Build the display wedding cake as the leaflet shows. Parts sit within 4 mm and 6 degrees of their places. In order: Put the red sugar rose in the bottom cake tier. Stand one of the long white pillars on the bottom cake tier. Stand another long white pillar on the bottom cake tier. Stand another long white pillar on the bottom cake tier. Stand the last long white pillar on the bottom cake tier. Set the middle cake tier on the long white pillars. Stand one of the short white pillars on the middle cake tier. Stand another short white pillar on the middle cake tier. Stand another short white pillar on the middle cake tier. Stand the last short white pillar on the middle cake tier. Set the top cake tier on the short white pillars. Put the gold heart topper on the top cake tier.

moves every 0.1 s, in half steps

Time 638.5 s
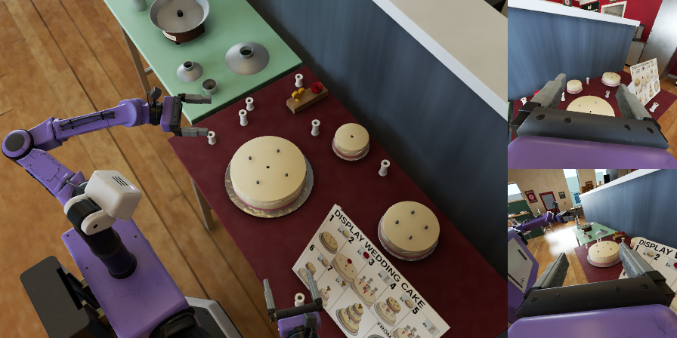C559 R502807361480507598598501520094e464851260 L450806482600507495494511401094e315813464

hold
L501498501499500499500
L505494506496498496500
L514484512489494488500
L523476522481490479500
L533474535473484473500
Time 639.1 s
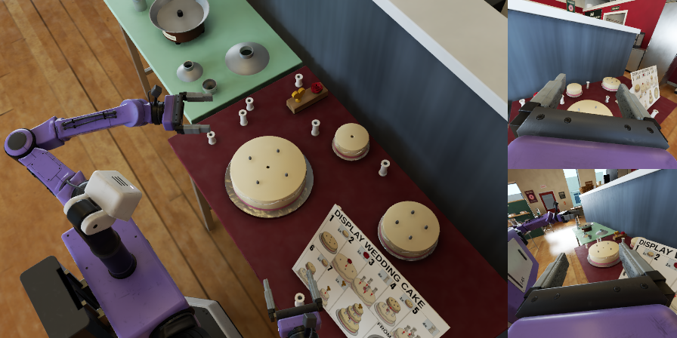C559 R502807361480507598598501520094e464851260 L452804484600501498498506400094e316814466

L542480551466478475500
Re500500500 L549494564461470479500e546514547
L555518574455464487500e556510549
L556550579453456500500e560504550
L555586580455452517500e566494551
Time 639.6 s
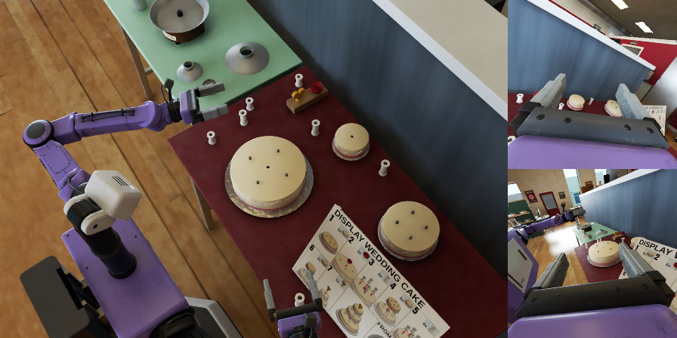C559 R502807361480507598598501520094e464851260 L462803496598488519516478404094e327817476

L544618574458450534500
L527644565463450551500e569478542
Re499496499 L504658551466452564500e565464535
L476660539473456571500e558456528
L449650533477458576500e554444520
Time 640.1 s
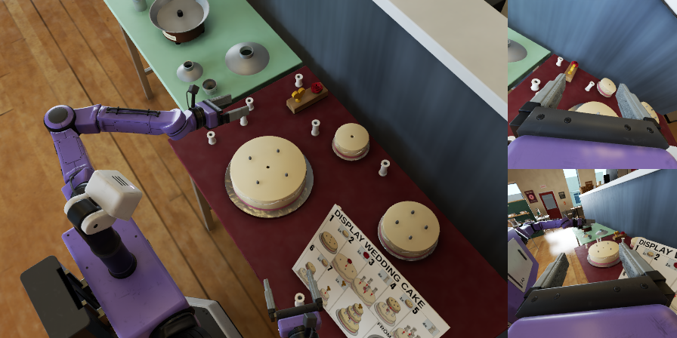C559 R502807362480507598598501520094e464851259 L469834511579531553561466428094e341813485

L427634530480460578500e546440514
L421602521483468567500e538452509
L426574514487474556500e527462505
L440550506490482542500e521468502
L460530504495488527500e514476501
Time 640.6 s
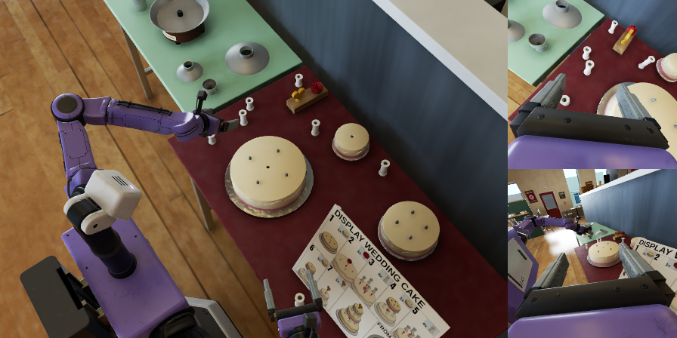C559 R502807362480507598598501520094e464851259 L453856516540568562586496449094e349802487

hold
hold
hold
hold
R501500501499500501500
R504500507494500500500
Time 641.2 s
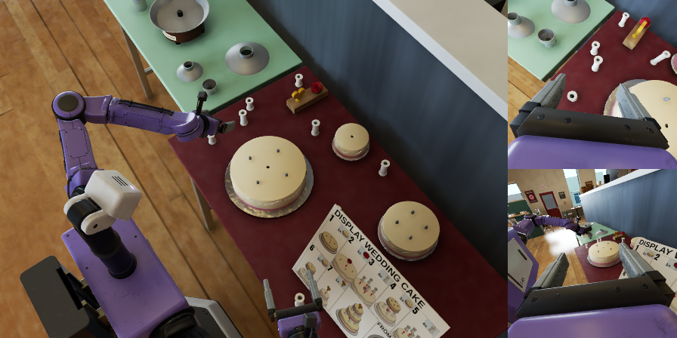C559 R502807362480507598598501520094e464851259 L451858516535570562587500451094e350801487

R508502514489500502500
R512504525481502504500
R516504532474502505500
R518504540469504504500
R521504549465506503500
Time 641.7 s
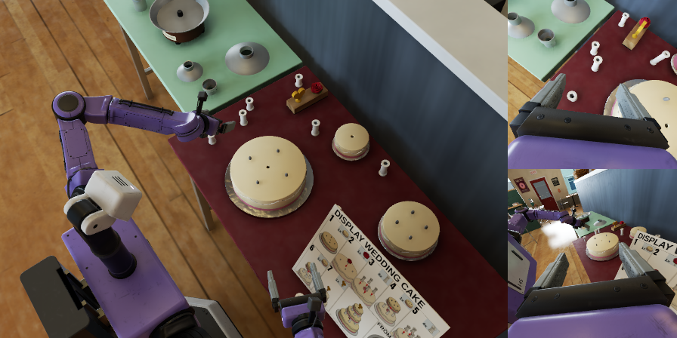C559 R504807366480519596598506519094e473841258 L451858516535570562587500451094e350801487

R520504557463508501500
R520502563462510500500
R517500569460512499500
R516498573462514494500
R510498575463516493500
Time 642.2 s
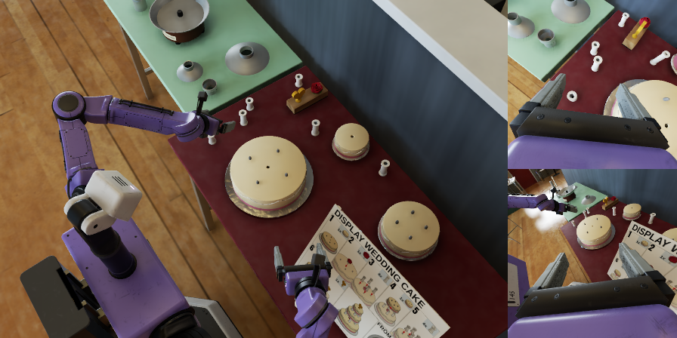C559 R509808380486546587599511510094e489816262 L451858516535570562587500451094e350801487

R504498578468516492500
R500498576473514492500
R494498573478514491500
R490500566482512489500
R489500556485510490500
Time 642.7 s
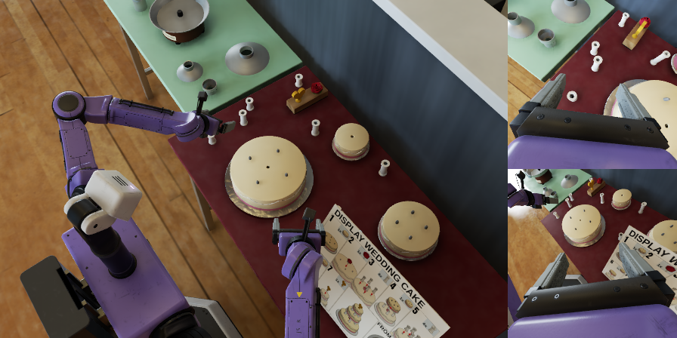C559 R509808398500567574600505496094e499793276 L451858516535570562587500451094e350801487

R490500545490506493500
R493500534495504494500
R495500521497504497500
hold
hold
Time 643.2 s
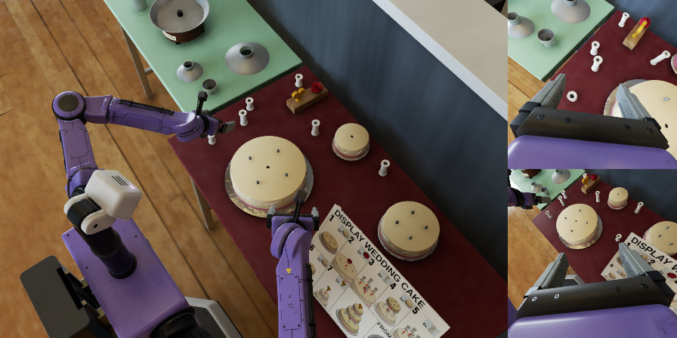C559 R507808405505571570600500492094e500784284 L451858517535570562587500451094e350801487

hold
B501500500
B509500500
B523500500
B539500500
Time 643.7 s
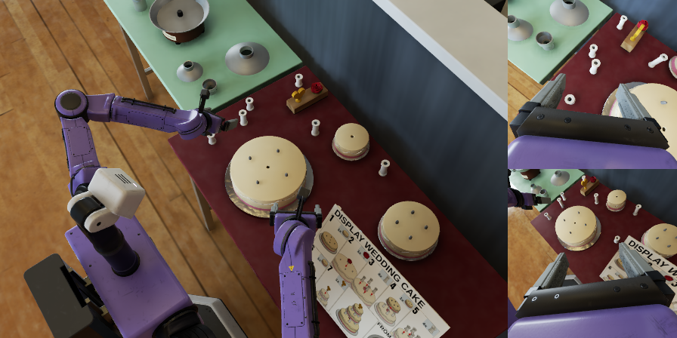C559 R511807408506570571600500492094e503784286 L455857519535570562587500451094e353801490

B551500499
R508506506 B559500499
B561500499
B559500500
B553500500
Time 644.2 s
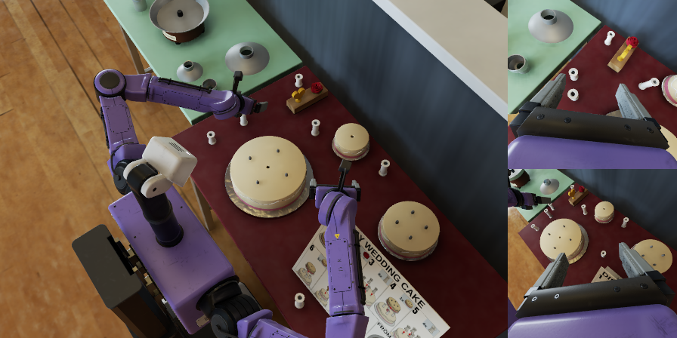C559 R534808424506571571600500492094e526784302 L478858535535571562587500451094e377801506

B543500500
B528500500
B512500500
hold
hold
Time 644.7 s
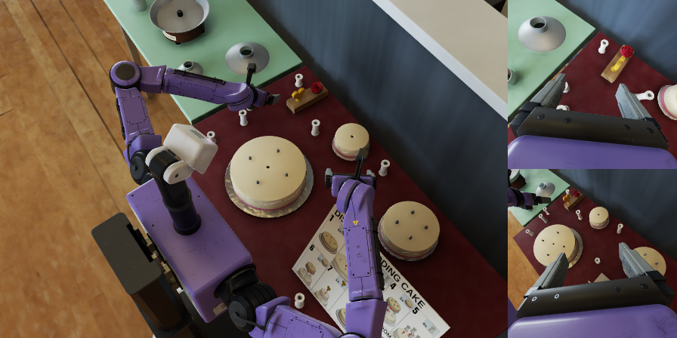C559 R544808431506571571600500492094e537784310 L488858543535570562587500451094e387801514

hold
hold
hold
hold
hold
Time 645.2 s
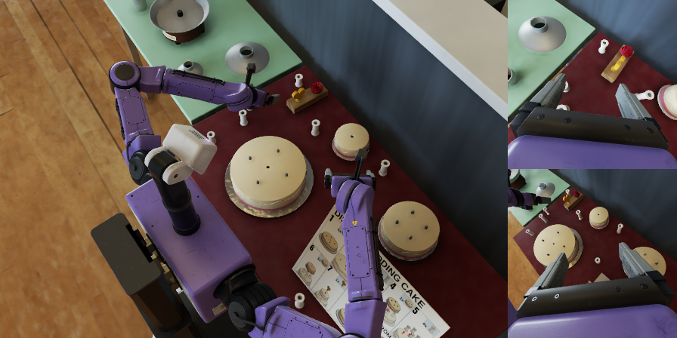C559 R544808431506571571600500492094e536784310 L488858543535570562587500451094e387801514

hold
L500500500
hold
hold
hold
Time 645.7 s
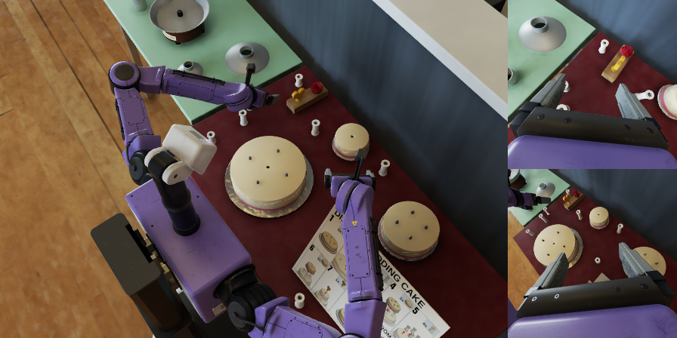C559 R544808431506571571600500492094e536784310 L488858543535570562587500451094e387801514

hold
hold
L517494509499504501474
L537488520496508504500
L569480536493512507500
L592480546490518510500
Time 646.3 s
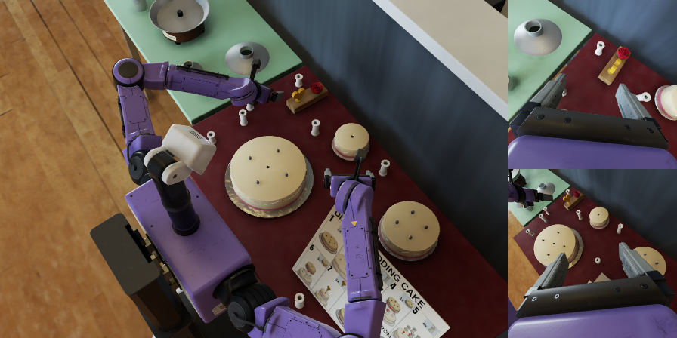C559 R544808431506571571600500492094e536784310 L493856546536573559585501447093e392797514

L610488554487520509500
L614502555487524509500
L614520555487524509500
L610536553487524509500
L604554550488522508500
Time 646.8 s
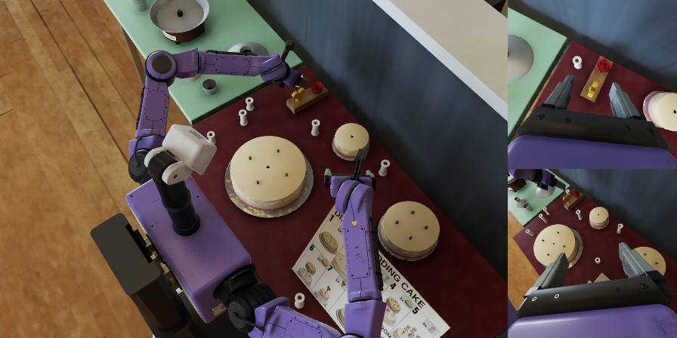C559 R544808431506571571600500492094e536784310 L518858558538581545575502434068e418793515

L596564547488522508500
L576560538491518505500
L554546529493514504500
L529526517
hold
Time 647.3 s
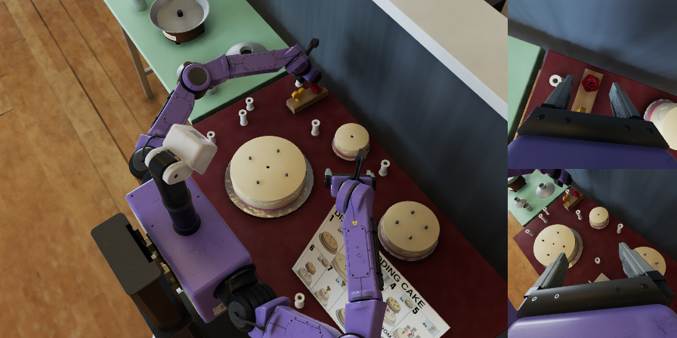C559 R544808431506571571600500492094e536784310 L534869565539586534566500425068e439804512

hold
hold
hold
hold
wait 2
L503516503
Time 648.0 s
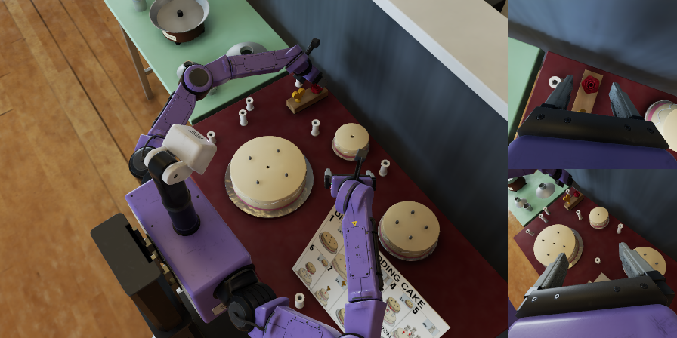C559 R544808431506571571600500492094e536784310 L534869566539586534566500425068e439805512

L507532504
L510550507
L511554509
L510554510
L508546509
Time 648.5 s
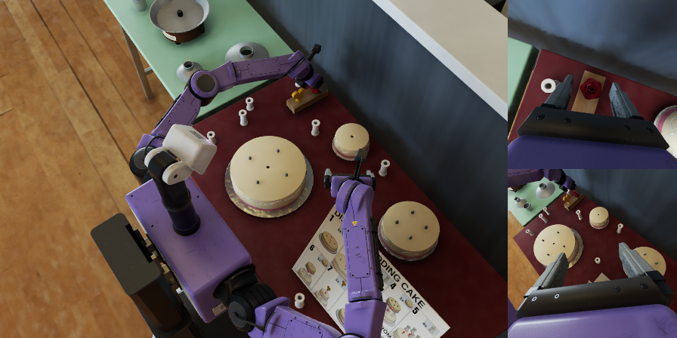C559 R544808431506571571600500492094e536784310 L536879567539586534566500425068e443811510

L504530504
hold
hold
L500500500500500500469
hold
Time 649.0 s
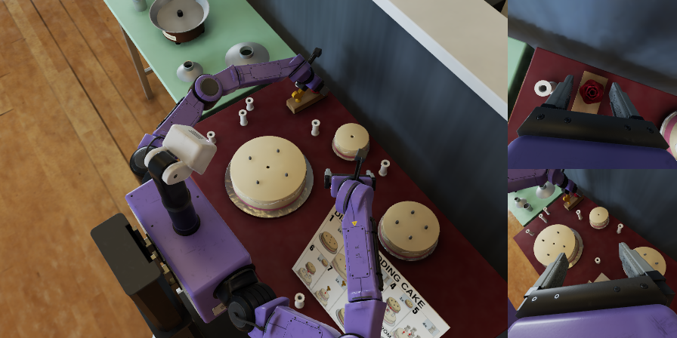C559 R544808431506571571600500492094e536784310 L537883568539586534566500425054e445814509

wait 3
L500500500500500500495
hold
hold
L500480500
L500460500
L500444500500502500500
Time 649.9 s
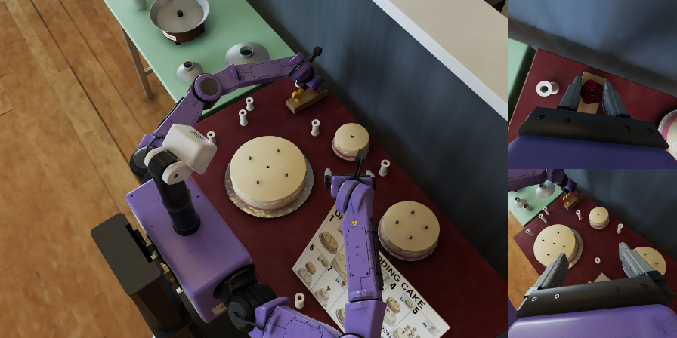C559 R544808431506571571600500492094e536784310 L537880568539586534566500425040e445812510

L500444497500506500500
L497436491500514500500
L495426483500522500500
L483412461500532500500
L471410437500538500500
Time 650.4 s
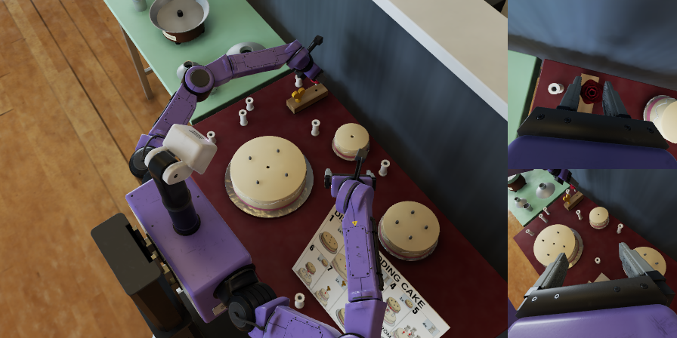C559 R544808431505571571600500492094e536784310 L536865565543586529556500417040e438804512

L458422411500542500500
L450444393499544501500
L443470380499546501500
L439488376499546501500
L437500373499544501500
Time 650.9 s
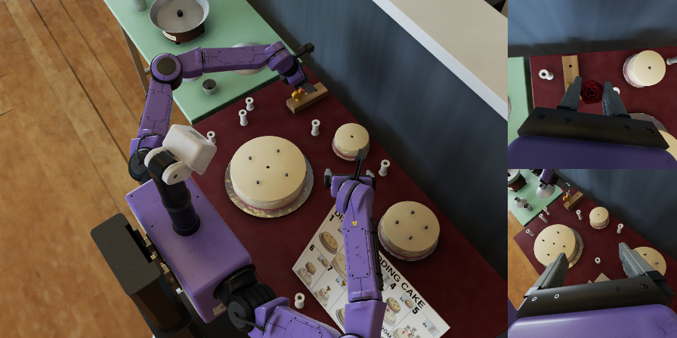C559 R544808431505571571600500492094e536784310 L525853542550585514526501403040e416796516

L437502373499544501500
L438502372497544503500
L438502372499544501500
L437502370499544501500
L435504372499544501500
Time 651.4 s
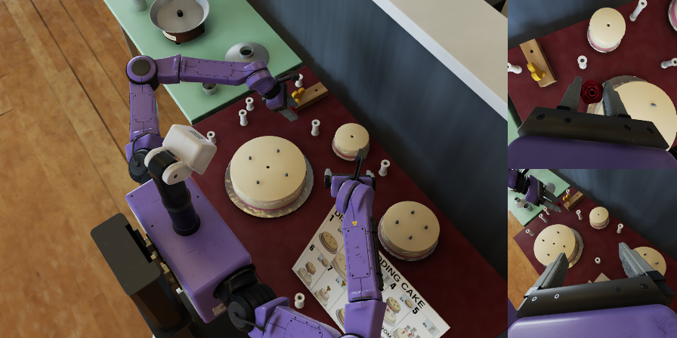C559 R544808431505571571600500492094e536784310 L511853514552586497493501400040e399799516

L435506372499546501500
L437512373499546501500
L437524376499546501500
L439534382499542501500
L450536402499536501500
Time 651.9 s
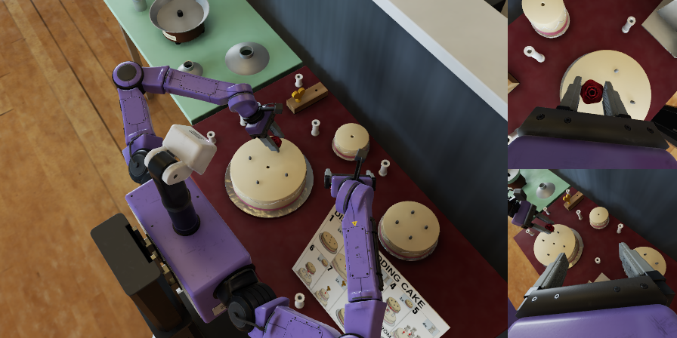C559 R544808431505571571600500492094e536784310 L497857486547586480460501408040e389803515

L463532428499528501500
L479520460
hold
hold
L500502500
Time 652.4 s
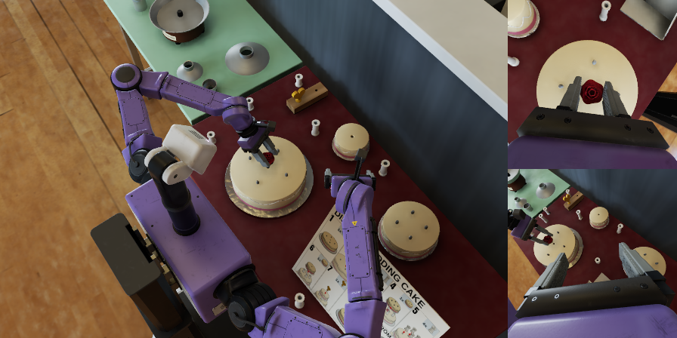C559 R544808431506571571600500492094e536784310 L492861477544586474449500414040e388805515

hold
hold
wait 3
L500502500
L500506500
L499512499
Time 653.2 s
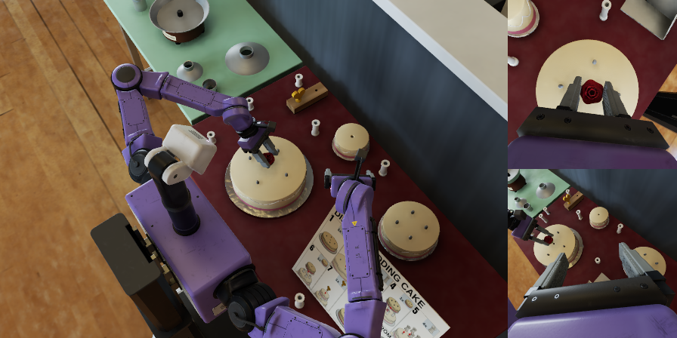C559 R544808431506571571600500492094e536784310 L492862477544586474449500414040e388805515

L499514499
L499514499
L500512500
L500512500
L500514500
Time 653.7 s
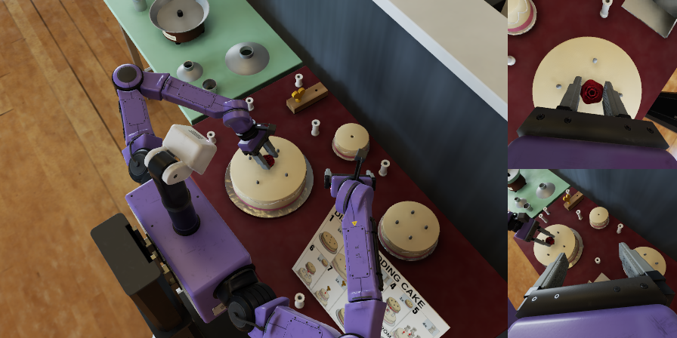C559 R544808431506571571600500492094e536784310 L492865477544586474449500414040e388805515

L500514500
L499514501
L499512501
L500512500
L500514500
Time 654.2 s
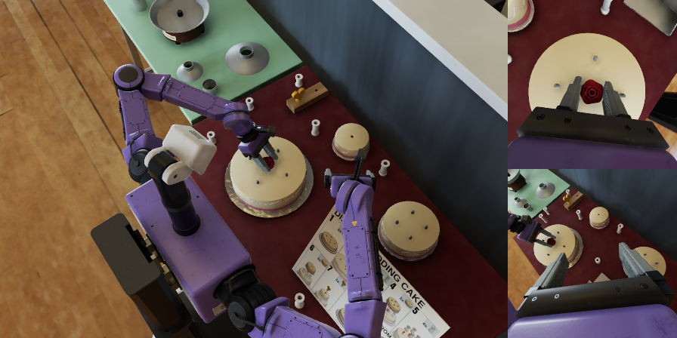C559 R544808431506571571600500492094e536784310 L492868477544586474449500414040e389806515

L500514500
L500514500
L500510500
hold
hold
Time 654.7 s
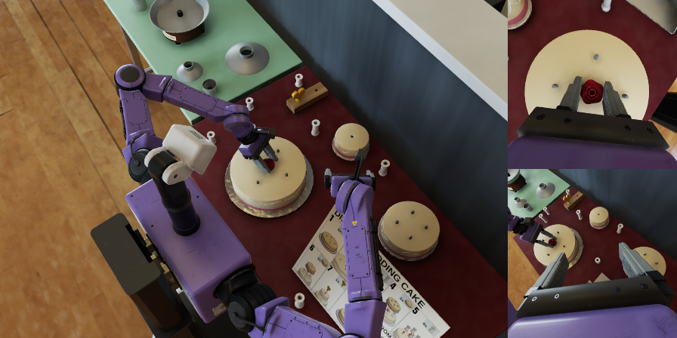C559 R544808431506571571600500492094e536784310 L492870477544586474449500414040e389806515

hold
L500500500500500500518
hold
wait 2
L500496500
L500482500
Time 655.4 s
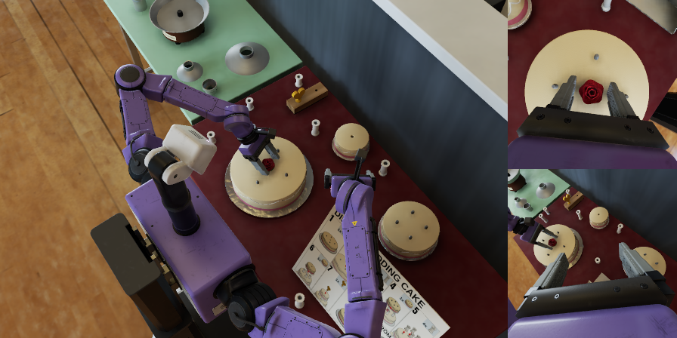C559 R544808431506571571600500492094e536784310 L492870477544586474449500414058e389806515

L500466500499500499500
L503450500500494497500
L511440500499488496496
L534434501499482493500
L559436502499480493500
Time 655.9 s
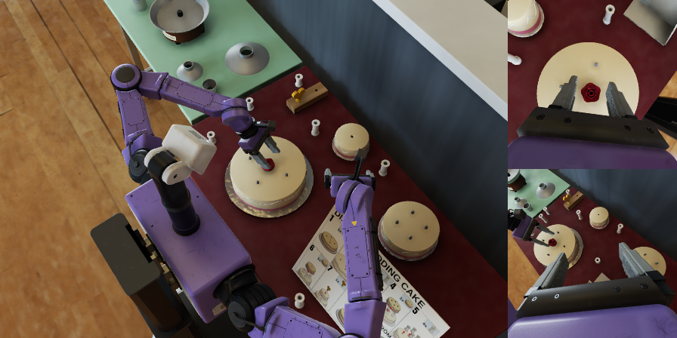C559 R544808431506571571600500492094e536784310 L494859477548585476454501411054e388804515

L593446503499476490500
L619460504499472490500
L634478503498470489500
L640490504498470489500e626468495
L640496504499470487500e625480488
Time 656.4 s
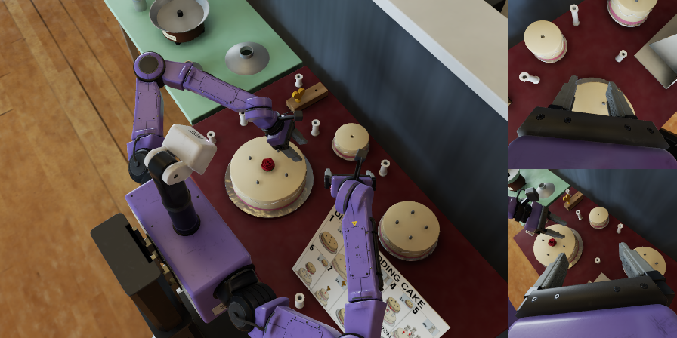C559 R544808431506571571600500492094e536784310 L519851478557581486474502404054e411793515

L639498505499470487500
L640498506499470487500
L640500506499470487500
L640506506499470487500
L636514508499468487500
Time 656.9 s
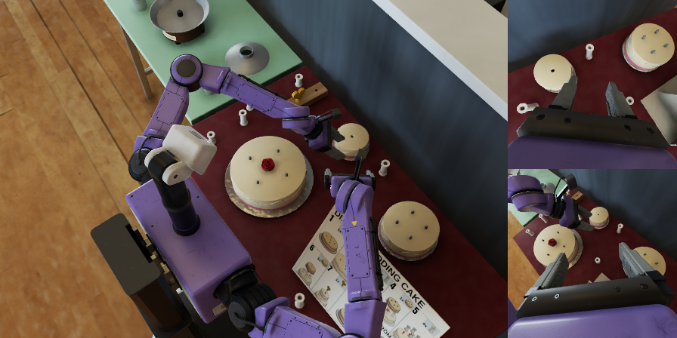C559 R544808431506571571600500492094e536784310 L551851479565576500496503400054e438792509

L630530508501466486500
L621550507501466486500
L610572507501468486500
L595582508499470487500
L569576507500476489500
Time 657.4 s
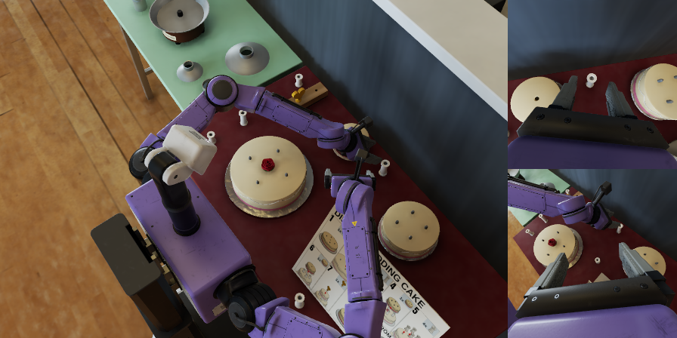C559 R544808431506571571600500492094e536784310 L575861480570570514519501402054e461801495

L545560504500482492500
L523534504
hold
hold
hold
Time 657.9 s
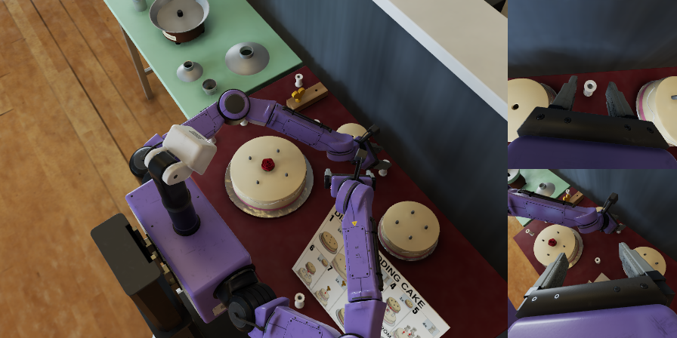C559 R544808431506571571600500492094e536784310 L583870481571567521529500404054e467808490

hold
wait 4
L506516503
L510532505
L515548505
L518552505
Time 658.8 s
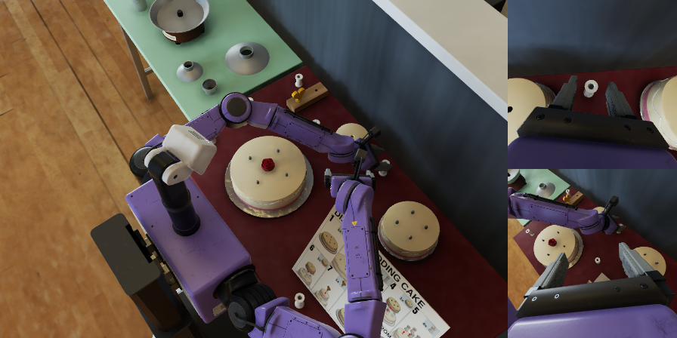C559 R544808431506571571600500492094e536784310 L585875481571567521529500404054e468811489

L518552505
L515544505
L508528503
hold
L500502500
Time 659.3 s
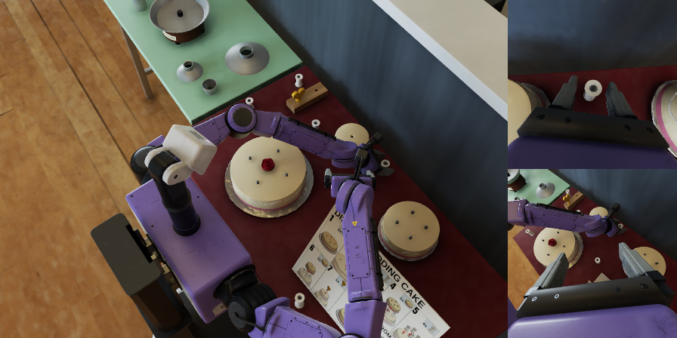C559 R544808431506571571600500492094e536784310 L588883482571567521529500404054e471818485

L499500499500498500463
hold
L500500500
hold
hold
hold
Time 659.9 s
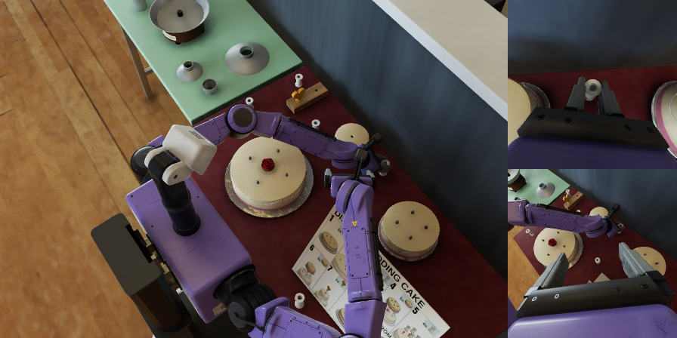C559 R544808431506571571600500492094e536784310 L588883482571567522530500405027e471818485

L500488500
L500474500
L496452498
L489440497
L466434490
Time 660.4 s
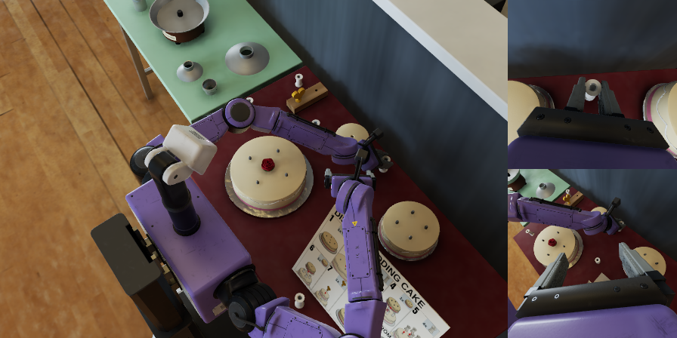C559 R544808431506571571600500492094e536784310 L587875482571567522530500405027e470813486

L448438485
L440450482
L445462485
L465478489
hold
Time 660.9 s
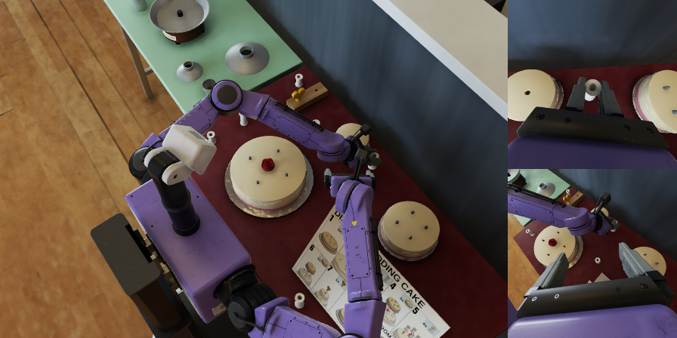C559 R544808431506571571600500492094e536785310 L576866478571567522530500404027e462802494

hold
hold
hold
L499500501 B499500500
B491500500
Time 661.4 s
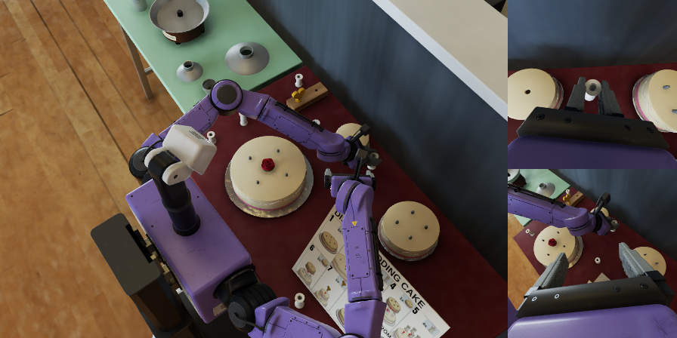C559 R544808431506571571600500492094e536784310 L576866478571567522530500405027e462802494

B476500500
B460500500
B449500500
B445500500
B447500500
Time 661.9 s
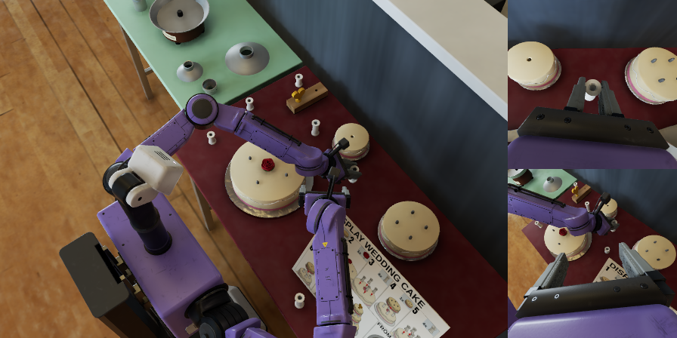C559 R525807418506570571600500492094e520784298 L557865465571567522530500405027e446802483

B457500500
B472500500
hold
hold
hold
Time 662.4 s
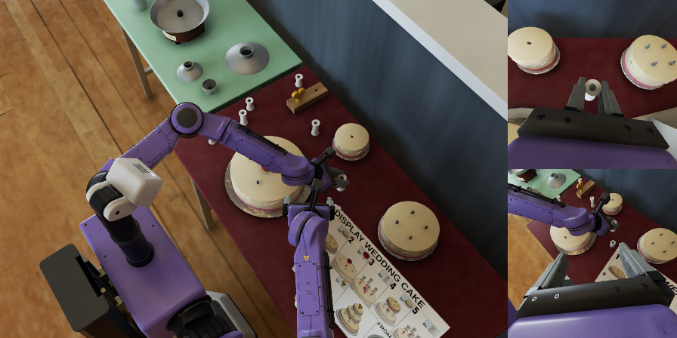C559 R517808412506570571600500492094e510784291 L549865460571567522530500405027e436802475

hold
hold
hold
hold
hold
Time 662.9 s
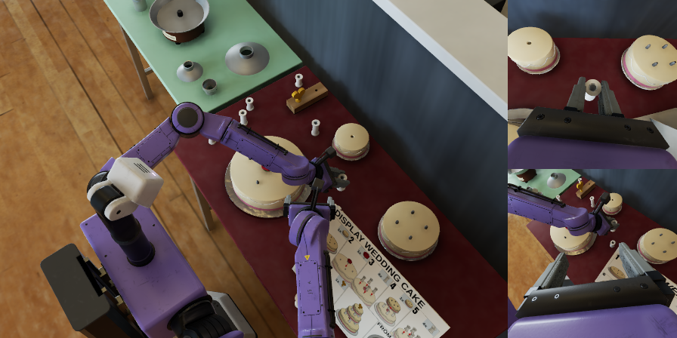C559 R518808412506571571600500492094e510784291 L549866460571567522530500405027e436802476

hold
hold
hold
hold
L494480505
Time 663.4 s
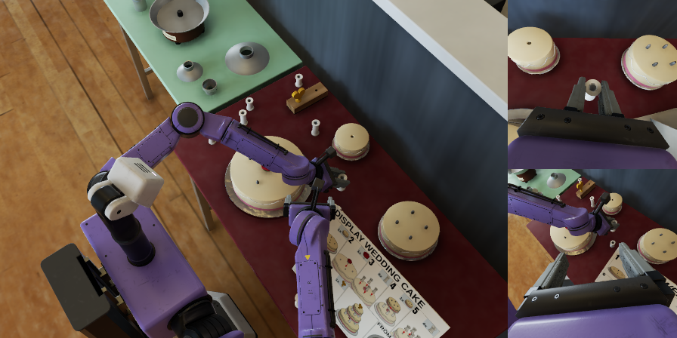C559 R518808413506571571600500492094e510784291 L549866460571567522530500405027e436802476

L484458512
L464430526
L443418536
L423424552
L407446565
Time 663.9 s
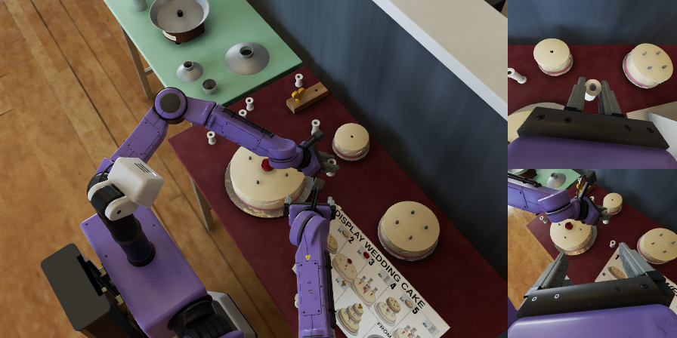C559 R518808412505571571600500492094e510785291 L541852466571567522530500405027e426793482

L397472571
L393488575
L390498575
L390504575
L393518573
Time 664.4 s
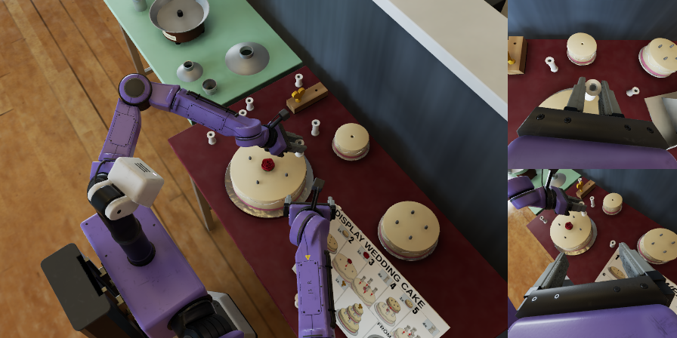C559 R518808413505571571600500492094e510785291 L515849484571567522530500404027e400792494

L400532569
L420542555
L443540539
L471526522
L488512508
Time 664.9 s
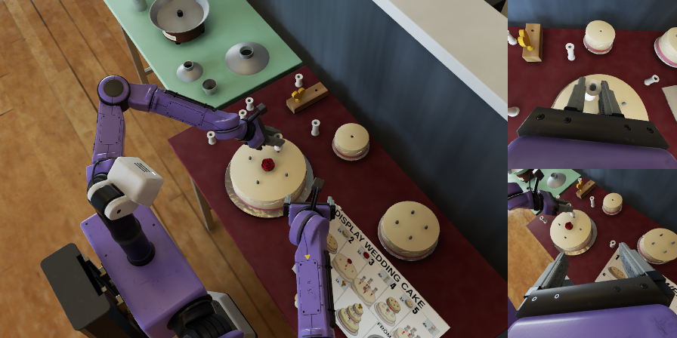C559 R518808413506571571600500492094e510785291 L500856494571567522530500404027e382798498

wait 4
L500500500
hold
hold
L500506500
L500512500
L499516501
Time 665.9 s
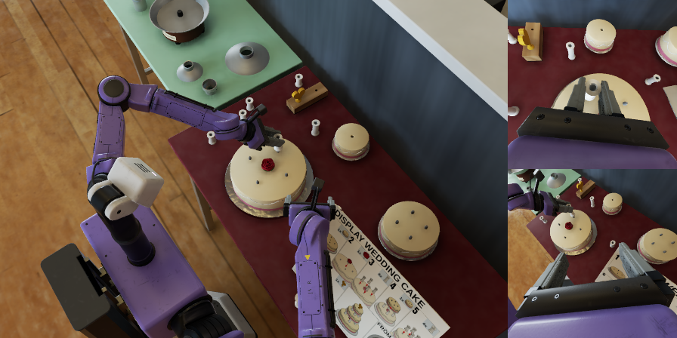C559 R518808413506571571600500492094e510784291 L500857494571567522530500405027e382798498

L499518501
L499518501
L500518500
L500518500
L499516499
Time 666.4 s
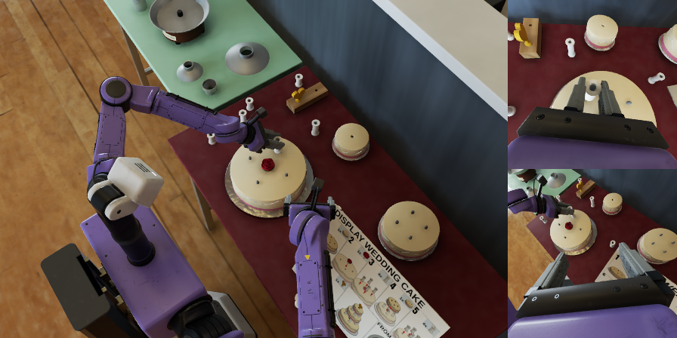C559 R518808413506571571600500492094e510784291 L500861494571567522530500405027e383800498

L499510499500502500500
hold
hold
hold
L500502500499500501517
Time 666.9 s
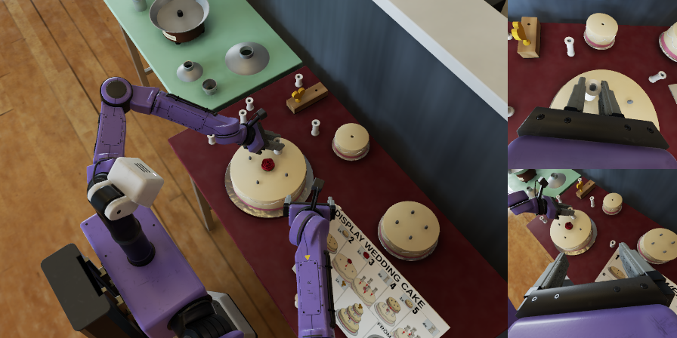C559 R518808413506571571600500492094e510784291 L500862494571567522529500404027e383800498

hold
hold
hold
L500496500
L500486500
L500472500
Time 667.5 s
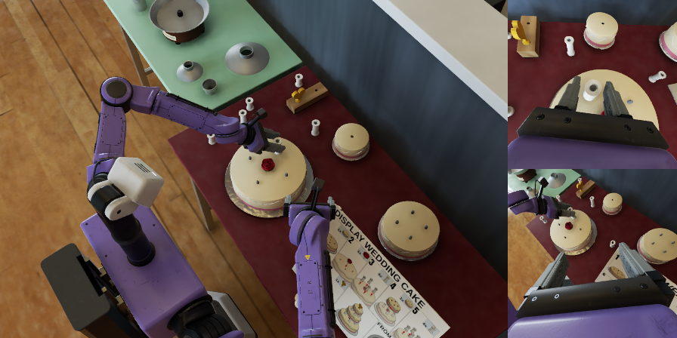C559 R518808413506571571600500492094e510784291 L500862494571567521529500404044e383800498

L500456500
L503448503500504500510
L514446515500506500500
L529450531500508500500
L549454553500508500500
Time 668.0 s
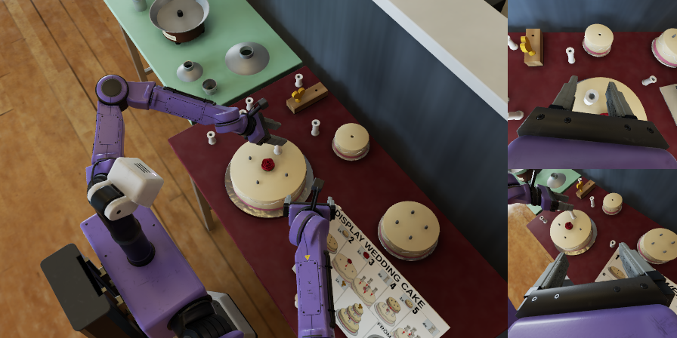C559 R518808413506571571600500492094e510784291 L502851496571567519526500403054e382796497

L565462570500510500500
L575484581501512499500
L575514581501514499500
L568550573501512499500
L560578567500512500500
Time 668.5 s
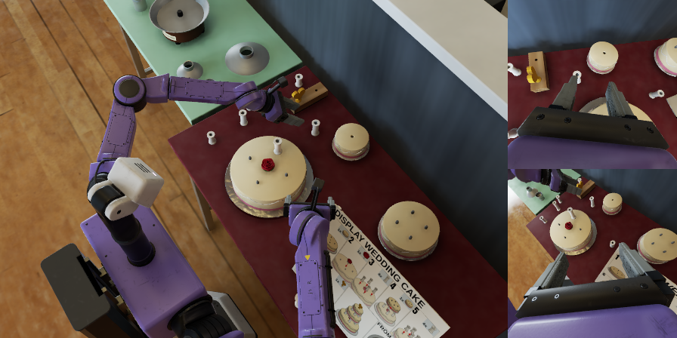C559 R518808412506571571600500492094e510784291 L516848511573567513518500402054e395797497

L553596560500512500500
L549598556501510499500
L539584545501508499500
L530564532501506499500
L516536518
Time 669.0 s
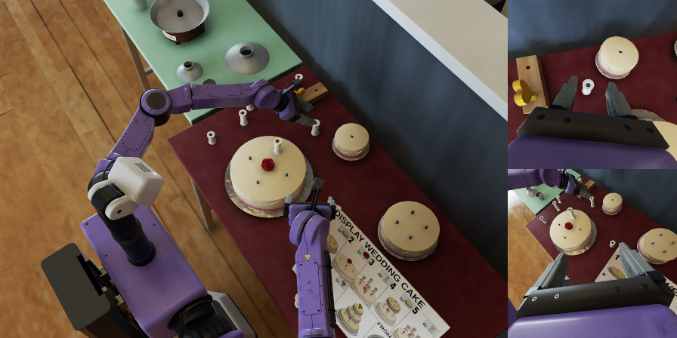C559 R518808413506571571600500492094e510784291 L528868524574567507509500400054e409813495

L507518507
hold
hold
hold
hold
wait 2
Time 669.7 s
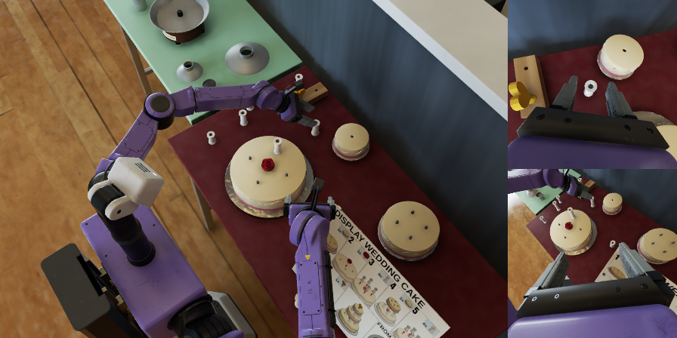C559 R518808413506571571600500492094e510784291 L529871525574567507509500400054e411815494

L504514502
L510530502
L517548501
L520554501
L520552501
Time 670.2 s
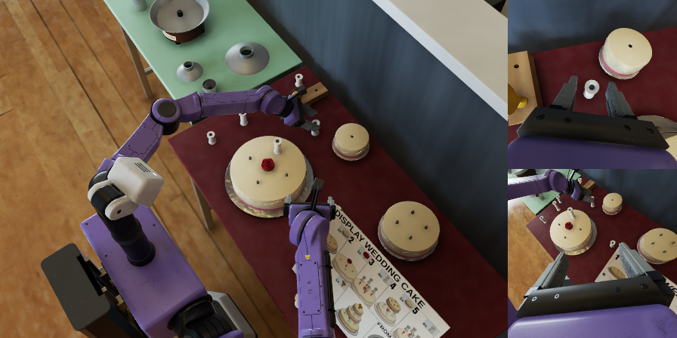C559 R518808413506571571600500492094e510784291 L532879525574567507509500400054e415819493

L515544502499500499500
L510530502
hold
hold
L499498499500500500463
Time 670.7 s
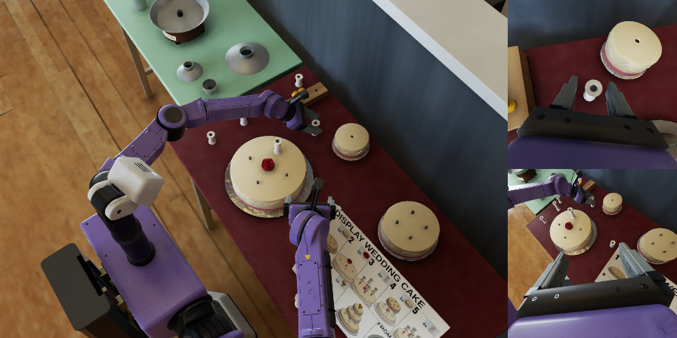C559 R518808413506571571600500492094e510784291 L534884525574567506509499400054e418824490

hold
hold
hold
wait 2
L500488500
L500472500
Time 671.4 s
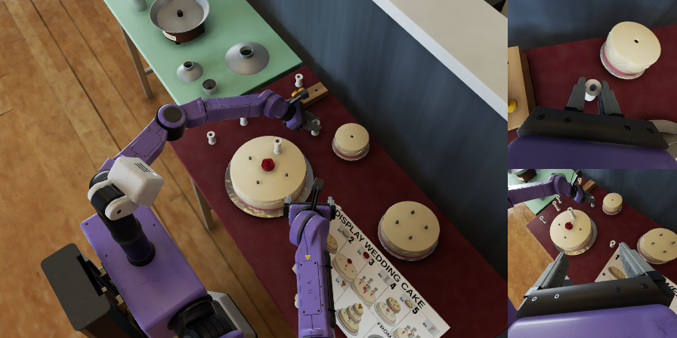C559 R518808413506571571600500492094e510784291 L534883525574567506509499400026e418824490

L500444497500502500500
L497420494501506501500
L493396484500508500500
L487384471500510500500
L478384455500510500500
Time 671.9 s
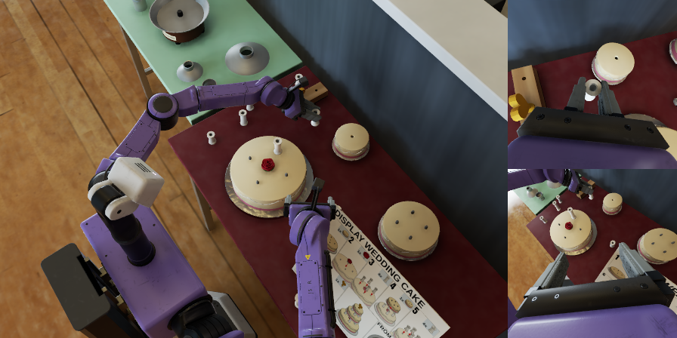C559 R518808413505571571600500492094e510784291 L532863522574567503504500400026e414814493

L470394438500510500500
L458420416499510501500
L451448398499510501500
L445476385499510501500
L441492380500510500500
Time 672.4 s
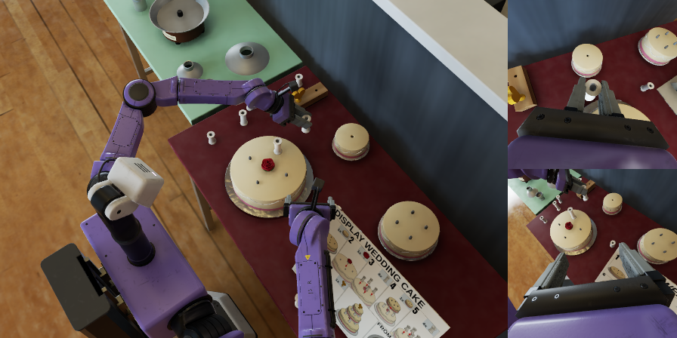C559 R518808413505571571600500492094e510785291 L522848502574567498497500400026e400802497

L439502379499510501500
L441506378499510501500
L443520380499510501500
L447532388500510500500
L455540411500510500500
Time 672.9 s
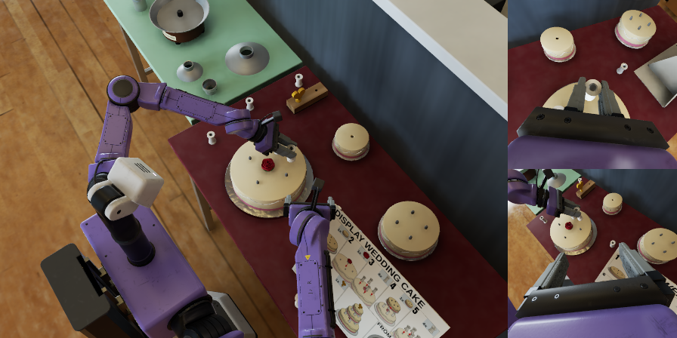C559 R518808413505571571600500492094e510785291 L510852476574567493490501400026e389798498

L468538437
L483526467
L493514484
hold
hold
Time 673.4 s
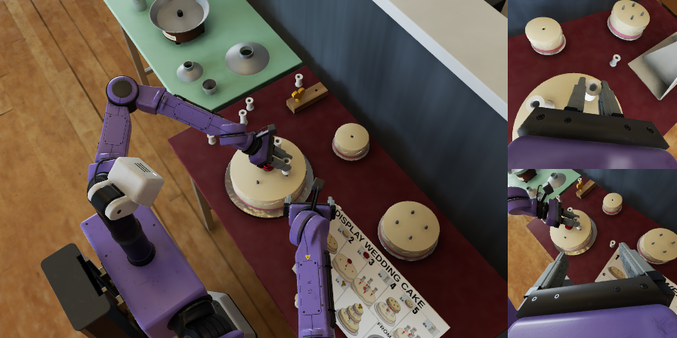C559 R518808413506571571600500492094e510784291 L506856470574567491488500401026e388799498

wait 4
L500504500
L500510500
L500516500
L500518500
L500520500
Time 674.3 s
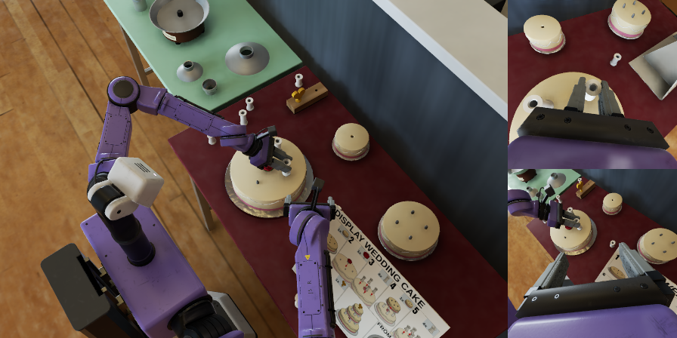C559 R518808413506571571600500492094e510784291 L507858470574567491488500401026e389799498

L499520499
L499518499
L499516499
hold
hold
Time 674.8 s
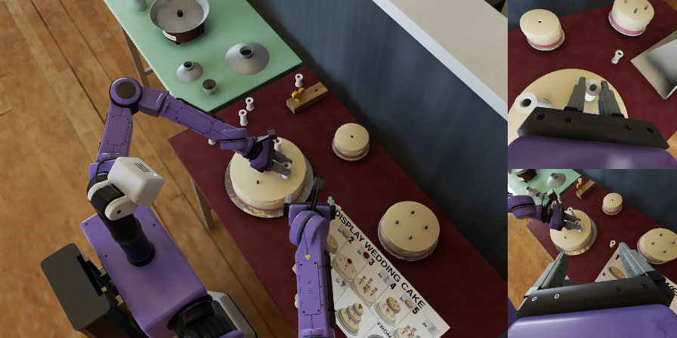C559 R518808413506571571600500492094e510784291 L506862469574567491488500401026e389801498

hold
L500500500500500500518
hold
hold
L500500500
R499496501 L500498500
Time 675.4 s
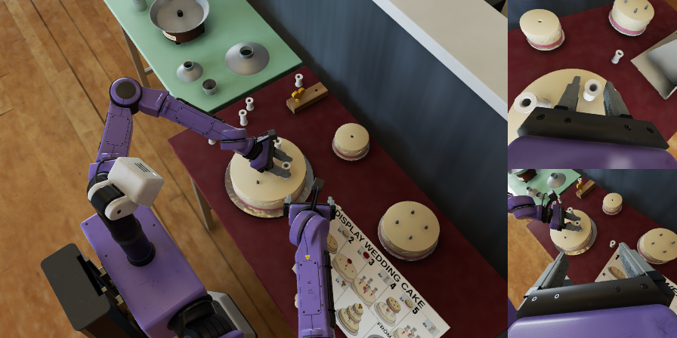C559 R518808413506571571600500492094e510784291 L506862469574567491488500401044e389801498

R500484511 L500486500
R500464527 L500472500
R501438545 L500458500500504500500
R501422557 L499452496499508501510
R501424557 L499452482499510501500
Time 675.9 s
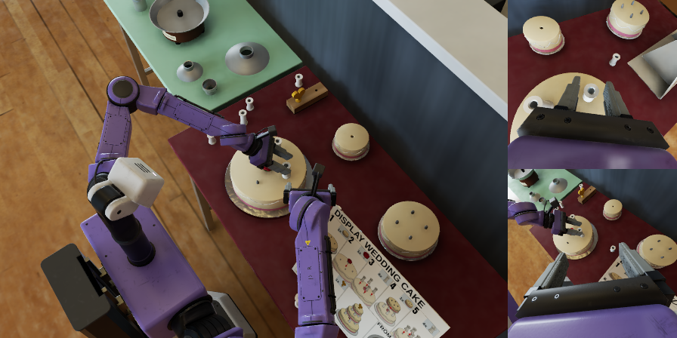C559 R518799419505571570600500492094e510778298 L507856469573567490486500401044e388799498

R501440545 L500456459500512500500
R501466524 L503466424500516500500
L505470397500518500500
R501496499 L504476378500520500500
L503478371500520500500
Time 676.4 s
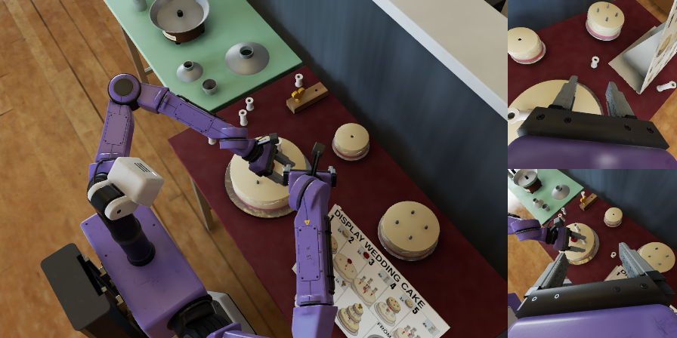C559 R518791425506571571600500492094e510773305 L507848453572567481474500403054e393794496

L502482370500522500500
L502490370500522500500
L502500370500522500500
L505510370500522500500
L503522371499522501500
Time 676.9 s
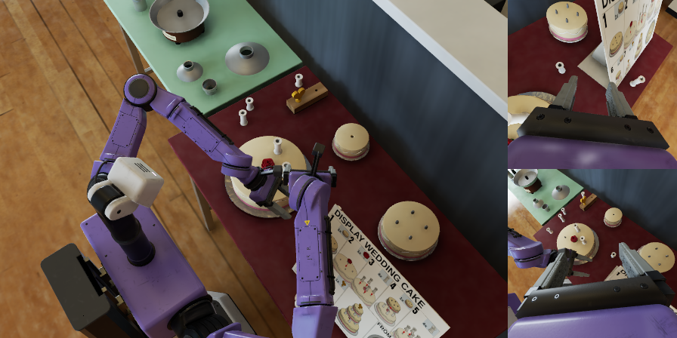C559 R518791425506571571600500492094e510773305 L508847423567568470459500409054e407789491

L503532374499524501500
L500544380500522500500
L501552384500522500500
L500560385500522500500
L501562387500522500500
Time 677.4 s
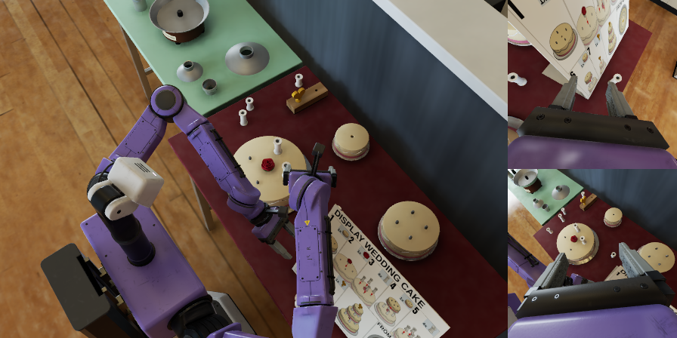C559 R518791425506571571600500492094e510773305 L508857396560568459444500417054e426792481

L501564390500520500500
L502560394499520499500
L500550412499516499500
L500538435500512500500
R499500501 L500522465500506500500
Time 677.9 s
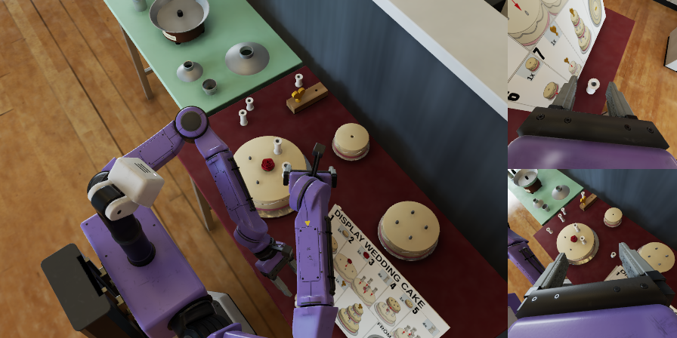C559 R518791425506571571600500492094e510773305 L508869374554568451433500426054e440801470

hold
hold
hold
hold
hold
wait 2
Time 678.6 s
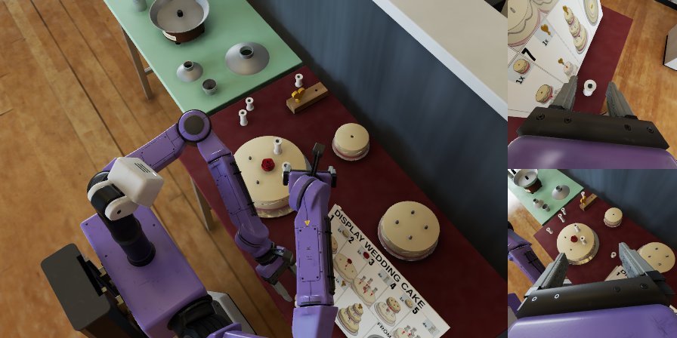C559 R518791425506571571600500492094e510773305 L508870372554568450432500427054e442802469

L503514497
L507530493
L512548489
L516554488
L516552488
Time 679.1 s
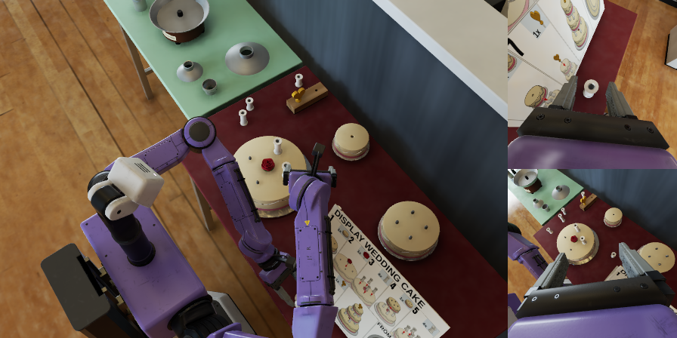C559 R518791425506571571600500492094e510773305 L511878371553568450432500427054e444808467

L512544489
L507528493
hold
L500502500500500500500
L499500501500500500463
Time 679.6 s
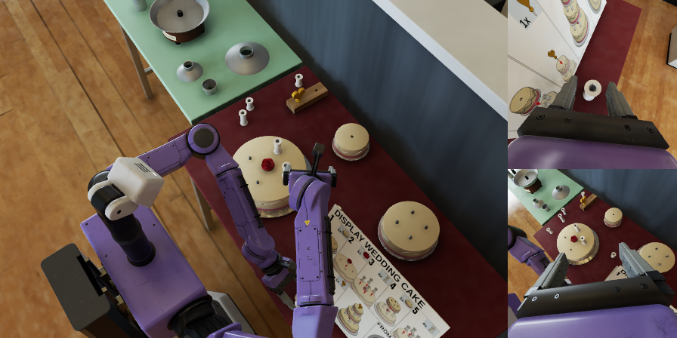C559 R518791425506571571600500492094e510773305 L512883369553568450432500427052e446813465

hold
hold
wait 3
L500488500
L500472500
L500444503500496500500
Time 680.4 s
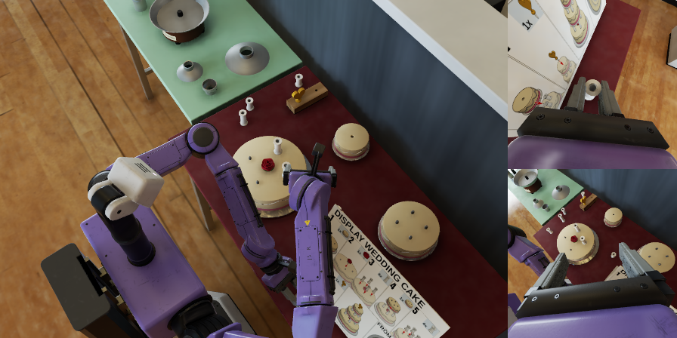C559 R518791425506571571600500492094e510773305 L512881369554568450432500427027e445811465

L498420507500494500500
L495396518500492500500
L492382529500490500500
L490376539500490500500
L487376545500488500500
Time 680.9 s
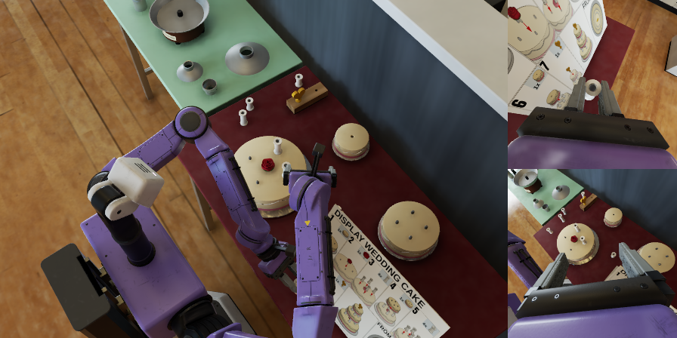C559 R518791425505570571600500492094e510773305 L511859374557568454437500422027e440796469

L482384557500488500500
L478396573500488500500
L471420595500488500500
L466442611501486501500
L463468622501486501500
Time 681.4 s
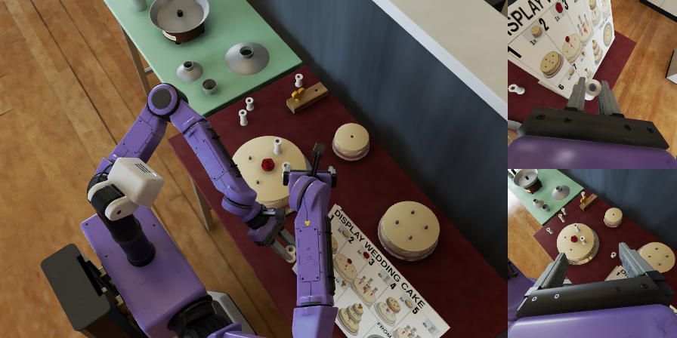C559 R518791425505570571600500492094e510773305 L506838391561568459445500417027e423785480

L461484626501488501500
L461498629499488501500
L460500630500488500500
L460504630500488500500
L459504629501488501500
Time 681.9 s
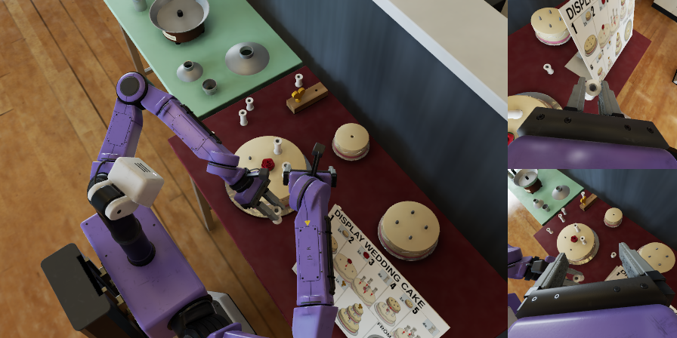C559 R518791425505570571600500492094e510773305 L497836420565568465453500412027e398789494

L459510629500488503500
L460518627501488501500
L463536625501488501500
L465554618500488500500
L466574608499488501500
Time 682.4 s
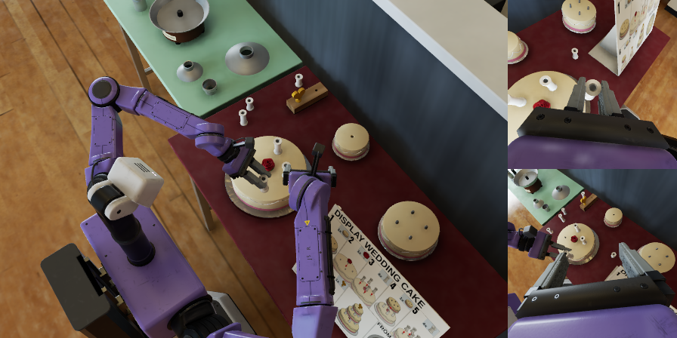C559 R518791425505570571600500492094e510773305 L488841447567568471461500408027e375800498

L471584595500488500500
L478578573501490501500
L484560550501492501500
L492536527
L497516511
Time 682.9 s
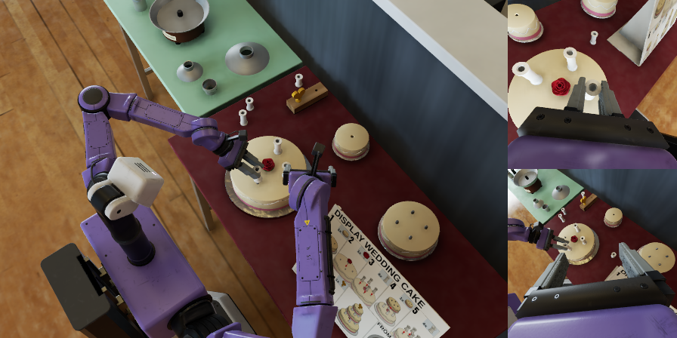C559 R518791425506571571600500492094e510773305 L483856463569568476467500406027e365808497

hold
hold
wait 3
L499508499
L497516500
L497522500
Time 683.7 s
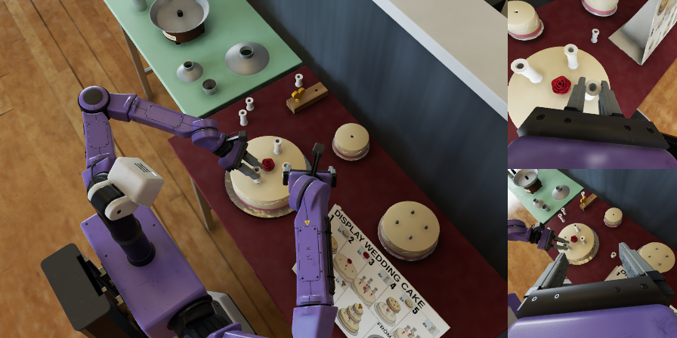C559 R518791425506571571600500492094e510773305 L483857463569568476467500406027e365808497

L499522501
L500520500
L499520499
hold
hold
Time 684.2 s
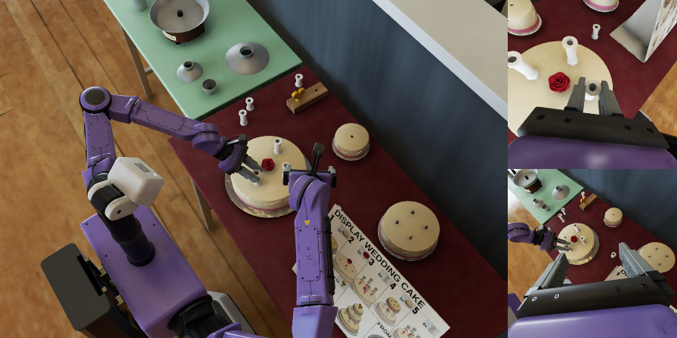C559 R518791425506571571600500492094e510773305 L483862463569568476467500406027e365809497

hold
L500500500500500500517
hold
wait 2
L500498500
L500486500
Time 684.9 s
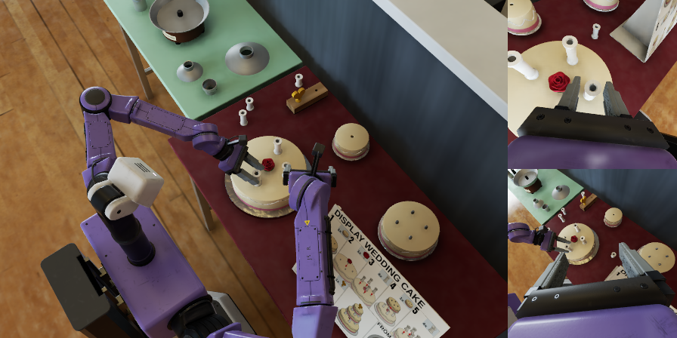C559 R518791425506571571600500492094e510773305 L483862463569568476467500406044e365809497

L500470500500498500500
L500454503500494500500
L503446509500488500510
L509448530500482500500
L516458556500478500500
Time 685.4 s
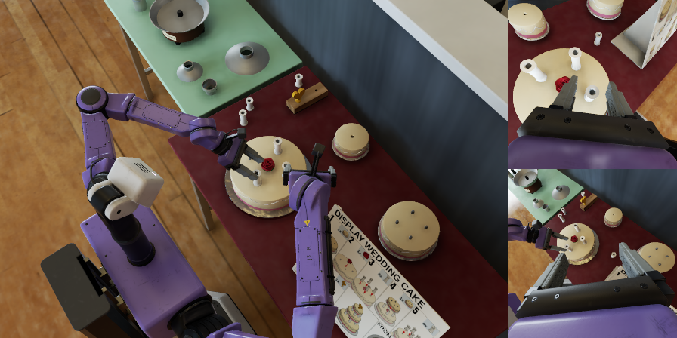C559 R518791425506571571600500492094e510773305 L483853465570568480473500404054e364807497

L526468590500474500500
L531474616500470500500
L531478633500468500500
L525484638501464499500
L510498640501462499500
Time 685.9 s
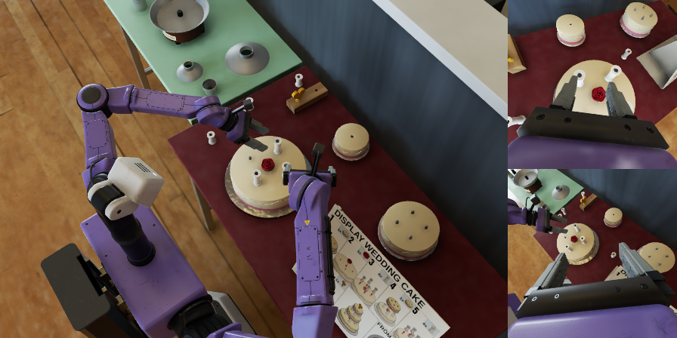C559 R518791425506571571600500492094e510773305 L490847489573568496495499400054e366805497

L492514638503460500500
L470536632501460501500
L449552621500460500500
L432566609500462500500
L424570598500464500500
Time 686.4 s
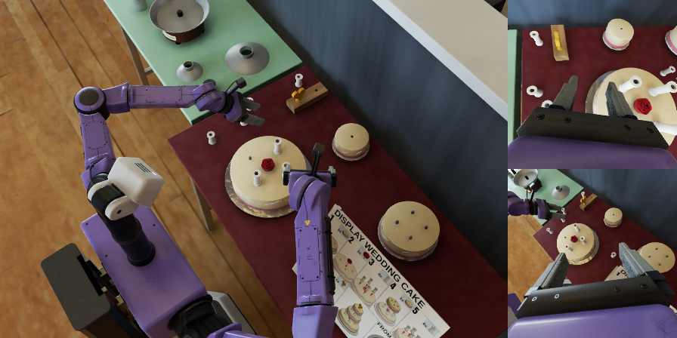C559 R518791425506571571600500492094e510773305 L484853516571568516522499403054e361809496

L422572592501466501500
L423572585500468500500
L435560571501474499500
L450546555500480500500
L472526532501488501500
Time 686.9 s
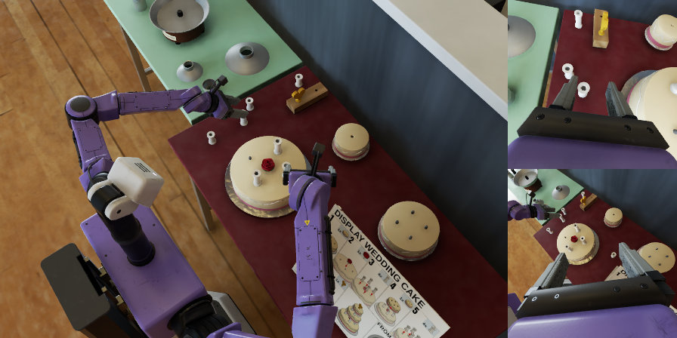C559 R518791425506571571600500492094e510773305 L468868535566568533545499411054e353814493

hold
hold
hold
hold
hold
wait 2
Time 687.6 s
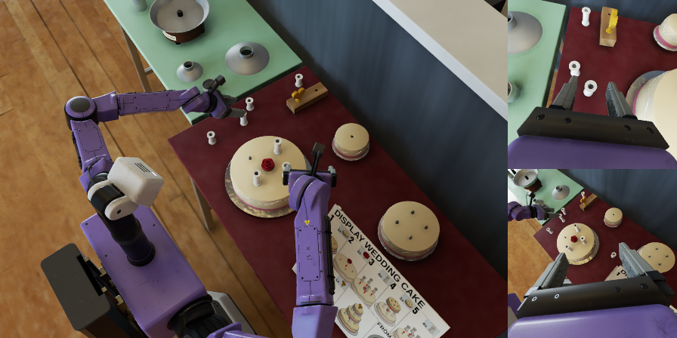C559 R518791425506571571600500492094e510773305 L466870537564568535548500412054e353814493

L504514502
L510530505
L514546509
L515552510
L515552508
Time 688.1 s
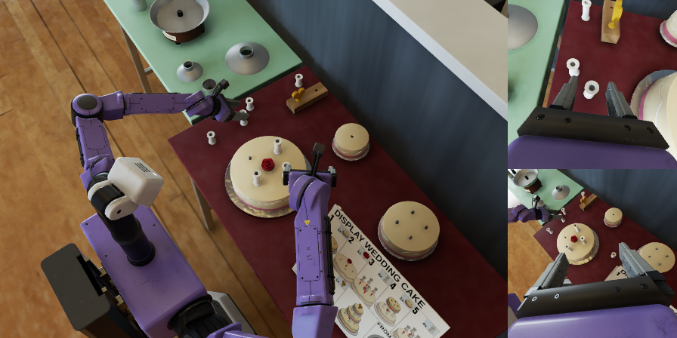C559 R518791425506571571600500492094e510773305 L468878539564568535548500412054e357814495

L514546506
L507528504
L503512503
L500502500
L500500500500500500463
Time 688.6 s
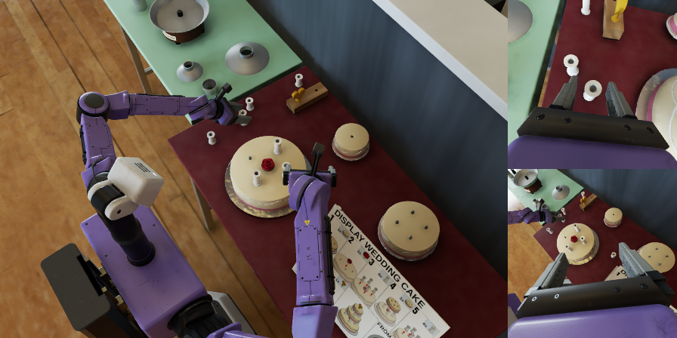C559 R518791425506571571600500492094e510773305 L470883540564568535548500412054e361814496

hold
hold
hold
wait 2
L501488499
L501470499500502500500
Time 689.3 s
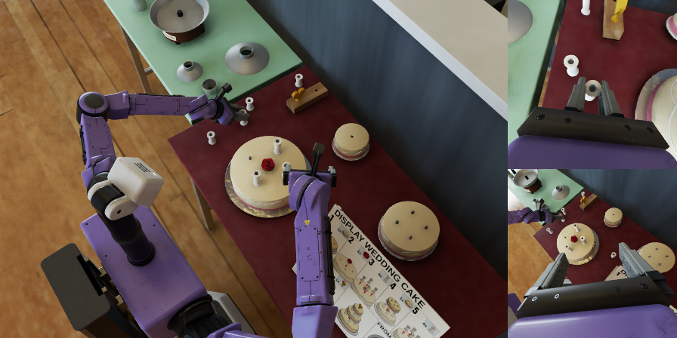C559 R518791425506571571600500492094e510773305 L470882540564568535548500412026e361814496

L502442496500510500500
L502416490500518500500
L504392480500524500500
L507378466500528500500
L509380445500532500500
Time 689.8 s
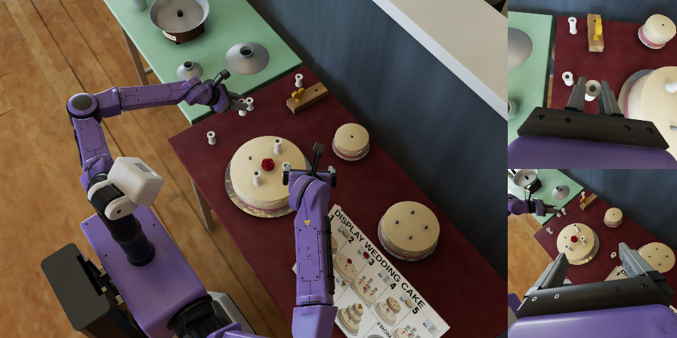C559 R518791425506571571600500492094e510773305 L471861536568568525535500406026e355812494

L511394424500536500500
L515426399499536499500
L517456378499534499500
L519482365500532500500
L521496361500532500500
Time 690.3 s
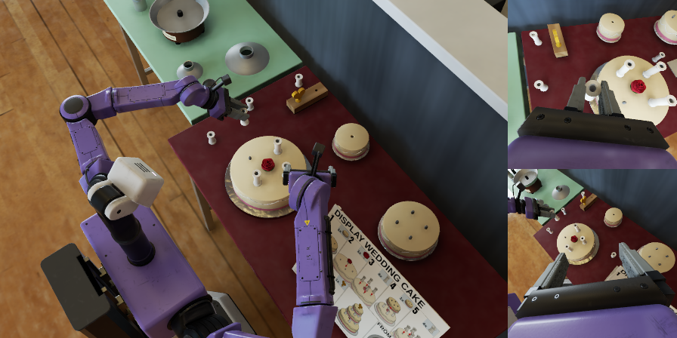C559 R518791425506571571600500492094e510773305 L474848511573568507509501400026e351812492

L518514363500532500500
L516530370499532501500
L512542396499526501500
L508540427497520500500
L504528461
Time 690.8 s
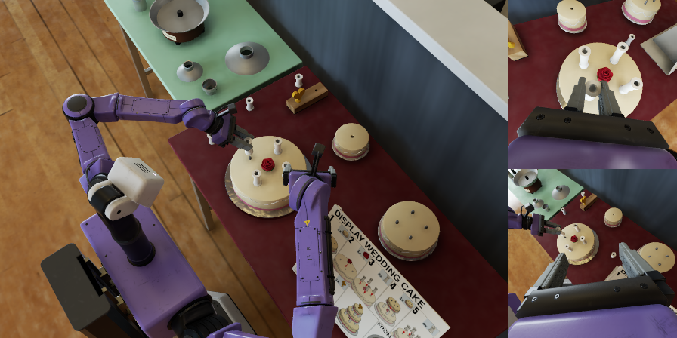C559 R518791425506571571600500492094e510773305 L477855488573568492489500401026e353811493

hold
hold
L500500500
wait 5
L500506500
L500512500
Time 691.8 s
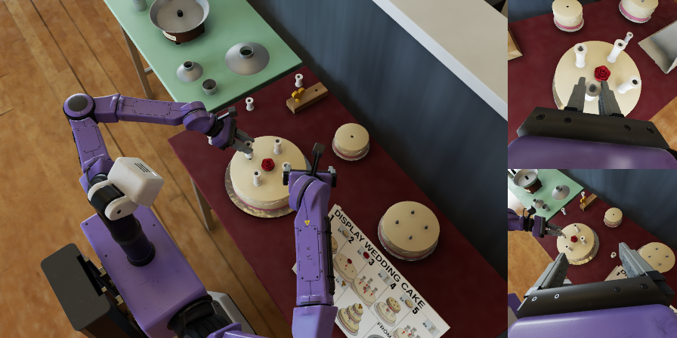C559 R518791425506571571600500492094e510773305 L477856487573568491488499401026e353812493

L500516500
L500518500
L500518500
L500518500
L500516500
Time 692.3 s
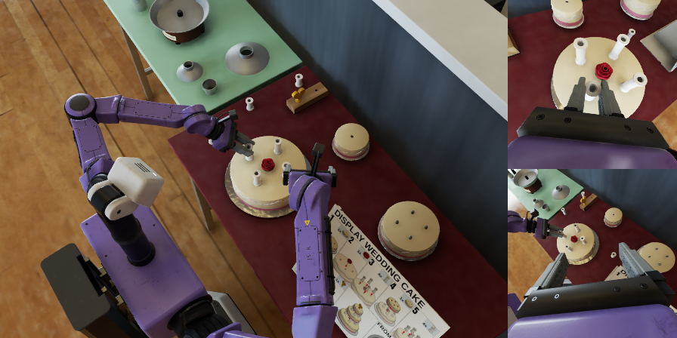C559 R518791425506571571600500492094e510773305 L477860487573568491488499401026e354812494

L499516501
hold
hold
L500502500
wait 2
L500502500501500501517
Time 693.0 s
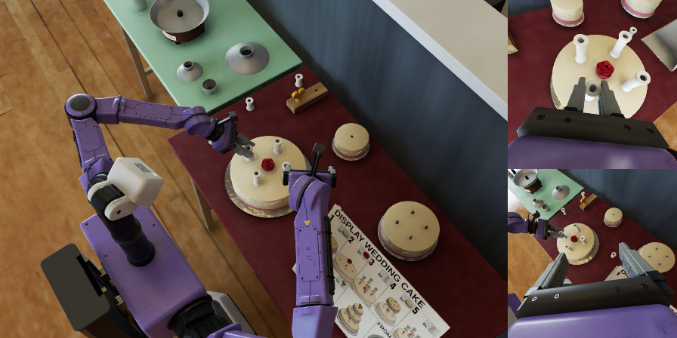C559 R518791425506571571600500492094e510773305 L477862487573568491488500401026e354812494

hold
hold
hold
L500496500
L500486500
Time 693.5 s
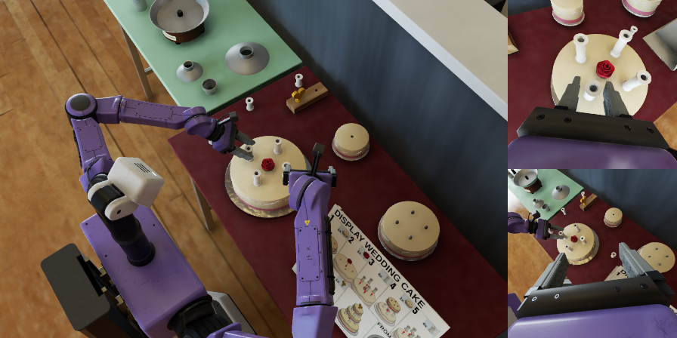C559 R518791425506571571600500492094e510773305 L477862487572569491488500401043e354812494

L500474500
L501464499500504500500
L500458497500506500500
L505448490501508501500
L508440479500510503500
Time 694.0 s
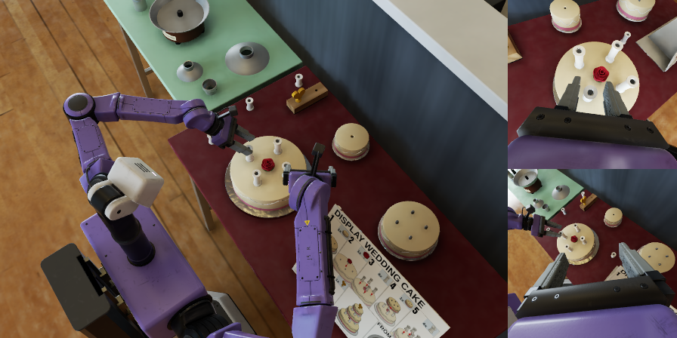C559 R518791425506571571600500492094e510773305 L477853486572569489485500401043e354811494

L518434461501514504500e525478509
L523438448500514503500e536474510
L525448447500514503500e535478511
L519462458500510503500e529482508
L509478475e515490505
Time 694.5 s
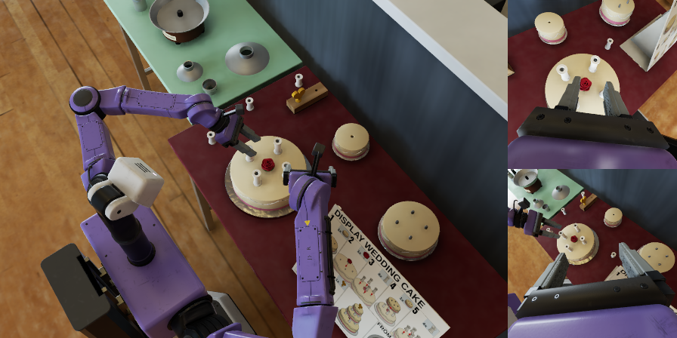C559 R518791425506571571600500492094e510773305 L482841476568571483475500403043e360806496

Le508490500
hold
hold
hold
B501500500
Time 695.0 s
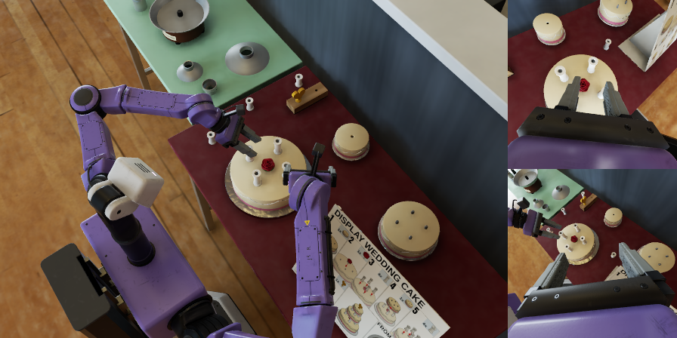C559 R518791425506571571600500492094e510773305 L482841475568571482475500403043e361805496

B508500501
B521500502
B536500503
B549500504
B558500505
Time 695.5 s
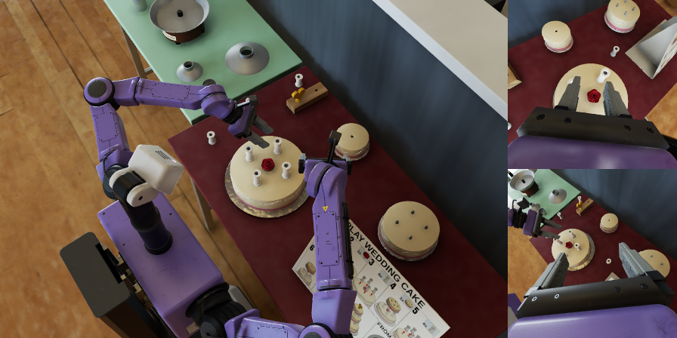C559 R527790433505570571600500492094e520773313 L491840483569571483476500403043e371805503

B562500506
B562500506
B557500505
B549500504
L499498499 B537500503
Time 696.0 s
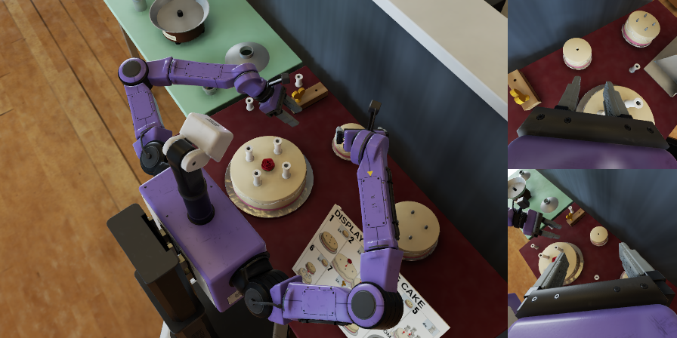C559 R553791455504571571600501494094e546773333 L516841504569571484477500403043e393805520

B523500502
hold
hold
hold
hold
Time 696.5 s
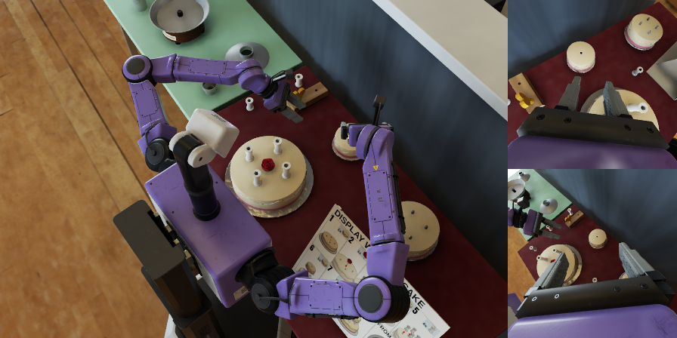C559 R555790456504570571600500495094e550773337 L518840506569571484478500403043e397805523

hold
hold
hold
hold
hold
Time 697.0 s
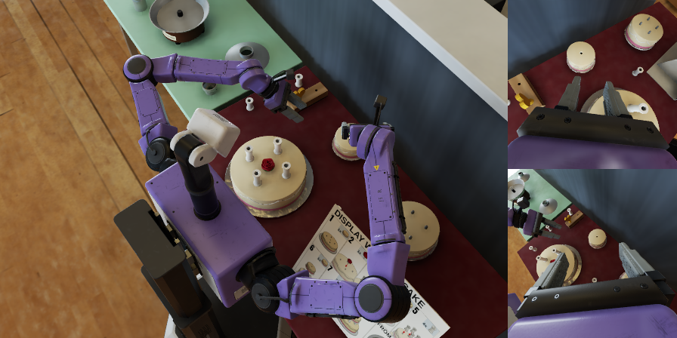C559 R555791457504571571600500495094e550773336 L518841506569571484478500403043e397805523

hold
hold
hold
hold
R510514491499496499500 L515496484501504501540
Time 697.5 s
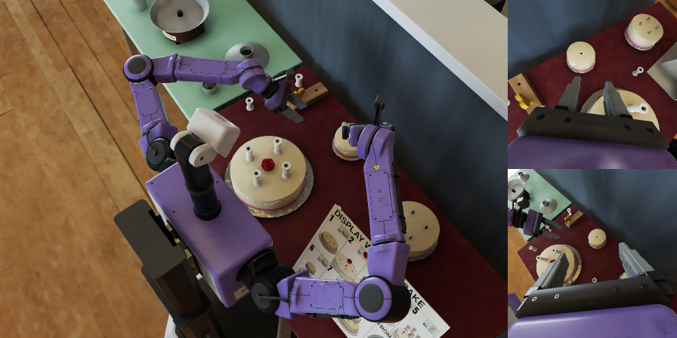C559 R555791457504571571600500495094e550773336 L518841506569571484478500403043e397805523

R522530480496490498500 L533492465503508503540
R543554464494484500500 L559484440504514507540
R558570451493478498500 L577480418505518509512
R567584443492474497500 L591480407506520510500
R569588442490474495500 L593486402505522509500
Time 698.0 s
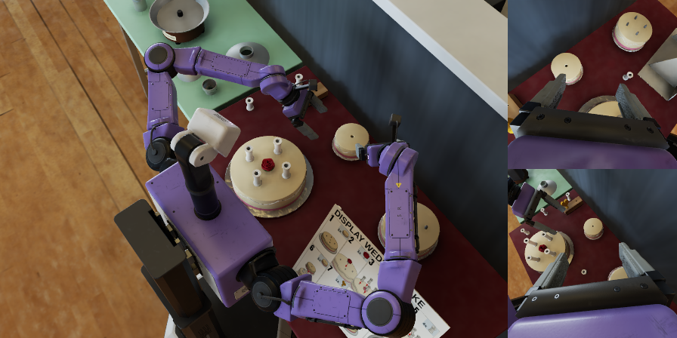C559 R566804448495574567600498510094e554781331 L533837491562576479466502406093e415795525

R569588442492474497500 L593498402505522509500
R567588443490474498500 L591510404505524509500
R569588442489472496500 L590526405506524510500
R569588439489472496500 L588540406506524510500
R569588439490472495500 L585556412506524510500
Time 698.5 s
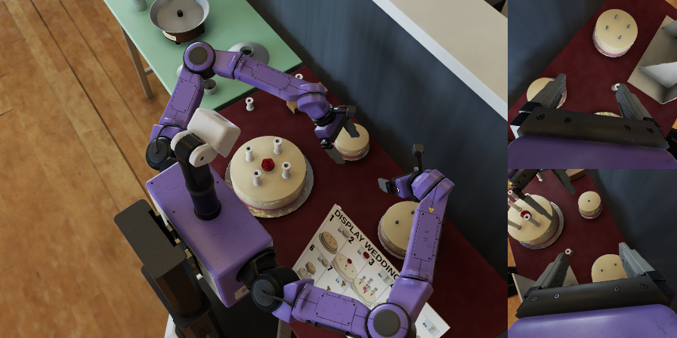C559 R582824435483579559595497530094e556792326 L553842469551582472449502414093e445788518

R567588440490472495500 L582566414505522509500
R569586442490474495500 L576576420505522509500
R570586441490474495500 L574582424505522509500
R570588441490474495500 L571586427505522509500
R570588441490472495500 L568584429505520509500
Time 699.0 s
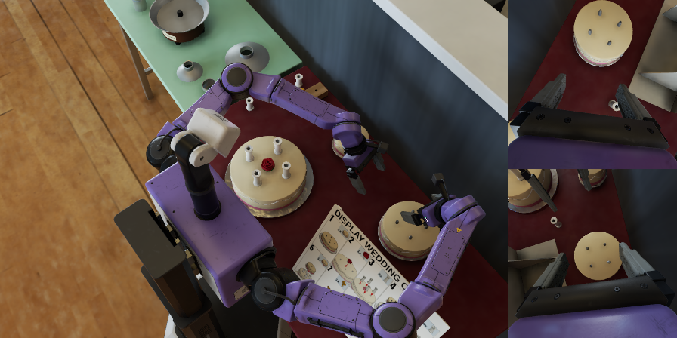C559 R597844421475583549587497550094e559797328 L570859451538586468435500424093e471796504

R570588441490472495500 L558572441505516506500
R569586442490472495500 L544554456504512504500
R567586440490474495500 L524530476
R564580443490474495500 L509512492
R554568452492478497500 L501502501
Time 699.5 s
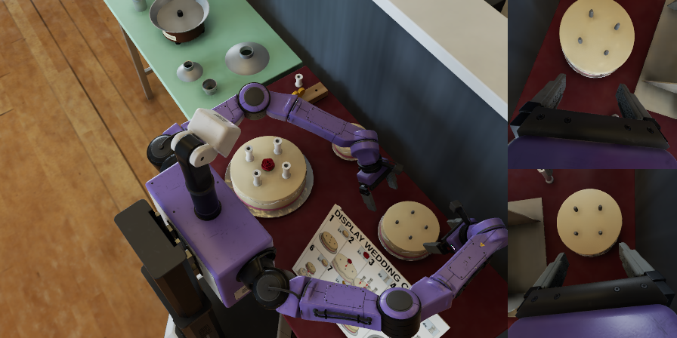C559 R613863408468587537574499567094e563801337 L577868443533588467430500429093e482805492

R540548467495484497500
R521528481
R509510492497496497500
hold
R500498500499500499500
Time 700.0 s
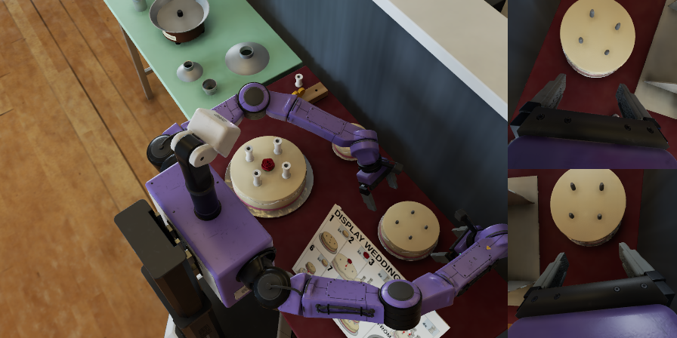C559 R617868405467588533570500571094e565804342 L578868444534588467430500429093e482805493

hold
hold
hold
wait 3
R497516503 L503516497
R494534508 L507534493
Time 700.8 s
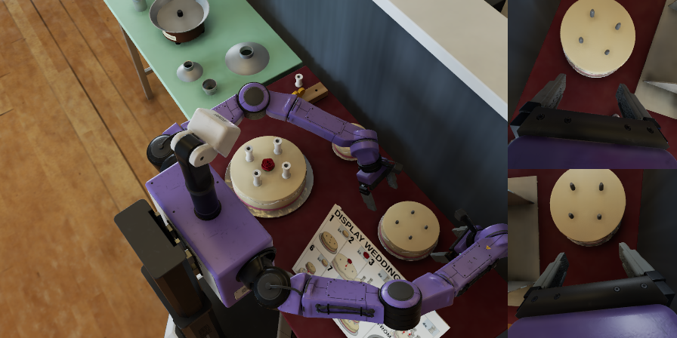C559 R617868405467588533571500571094e565804342 L578868444534588467430500429093e482805492

R489554512 L512554489
R488562513 L513562488
R486560515 L514562485500502500500
R485552513 L514552485
R485534513 L514534485
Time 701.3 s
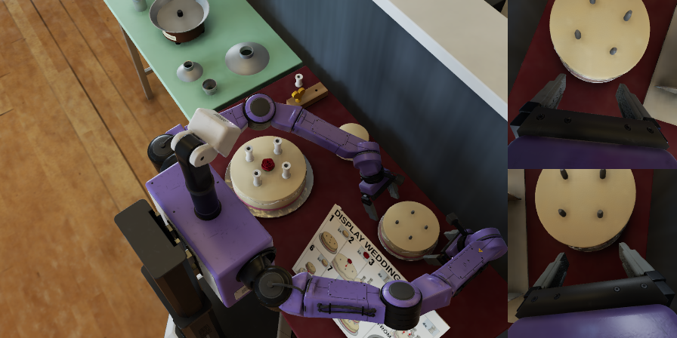C559 R614881408467588533571500571094e566809344 L581881441533588466429500430093e486813488

R485518513 L513518488
R488506513 L512506489
R491502511 L508502491
R493500507 L506502492
R494500505 L506500495
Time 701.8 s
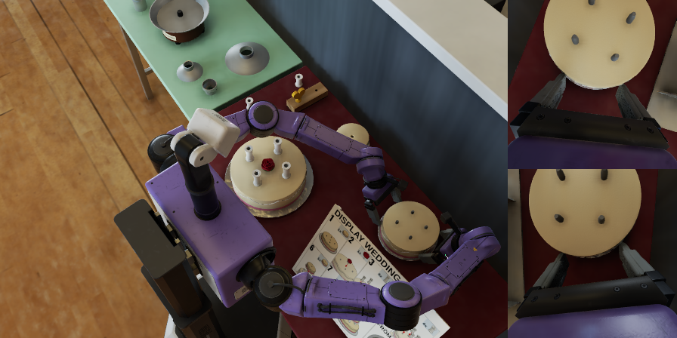C559 R612884410467589533571500571094e566809343 L583884439533588467429500430094e488816484

hold
R494500505
hold
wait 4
R491490505 L506488495
R490476506 L507476493
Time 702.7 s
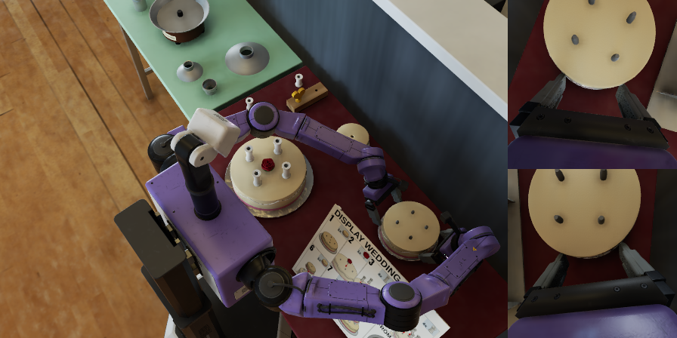C559 R612883410468589533572500570094e566809343 L583883439532589467429500430094e488816483

R488462508 L507462493
R485454508503498503500 L503454495
R476452516503500503500 L497450503499502499500
R467452526 L488448513
R452450542503502503500 L474448531497504497500
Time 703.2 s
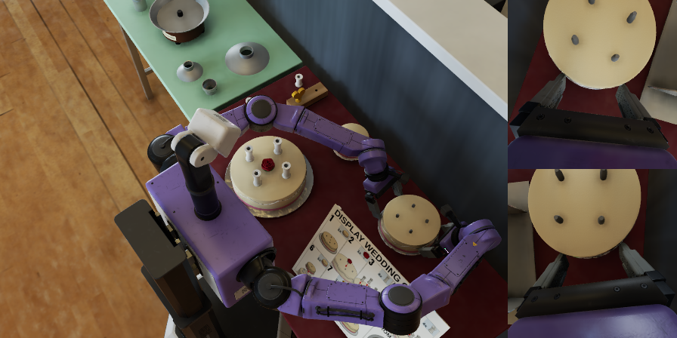C559 R610874412469589533573500569094e565805340 L581874441531589467428500431094e487810485

R437446556503502503500 L459446544497504497500
R425442566503504503500 L448442556497506497500e450454571
R421440570503502503500 L441440560497506497500
R419438571503504503500 L439438561497506497500
R419438571 L439438561497506497500
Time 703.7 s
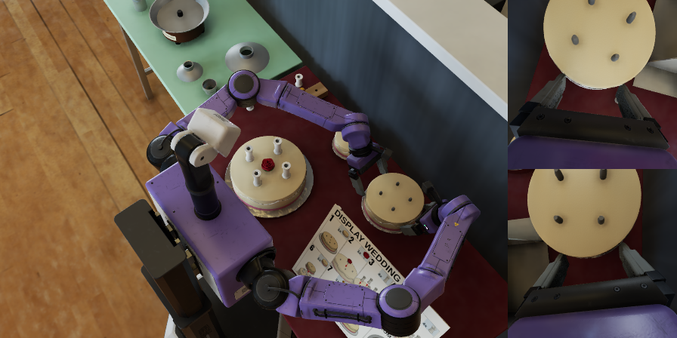C559 R596862424471589535576500565094e563800338 L569862455530589466424501434094e475801501

R418438573503504503500 L439438561497506500500
R418438573503504503500 L439438561497506500500
R416438571503504503500e494466521 L439440561497506500500
R416438571505504503500 L438440560497506500500
R412442570505504503500 L434444558497506500500
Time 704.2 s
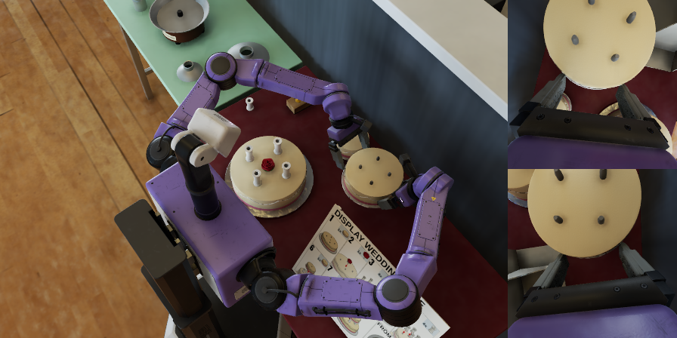C559 R580849439473589536580500560094e562793341 L554849471528589464421500439094e460794513

R408446568504504502500 L429446555497506500500
R401452563504504502500 L423454552496506498500
R397458559504504502500 L418460546496508498500
R389466553504504502500 L411468541497508500500
R387474547504504502500 L409476535497508500500
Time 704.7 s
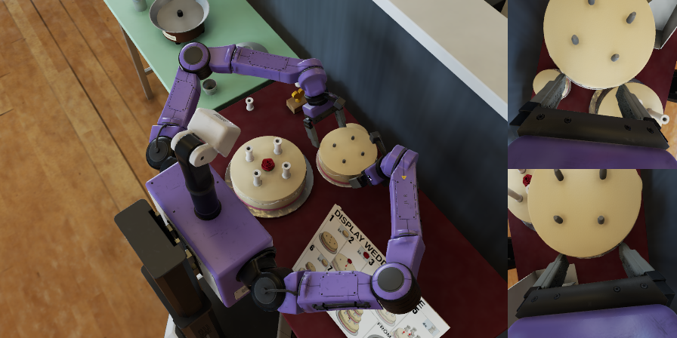C559 R559840450475589537583500556094e561786346 L536840484526589463418501443094e441792521

R383482542504504502500 L403484529497508500500
R380490536504504502500 L401492524497506500500
R378496531504504502500 L398500518497506500500
R376502526504504502500 L396506512497506500500
R378506522504504502500 L397510508497506500500
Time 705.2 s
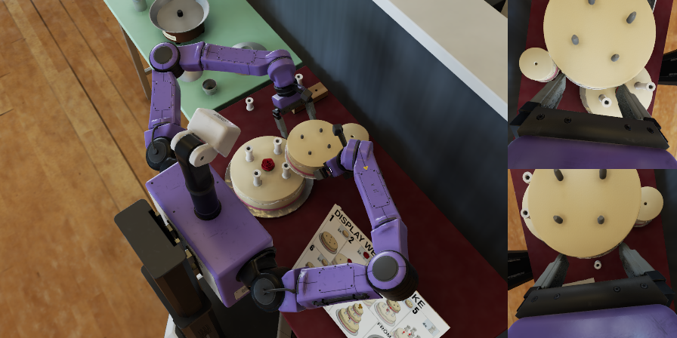C559 R534839456477589538586500551094e559781351 L513839491525589461415501448094e419795525

R378508522504504502500 L396510506497506500500
R377510521e482466546 L396512506496506501500
R378510522505504503500 L396512506496506501500
R382510521 L400514505496506501500
R390510520506502500500 L408512504497506500500
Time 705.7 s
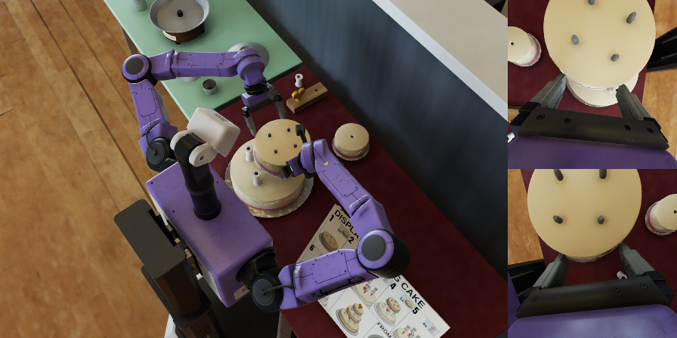C559 R509842459479589539589501547094e554773361 L490842495523589460412501452094e396804523

R410506518506502500500 L426510501
R431504516 L446508497497504500500
R458500513 L471504494
hold
L501500489
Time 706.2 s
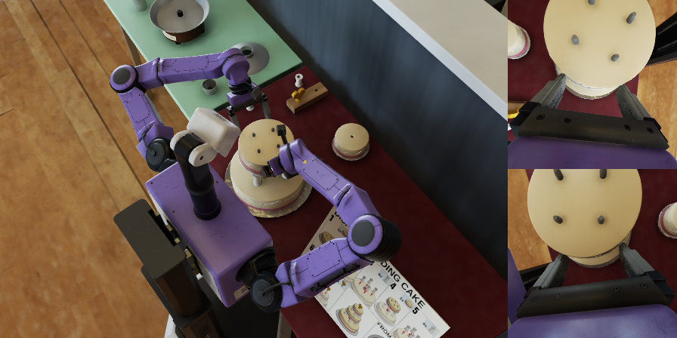C559 R499844460480589540590500544094e549769368 L480843497522589460411501455094e386811519

hold
hold
hold
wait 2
R495504510503496500500 L502510487494498500500
R495510510503494500500 L502518487
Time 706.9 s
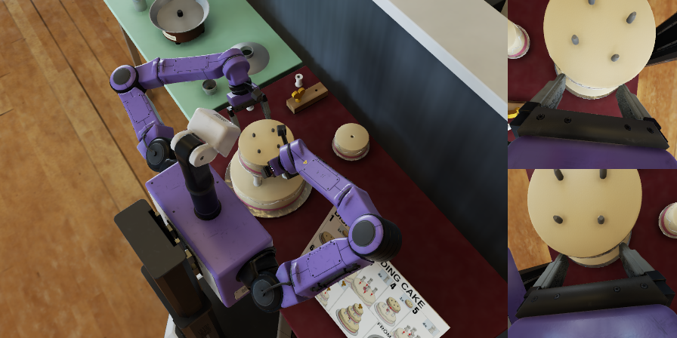C559 R499844460480590539589501545094e549769368 L480844497522589459411501454094e386811519

R495516510 L502524487
R495516510 L504522489494498500500
R495516510 L502520487
R494514508 L502518487
R494514508 L504518489
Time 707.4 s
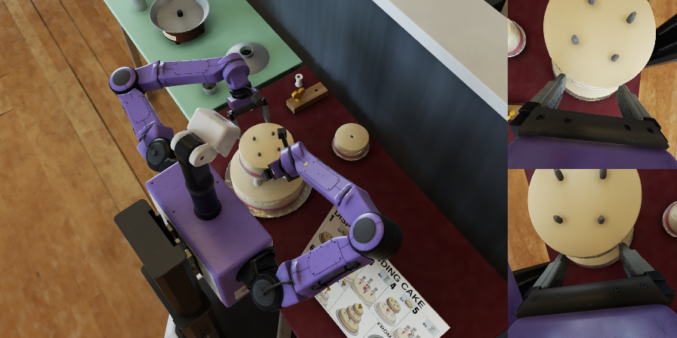C559 R499848460479590539589501545094e550770370 L480848496522588459411500454094e385812518

R495514510 L504516489
L504512489
hold
hold
hold
R500496497 L496500504
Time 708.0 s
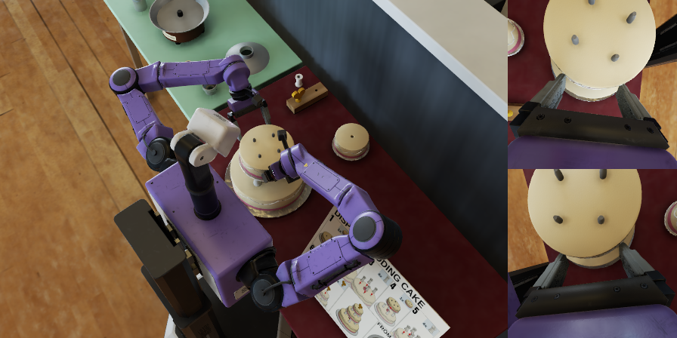C559 R499850460479590539589501545094e550770371 L480850496522588458411500454094e385813518

R507494483 L489498518
R515494468507498502500 L482496534497492497500
R521490460508498503500 L483494547497484497460
R516478467512498505500 L502490554498474494500
R510458481515500508500e511510437 L529486560496470493500
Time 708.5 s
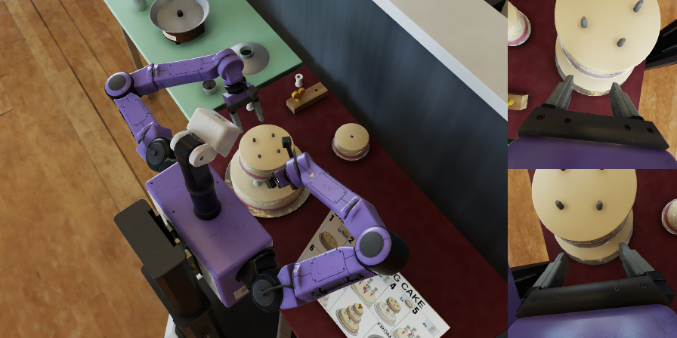C559 R502848454477587544588500547094e553772361 L478849504527587459416501446054e381816516

R498430507519500510500e504504454 L564482566496464490500
R487408528522500513500 L589480571496458490500
R480392541525500513500 L603480574496454490500
R479388543525500513500 L606482575495454488500
R482402537521500511500 L599488578497454487500
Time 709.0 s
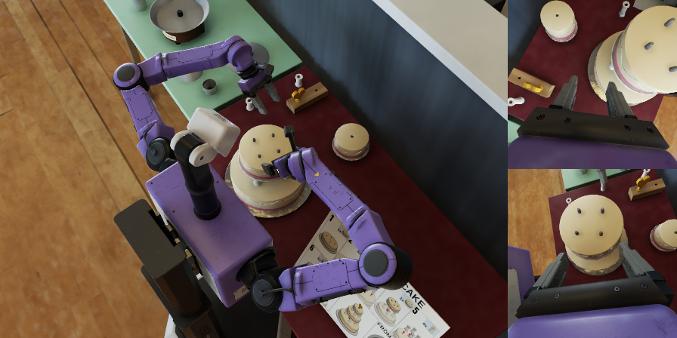C559 R499828459470576557588500547094e554773354 L496845520545583467436504423053e389809521

R484426527515500508500 L590496581497454487500
R490460516 L575508585497452487500
R497482508504500502500 L564520590497452487500
L549534592497454487500
L538544597497454487500
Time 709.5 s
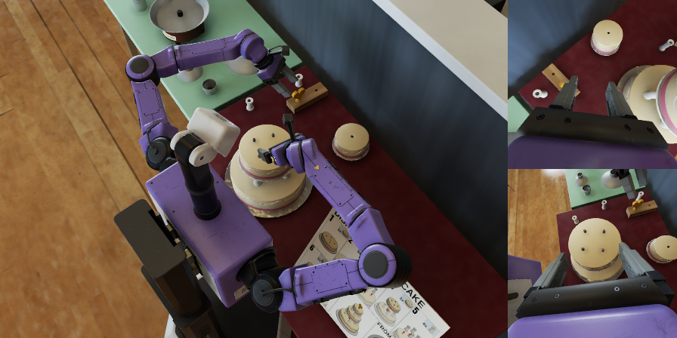C559 R497818463467571562588500547094e554773354 L512847539561577483467505406053e398806524

L525556601497454487500
L515564604497452487500
L508570605496454490500
L506574607496454490500
L505574608496454490500
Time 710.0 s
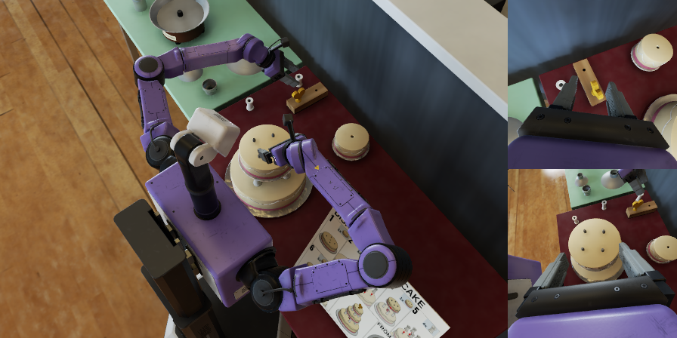C559 R497818463467571563588500547094e554773354 L516861562570572504502503400053e403808525

L503572604498454489500
L502560587499462490500
L500546564499472493500
L501526537499484496500
L500512516500492497500
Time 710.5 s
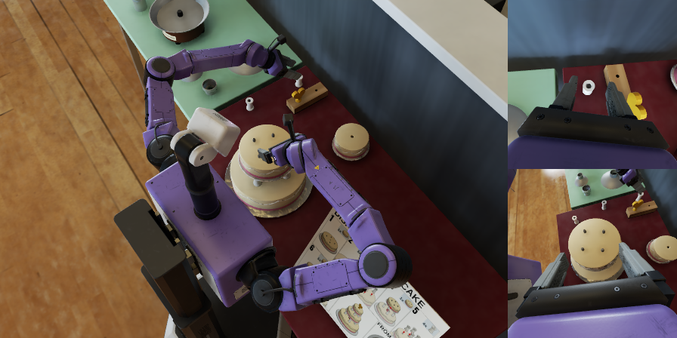C559 R497818463467571563588500547094e554773354 L517874580571567521528500404053e409812527

hold
L500500500
hold
hold
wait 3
L506514500
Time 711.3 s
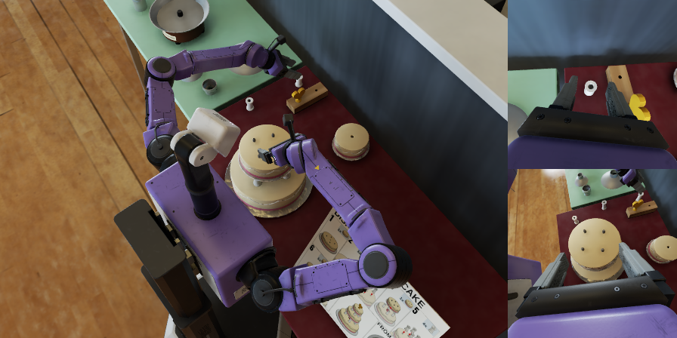C559 R497818463467571562588500547094e554773354 L517874580571567522529500404053e409812527

L511532504
L517548504
R500500500 L518554505
L518552505
L515546505
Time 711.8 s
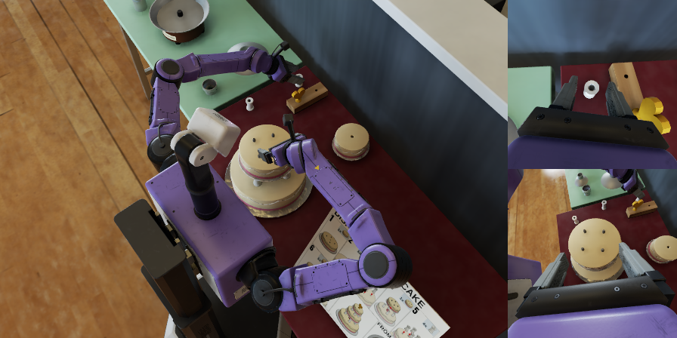C559 R497818463467571563588500547094e554773354 L520883581571567522529500404053e415816528

L511528504
hold
hold
L499498499500500500463
hold
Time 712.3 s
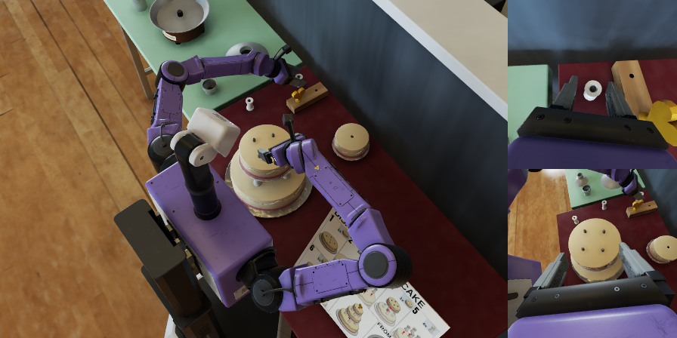C559 R497818463467571562588500547094e554773354 L522887582571567522529500404039e417818528

hold
L500500500
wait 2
L500490500
L500476500
L500454500
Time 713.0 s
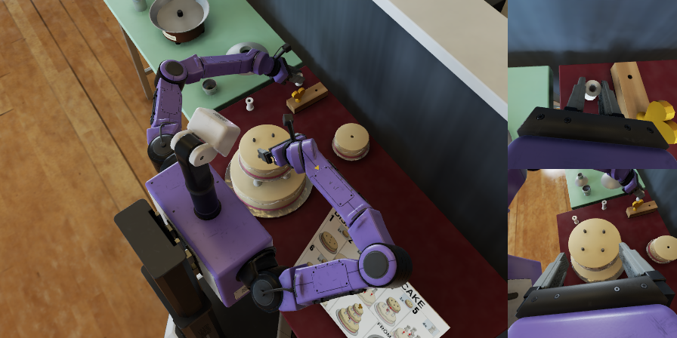C559 R497818463467571562588500547094e554773354 L521885582571567522529500404027e417817528

L500436500
L500412500
L500396500
L501384499
L501382499
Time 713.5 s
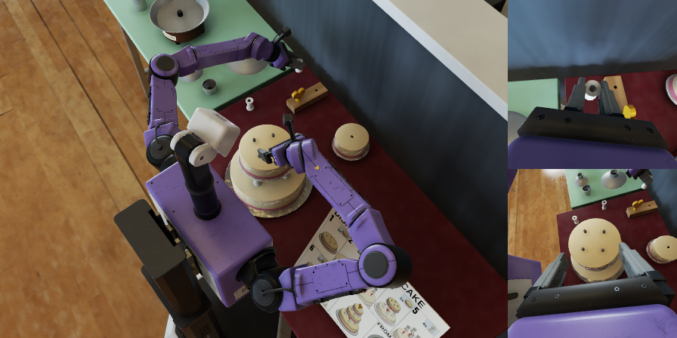C559 R497818463467571562588500547094e554773354 L521864582571567522529500404027e413809527

L501384499
L500390500
L500410500
L500434500
L501464499
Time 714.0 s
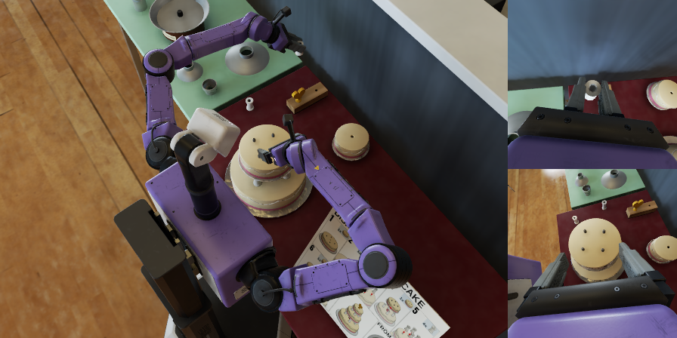C559 R497818463467571562588500547094e554773354 L521843581571567522529500404027e410803526

hold
L500496500
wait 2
L500500500
B499500500
B493500502
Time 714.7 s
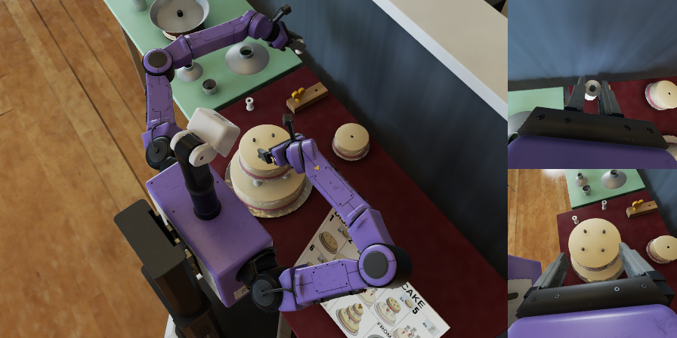C559 R497818463467571562588500547094e554773354 L521842582571567522529500404027e410802526

B482500505
B468500509
B455500511
B445499514
B438499516
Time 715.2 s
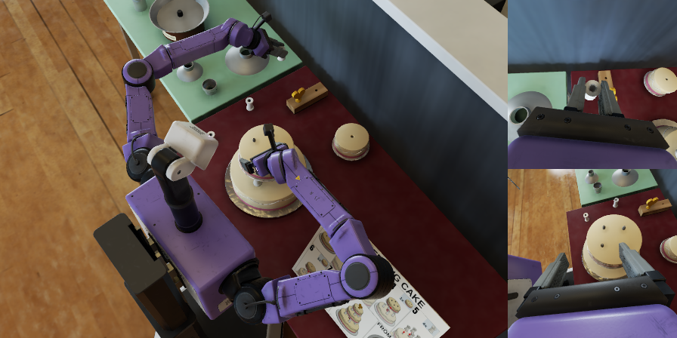C559 R481818454465571561587500550094e541773347 L502842573570567524532500405027e393802514

B434499517
B434499515
B437499516
B443499515
B451499512
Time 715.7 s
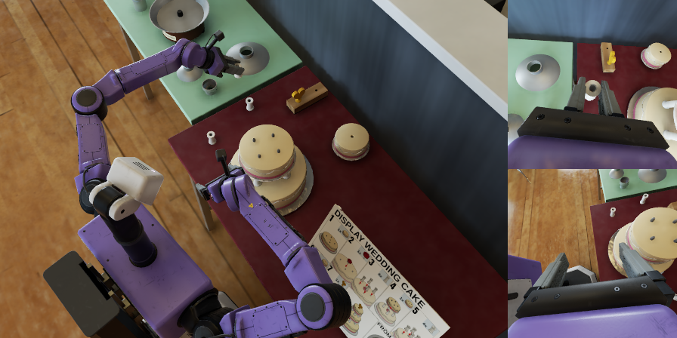C559 R452818435462571559584500554094e519773332 L465842556569567528538500407027e360802491

B462500509
B476500505
B490500503
hold
hold
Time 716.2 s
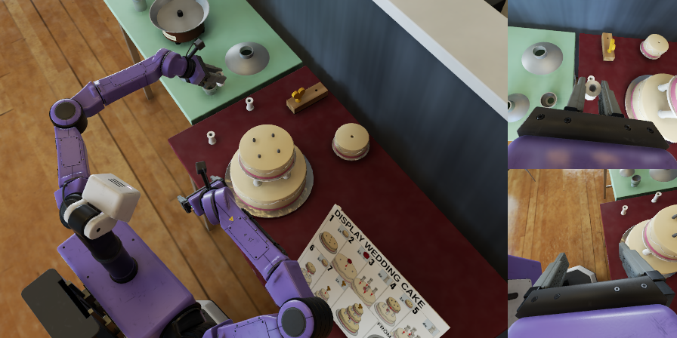C559 R443818429461571559583500556094e511773327 L454842549568567530539500408027e350802482

hold
hold
hold
hold
hold
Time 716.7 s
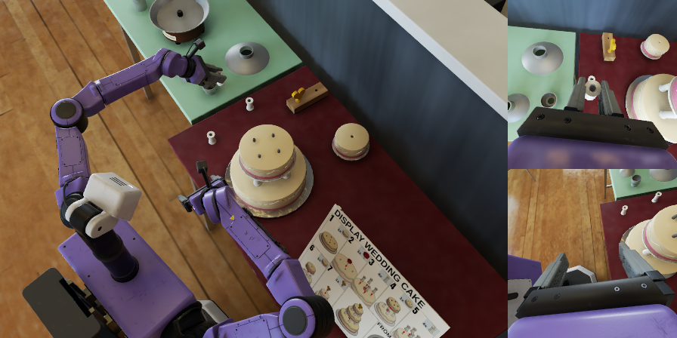C559 R443818429461571559583500556094e511773327 L454842549568567530539500408027e350802482

hold
hold
hold
hold
hold
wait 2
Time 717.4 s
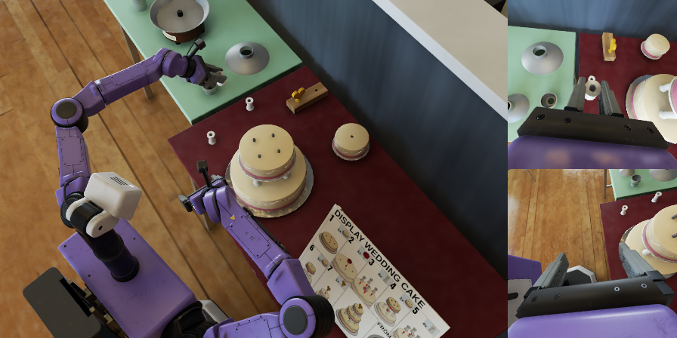C559 R443818429461571558583500556094e511773327 L454842550568567530539500408027e350802482

L510484486500502500500
L521468468500504500500
L540442445500508500500
L552426427500512500500
L559414417500514500500
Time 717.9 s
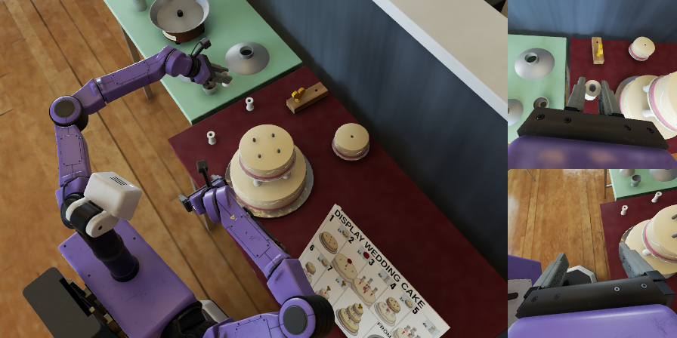C559 R443818429461571558583500556094e511773327 L461832540570567526535500406027e351799482

L562414410500514500500
L567426404500516500500
L571440399500516500500
L576462393498516501500
L578480389500516500500
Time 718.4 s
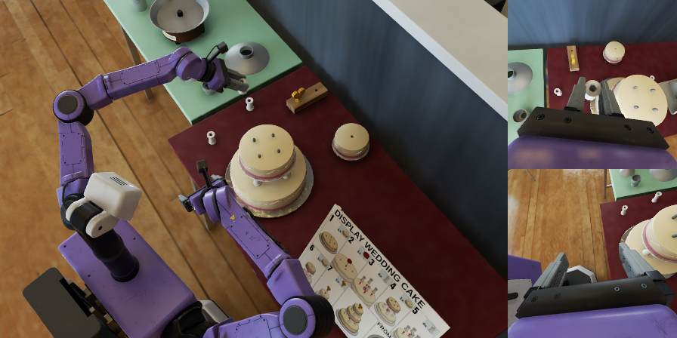C559 R443818429461571558583500556094e511773327 L476818518572567518524500403027e357791481

L578508389500516500500
L577528390499516498500
L573546395499516498500
L568552401499514498500
L556550417500512500500
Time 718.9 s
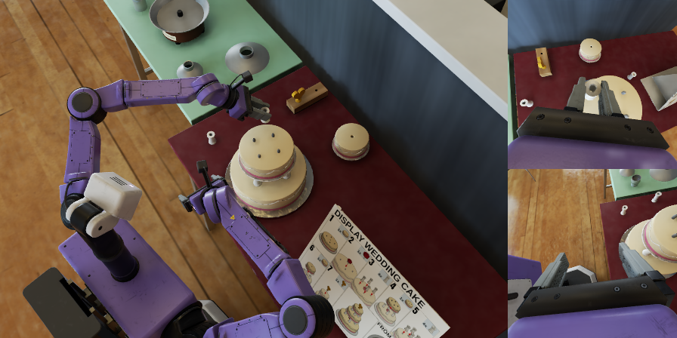C559 R443818429461571558583500556094e511773327 L492824496574567510513500401027e368788480

L541538437500508500500
L524522464
hold
hold
hold
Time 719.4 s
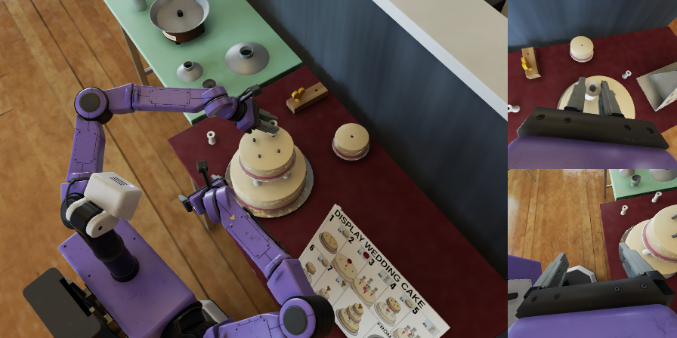C559 R443818429461571558583500556094e511773327 L497829488574567507509500400027e373788480

hold
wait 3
L500506500
L500514500
L500522500
L498524501
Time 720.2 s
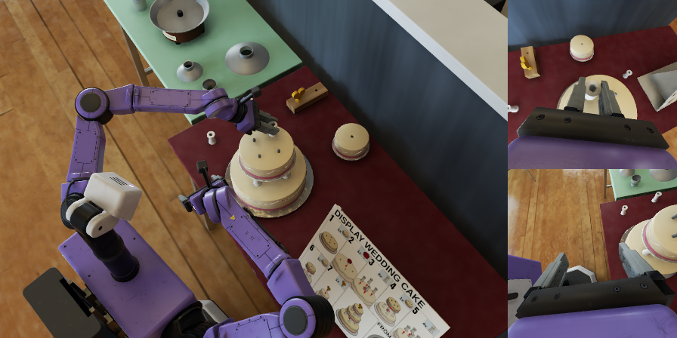C559 R443818429461571558583500556094e511773327 L497832488574567507509500400027e373789480

L498522501
L500520500
L500512500
hold
hold
hold
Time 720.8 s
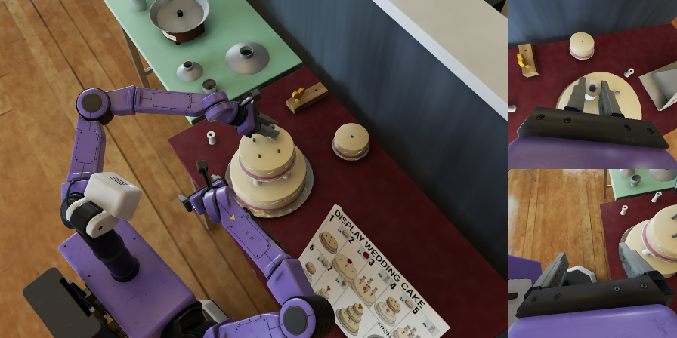C559 R443818429461571558583500556094e511773327 L497835488574567507509500400027e373790481

L500500500500502500517
hold
hold
hold
L499492498
L499478498
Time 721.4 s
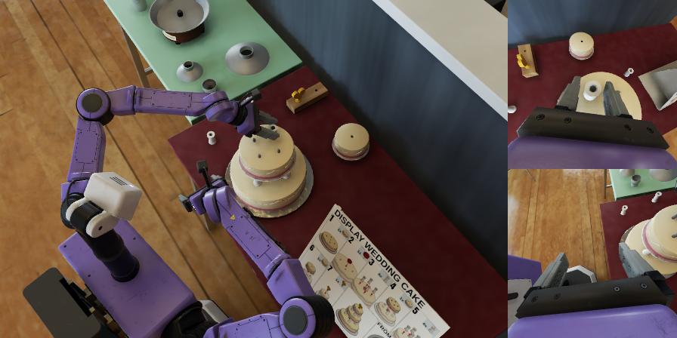C559 R443818429461571558583500556094e511773327 L497835488574567507509500400044e373790481

L498462501500496500500
L500448503500492500500
L494446516500486500510
L486450536500484500500
L475458569500478500500
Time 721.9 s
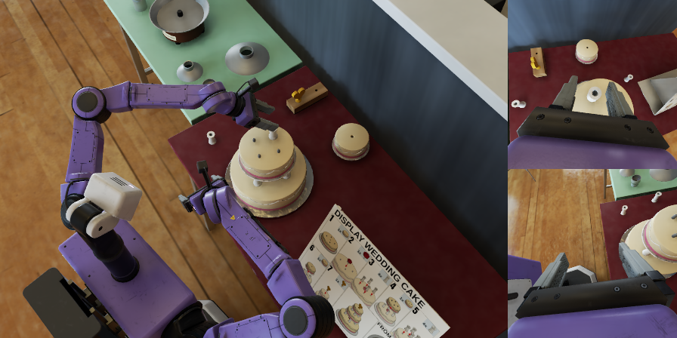C559 R443818429460571559583500556094e511773327 L496824492573567513517500401054e372786479

L464462599500474500500
L456474619500470500500
L452486627500468500500
L454512625500466500500
L455544617500464500500
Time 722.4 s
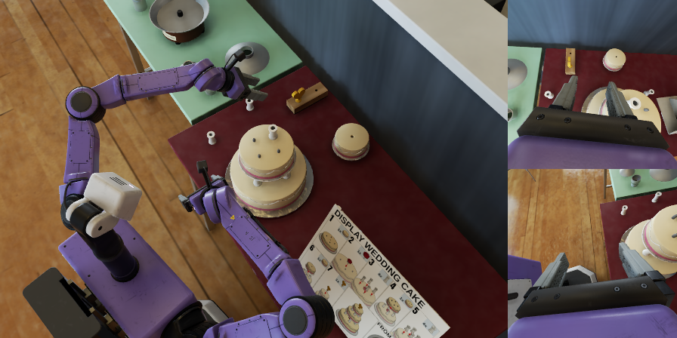C559 R443818429461571559583500556094e511773327 L486821518568567529540500408054e368786480

L461578601500466500500
L467600585500468500500
L471612574500468500500
L474616567501468502500
L474618564503470500500
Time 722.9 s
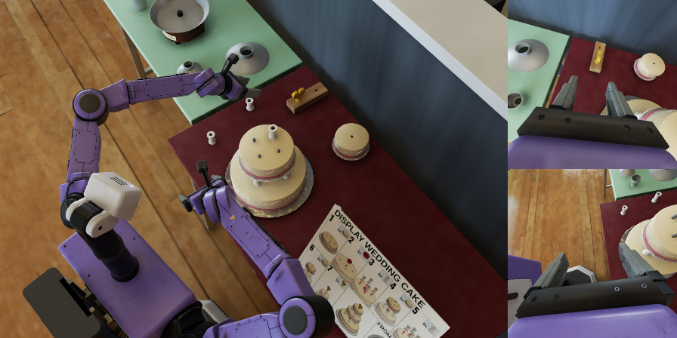C559 R443818429461571559583500556094e511773327 L479844537558567545561500421054e369792482

L473618563502470499500
L472618564500470500500
L472616564500470500500
L474604557500474500500
L482584544502480499500
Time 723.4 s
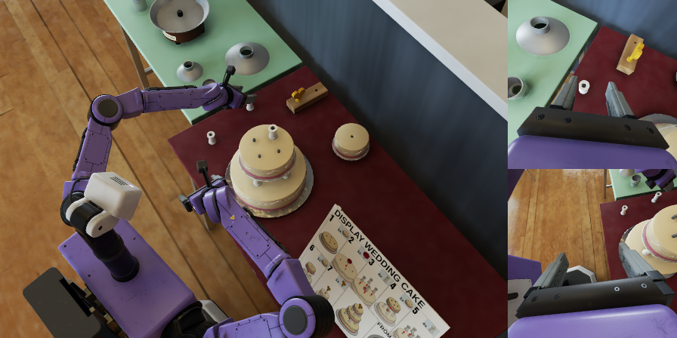C559 R443818429461571559583500556094e511773327 L473869551548567557577500436054e376802484

L488554528500486500500
L495526513
hold
L500500500
hold
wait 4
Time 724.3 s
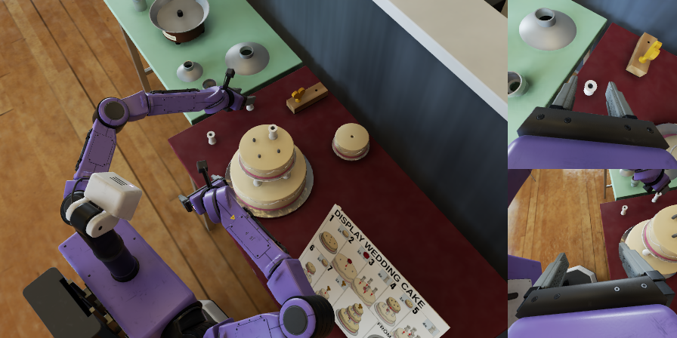C559 R443818429461571558583500556094e511773327 L472874553545567559580500440054e379805484

L503514505
L509530509
L511548512
L512552514
L510552515
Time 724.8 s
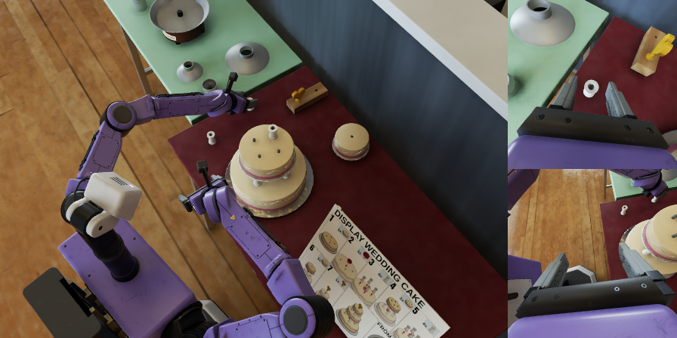C559 R443818429461571558583500556094e511773327 L474882555545567559580500440054e383810484

L509544513502498499500
L506528508
hold
hold
L500500500500500500463
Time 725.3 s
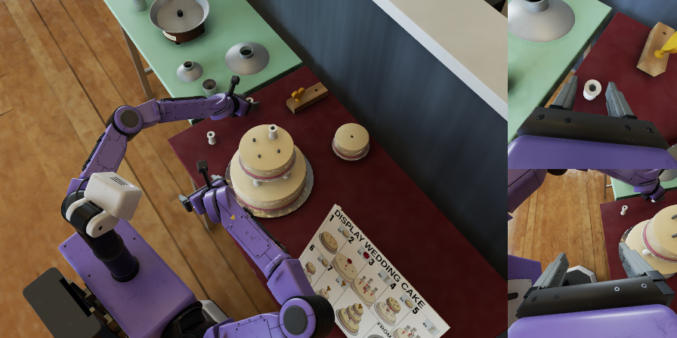C559 R443818429461571559583500556094e511773327 L475887557545567560580500440051e386814483

L500500500
hold
hold
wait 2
L500488500
L502474499500502500500
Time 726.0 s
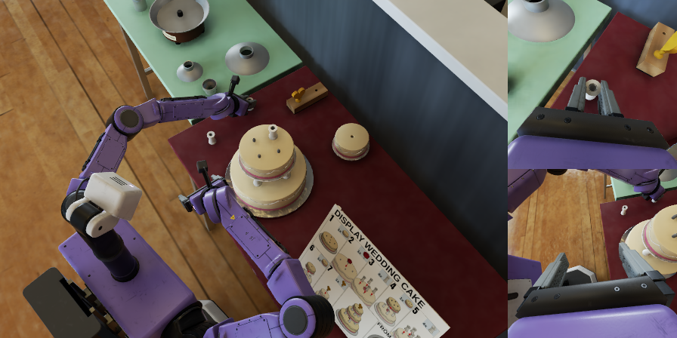C559 R443818429461571558583500556094e511773327 L475886557545567560580500440025e386814483

L500448497
L500430490500504500500
L503412473500506500500
L505404452500506500500
L506396439500506500500
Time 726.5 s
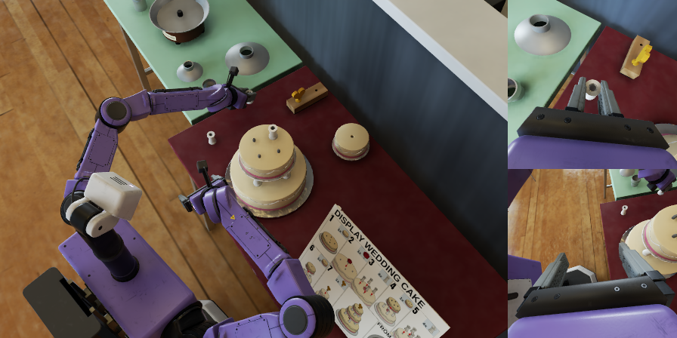C559 R443818429460571558583500556094e511773327 L475872553547567558578500438025e381805484

L506392432500506500500
L508390431498508501500
L508392431498508501500
L508392431498508501500
L508394428500506500500
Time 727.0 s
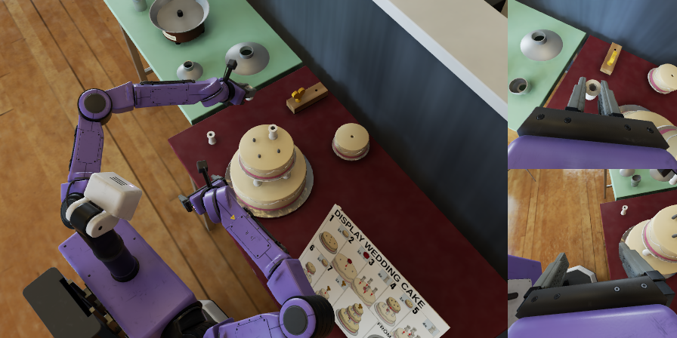C559 R443818429460571558583500556094e511773327 L477845536550567555574500433025e372791482

L509400418500506500500
L510410410500508500500
L511426397500508500500
L512442389500508500500
L513464379498508501500
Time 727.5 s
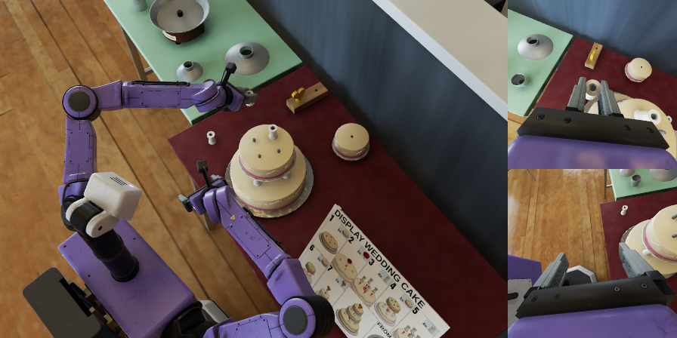C559 R443818429460571558583500556094e511773327 L479828515553566553570500429025e367782477

L514482373498508501500
L514502373498508501500e511468480
L513514379500508500500
L510520400500506500500
L509518425500506500500
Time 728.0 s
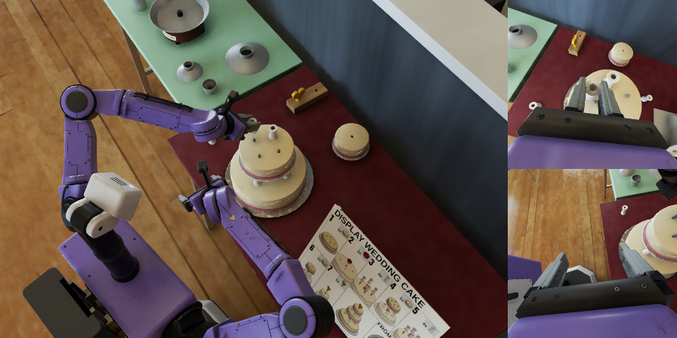C559 R443818429460571558583500556094e511773327 L481828490556567550567500425025e369775473

L506510459
hold
hold
hold
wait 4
L499508498
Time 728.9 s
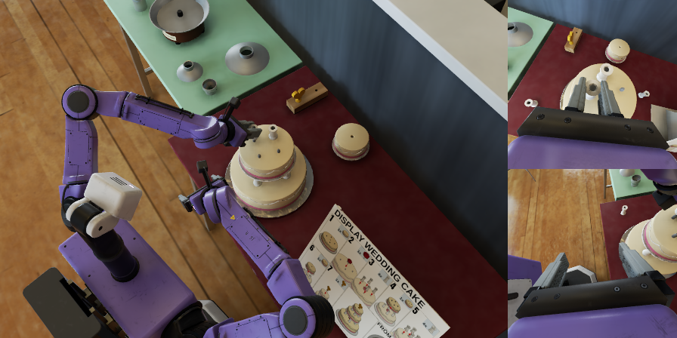C559 R443818429461571558583500556094e511773327 L482830485556567549565500424025e370774473

L496518498
L496524498
L497524500
L500522500
L500520500
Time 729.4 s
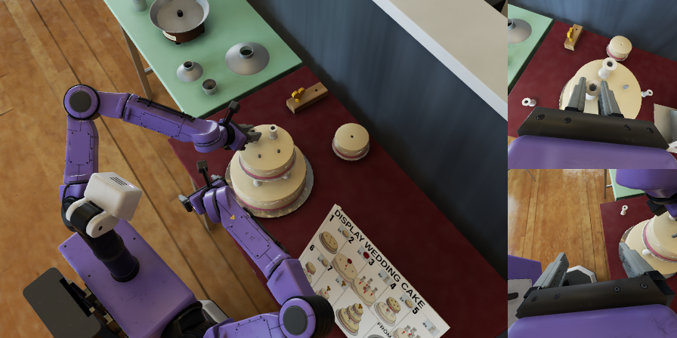C559 R443818429461571558583500556094e511773327 L482834485556567549565500424025e371776474

hold
hold
hold
L499500498500500500519
hold
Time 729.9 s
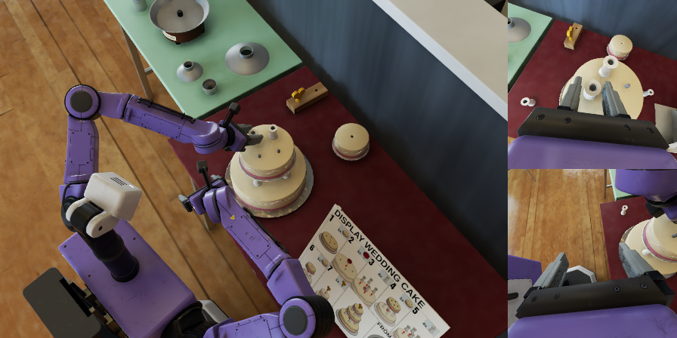C559 R443818429461571558583500556094e511773327 L481836485556567549565500424044e371776474

hold
hold
R502498499 L500498500
R508484490 L500486500
R514464478 L500472500
R524436461 L502456499500502500500
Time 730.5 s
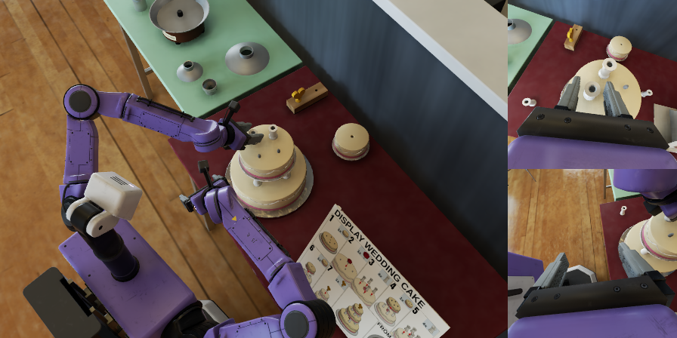C559 R444815427461571559583500556094e511773325 L481833485556567549565500424044e371775474

R532420451 L504450495500504500510
R531422454 L516450489500506500500
R524438464 L534454476500508500500
R513464481 L561462457500510500500
L582468443500512500500
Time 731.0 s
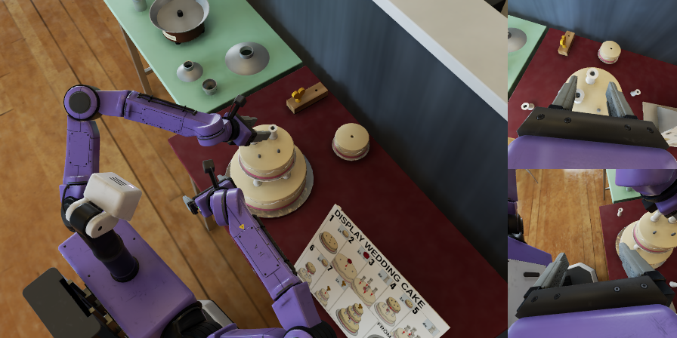C559 R450801419461571559583500556094e512775314 L489823480559567545561500421054e373772471

L597474432500514500500
L603482428500514500500
L602502426500516500500
L599526428500516500500
L589556435499516498500
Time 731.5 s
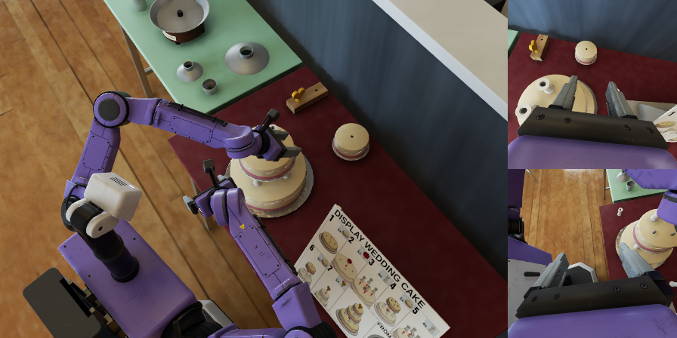C559 R450801419461571559583500556094e512775314 L511822464563568539552501414054e394772465

R500500500 L579578445500516497500
L567596453500516497500
L559606459502514499500
L554610459500514500500
L554612459500514500500
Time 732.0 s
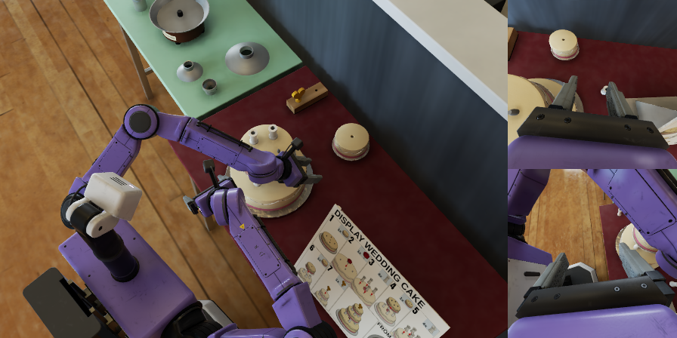C559 R450801419461571558583500556094e512775314 L526844453567567531542500409054e411782461

L555610459499514498500
L553610460499514498500
L551610462499514498500
L551606464502514499500
L543588470502512499500
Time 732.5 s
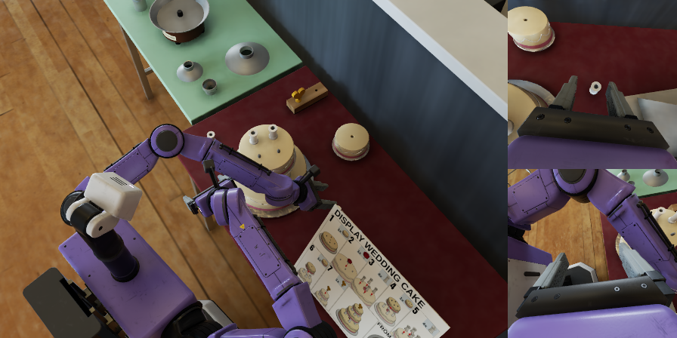C559 R450801419461571558583500556094e512775314 L538868445570567524532500405054e424799456

L530564477
L516536489500504500500
hold
L500504503
hold
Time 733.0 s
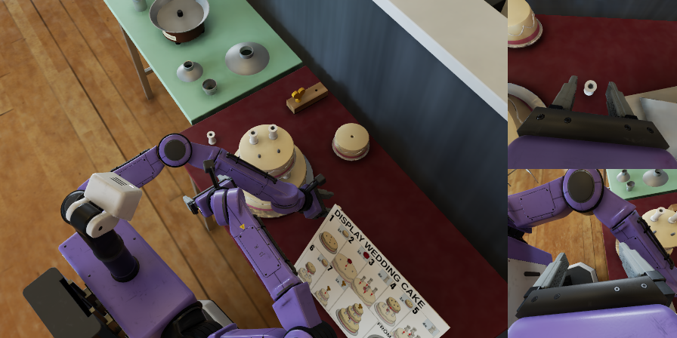C559 R450801419461571558583500556094e512775314 L541874442571567522530500404054e428805453

hold
L500500500
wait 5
L504514502
L510530503
L516548506
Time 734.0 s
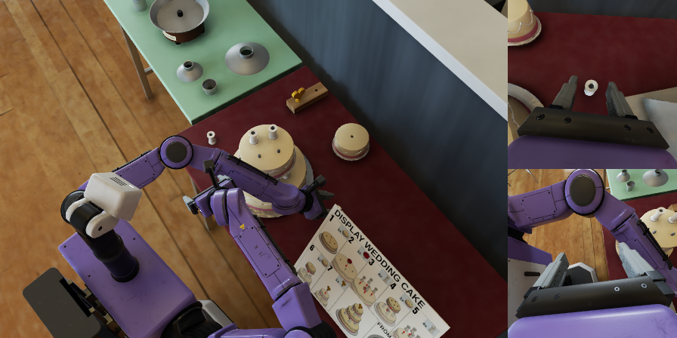C559 R450801419461571559583500556094e512775314 L541877443571567522530500405054e428807452

L521552505
L519552506
L517544503
L510528503
hold
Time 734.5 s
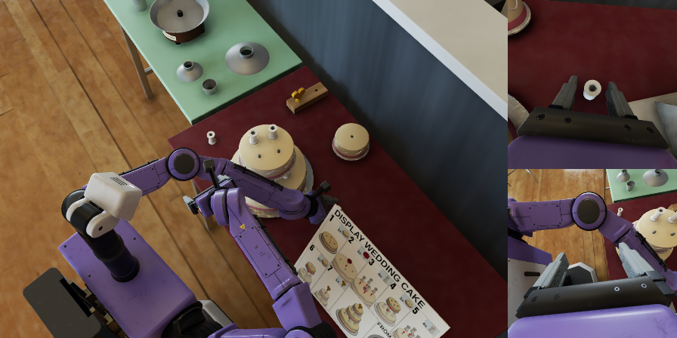C559 R450801419461571558583500556094e512775314 L545887444571567522530500404054e431816448

hold
L500500500499500498463
hold
hold
hold
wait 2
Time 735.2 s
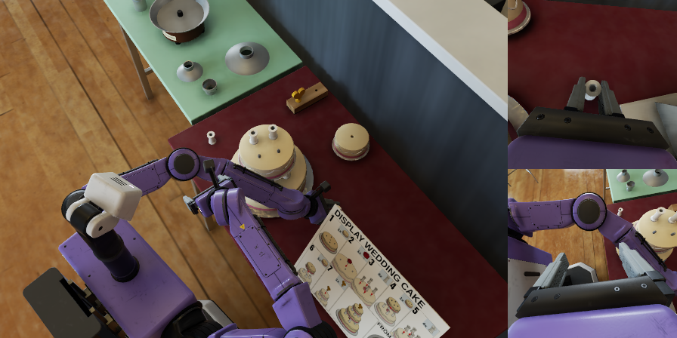C559 R450801419461571558583500556094e512775314 L546887444571567522530499404027e431817448

L500488500
L498474501
L497450502e496460508
L492430503
L482410510
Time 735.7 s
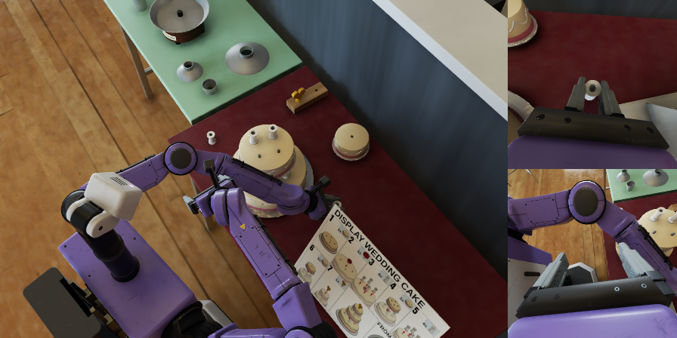C559 R450801419460571559583500556094e512775314 L545878444571567522530500404027e430811450

L469398519
L461390528
L456386531
L455386529
L455386529
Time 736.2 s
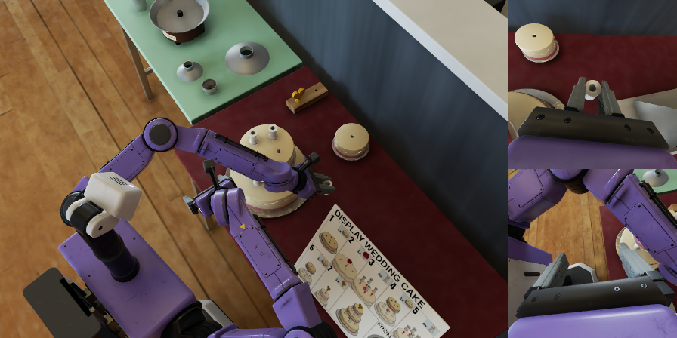C559 R450801419460571558583500556094e512775314 L536854450571567522530499404027e420794458

L455386529
L453388533
L444396539
L433408544
L419430555
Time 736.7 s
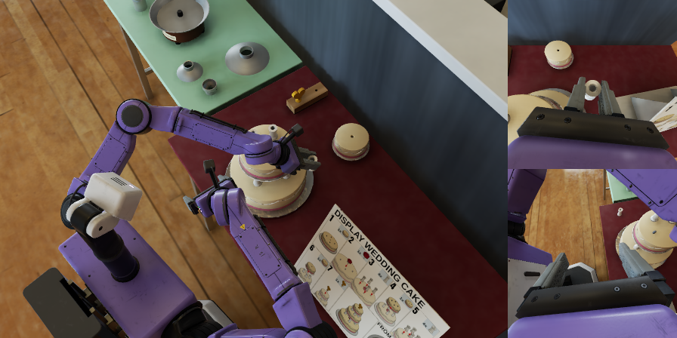C559 R450801419460571559583500556094e512775314 L523831458571567522530500404027e406782465

L409454562
L403484568
L404506565
L419520555
L440520540
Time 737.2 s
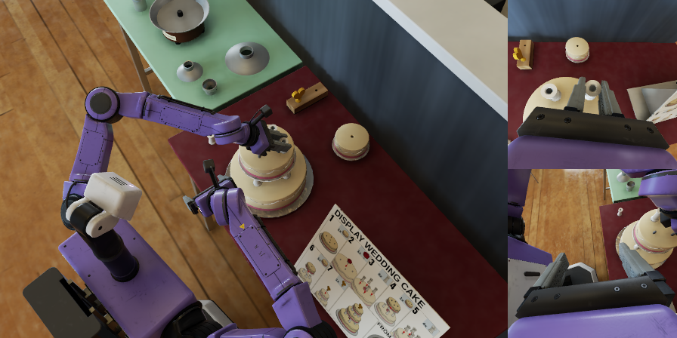C559 R450801419460571558583500556094e512775314 L504828471572566522529499404027e384780474

L467514523501500502500
hold
hold
hold
hold
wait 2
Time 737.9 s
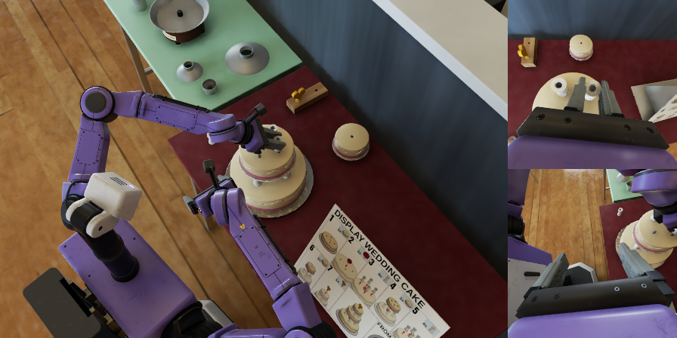C559 R450801419461571558583500556094e512775314 L501830473571567522529500404027e380781476

hold
L500508500
L498514501
L498522501
L500522503
L500524500
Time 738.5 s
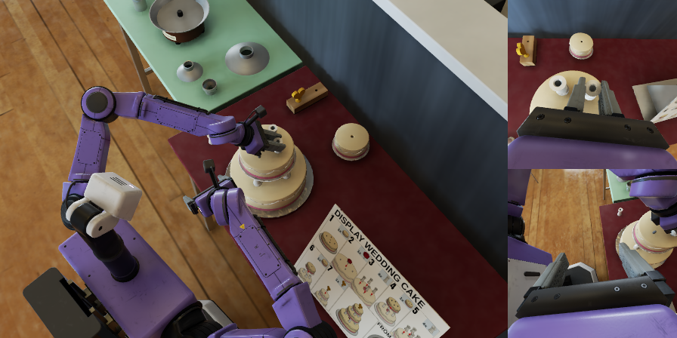C559 R450801419461571558583500556094e512775314 L501833474571567522530500404027e380782476

L500520500
L500514500
hold
hold
hold
L500502500500500500517
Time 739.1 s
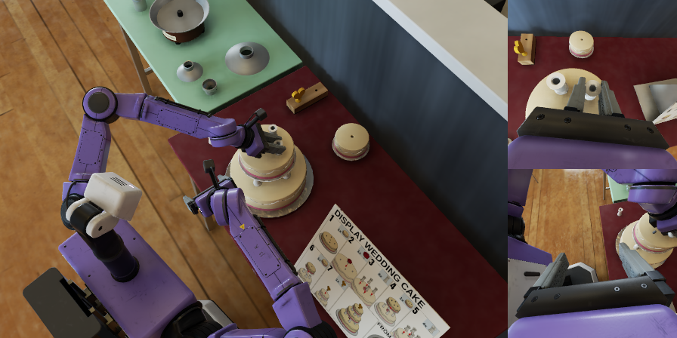C559 R450801419461571559583500556094e512775314 L501836474571567522529500404027e381783477

hold
hold
hold
L499492498
L499478498
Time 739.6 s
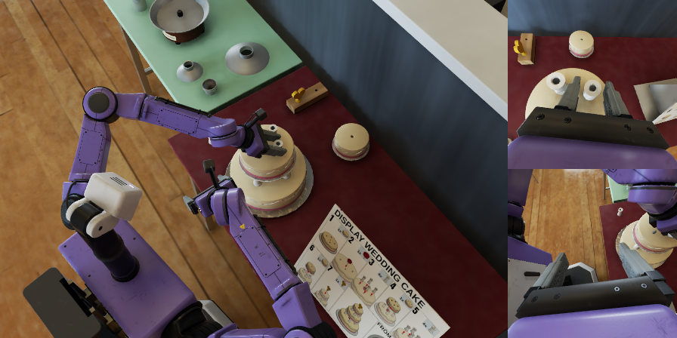C559 R450801419461571558583500556094e512775314 L501836474571567522529500404044e381783477

L500462500
L498450501500498500500
L490448507500494500510
L474452518500492500500
L450458537500490500500e450484498
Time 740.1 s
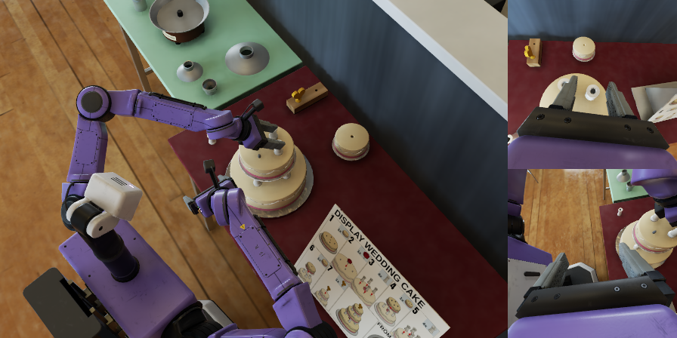C559 R450801419460571559583500556094e512775314 L498825476570567524533500405054e378780476

L424466556498488501500
L407472566498488501500
L397478572498486501500
L395492574500486503500
L395512574500484503500
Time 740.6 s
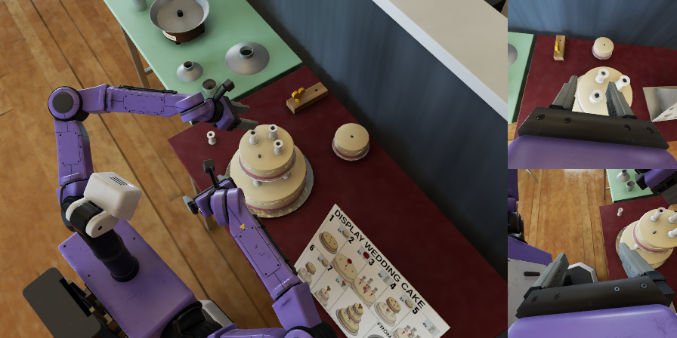C559 R450801419460571558583500556094e512775314 L477820490567567531542499409054e358781477

L400542570500484503500
L410566563500484503500
L420588556500484503500
L431600548500484503500
L438608544500486503500
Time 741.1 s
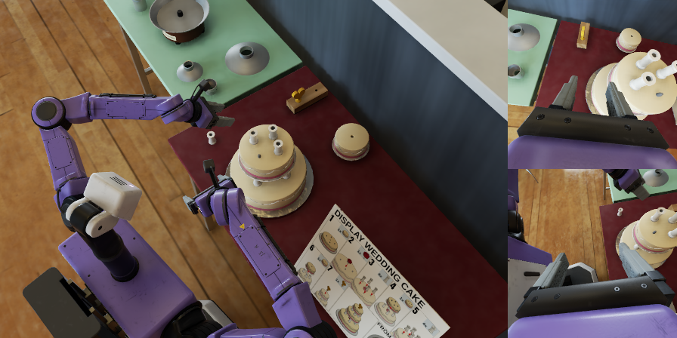C559 R450801419460571558583500556094e512775314 L460834503563568537552500414054e341793477

L441610541498486501500
L441610541500486500500
L440610540500486500500
L440610540501486502500
L440608540500486503500
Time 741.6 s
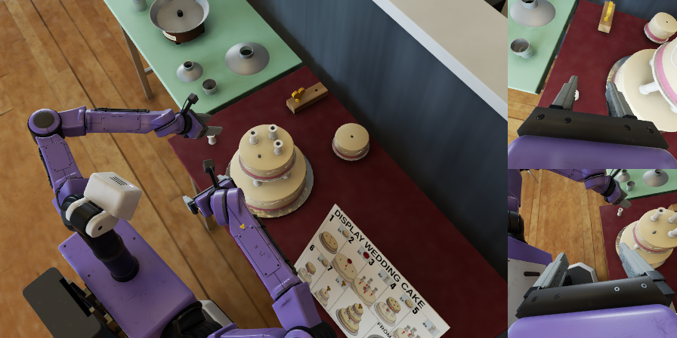C559 R450801419461571558583500556094e512775314 L446859512558569544560499420054e333806476

L448596537500488503500
L459576529498490501500
L473550517
L486524508
hold
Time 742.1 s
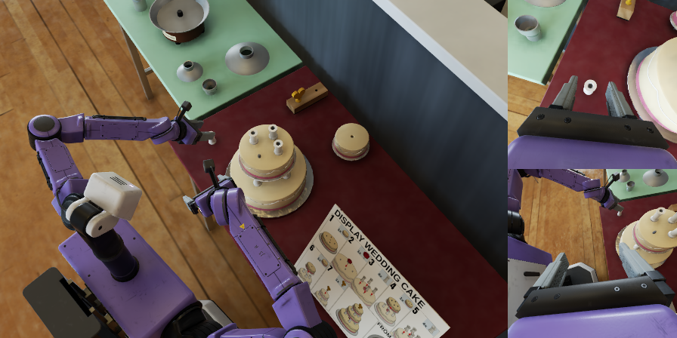C559 R450801419461571558583500556094e512775314 L438875518555569547565499424054e330811475

hold
hold
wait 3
L505514504
L510530508
L514546512
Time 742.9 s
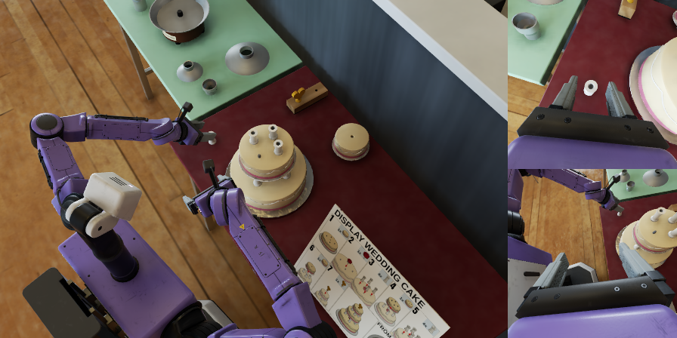C559 R450801419461571559583500556094e512775314 L439878519555570547565500424054e331810476

L514552512
L514552512
L511544509
L508528504
L504512502
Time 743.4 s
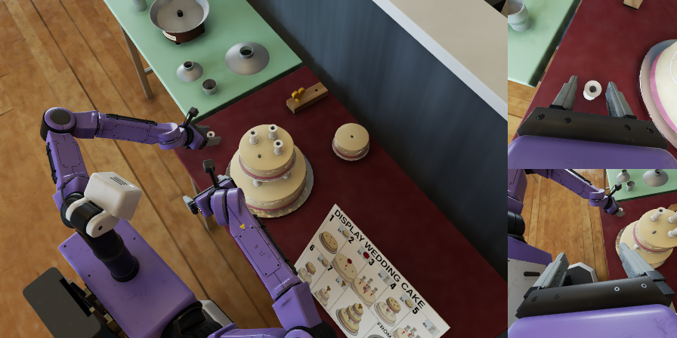C559 R450801419461571558583500556094e512775314 L441888521555570547565499424054e339809480

hold
L500498500500498500463
hold
hold
L500500500
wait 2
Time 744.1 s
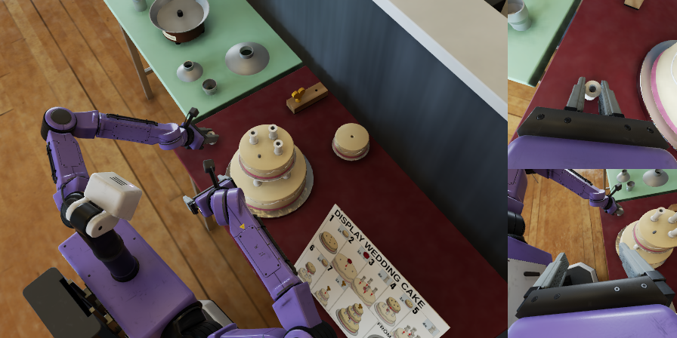C559 R450801419461571558583500556094e512775314 L441887521554570547566499425027e339809480

L500488500
L500474500
L500450497502502499500
L502432489501504502500
L505414469500506500500
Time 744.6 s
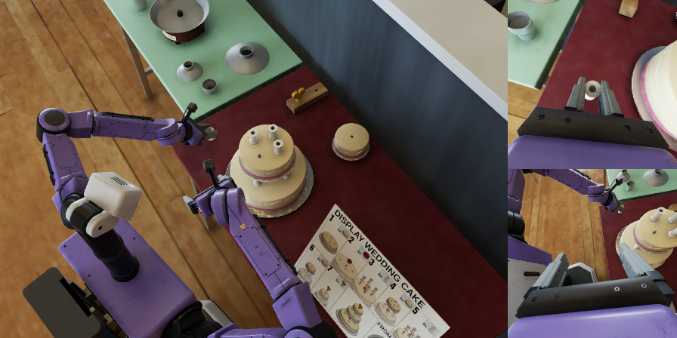C559 R450801419460571558583500556094e512775314 L442878520555569547565500424027e336808478

L509404450500506500500
L513398435500506500500
L515396428500506500500
L517394427500508500500
L516394425500508500500
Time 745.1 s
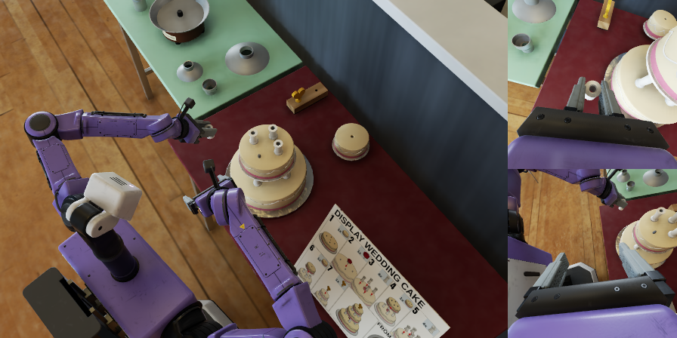C559 R450801419460571558583500556094e512775314 L444855505557569544561500421027e330807475

L516394425500508500500
L520396425500506500500
L530400425500508500500
L545408422500508500500
L565424422500508500500
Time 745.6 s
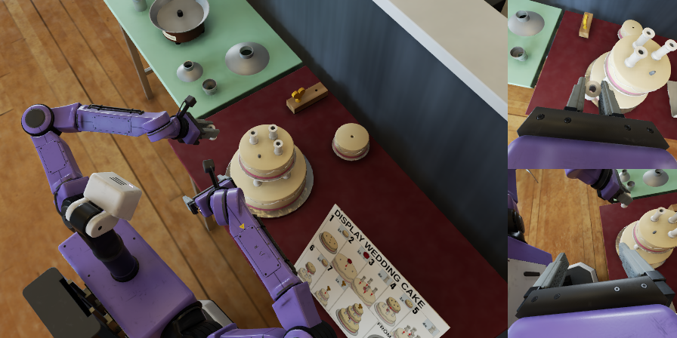C559 R450801419461571558583500556094e512775314 L451833488560569541556500417027e333798475

L582440425500508500500
L599462433500510500500
L611482439500510500500
L618504449499510498500
L617514457499508498500
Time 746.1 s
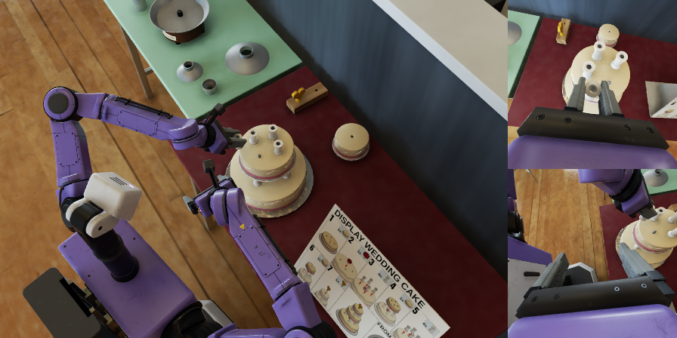C559 R450801419461571558583500556094e512775314 L474827474562570537551501414027e357779475

L597518468499506498500
L573514478
L541508488
hold
hold
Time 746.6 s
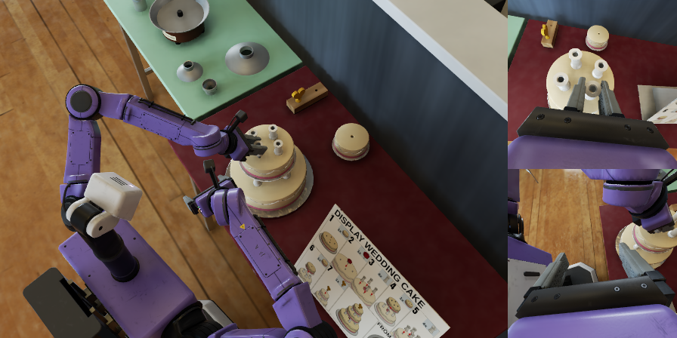C559 R450801419461571558583500556094e512775314 L486830470563569535549500413027e373776474

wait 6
L500500500
hold
hold
L500508500
L500514500
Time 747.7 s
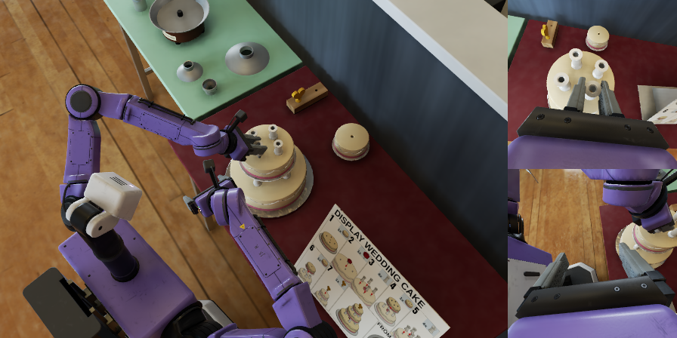C559 R450801419461571558583500556094e512775314 L486830470563569535549500413027e372776474

L500522500
L500524500500502500500
L499524498
L499522498
hold
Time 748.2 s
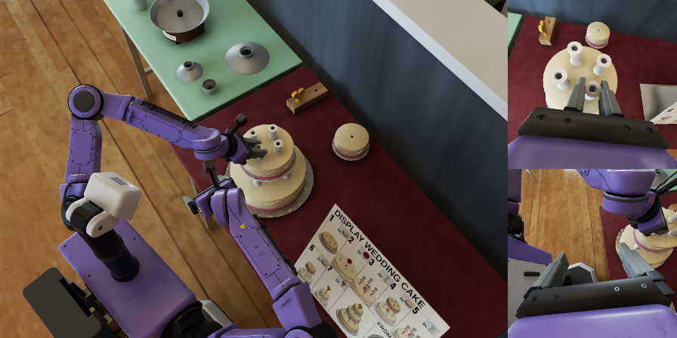C559 R450801419461571558583500556094e512775314 L486835470563569535548500413027e373778475

hold
L500502500
hold
hold
L500500500500500500517
hold
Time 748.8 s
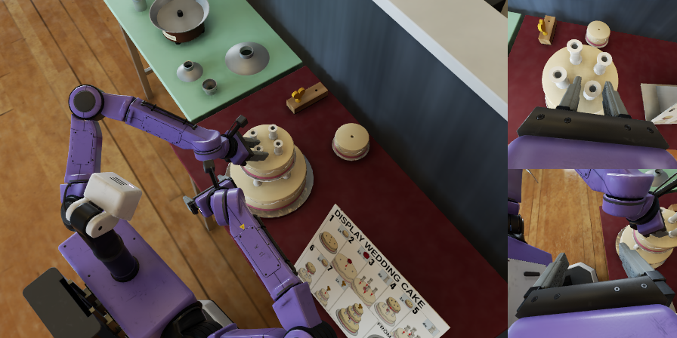C559 R450801419461571559583500556094e512775314 L486836470563569535548500413041e373778475

hold
L500500500
L500494500
L500482500
L500468500500502500500
L502458499500506500500
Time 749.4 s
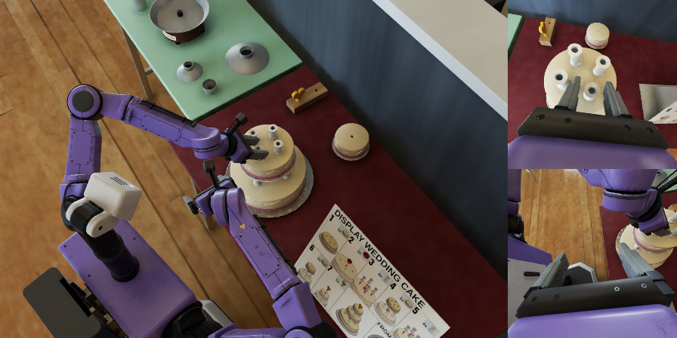C559 R450801419460571558583500556094e512775314 L486832470563569534548500412044e373777475

L503444498500514500500
L509424499500522503500
L511418502500526503500
L514428502500524503500
L510454500498516501500
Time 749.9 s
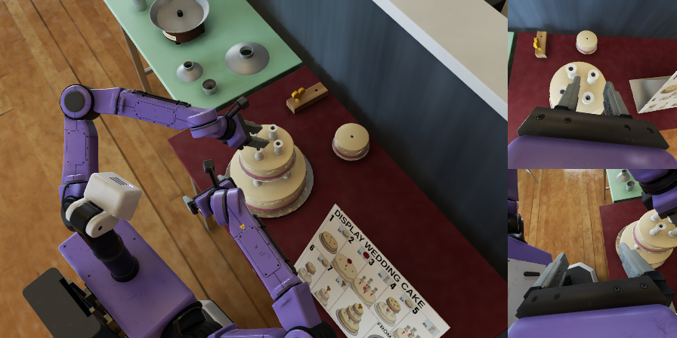C559 R450801419461571559583500556094e512775314 L488817470567571524533500406044e369776474

hold
hold
hold
B500500501
B500500506
B500500517
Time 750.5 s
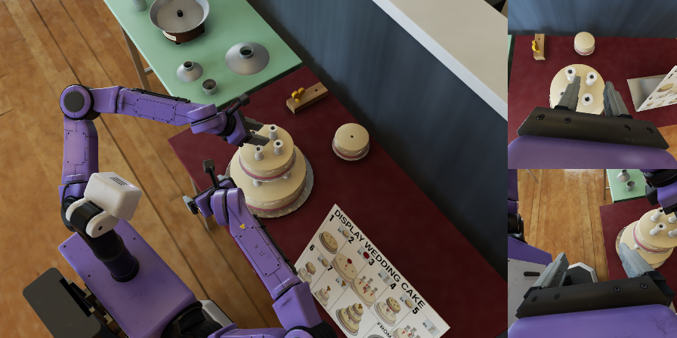C559 R450801419460571558583500556094e512775315 L488816471567571522532500405044e369776474

B500500531
L498500504 B500500544
R497500502 L496500505 B500500554
B500500563
B500500570
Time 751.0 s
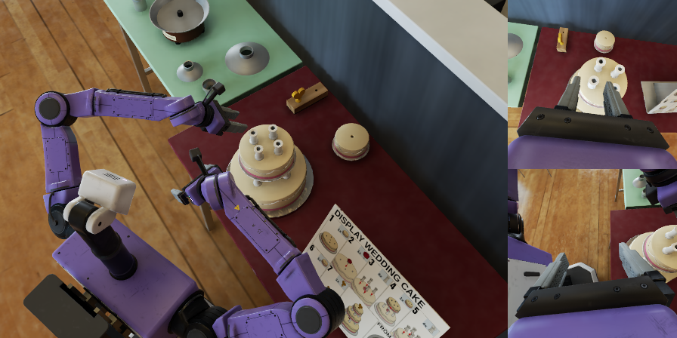C559 R439801427451571551573500569094e517775333 L469816484563571533547500412044e350776468

L497498499 B500500576
R498500501 B500500580
B500500582
L498500501 B500500582
B500500579
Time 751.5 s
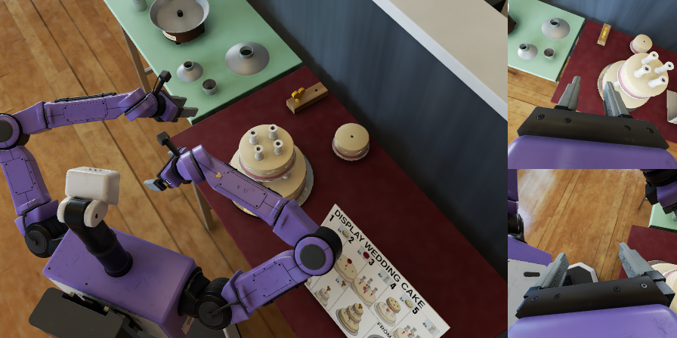C559 R417801436439571536550500586094e519775368 L430815499551571549569500428044e321776450

B500500574
B500500567
B500500559
B500500549
L504500500 B500500537
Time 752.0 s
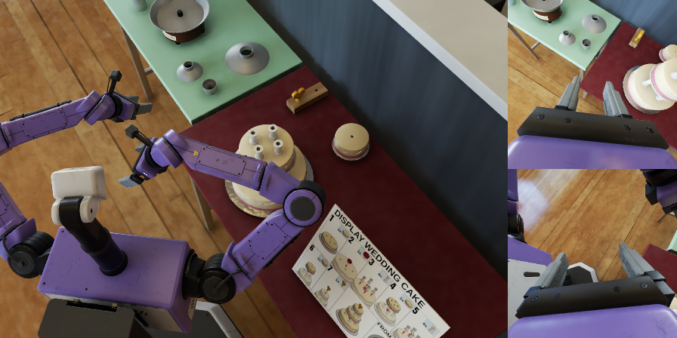C559 R398801438433571521529500596094e513775396 L396816503538571559584500446044e301776430

B500500524
R504500498 B500500511
L504498498 B503500498
B509500486
L504500500 B518500473
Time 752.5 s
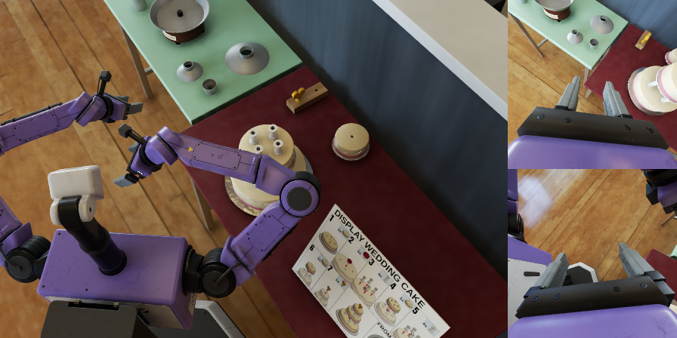C559 R396801439432571519526499596094e512775400 L392815503537570561586500449044e299776429

B526499461
R504502506 L506504506 B534498449
B540498440
B545497434
R504500500 B549497427
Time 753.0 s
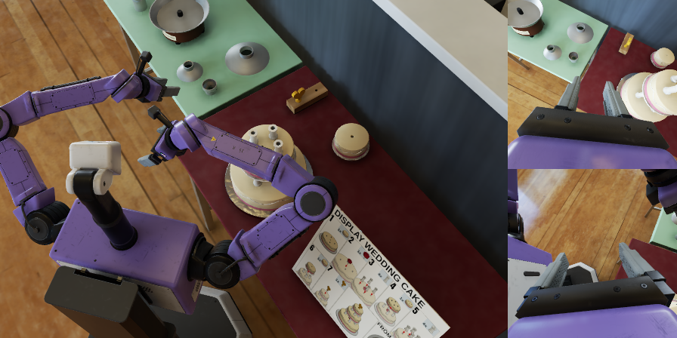C559 R415801455437571531543500590094e521775396 L423815519547571553575500434044e318776463

L502502500500502500500 B553496421
L504502501 B555496419
B556496418
B555496420
B553496421
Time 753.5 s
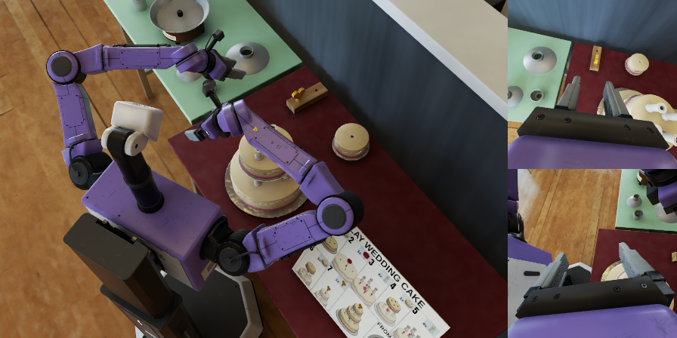C559 R445801472447571546565500576094e534775386 L470816532559571538555500416044e358776508

R499498498 B550496426
B546497433
B540497442
B533498451
L494496499 B526498463
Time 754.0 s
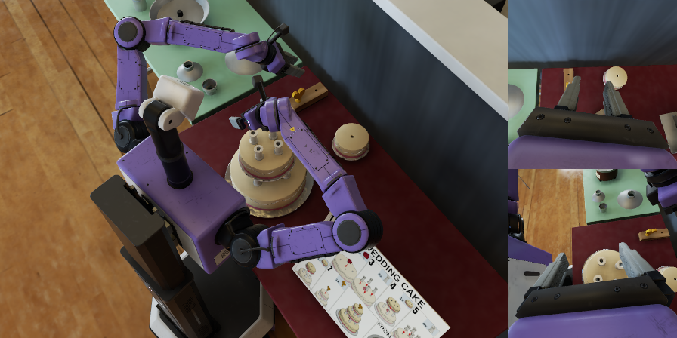C559 R480801480460571558583500556094e542775375 L519816532567571521531500405044e399776535

L493496497 B518499475
B510499486
R494498499 L493498500500498500500
R494498499
hold
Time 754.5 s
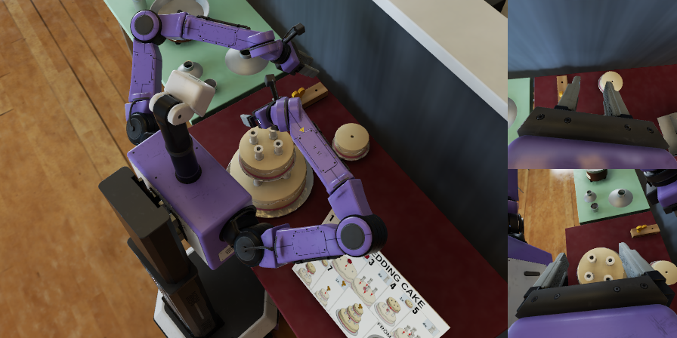C559 R486801481463571560585500552094e543775373 L527816531568571519527500404044e408776540

hold
hold
hold
hold
hold
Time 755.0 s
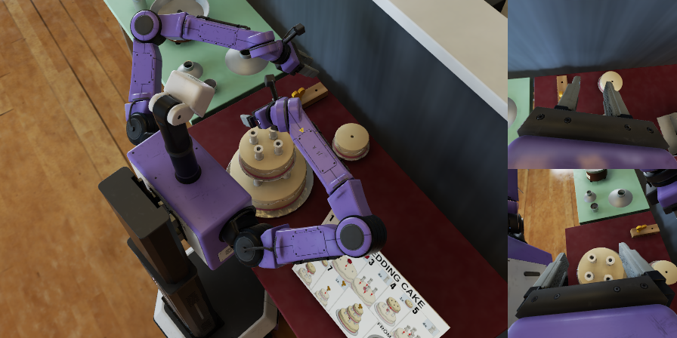C559 R486801481463571560585500552094e543775373 L527816531568571519527500404044e408776540

B500500500
hold
hold
R518514501499500498490 L513490500500508500540
R538530503495500496500 L526482500503516500500
R569554504491500492500 L544476501504528502500
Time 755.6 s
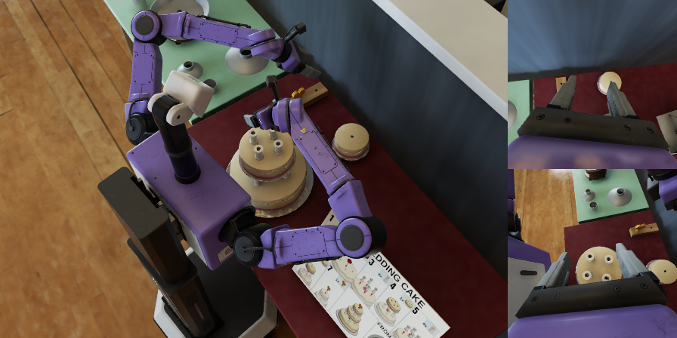C559 R487802481464571560585499552084e544776373 L528814531568571517525500403058e409776540

R592570507489500489500 L556482500504538502500
R606580509487502487500 L556498500504544502500
R609584509486502488500 L547520499504546502500
R609586507486502488500 L534548499507546502500
R609586507486500485500 L526570498507546502500
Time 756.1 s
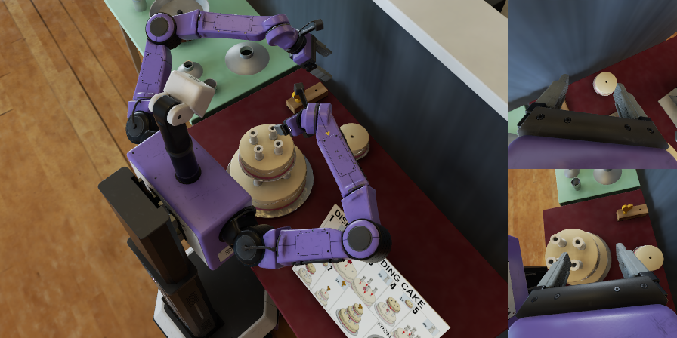C559 R511820483470580553585497552084e548783373 L540815530569572497491504400084e419782542

R610586508486502485500 L520586497506546501500
R610584508486502485500 L516592495504546502500
R610584508485502487500 L515596496504546502500
R610584508486500485500 L515596496507546502500
R610584508486500485500 L515596496507546502500
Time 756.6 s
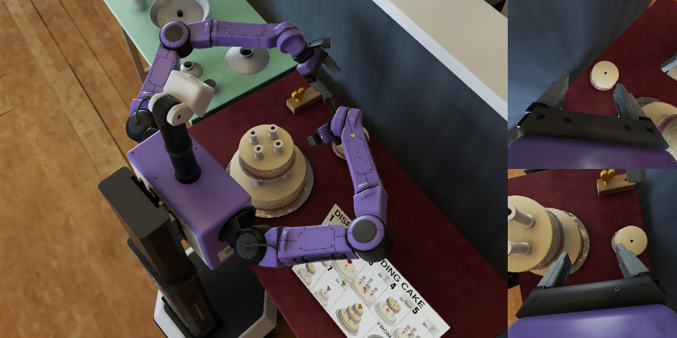C559 R535839485479588543585494552084e550787377 L544836530563574476457508410084e425795545

R609584507487502487500 L514596495507546502500
R609582507487502487500 L512596496504546502500
R610582508487502487500 L512596496504546502500
R609582509486502485500 L513596497507546502500
R606580509487502487500 L513592497507544502500
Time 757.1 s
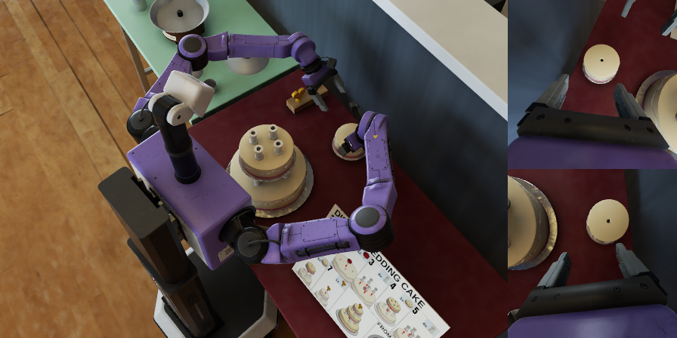C559 R558856486487593535585492552084e553792386 L546855529551576460430509429084e436808544

R589564507489500489500 L509576498506536501500
R566548504493500491500 L506556498503528500500
R535524503 L502530499503516500500
R514510502
L500502500
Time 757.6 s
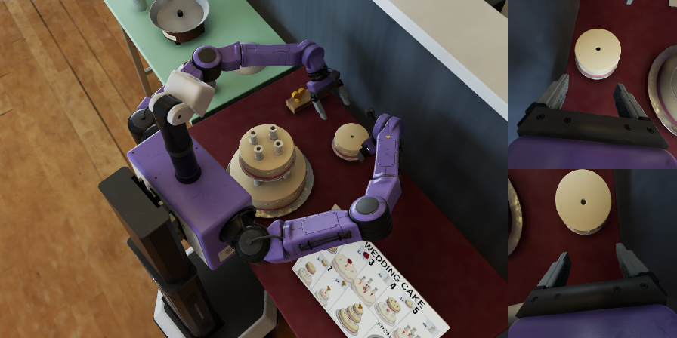C559 R574868487494596529584490553084e554796393 L548869528540578452416511447084e445815539

hold
hold
hold
hold
hold
R498498501
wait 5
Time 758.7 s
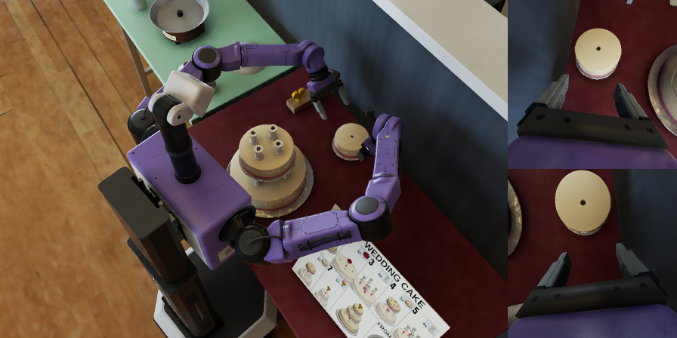C559 R574868488494596529584489553084e554796393 L548869528540578452416511447084e445815539

R495514506 L505514494
R489530516 L509530485
R485550527 L514550476
R485558532 L519558472
R483560531 L521560471
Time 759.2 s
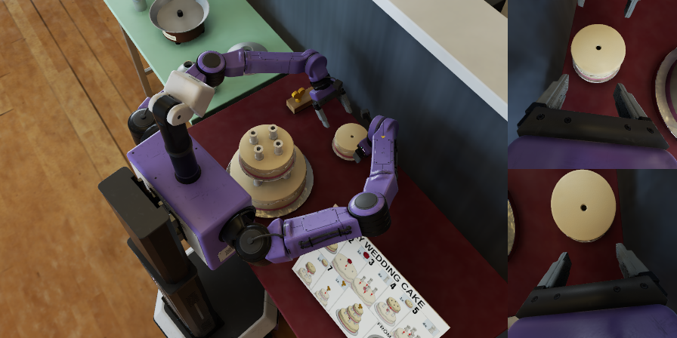C559 R571877492494596529584490553084e554799398 L551878524540578452416511447084e447819537

R482552529 L520554470
R484536525 L516538475
R487522523 L513522477
R489510519 L509508485
R493504513 L507504487
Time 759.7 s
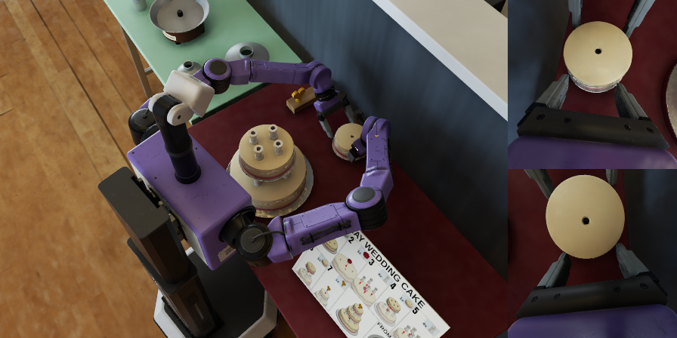C559 R568883497494596529584490553084e553803404 L554884519540578452416511447084e451823533

R493500511 L505500491
R495498506 L504500492
L504500495
R495498504500500500500
hold
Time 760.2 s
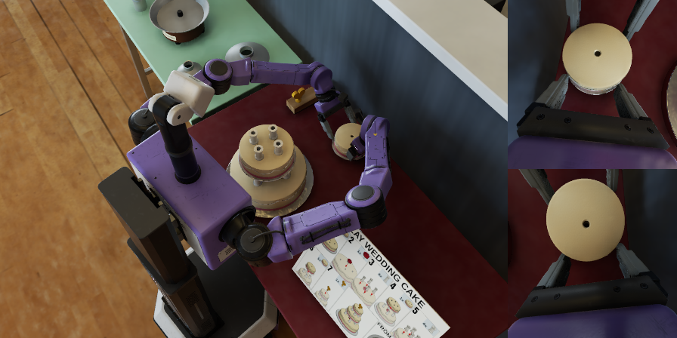C559 R568883498494596528585489552085e553803405 L555885519540579452416511447085e452823533

hold
R495500504 L505500494
R495500506 L504500492
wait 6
R493488508 L505488491
R493478508 L505476491
R491464507 L505462491499502498500
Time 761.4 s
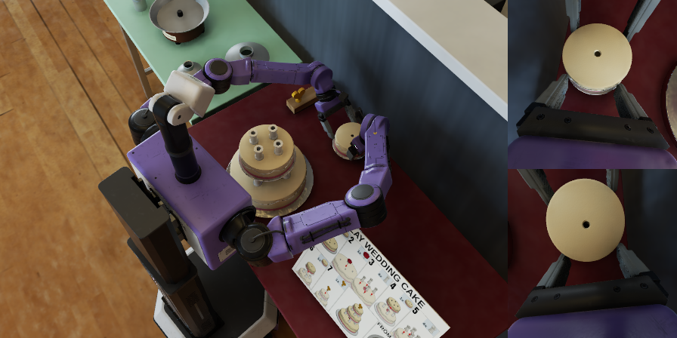C559 R568882499495596528585489552086e553803405 L555883519540579453416511447085e452822533

R489454506501500502500 L503456488
R481442502501502502500 L497444487497504500500
R473432498501504502500 L489434483497506500500
R459422493504504502500e493450475 L476422478497508500500
R450414488504504502500 L466414473499508498500
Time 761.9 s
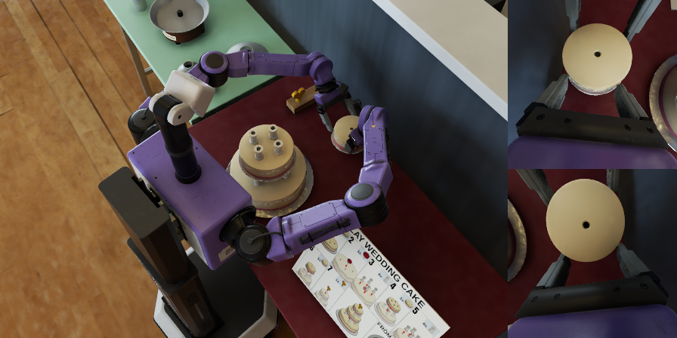C559 R565870497496596528586490549086e552795402 L553871518538579452414510450086e449816536

R443408486504504502500 L458408469499508498500
R439406484501506502500 L455406469497508500500e460444523
R439406484501506502500 L455406469497508500500
R441406485501506502500 L458406469496508498500
R442406484502504503500 L457406467496508498497
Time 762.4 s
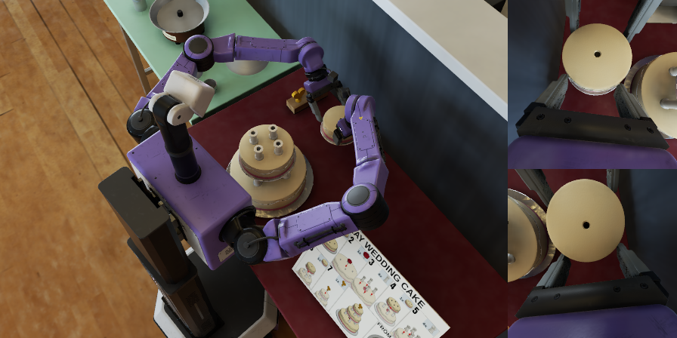C559 R553850493498596528589489544086e549783394 L543851514536579450412511454086e439804541

R442406484502504503497 L455406469497508500500
R439406484502504503500 L455408469497510500500
R439408484504506502500 L455408469497510500500
R438410482504506502500 L451410467497510500500
R432414481504506502500 L447412465497510500500
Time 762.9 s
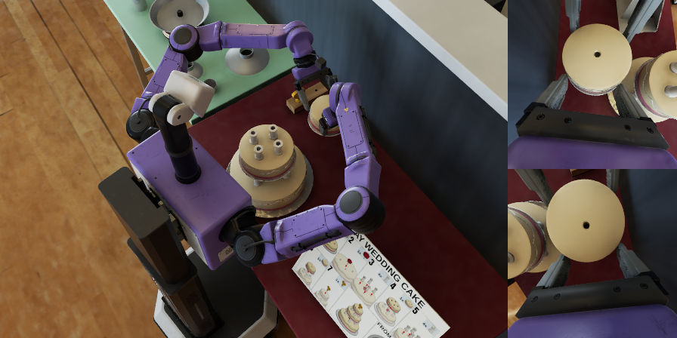C559 R542830488499596528591489539086e544774388 L532831510533579448409511459086e431795543

R427420478502506503500 L439420461497510500500
R419426474501506502500 L434428457497510500500
R412440472501506502500 L426442454497510500500
R405452470504506502500 L419454451497510500500
R399466467504506502500 L414470451497512500500
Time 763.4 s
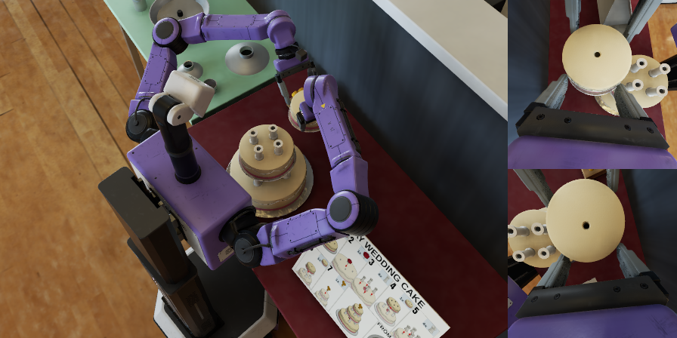C559 R525815481501596528594489533086e538767382 L517816503529579446407511465086e419789545

R395480465504506502500 L410482449497512500500
R395494465504506502500 L408498447497512500500
R396506467504504502500 L408506447496510501500
R401512468504502502500e481482492 L412514449497510502500
R408516470503502500500 L418518453497510502500
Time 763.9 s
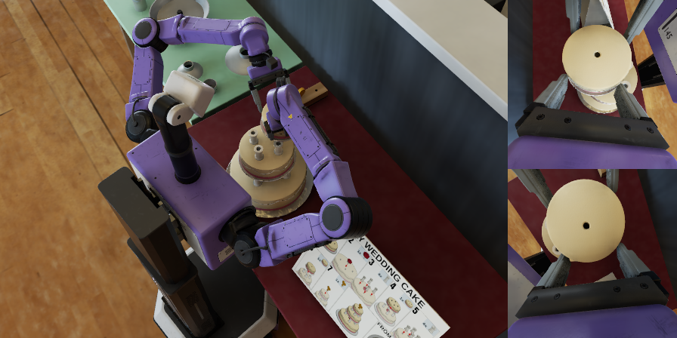C559 R503814471503596528596489526087e534763378 L497815494526579444405511471087e404791548

R426514479503500500500 L435518459498508501500
R445510487 L453514468
R469504496 L474508477
R485502504
hold
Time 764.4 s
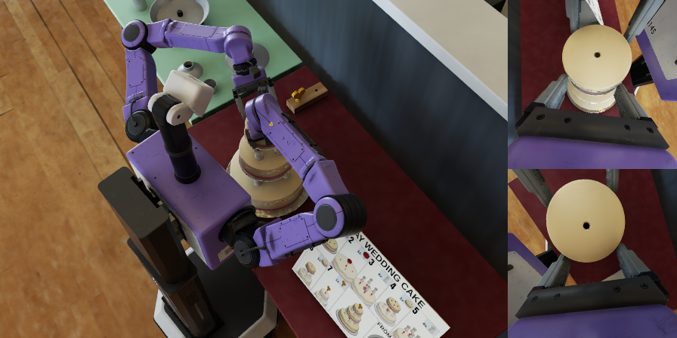C559 R492817467504596527597490523087e531760378 L487818490525579444404511473087e396793548

hold
R496498508 L501500489497504500500
hold
R496498508
L501502489
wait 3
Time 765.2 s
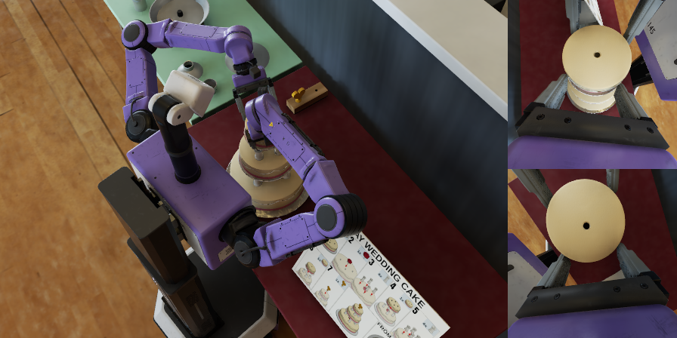C559 R492817467504596527597490523087e531760378 L487818490525579443404511474087e396793548

R496504508 L501508489497502500500
R498510507503494500500 L500514487
R498516507 L500520487496500501500
R498516507503492500500 L501520489
R497514510503494500500 L501520489
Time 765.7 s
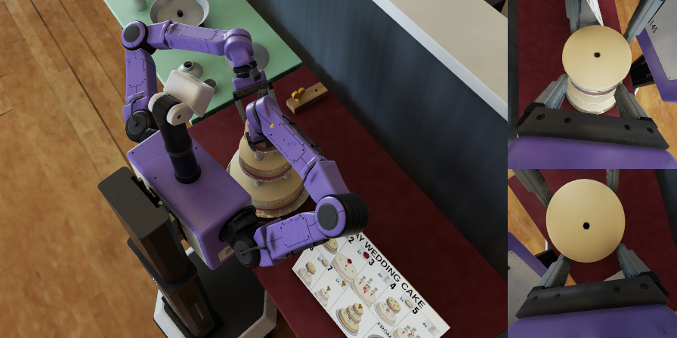C559 R492820467503596526597490524087e532761379 L487821489525578443404511473087e395795548

R497512510 L501518489497502500500
R496512508 L501516489
R496512508 L501516489
R496512508 L501516489
R496512508 L501514489
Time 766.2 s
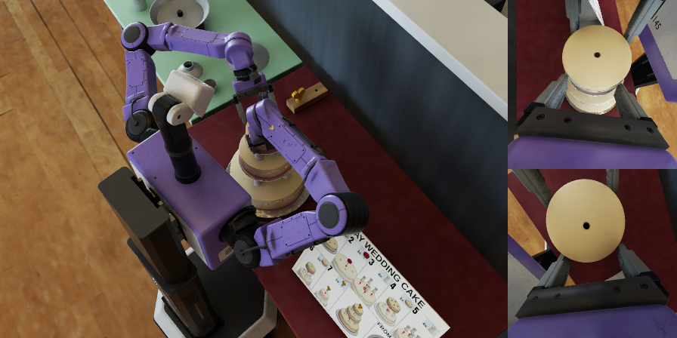C559 R492823467504597526597490524087e532761380 L487824489525578442404511473087e395796549

L501510489
hold
hold
hold
R497498510504494499510 L503502490497502500510
hold
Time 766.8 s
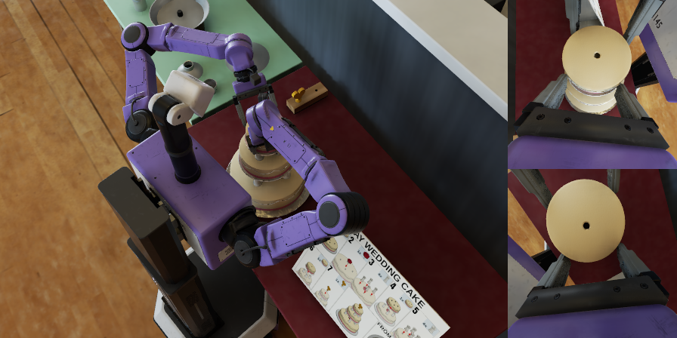C559 R492823467504596527596490525094e533761380 L487825489525578442404511473094e395796549

R500502503503496500500
L500500500500500500500
R501500492 L498500507
R504498479 L495498519
R507496467501498502500 L493496533500496500500
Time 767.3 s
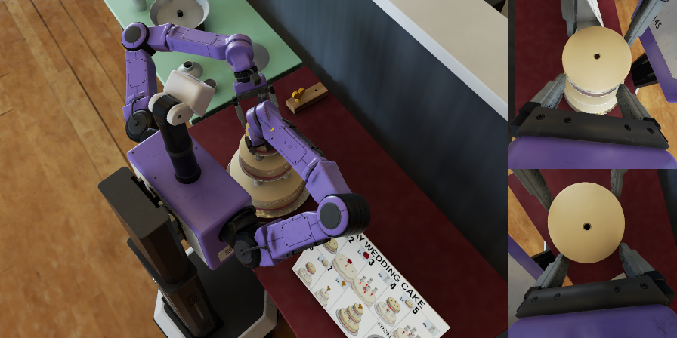C559 R492823466503596528596489526094e533762379 L487825490525577442404510474094e395797549

R508494458504494505500 L491496540499488498500
R517494459506488508500 L497494548499478498460
R527492466510482513500 L505490559498466497460
R548488483512478516500 L517484568496460498460
R571482506515474519500 L531478572496456498485
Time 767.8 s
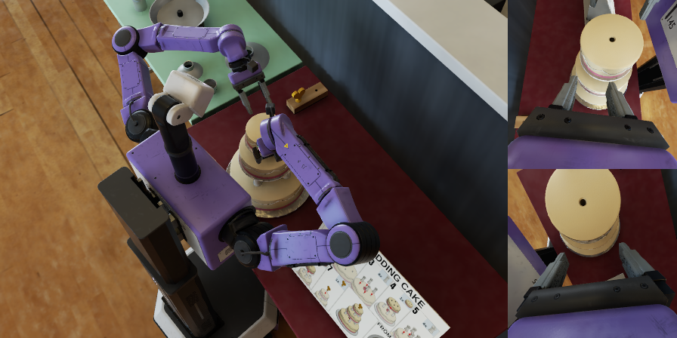C559 R497822459493594533593494535094e539772365 L486823501536576446411511456044e386799548

R590478524518472519500 L541476572496454498500
R600478534519470521500 L548476572496454498500
R598482538519468521500 L547482570496454498500
R590488541520468522500 L544488567496454498500
R577500547520468522500 L540498565498452497500
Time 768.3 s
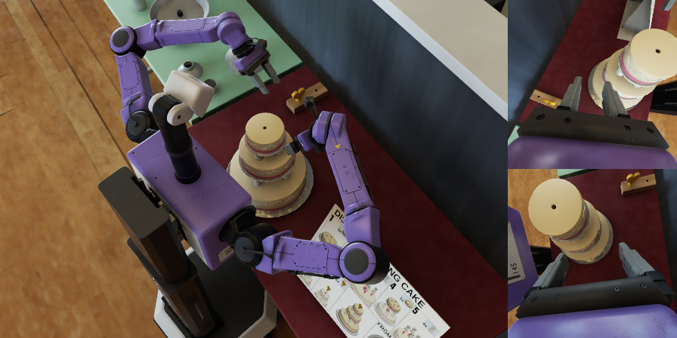C559 R516817465471587541584502554094e545785361 L495819516552574458429510430040e385799548

R566512553520468522500 L538510562496452495500
R554526560519468521500 L534522557496454495500
R543538568519468521500 L530534552495454496500
R531550572520470522500 L528546549496454498500
R520560578522470521500 L526558546496454498500
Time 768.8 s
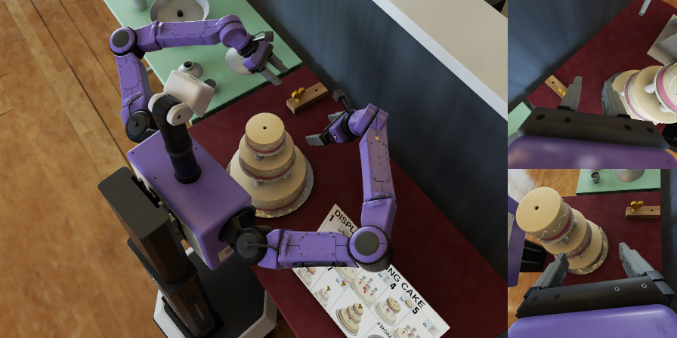C559 R530823479444572542565507576094e551791373 L504824530567571479462508408040e385800548

R514566580522470521500 L523564543498454497500
R511570583522468521500 L522568541496454495500
R511570583520468522500 L519570541495454496500
R510570581520470522500 L519572541495454496500
R508562572518474519500 L519570541496454498500
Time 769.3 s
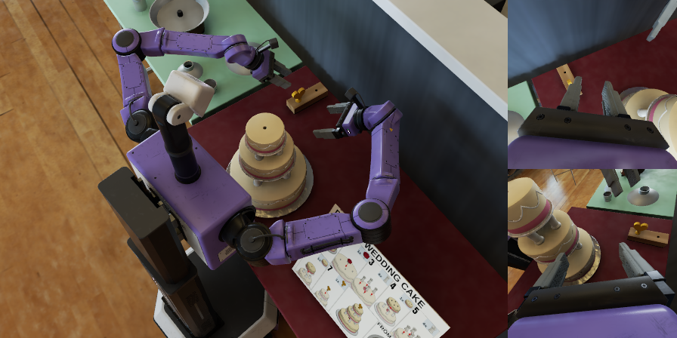C559 R533838497423554535544504590094e555804397 L509839539572569502497506400040e386802548

R506550556514480515500 L521570540496454498500
R503530536510486510500 L519570541496452498500
R501514517 L518570539498452497500
L516570541498452497500
L518568539498454497500
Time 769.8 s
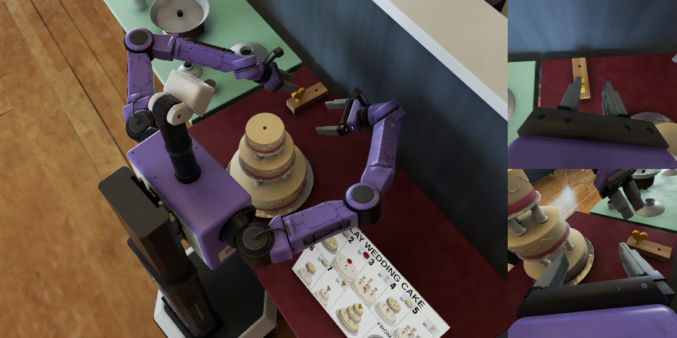C559 R534845505416545530534500594094e552811410 L513855548568568525532503405040e394804550

L515562536496458498500
L512552529496466498500
L506534521498478497500
L502516509499488498500
hold
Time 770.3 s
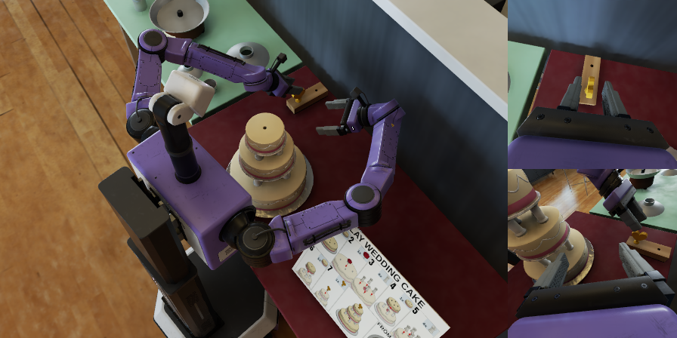C559 R534845505416545530534500594094e552811410 L516866554562568539553499415040e402807551

hold
R500500500 L500498500
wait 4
L500500500
hold
hold
L504516502
L509532505
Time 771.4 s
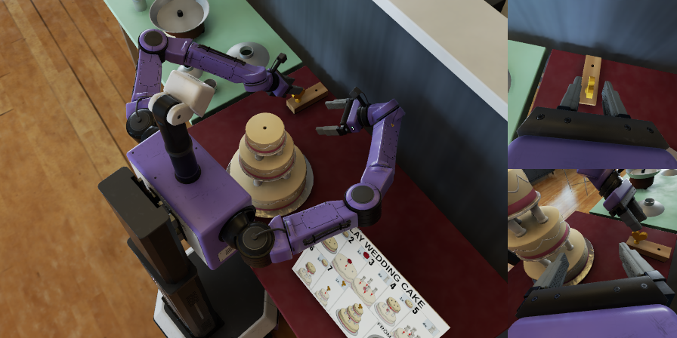C559 R534845505416545530534500594094e552811410 L516866554562568539554500416040e403807551

L513548507
L516552511
L515552509
L512546509
L506530505
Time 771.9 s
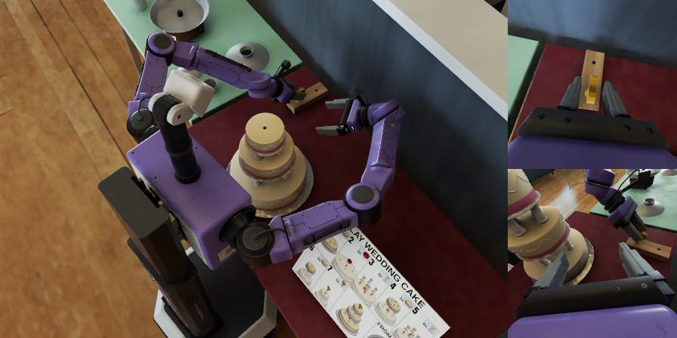C559 R534845505416545530534500594094e552811410 L519877556562568539554499416040e408811551

hold
L500502500
L499500498500500500467
hold
L500500500
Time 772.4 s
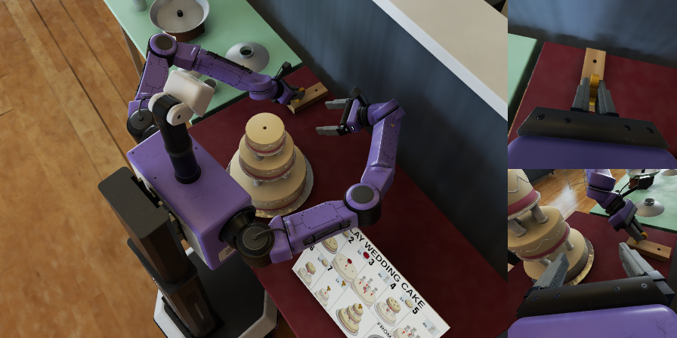C559 R534845505416545530534500594094e552811410 L519879557562568539554500416015e408812551

hold
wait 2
L500480500
L500460500e490492500
L502448499500502500500e487484500
L500448497501506502500
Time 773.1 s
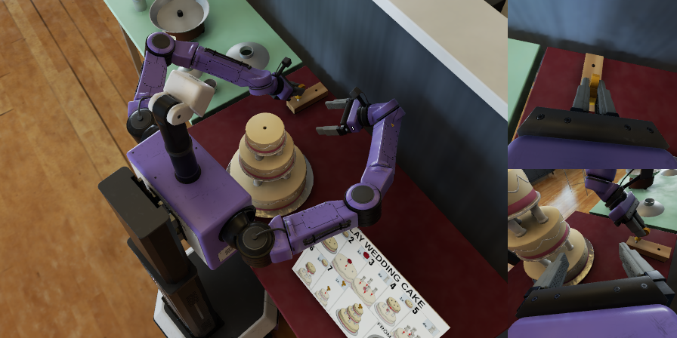C559 R534845505416545530534500594094e552811410 L520872557562568539553500415015e407810551

L501438494502516499500
L500424487500526500500
L495408474500536500500
L490398457500542500500
L487392447500544500500
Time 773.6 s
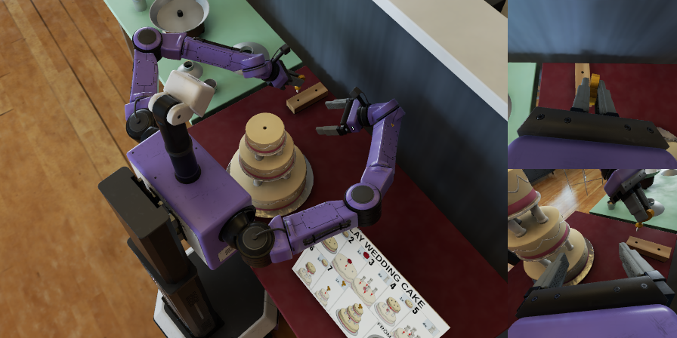C559 R534845506416545530534500594094e552811410 L519856553568568526535500406015e400804551

L487390444500544500500
L487390444500546500500
L484394444500546500500
L483392445500546500500
L483392442498546501500
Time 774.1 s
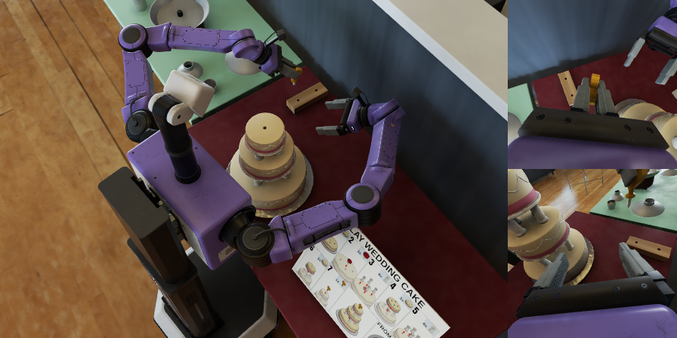C559 R534845505416545530534500594094e552811410 L515830539573568499498501400015e392798549

L483392442498546501500e498488497
L483392442498548501500e506488498
L481394443500546500500e512480496
L480394445500546500500e516474495
L479400440500546500500
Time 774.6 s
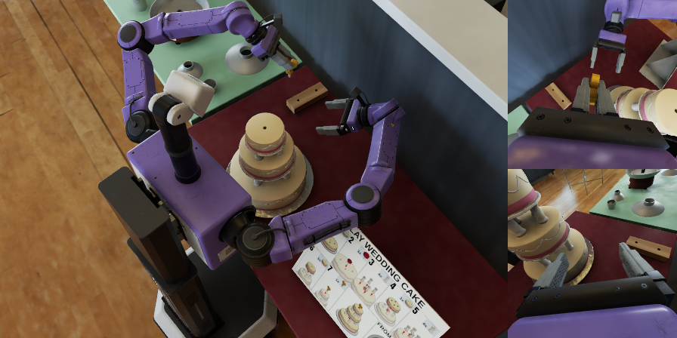C559 R534845505416545530534500594094e552811410 L511806527568568474464501407015e393794548

L477410437498546501500
L476426433498546501500
L474440431497546500500
L471456426499546498500
L468470423500546500500
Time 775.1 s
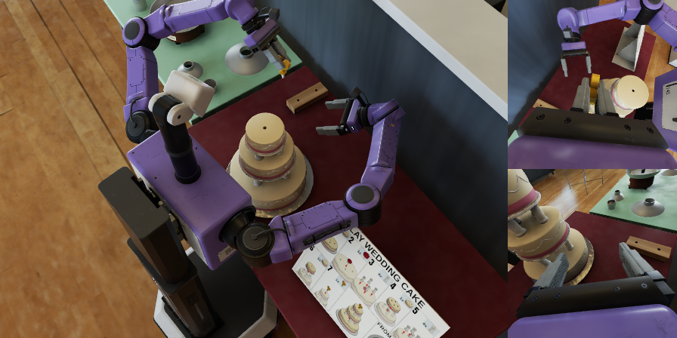C559 R534845505416545530534500594094e552811410 L505791511555568451433500425015e398789547

L465488416500546500500
L464502411500546500500
L462518408498546501500
L459530405500546500500
L457542402498544501500
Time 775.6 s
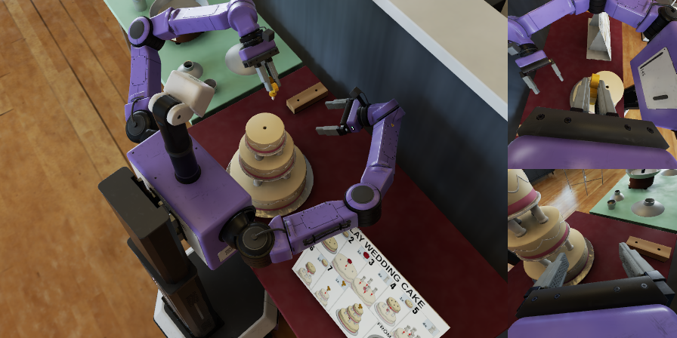C559 R534845505416545530534500594094e552811410 L497792493536568437413500450015e403788547

L458548403500542500500
L465542419498536501500
L473534440500528500500
L486518465
L495508486500506500500
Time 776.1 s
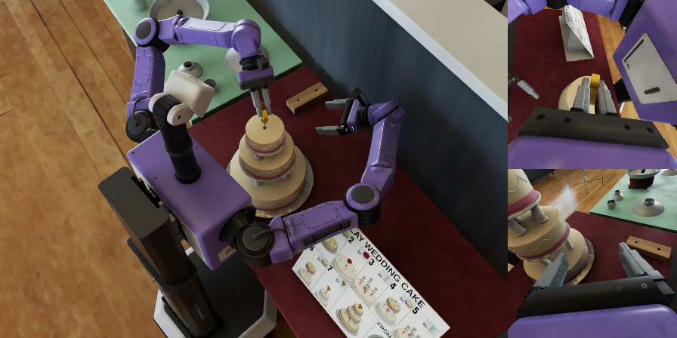C559 R534845505416545530534500594094e552811410 L490801476519568429403500474015e407790547

L499500498
hold
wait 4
L500502500
L500506500500496500500
L500512500500492500500
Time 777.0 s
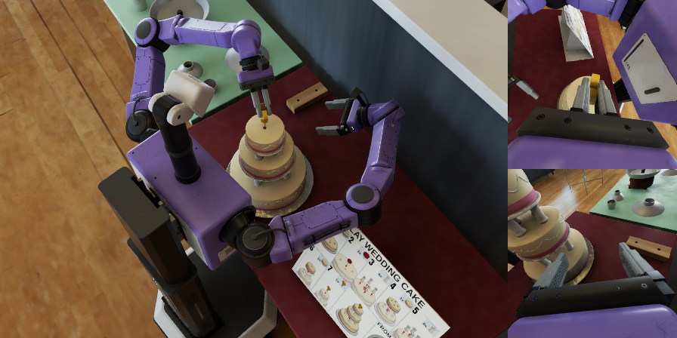C559 R534845505416545530534500594094e552811410 L490801476519568429404500474015e407791547

L500514500500492500500
L500514500
L500514500
L500514500
L499514498
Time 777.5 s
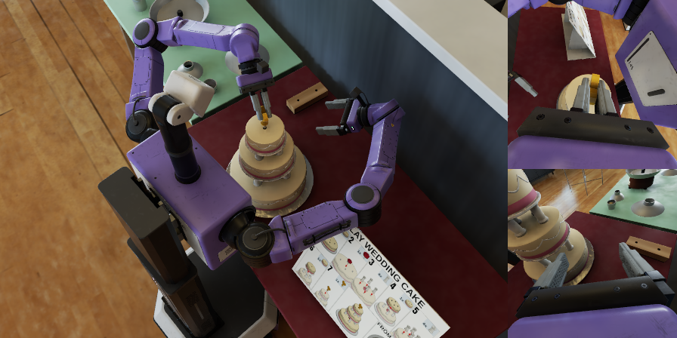C559 R534845505416545530534500594094e552811410 L490805476522568430405500470015e405792548

L499514498
L500514500
L500514500
L500514500
L500514500
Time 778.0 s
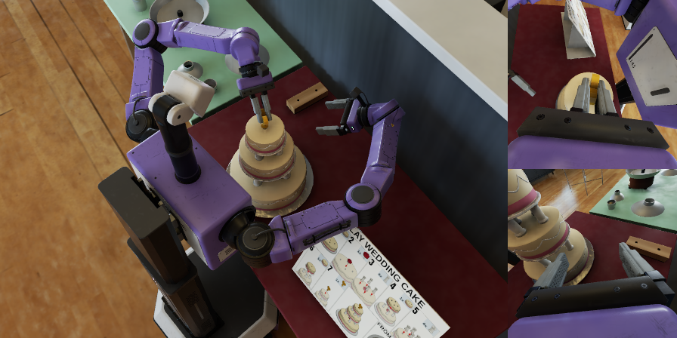C559 R534845505416545530534500594094e552811410 L490808476522568430405500470015e405793548

L500512500
L500512500
L500510500
hold
hold
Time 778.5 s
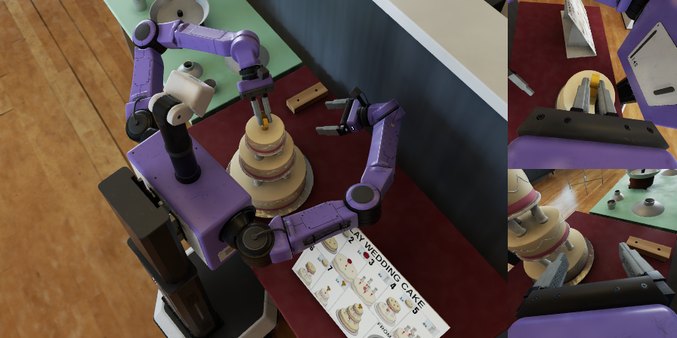C559 R534845505416545530534500594094e552811410 L490810476522568430405500470015e404794549

hold
L500500500500500500533
hold
hold
hold
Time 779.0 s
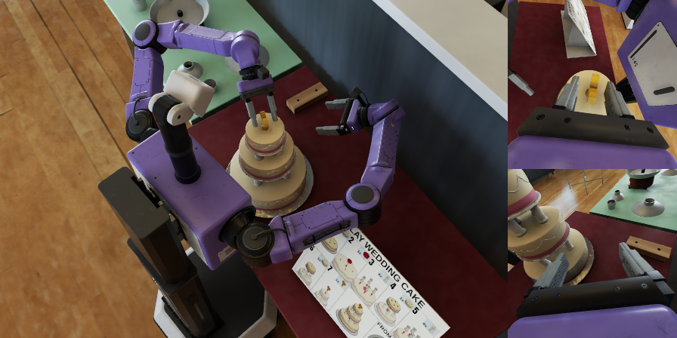C559 R534845505416545530534500594094e552811410 L490810476522568430405500470048e404794549

L499494498
L499482498
L500468500500496500500
L501460502500488500500
L505454506500478500540
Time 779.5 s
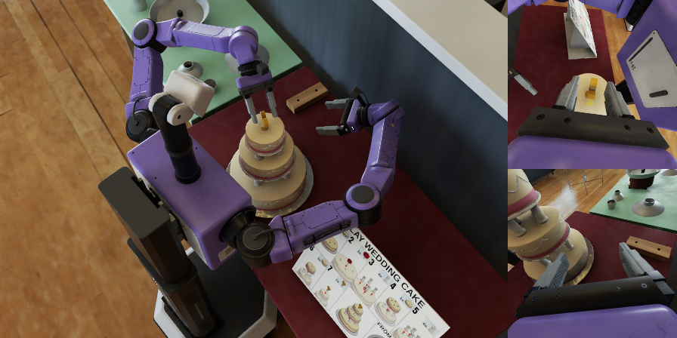C559 R534845505416545530534500594094e552811410 L490805476525568431406500466048e404792548

L511446514501468502540
L519440528501460502540
L527440542501456502510
L535444551500456500500
L537450557500456500500
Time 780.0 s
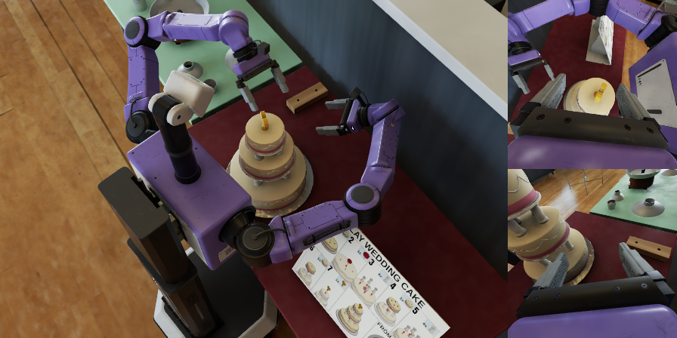C559 R534845505416545530534500594094e552811410 L495793483542569441419499442094e400787546

L537454560503456500500
L537460560503454500500
L535470561503454500500
L537482565500456500500
L537492567500456500500
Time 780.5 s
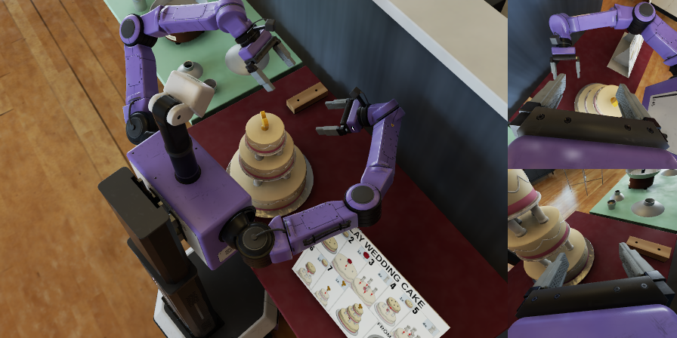C559 R534845505416545530534500594094e552811410 L503785497559570459443500418094e398782544

L538504569501456502500
L538512569503454500500
L538522569503456500500
L533526563501460502500
L526522553501468502500
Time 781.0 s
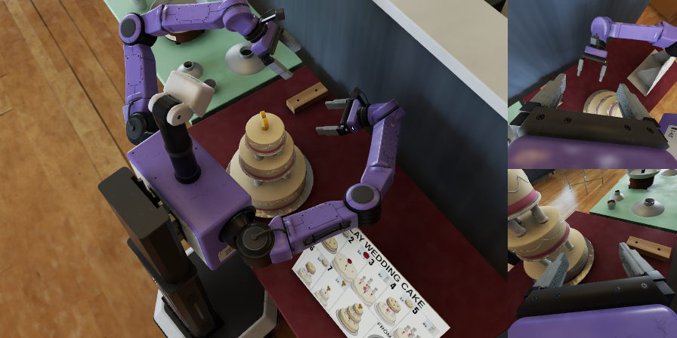C559 R534845505416545530534500594094e552811410 L512789513569571483476499403094e399780543

L518514537500478500500
L509508518502488499500
hold
hold
hold
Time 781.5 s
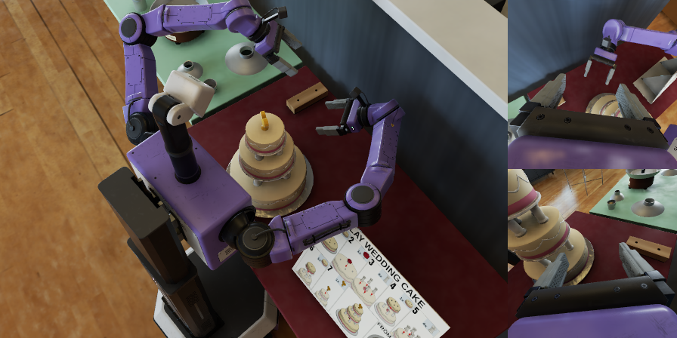C559 R534845505416545530534500594094e552811410 L514790517570571489484500401094e399780543

hold
hold
hold
hold
hold
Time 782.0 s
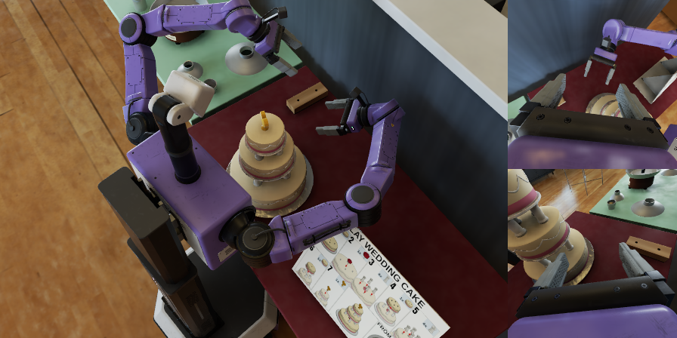C559 R534845505416545530534500594094e552811410 L514790517570571489484500401094e399780543

hold
hold
hold
hold
hold
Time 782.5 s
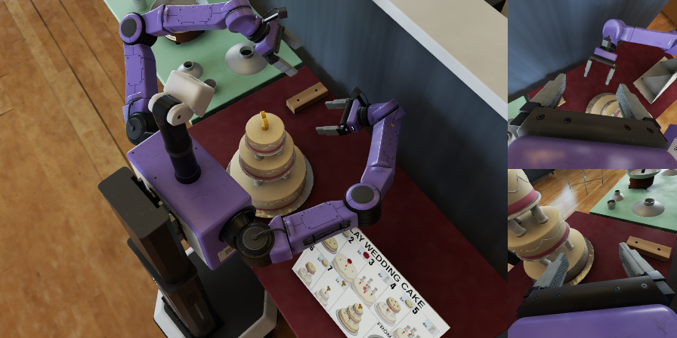C559 R534845505416545530534500594094e552811410 L514790517570571489484500401094e399780543

done
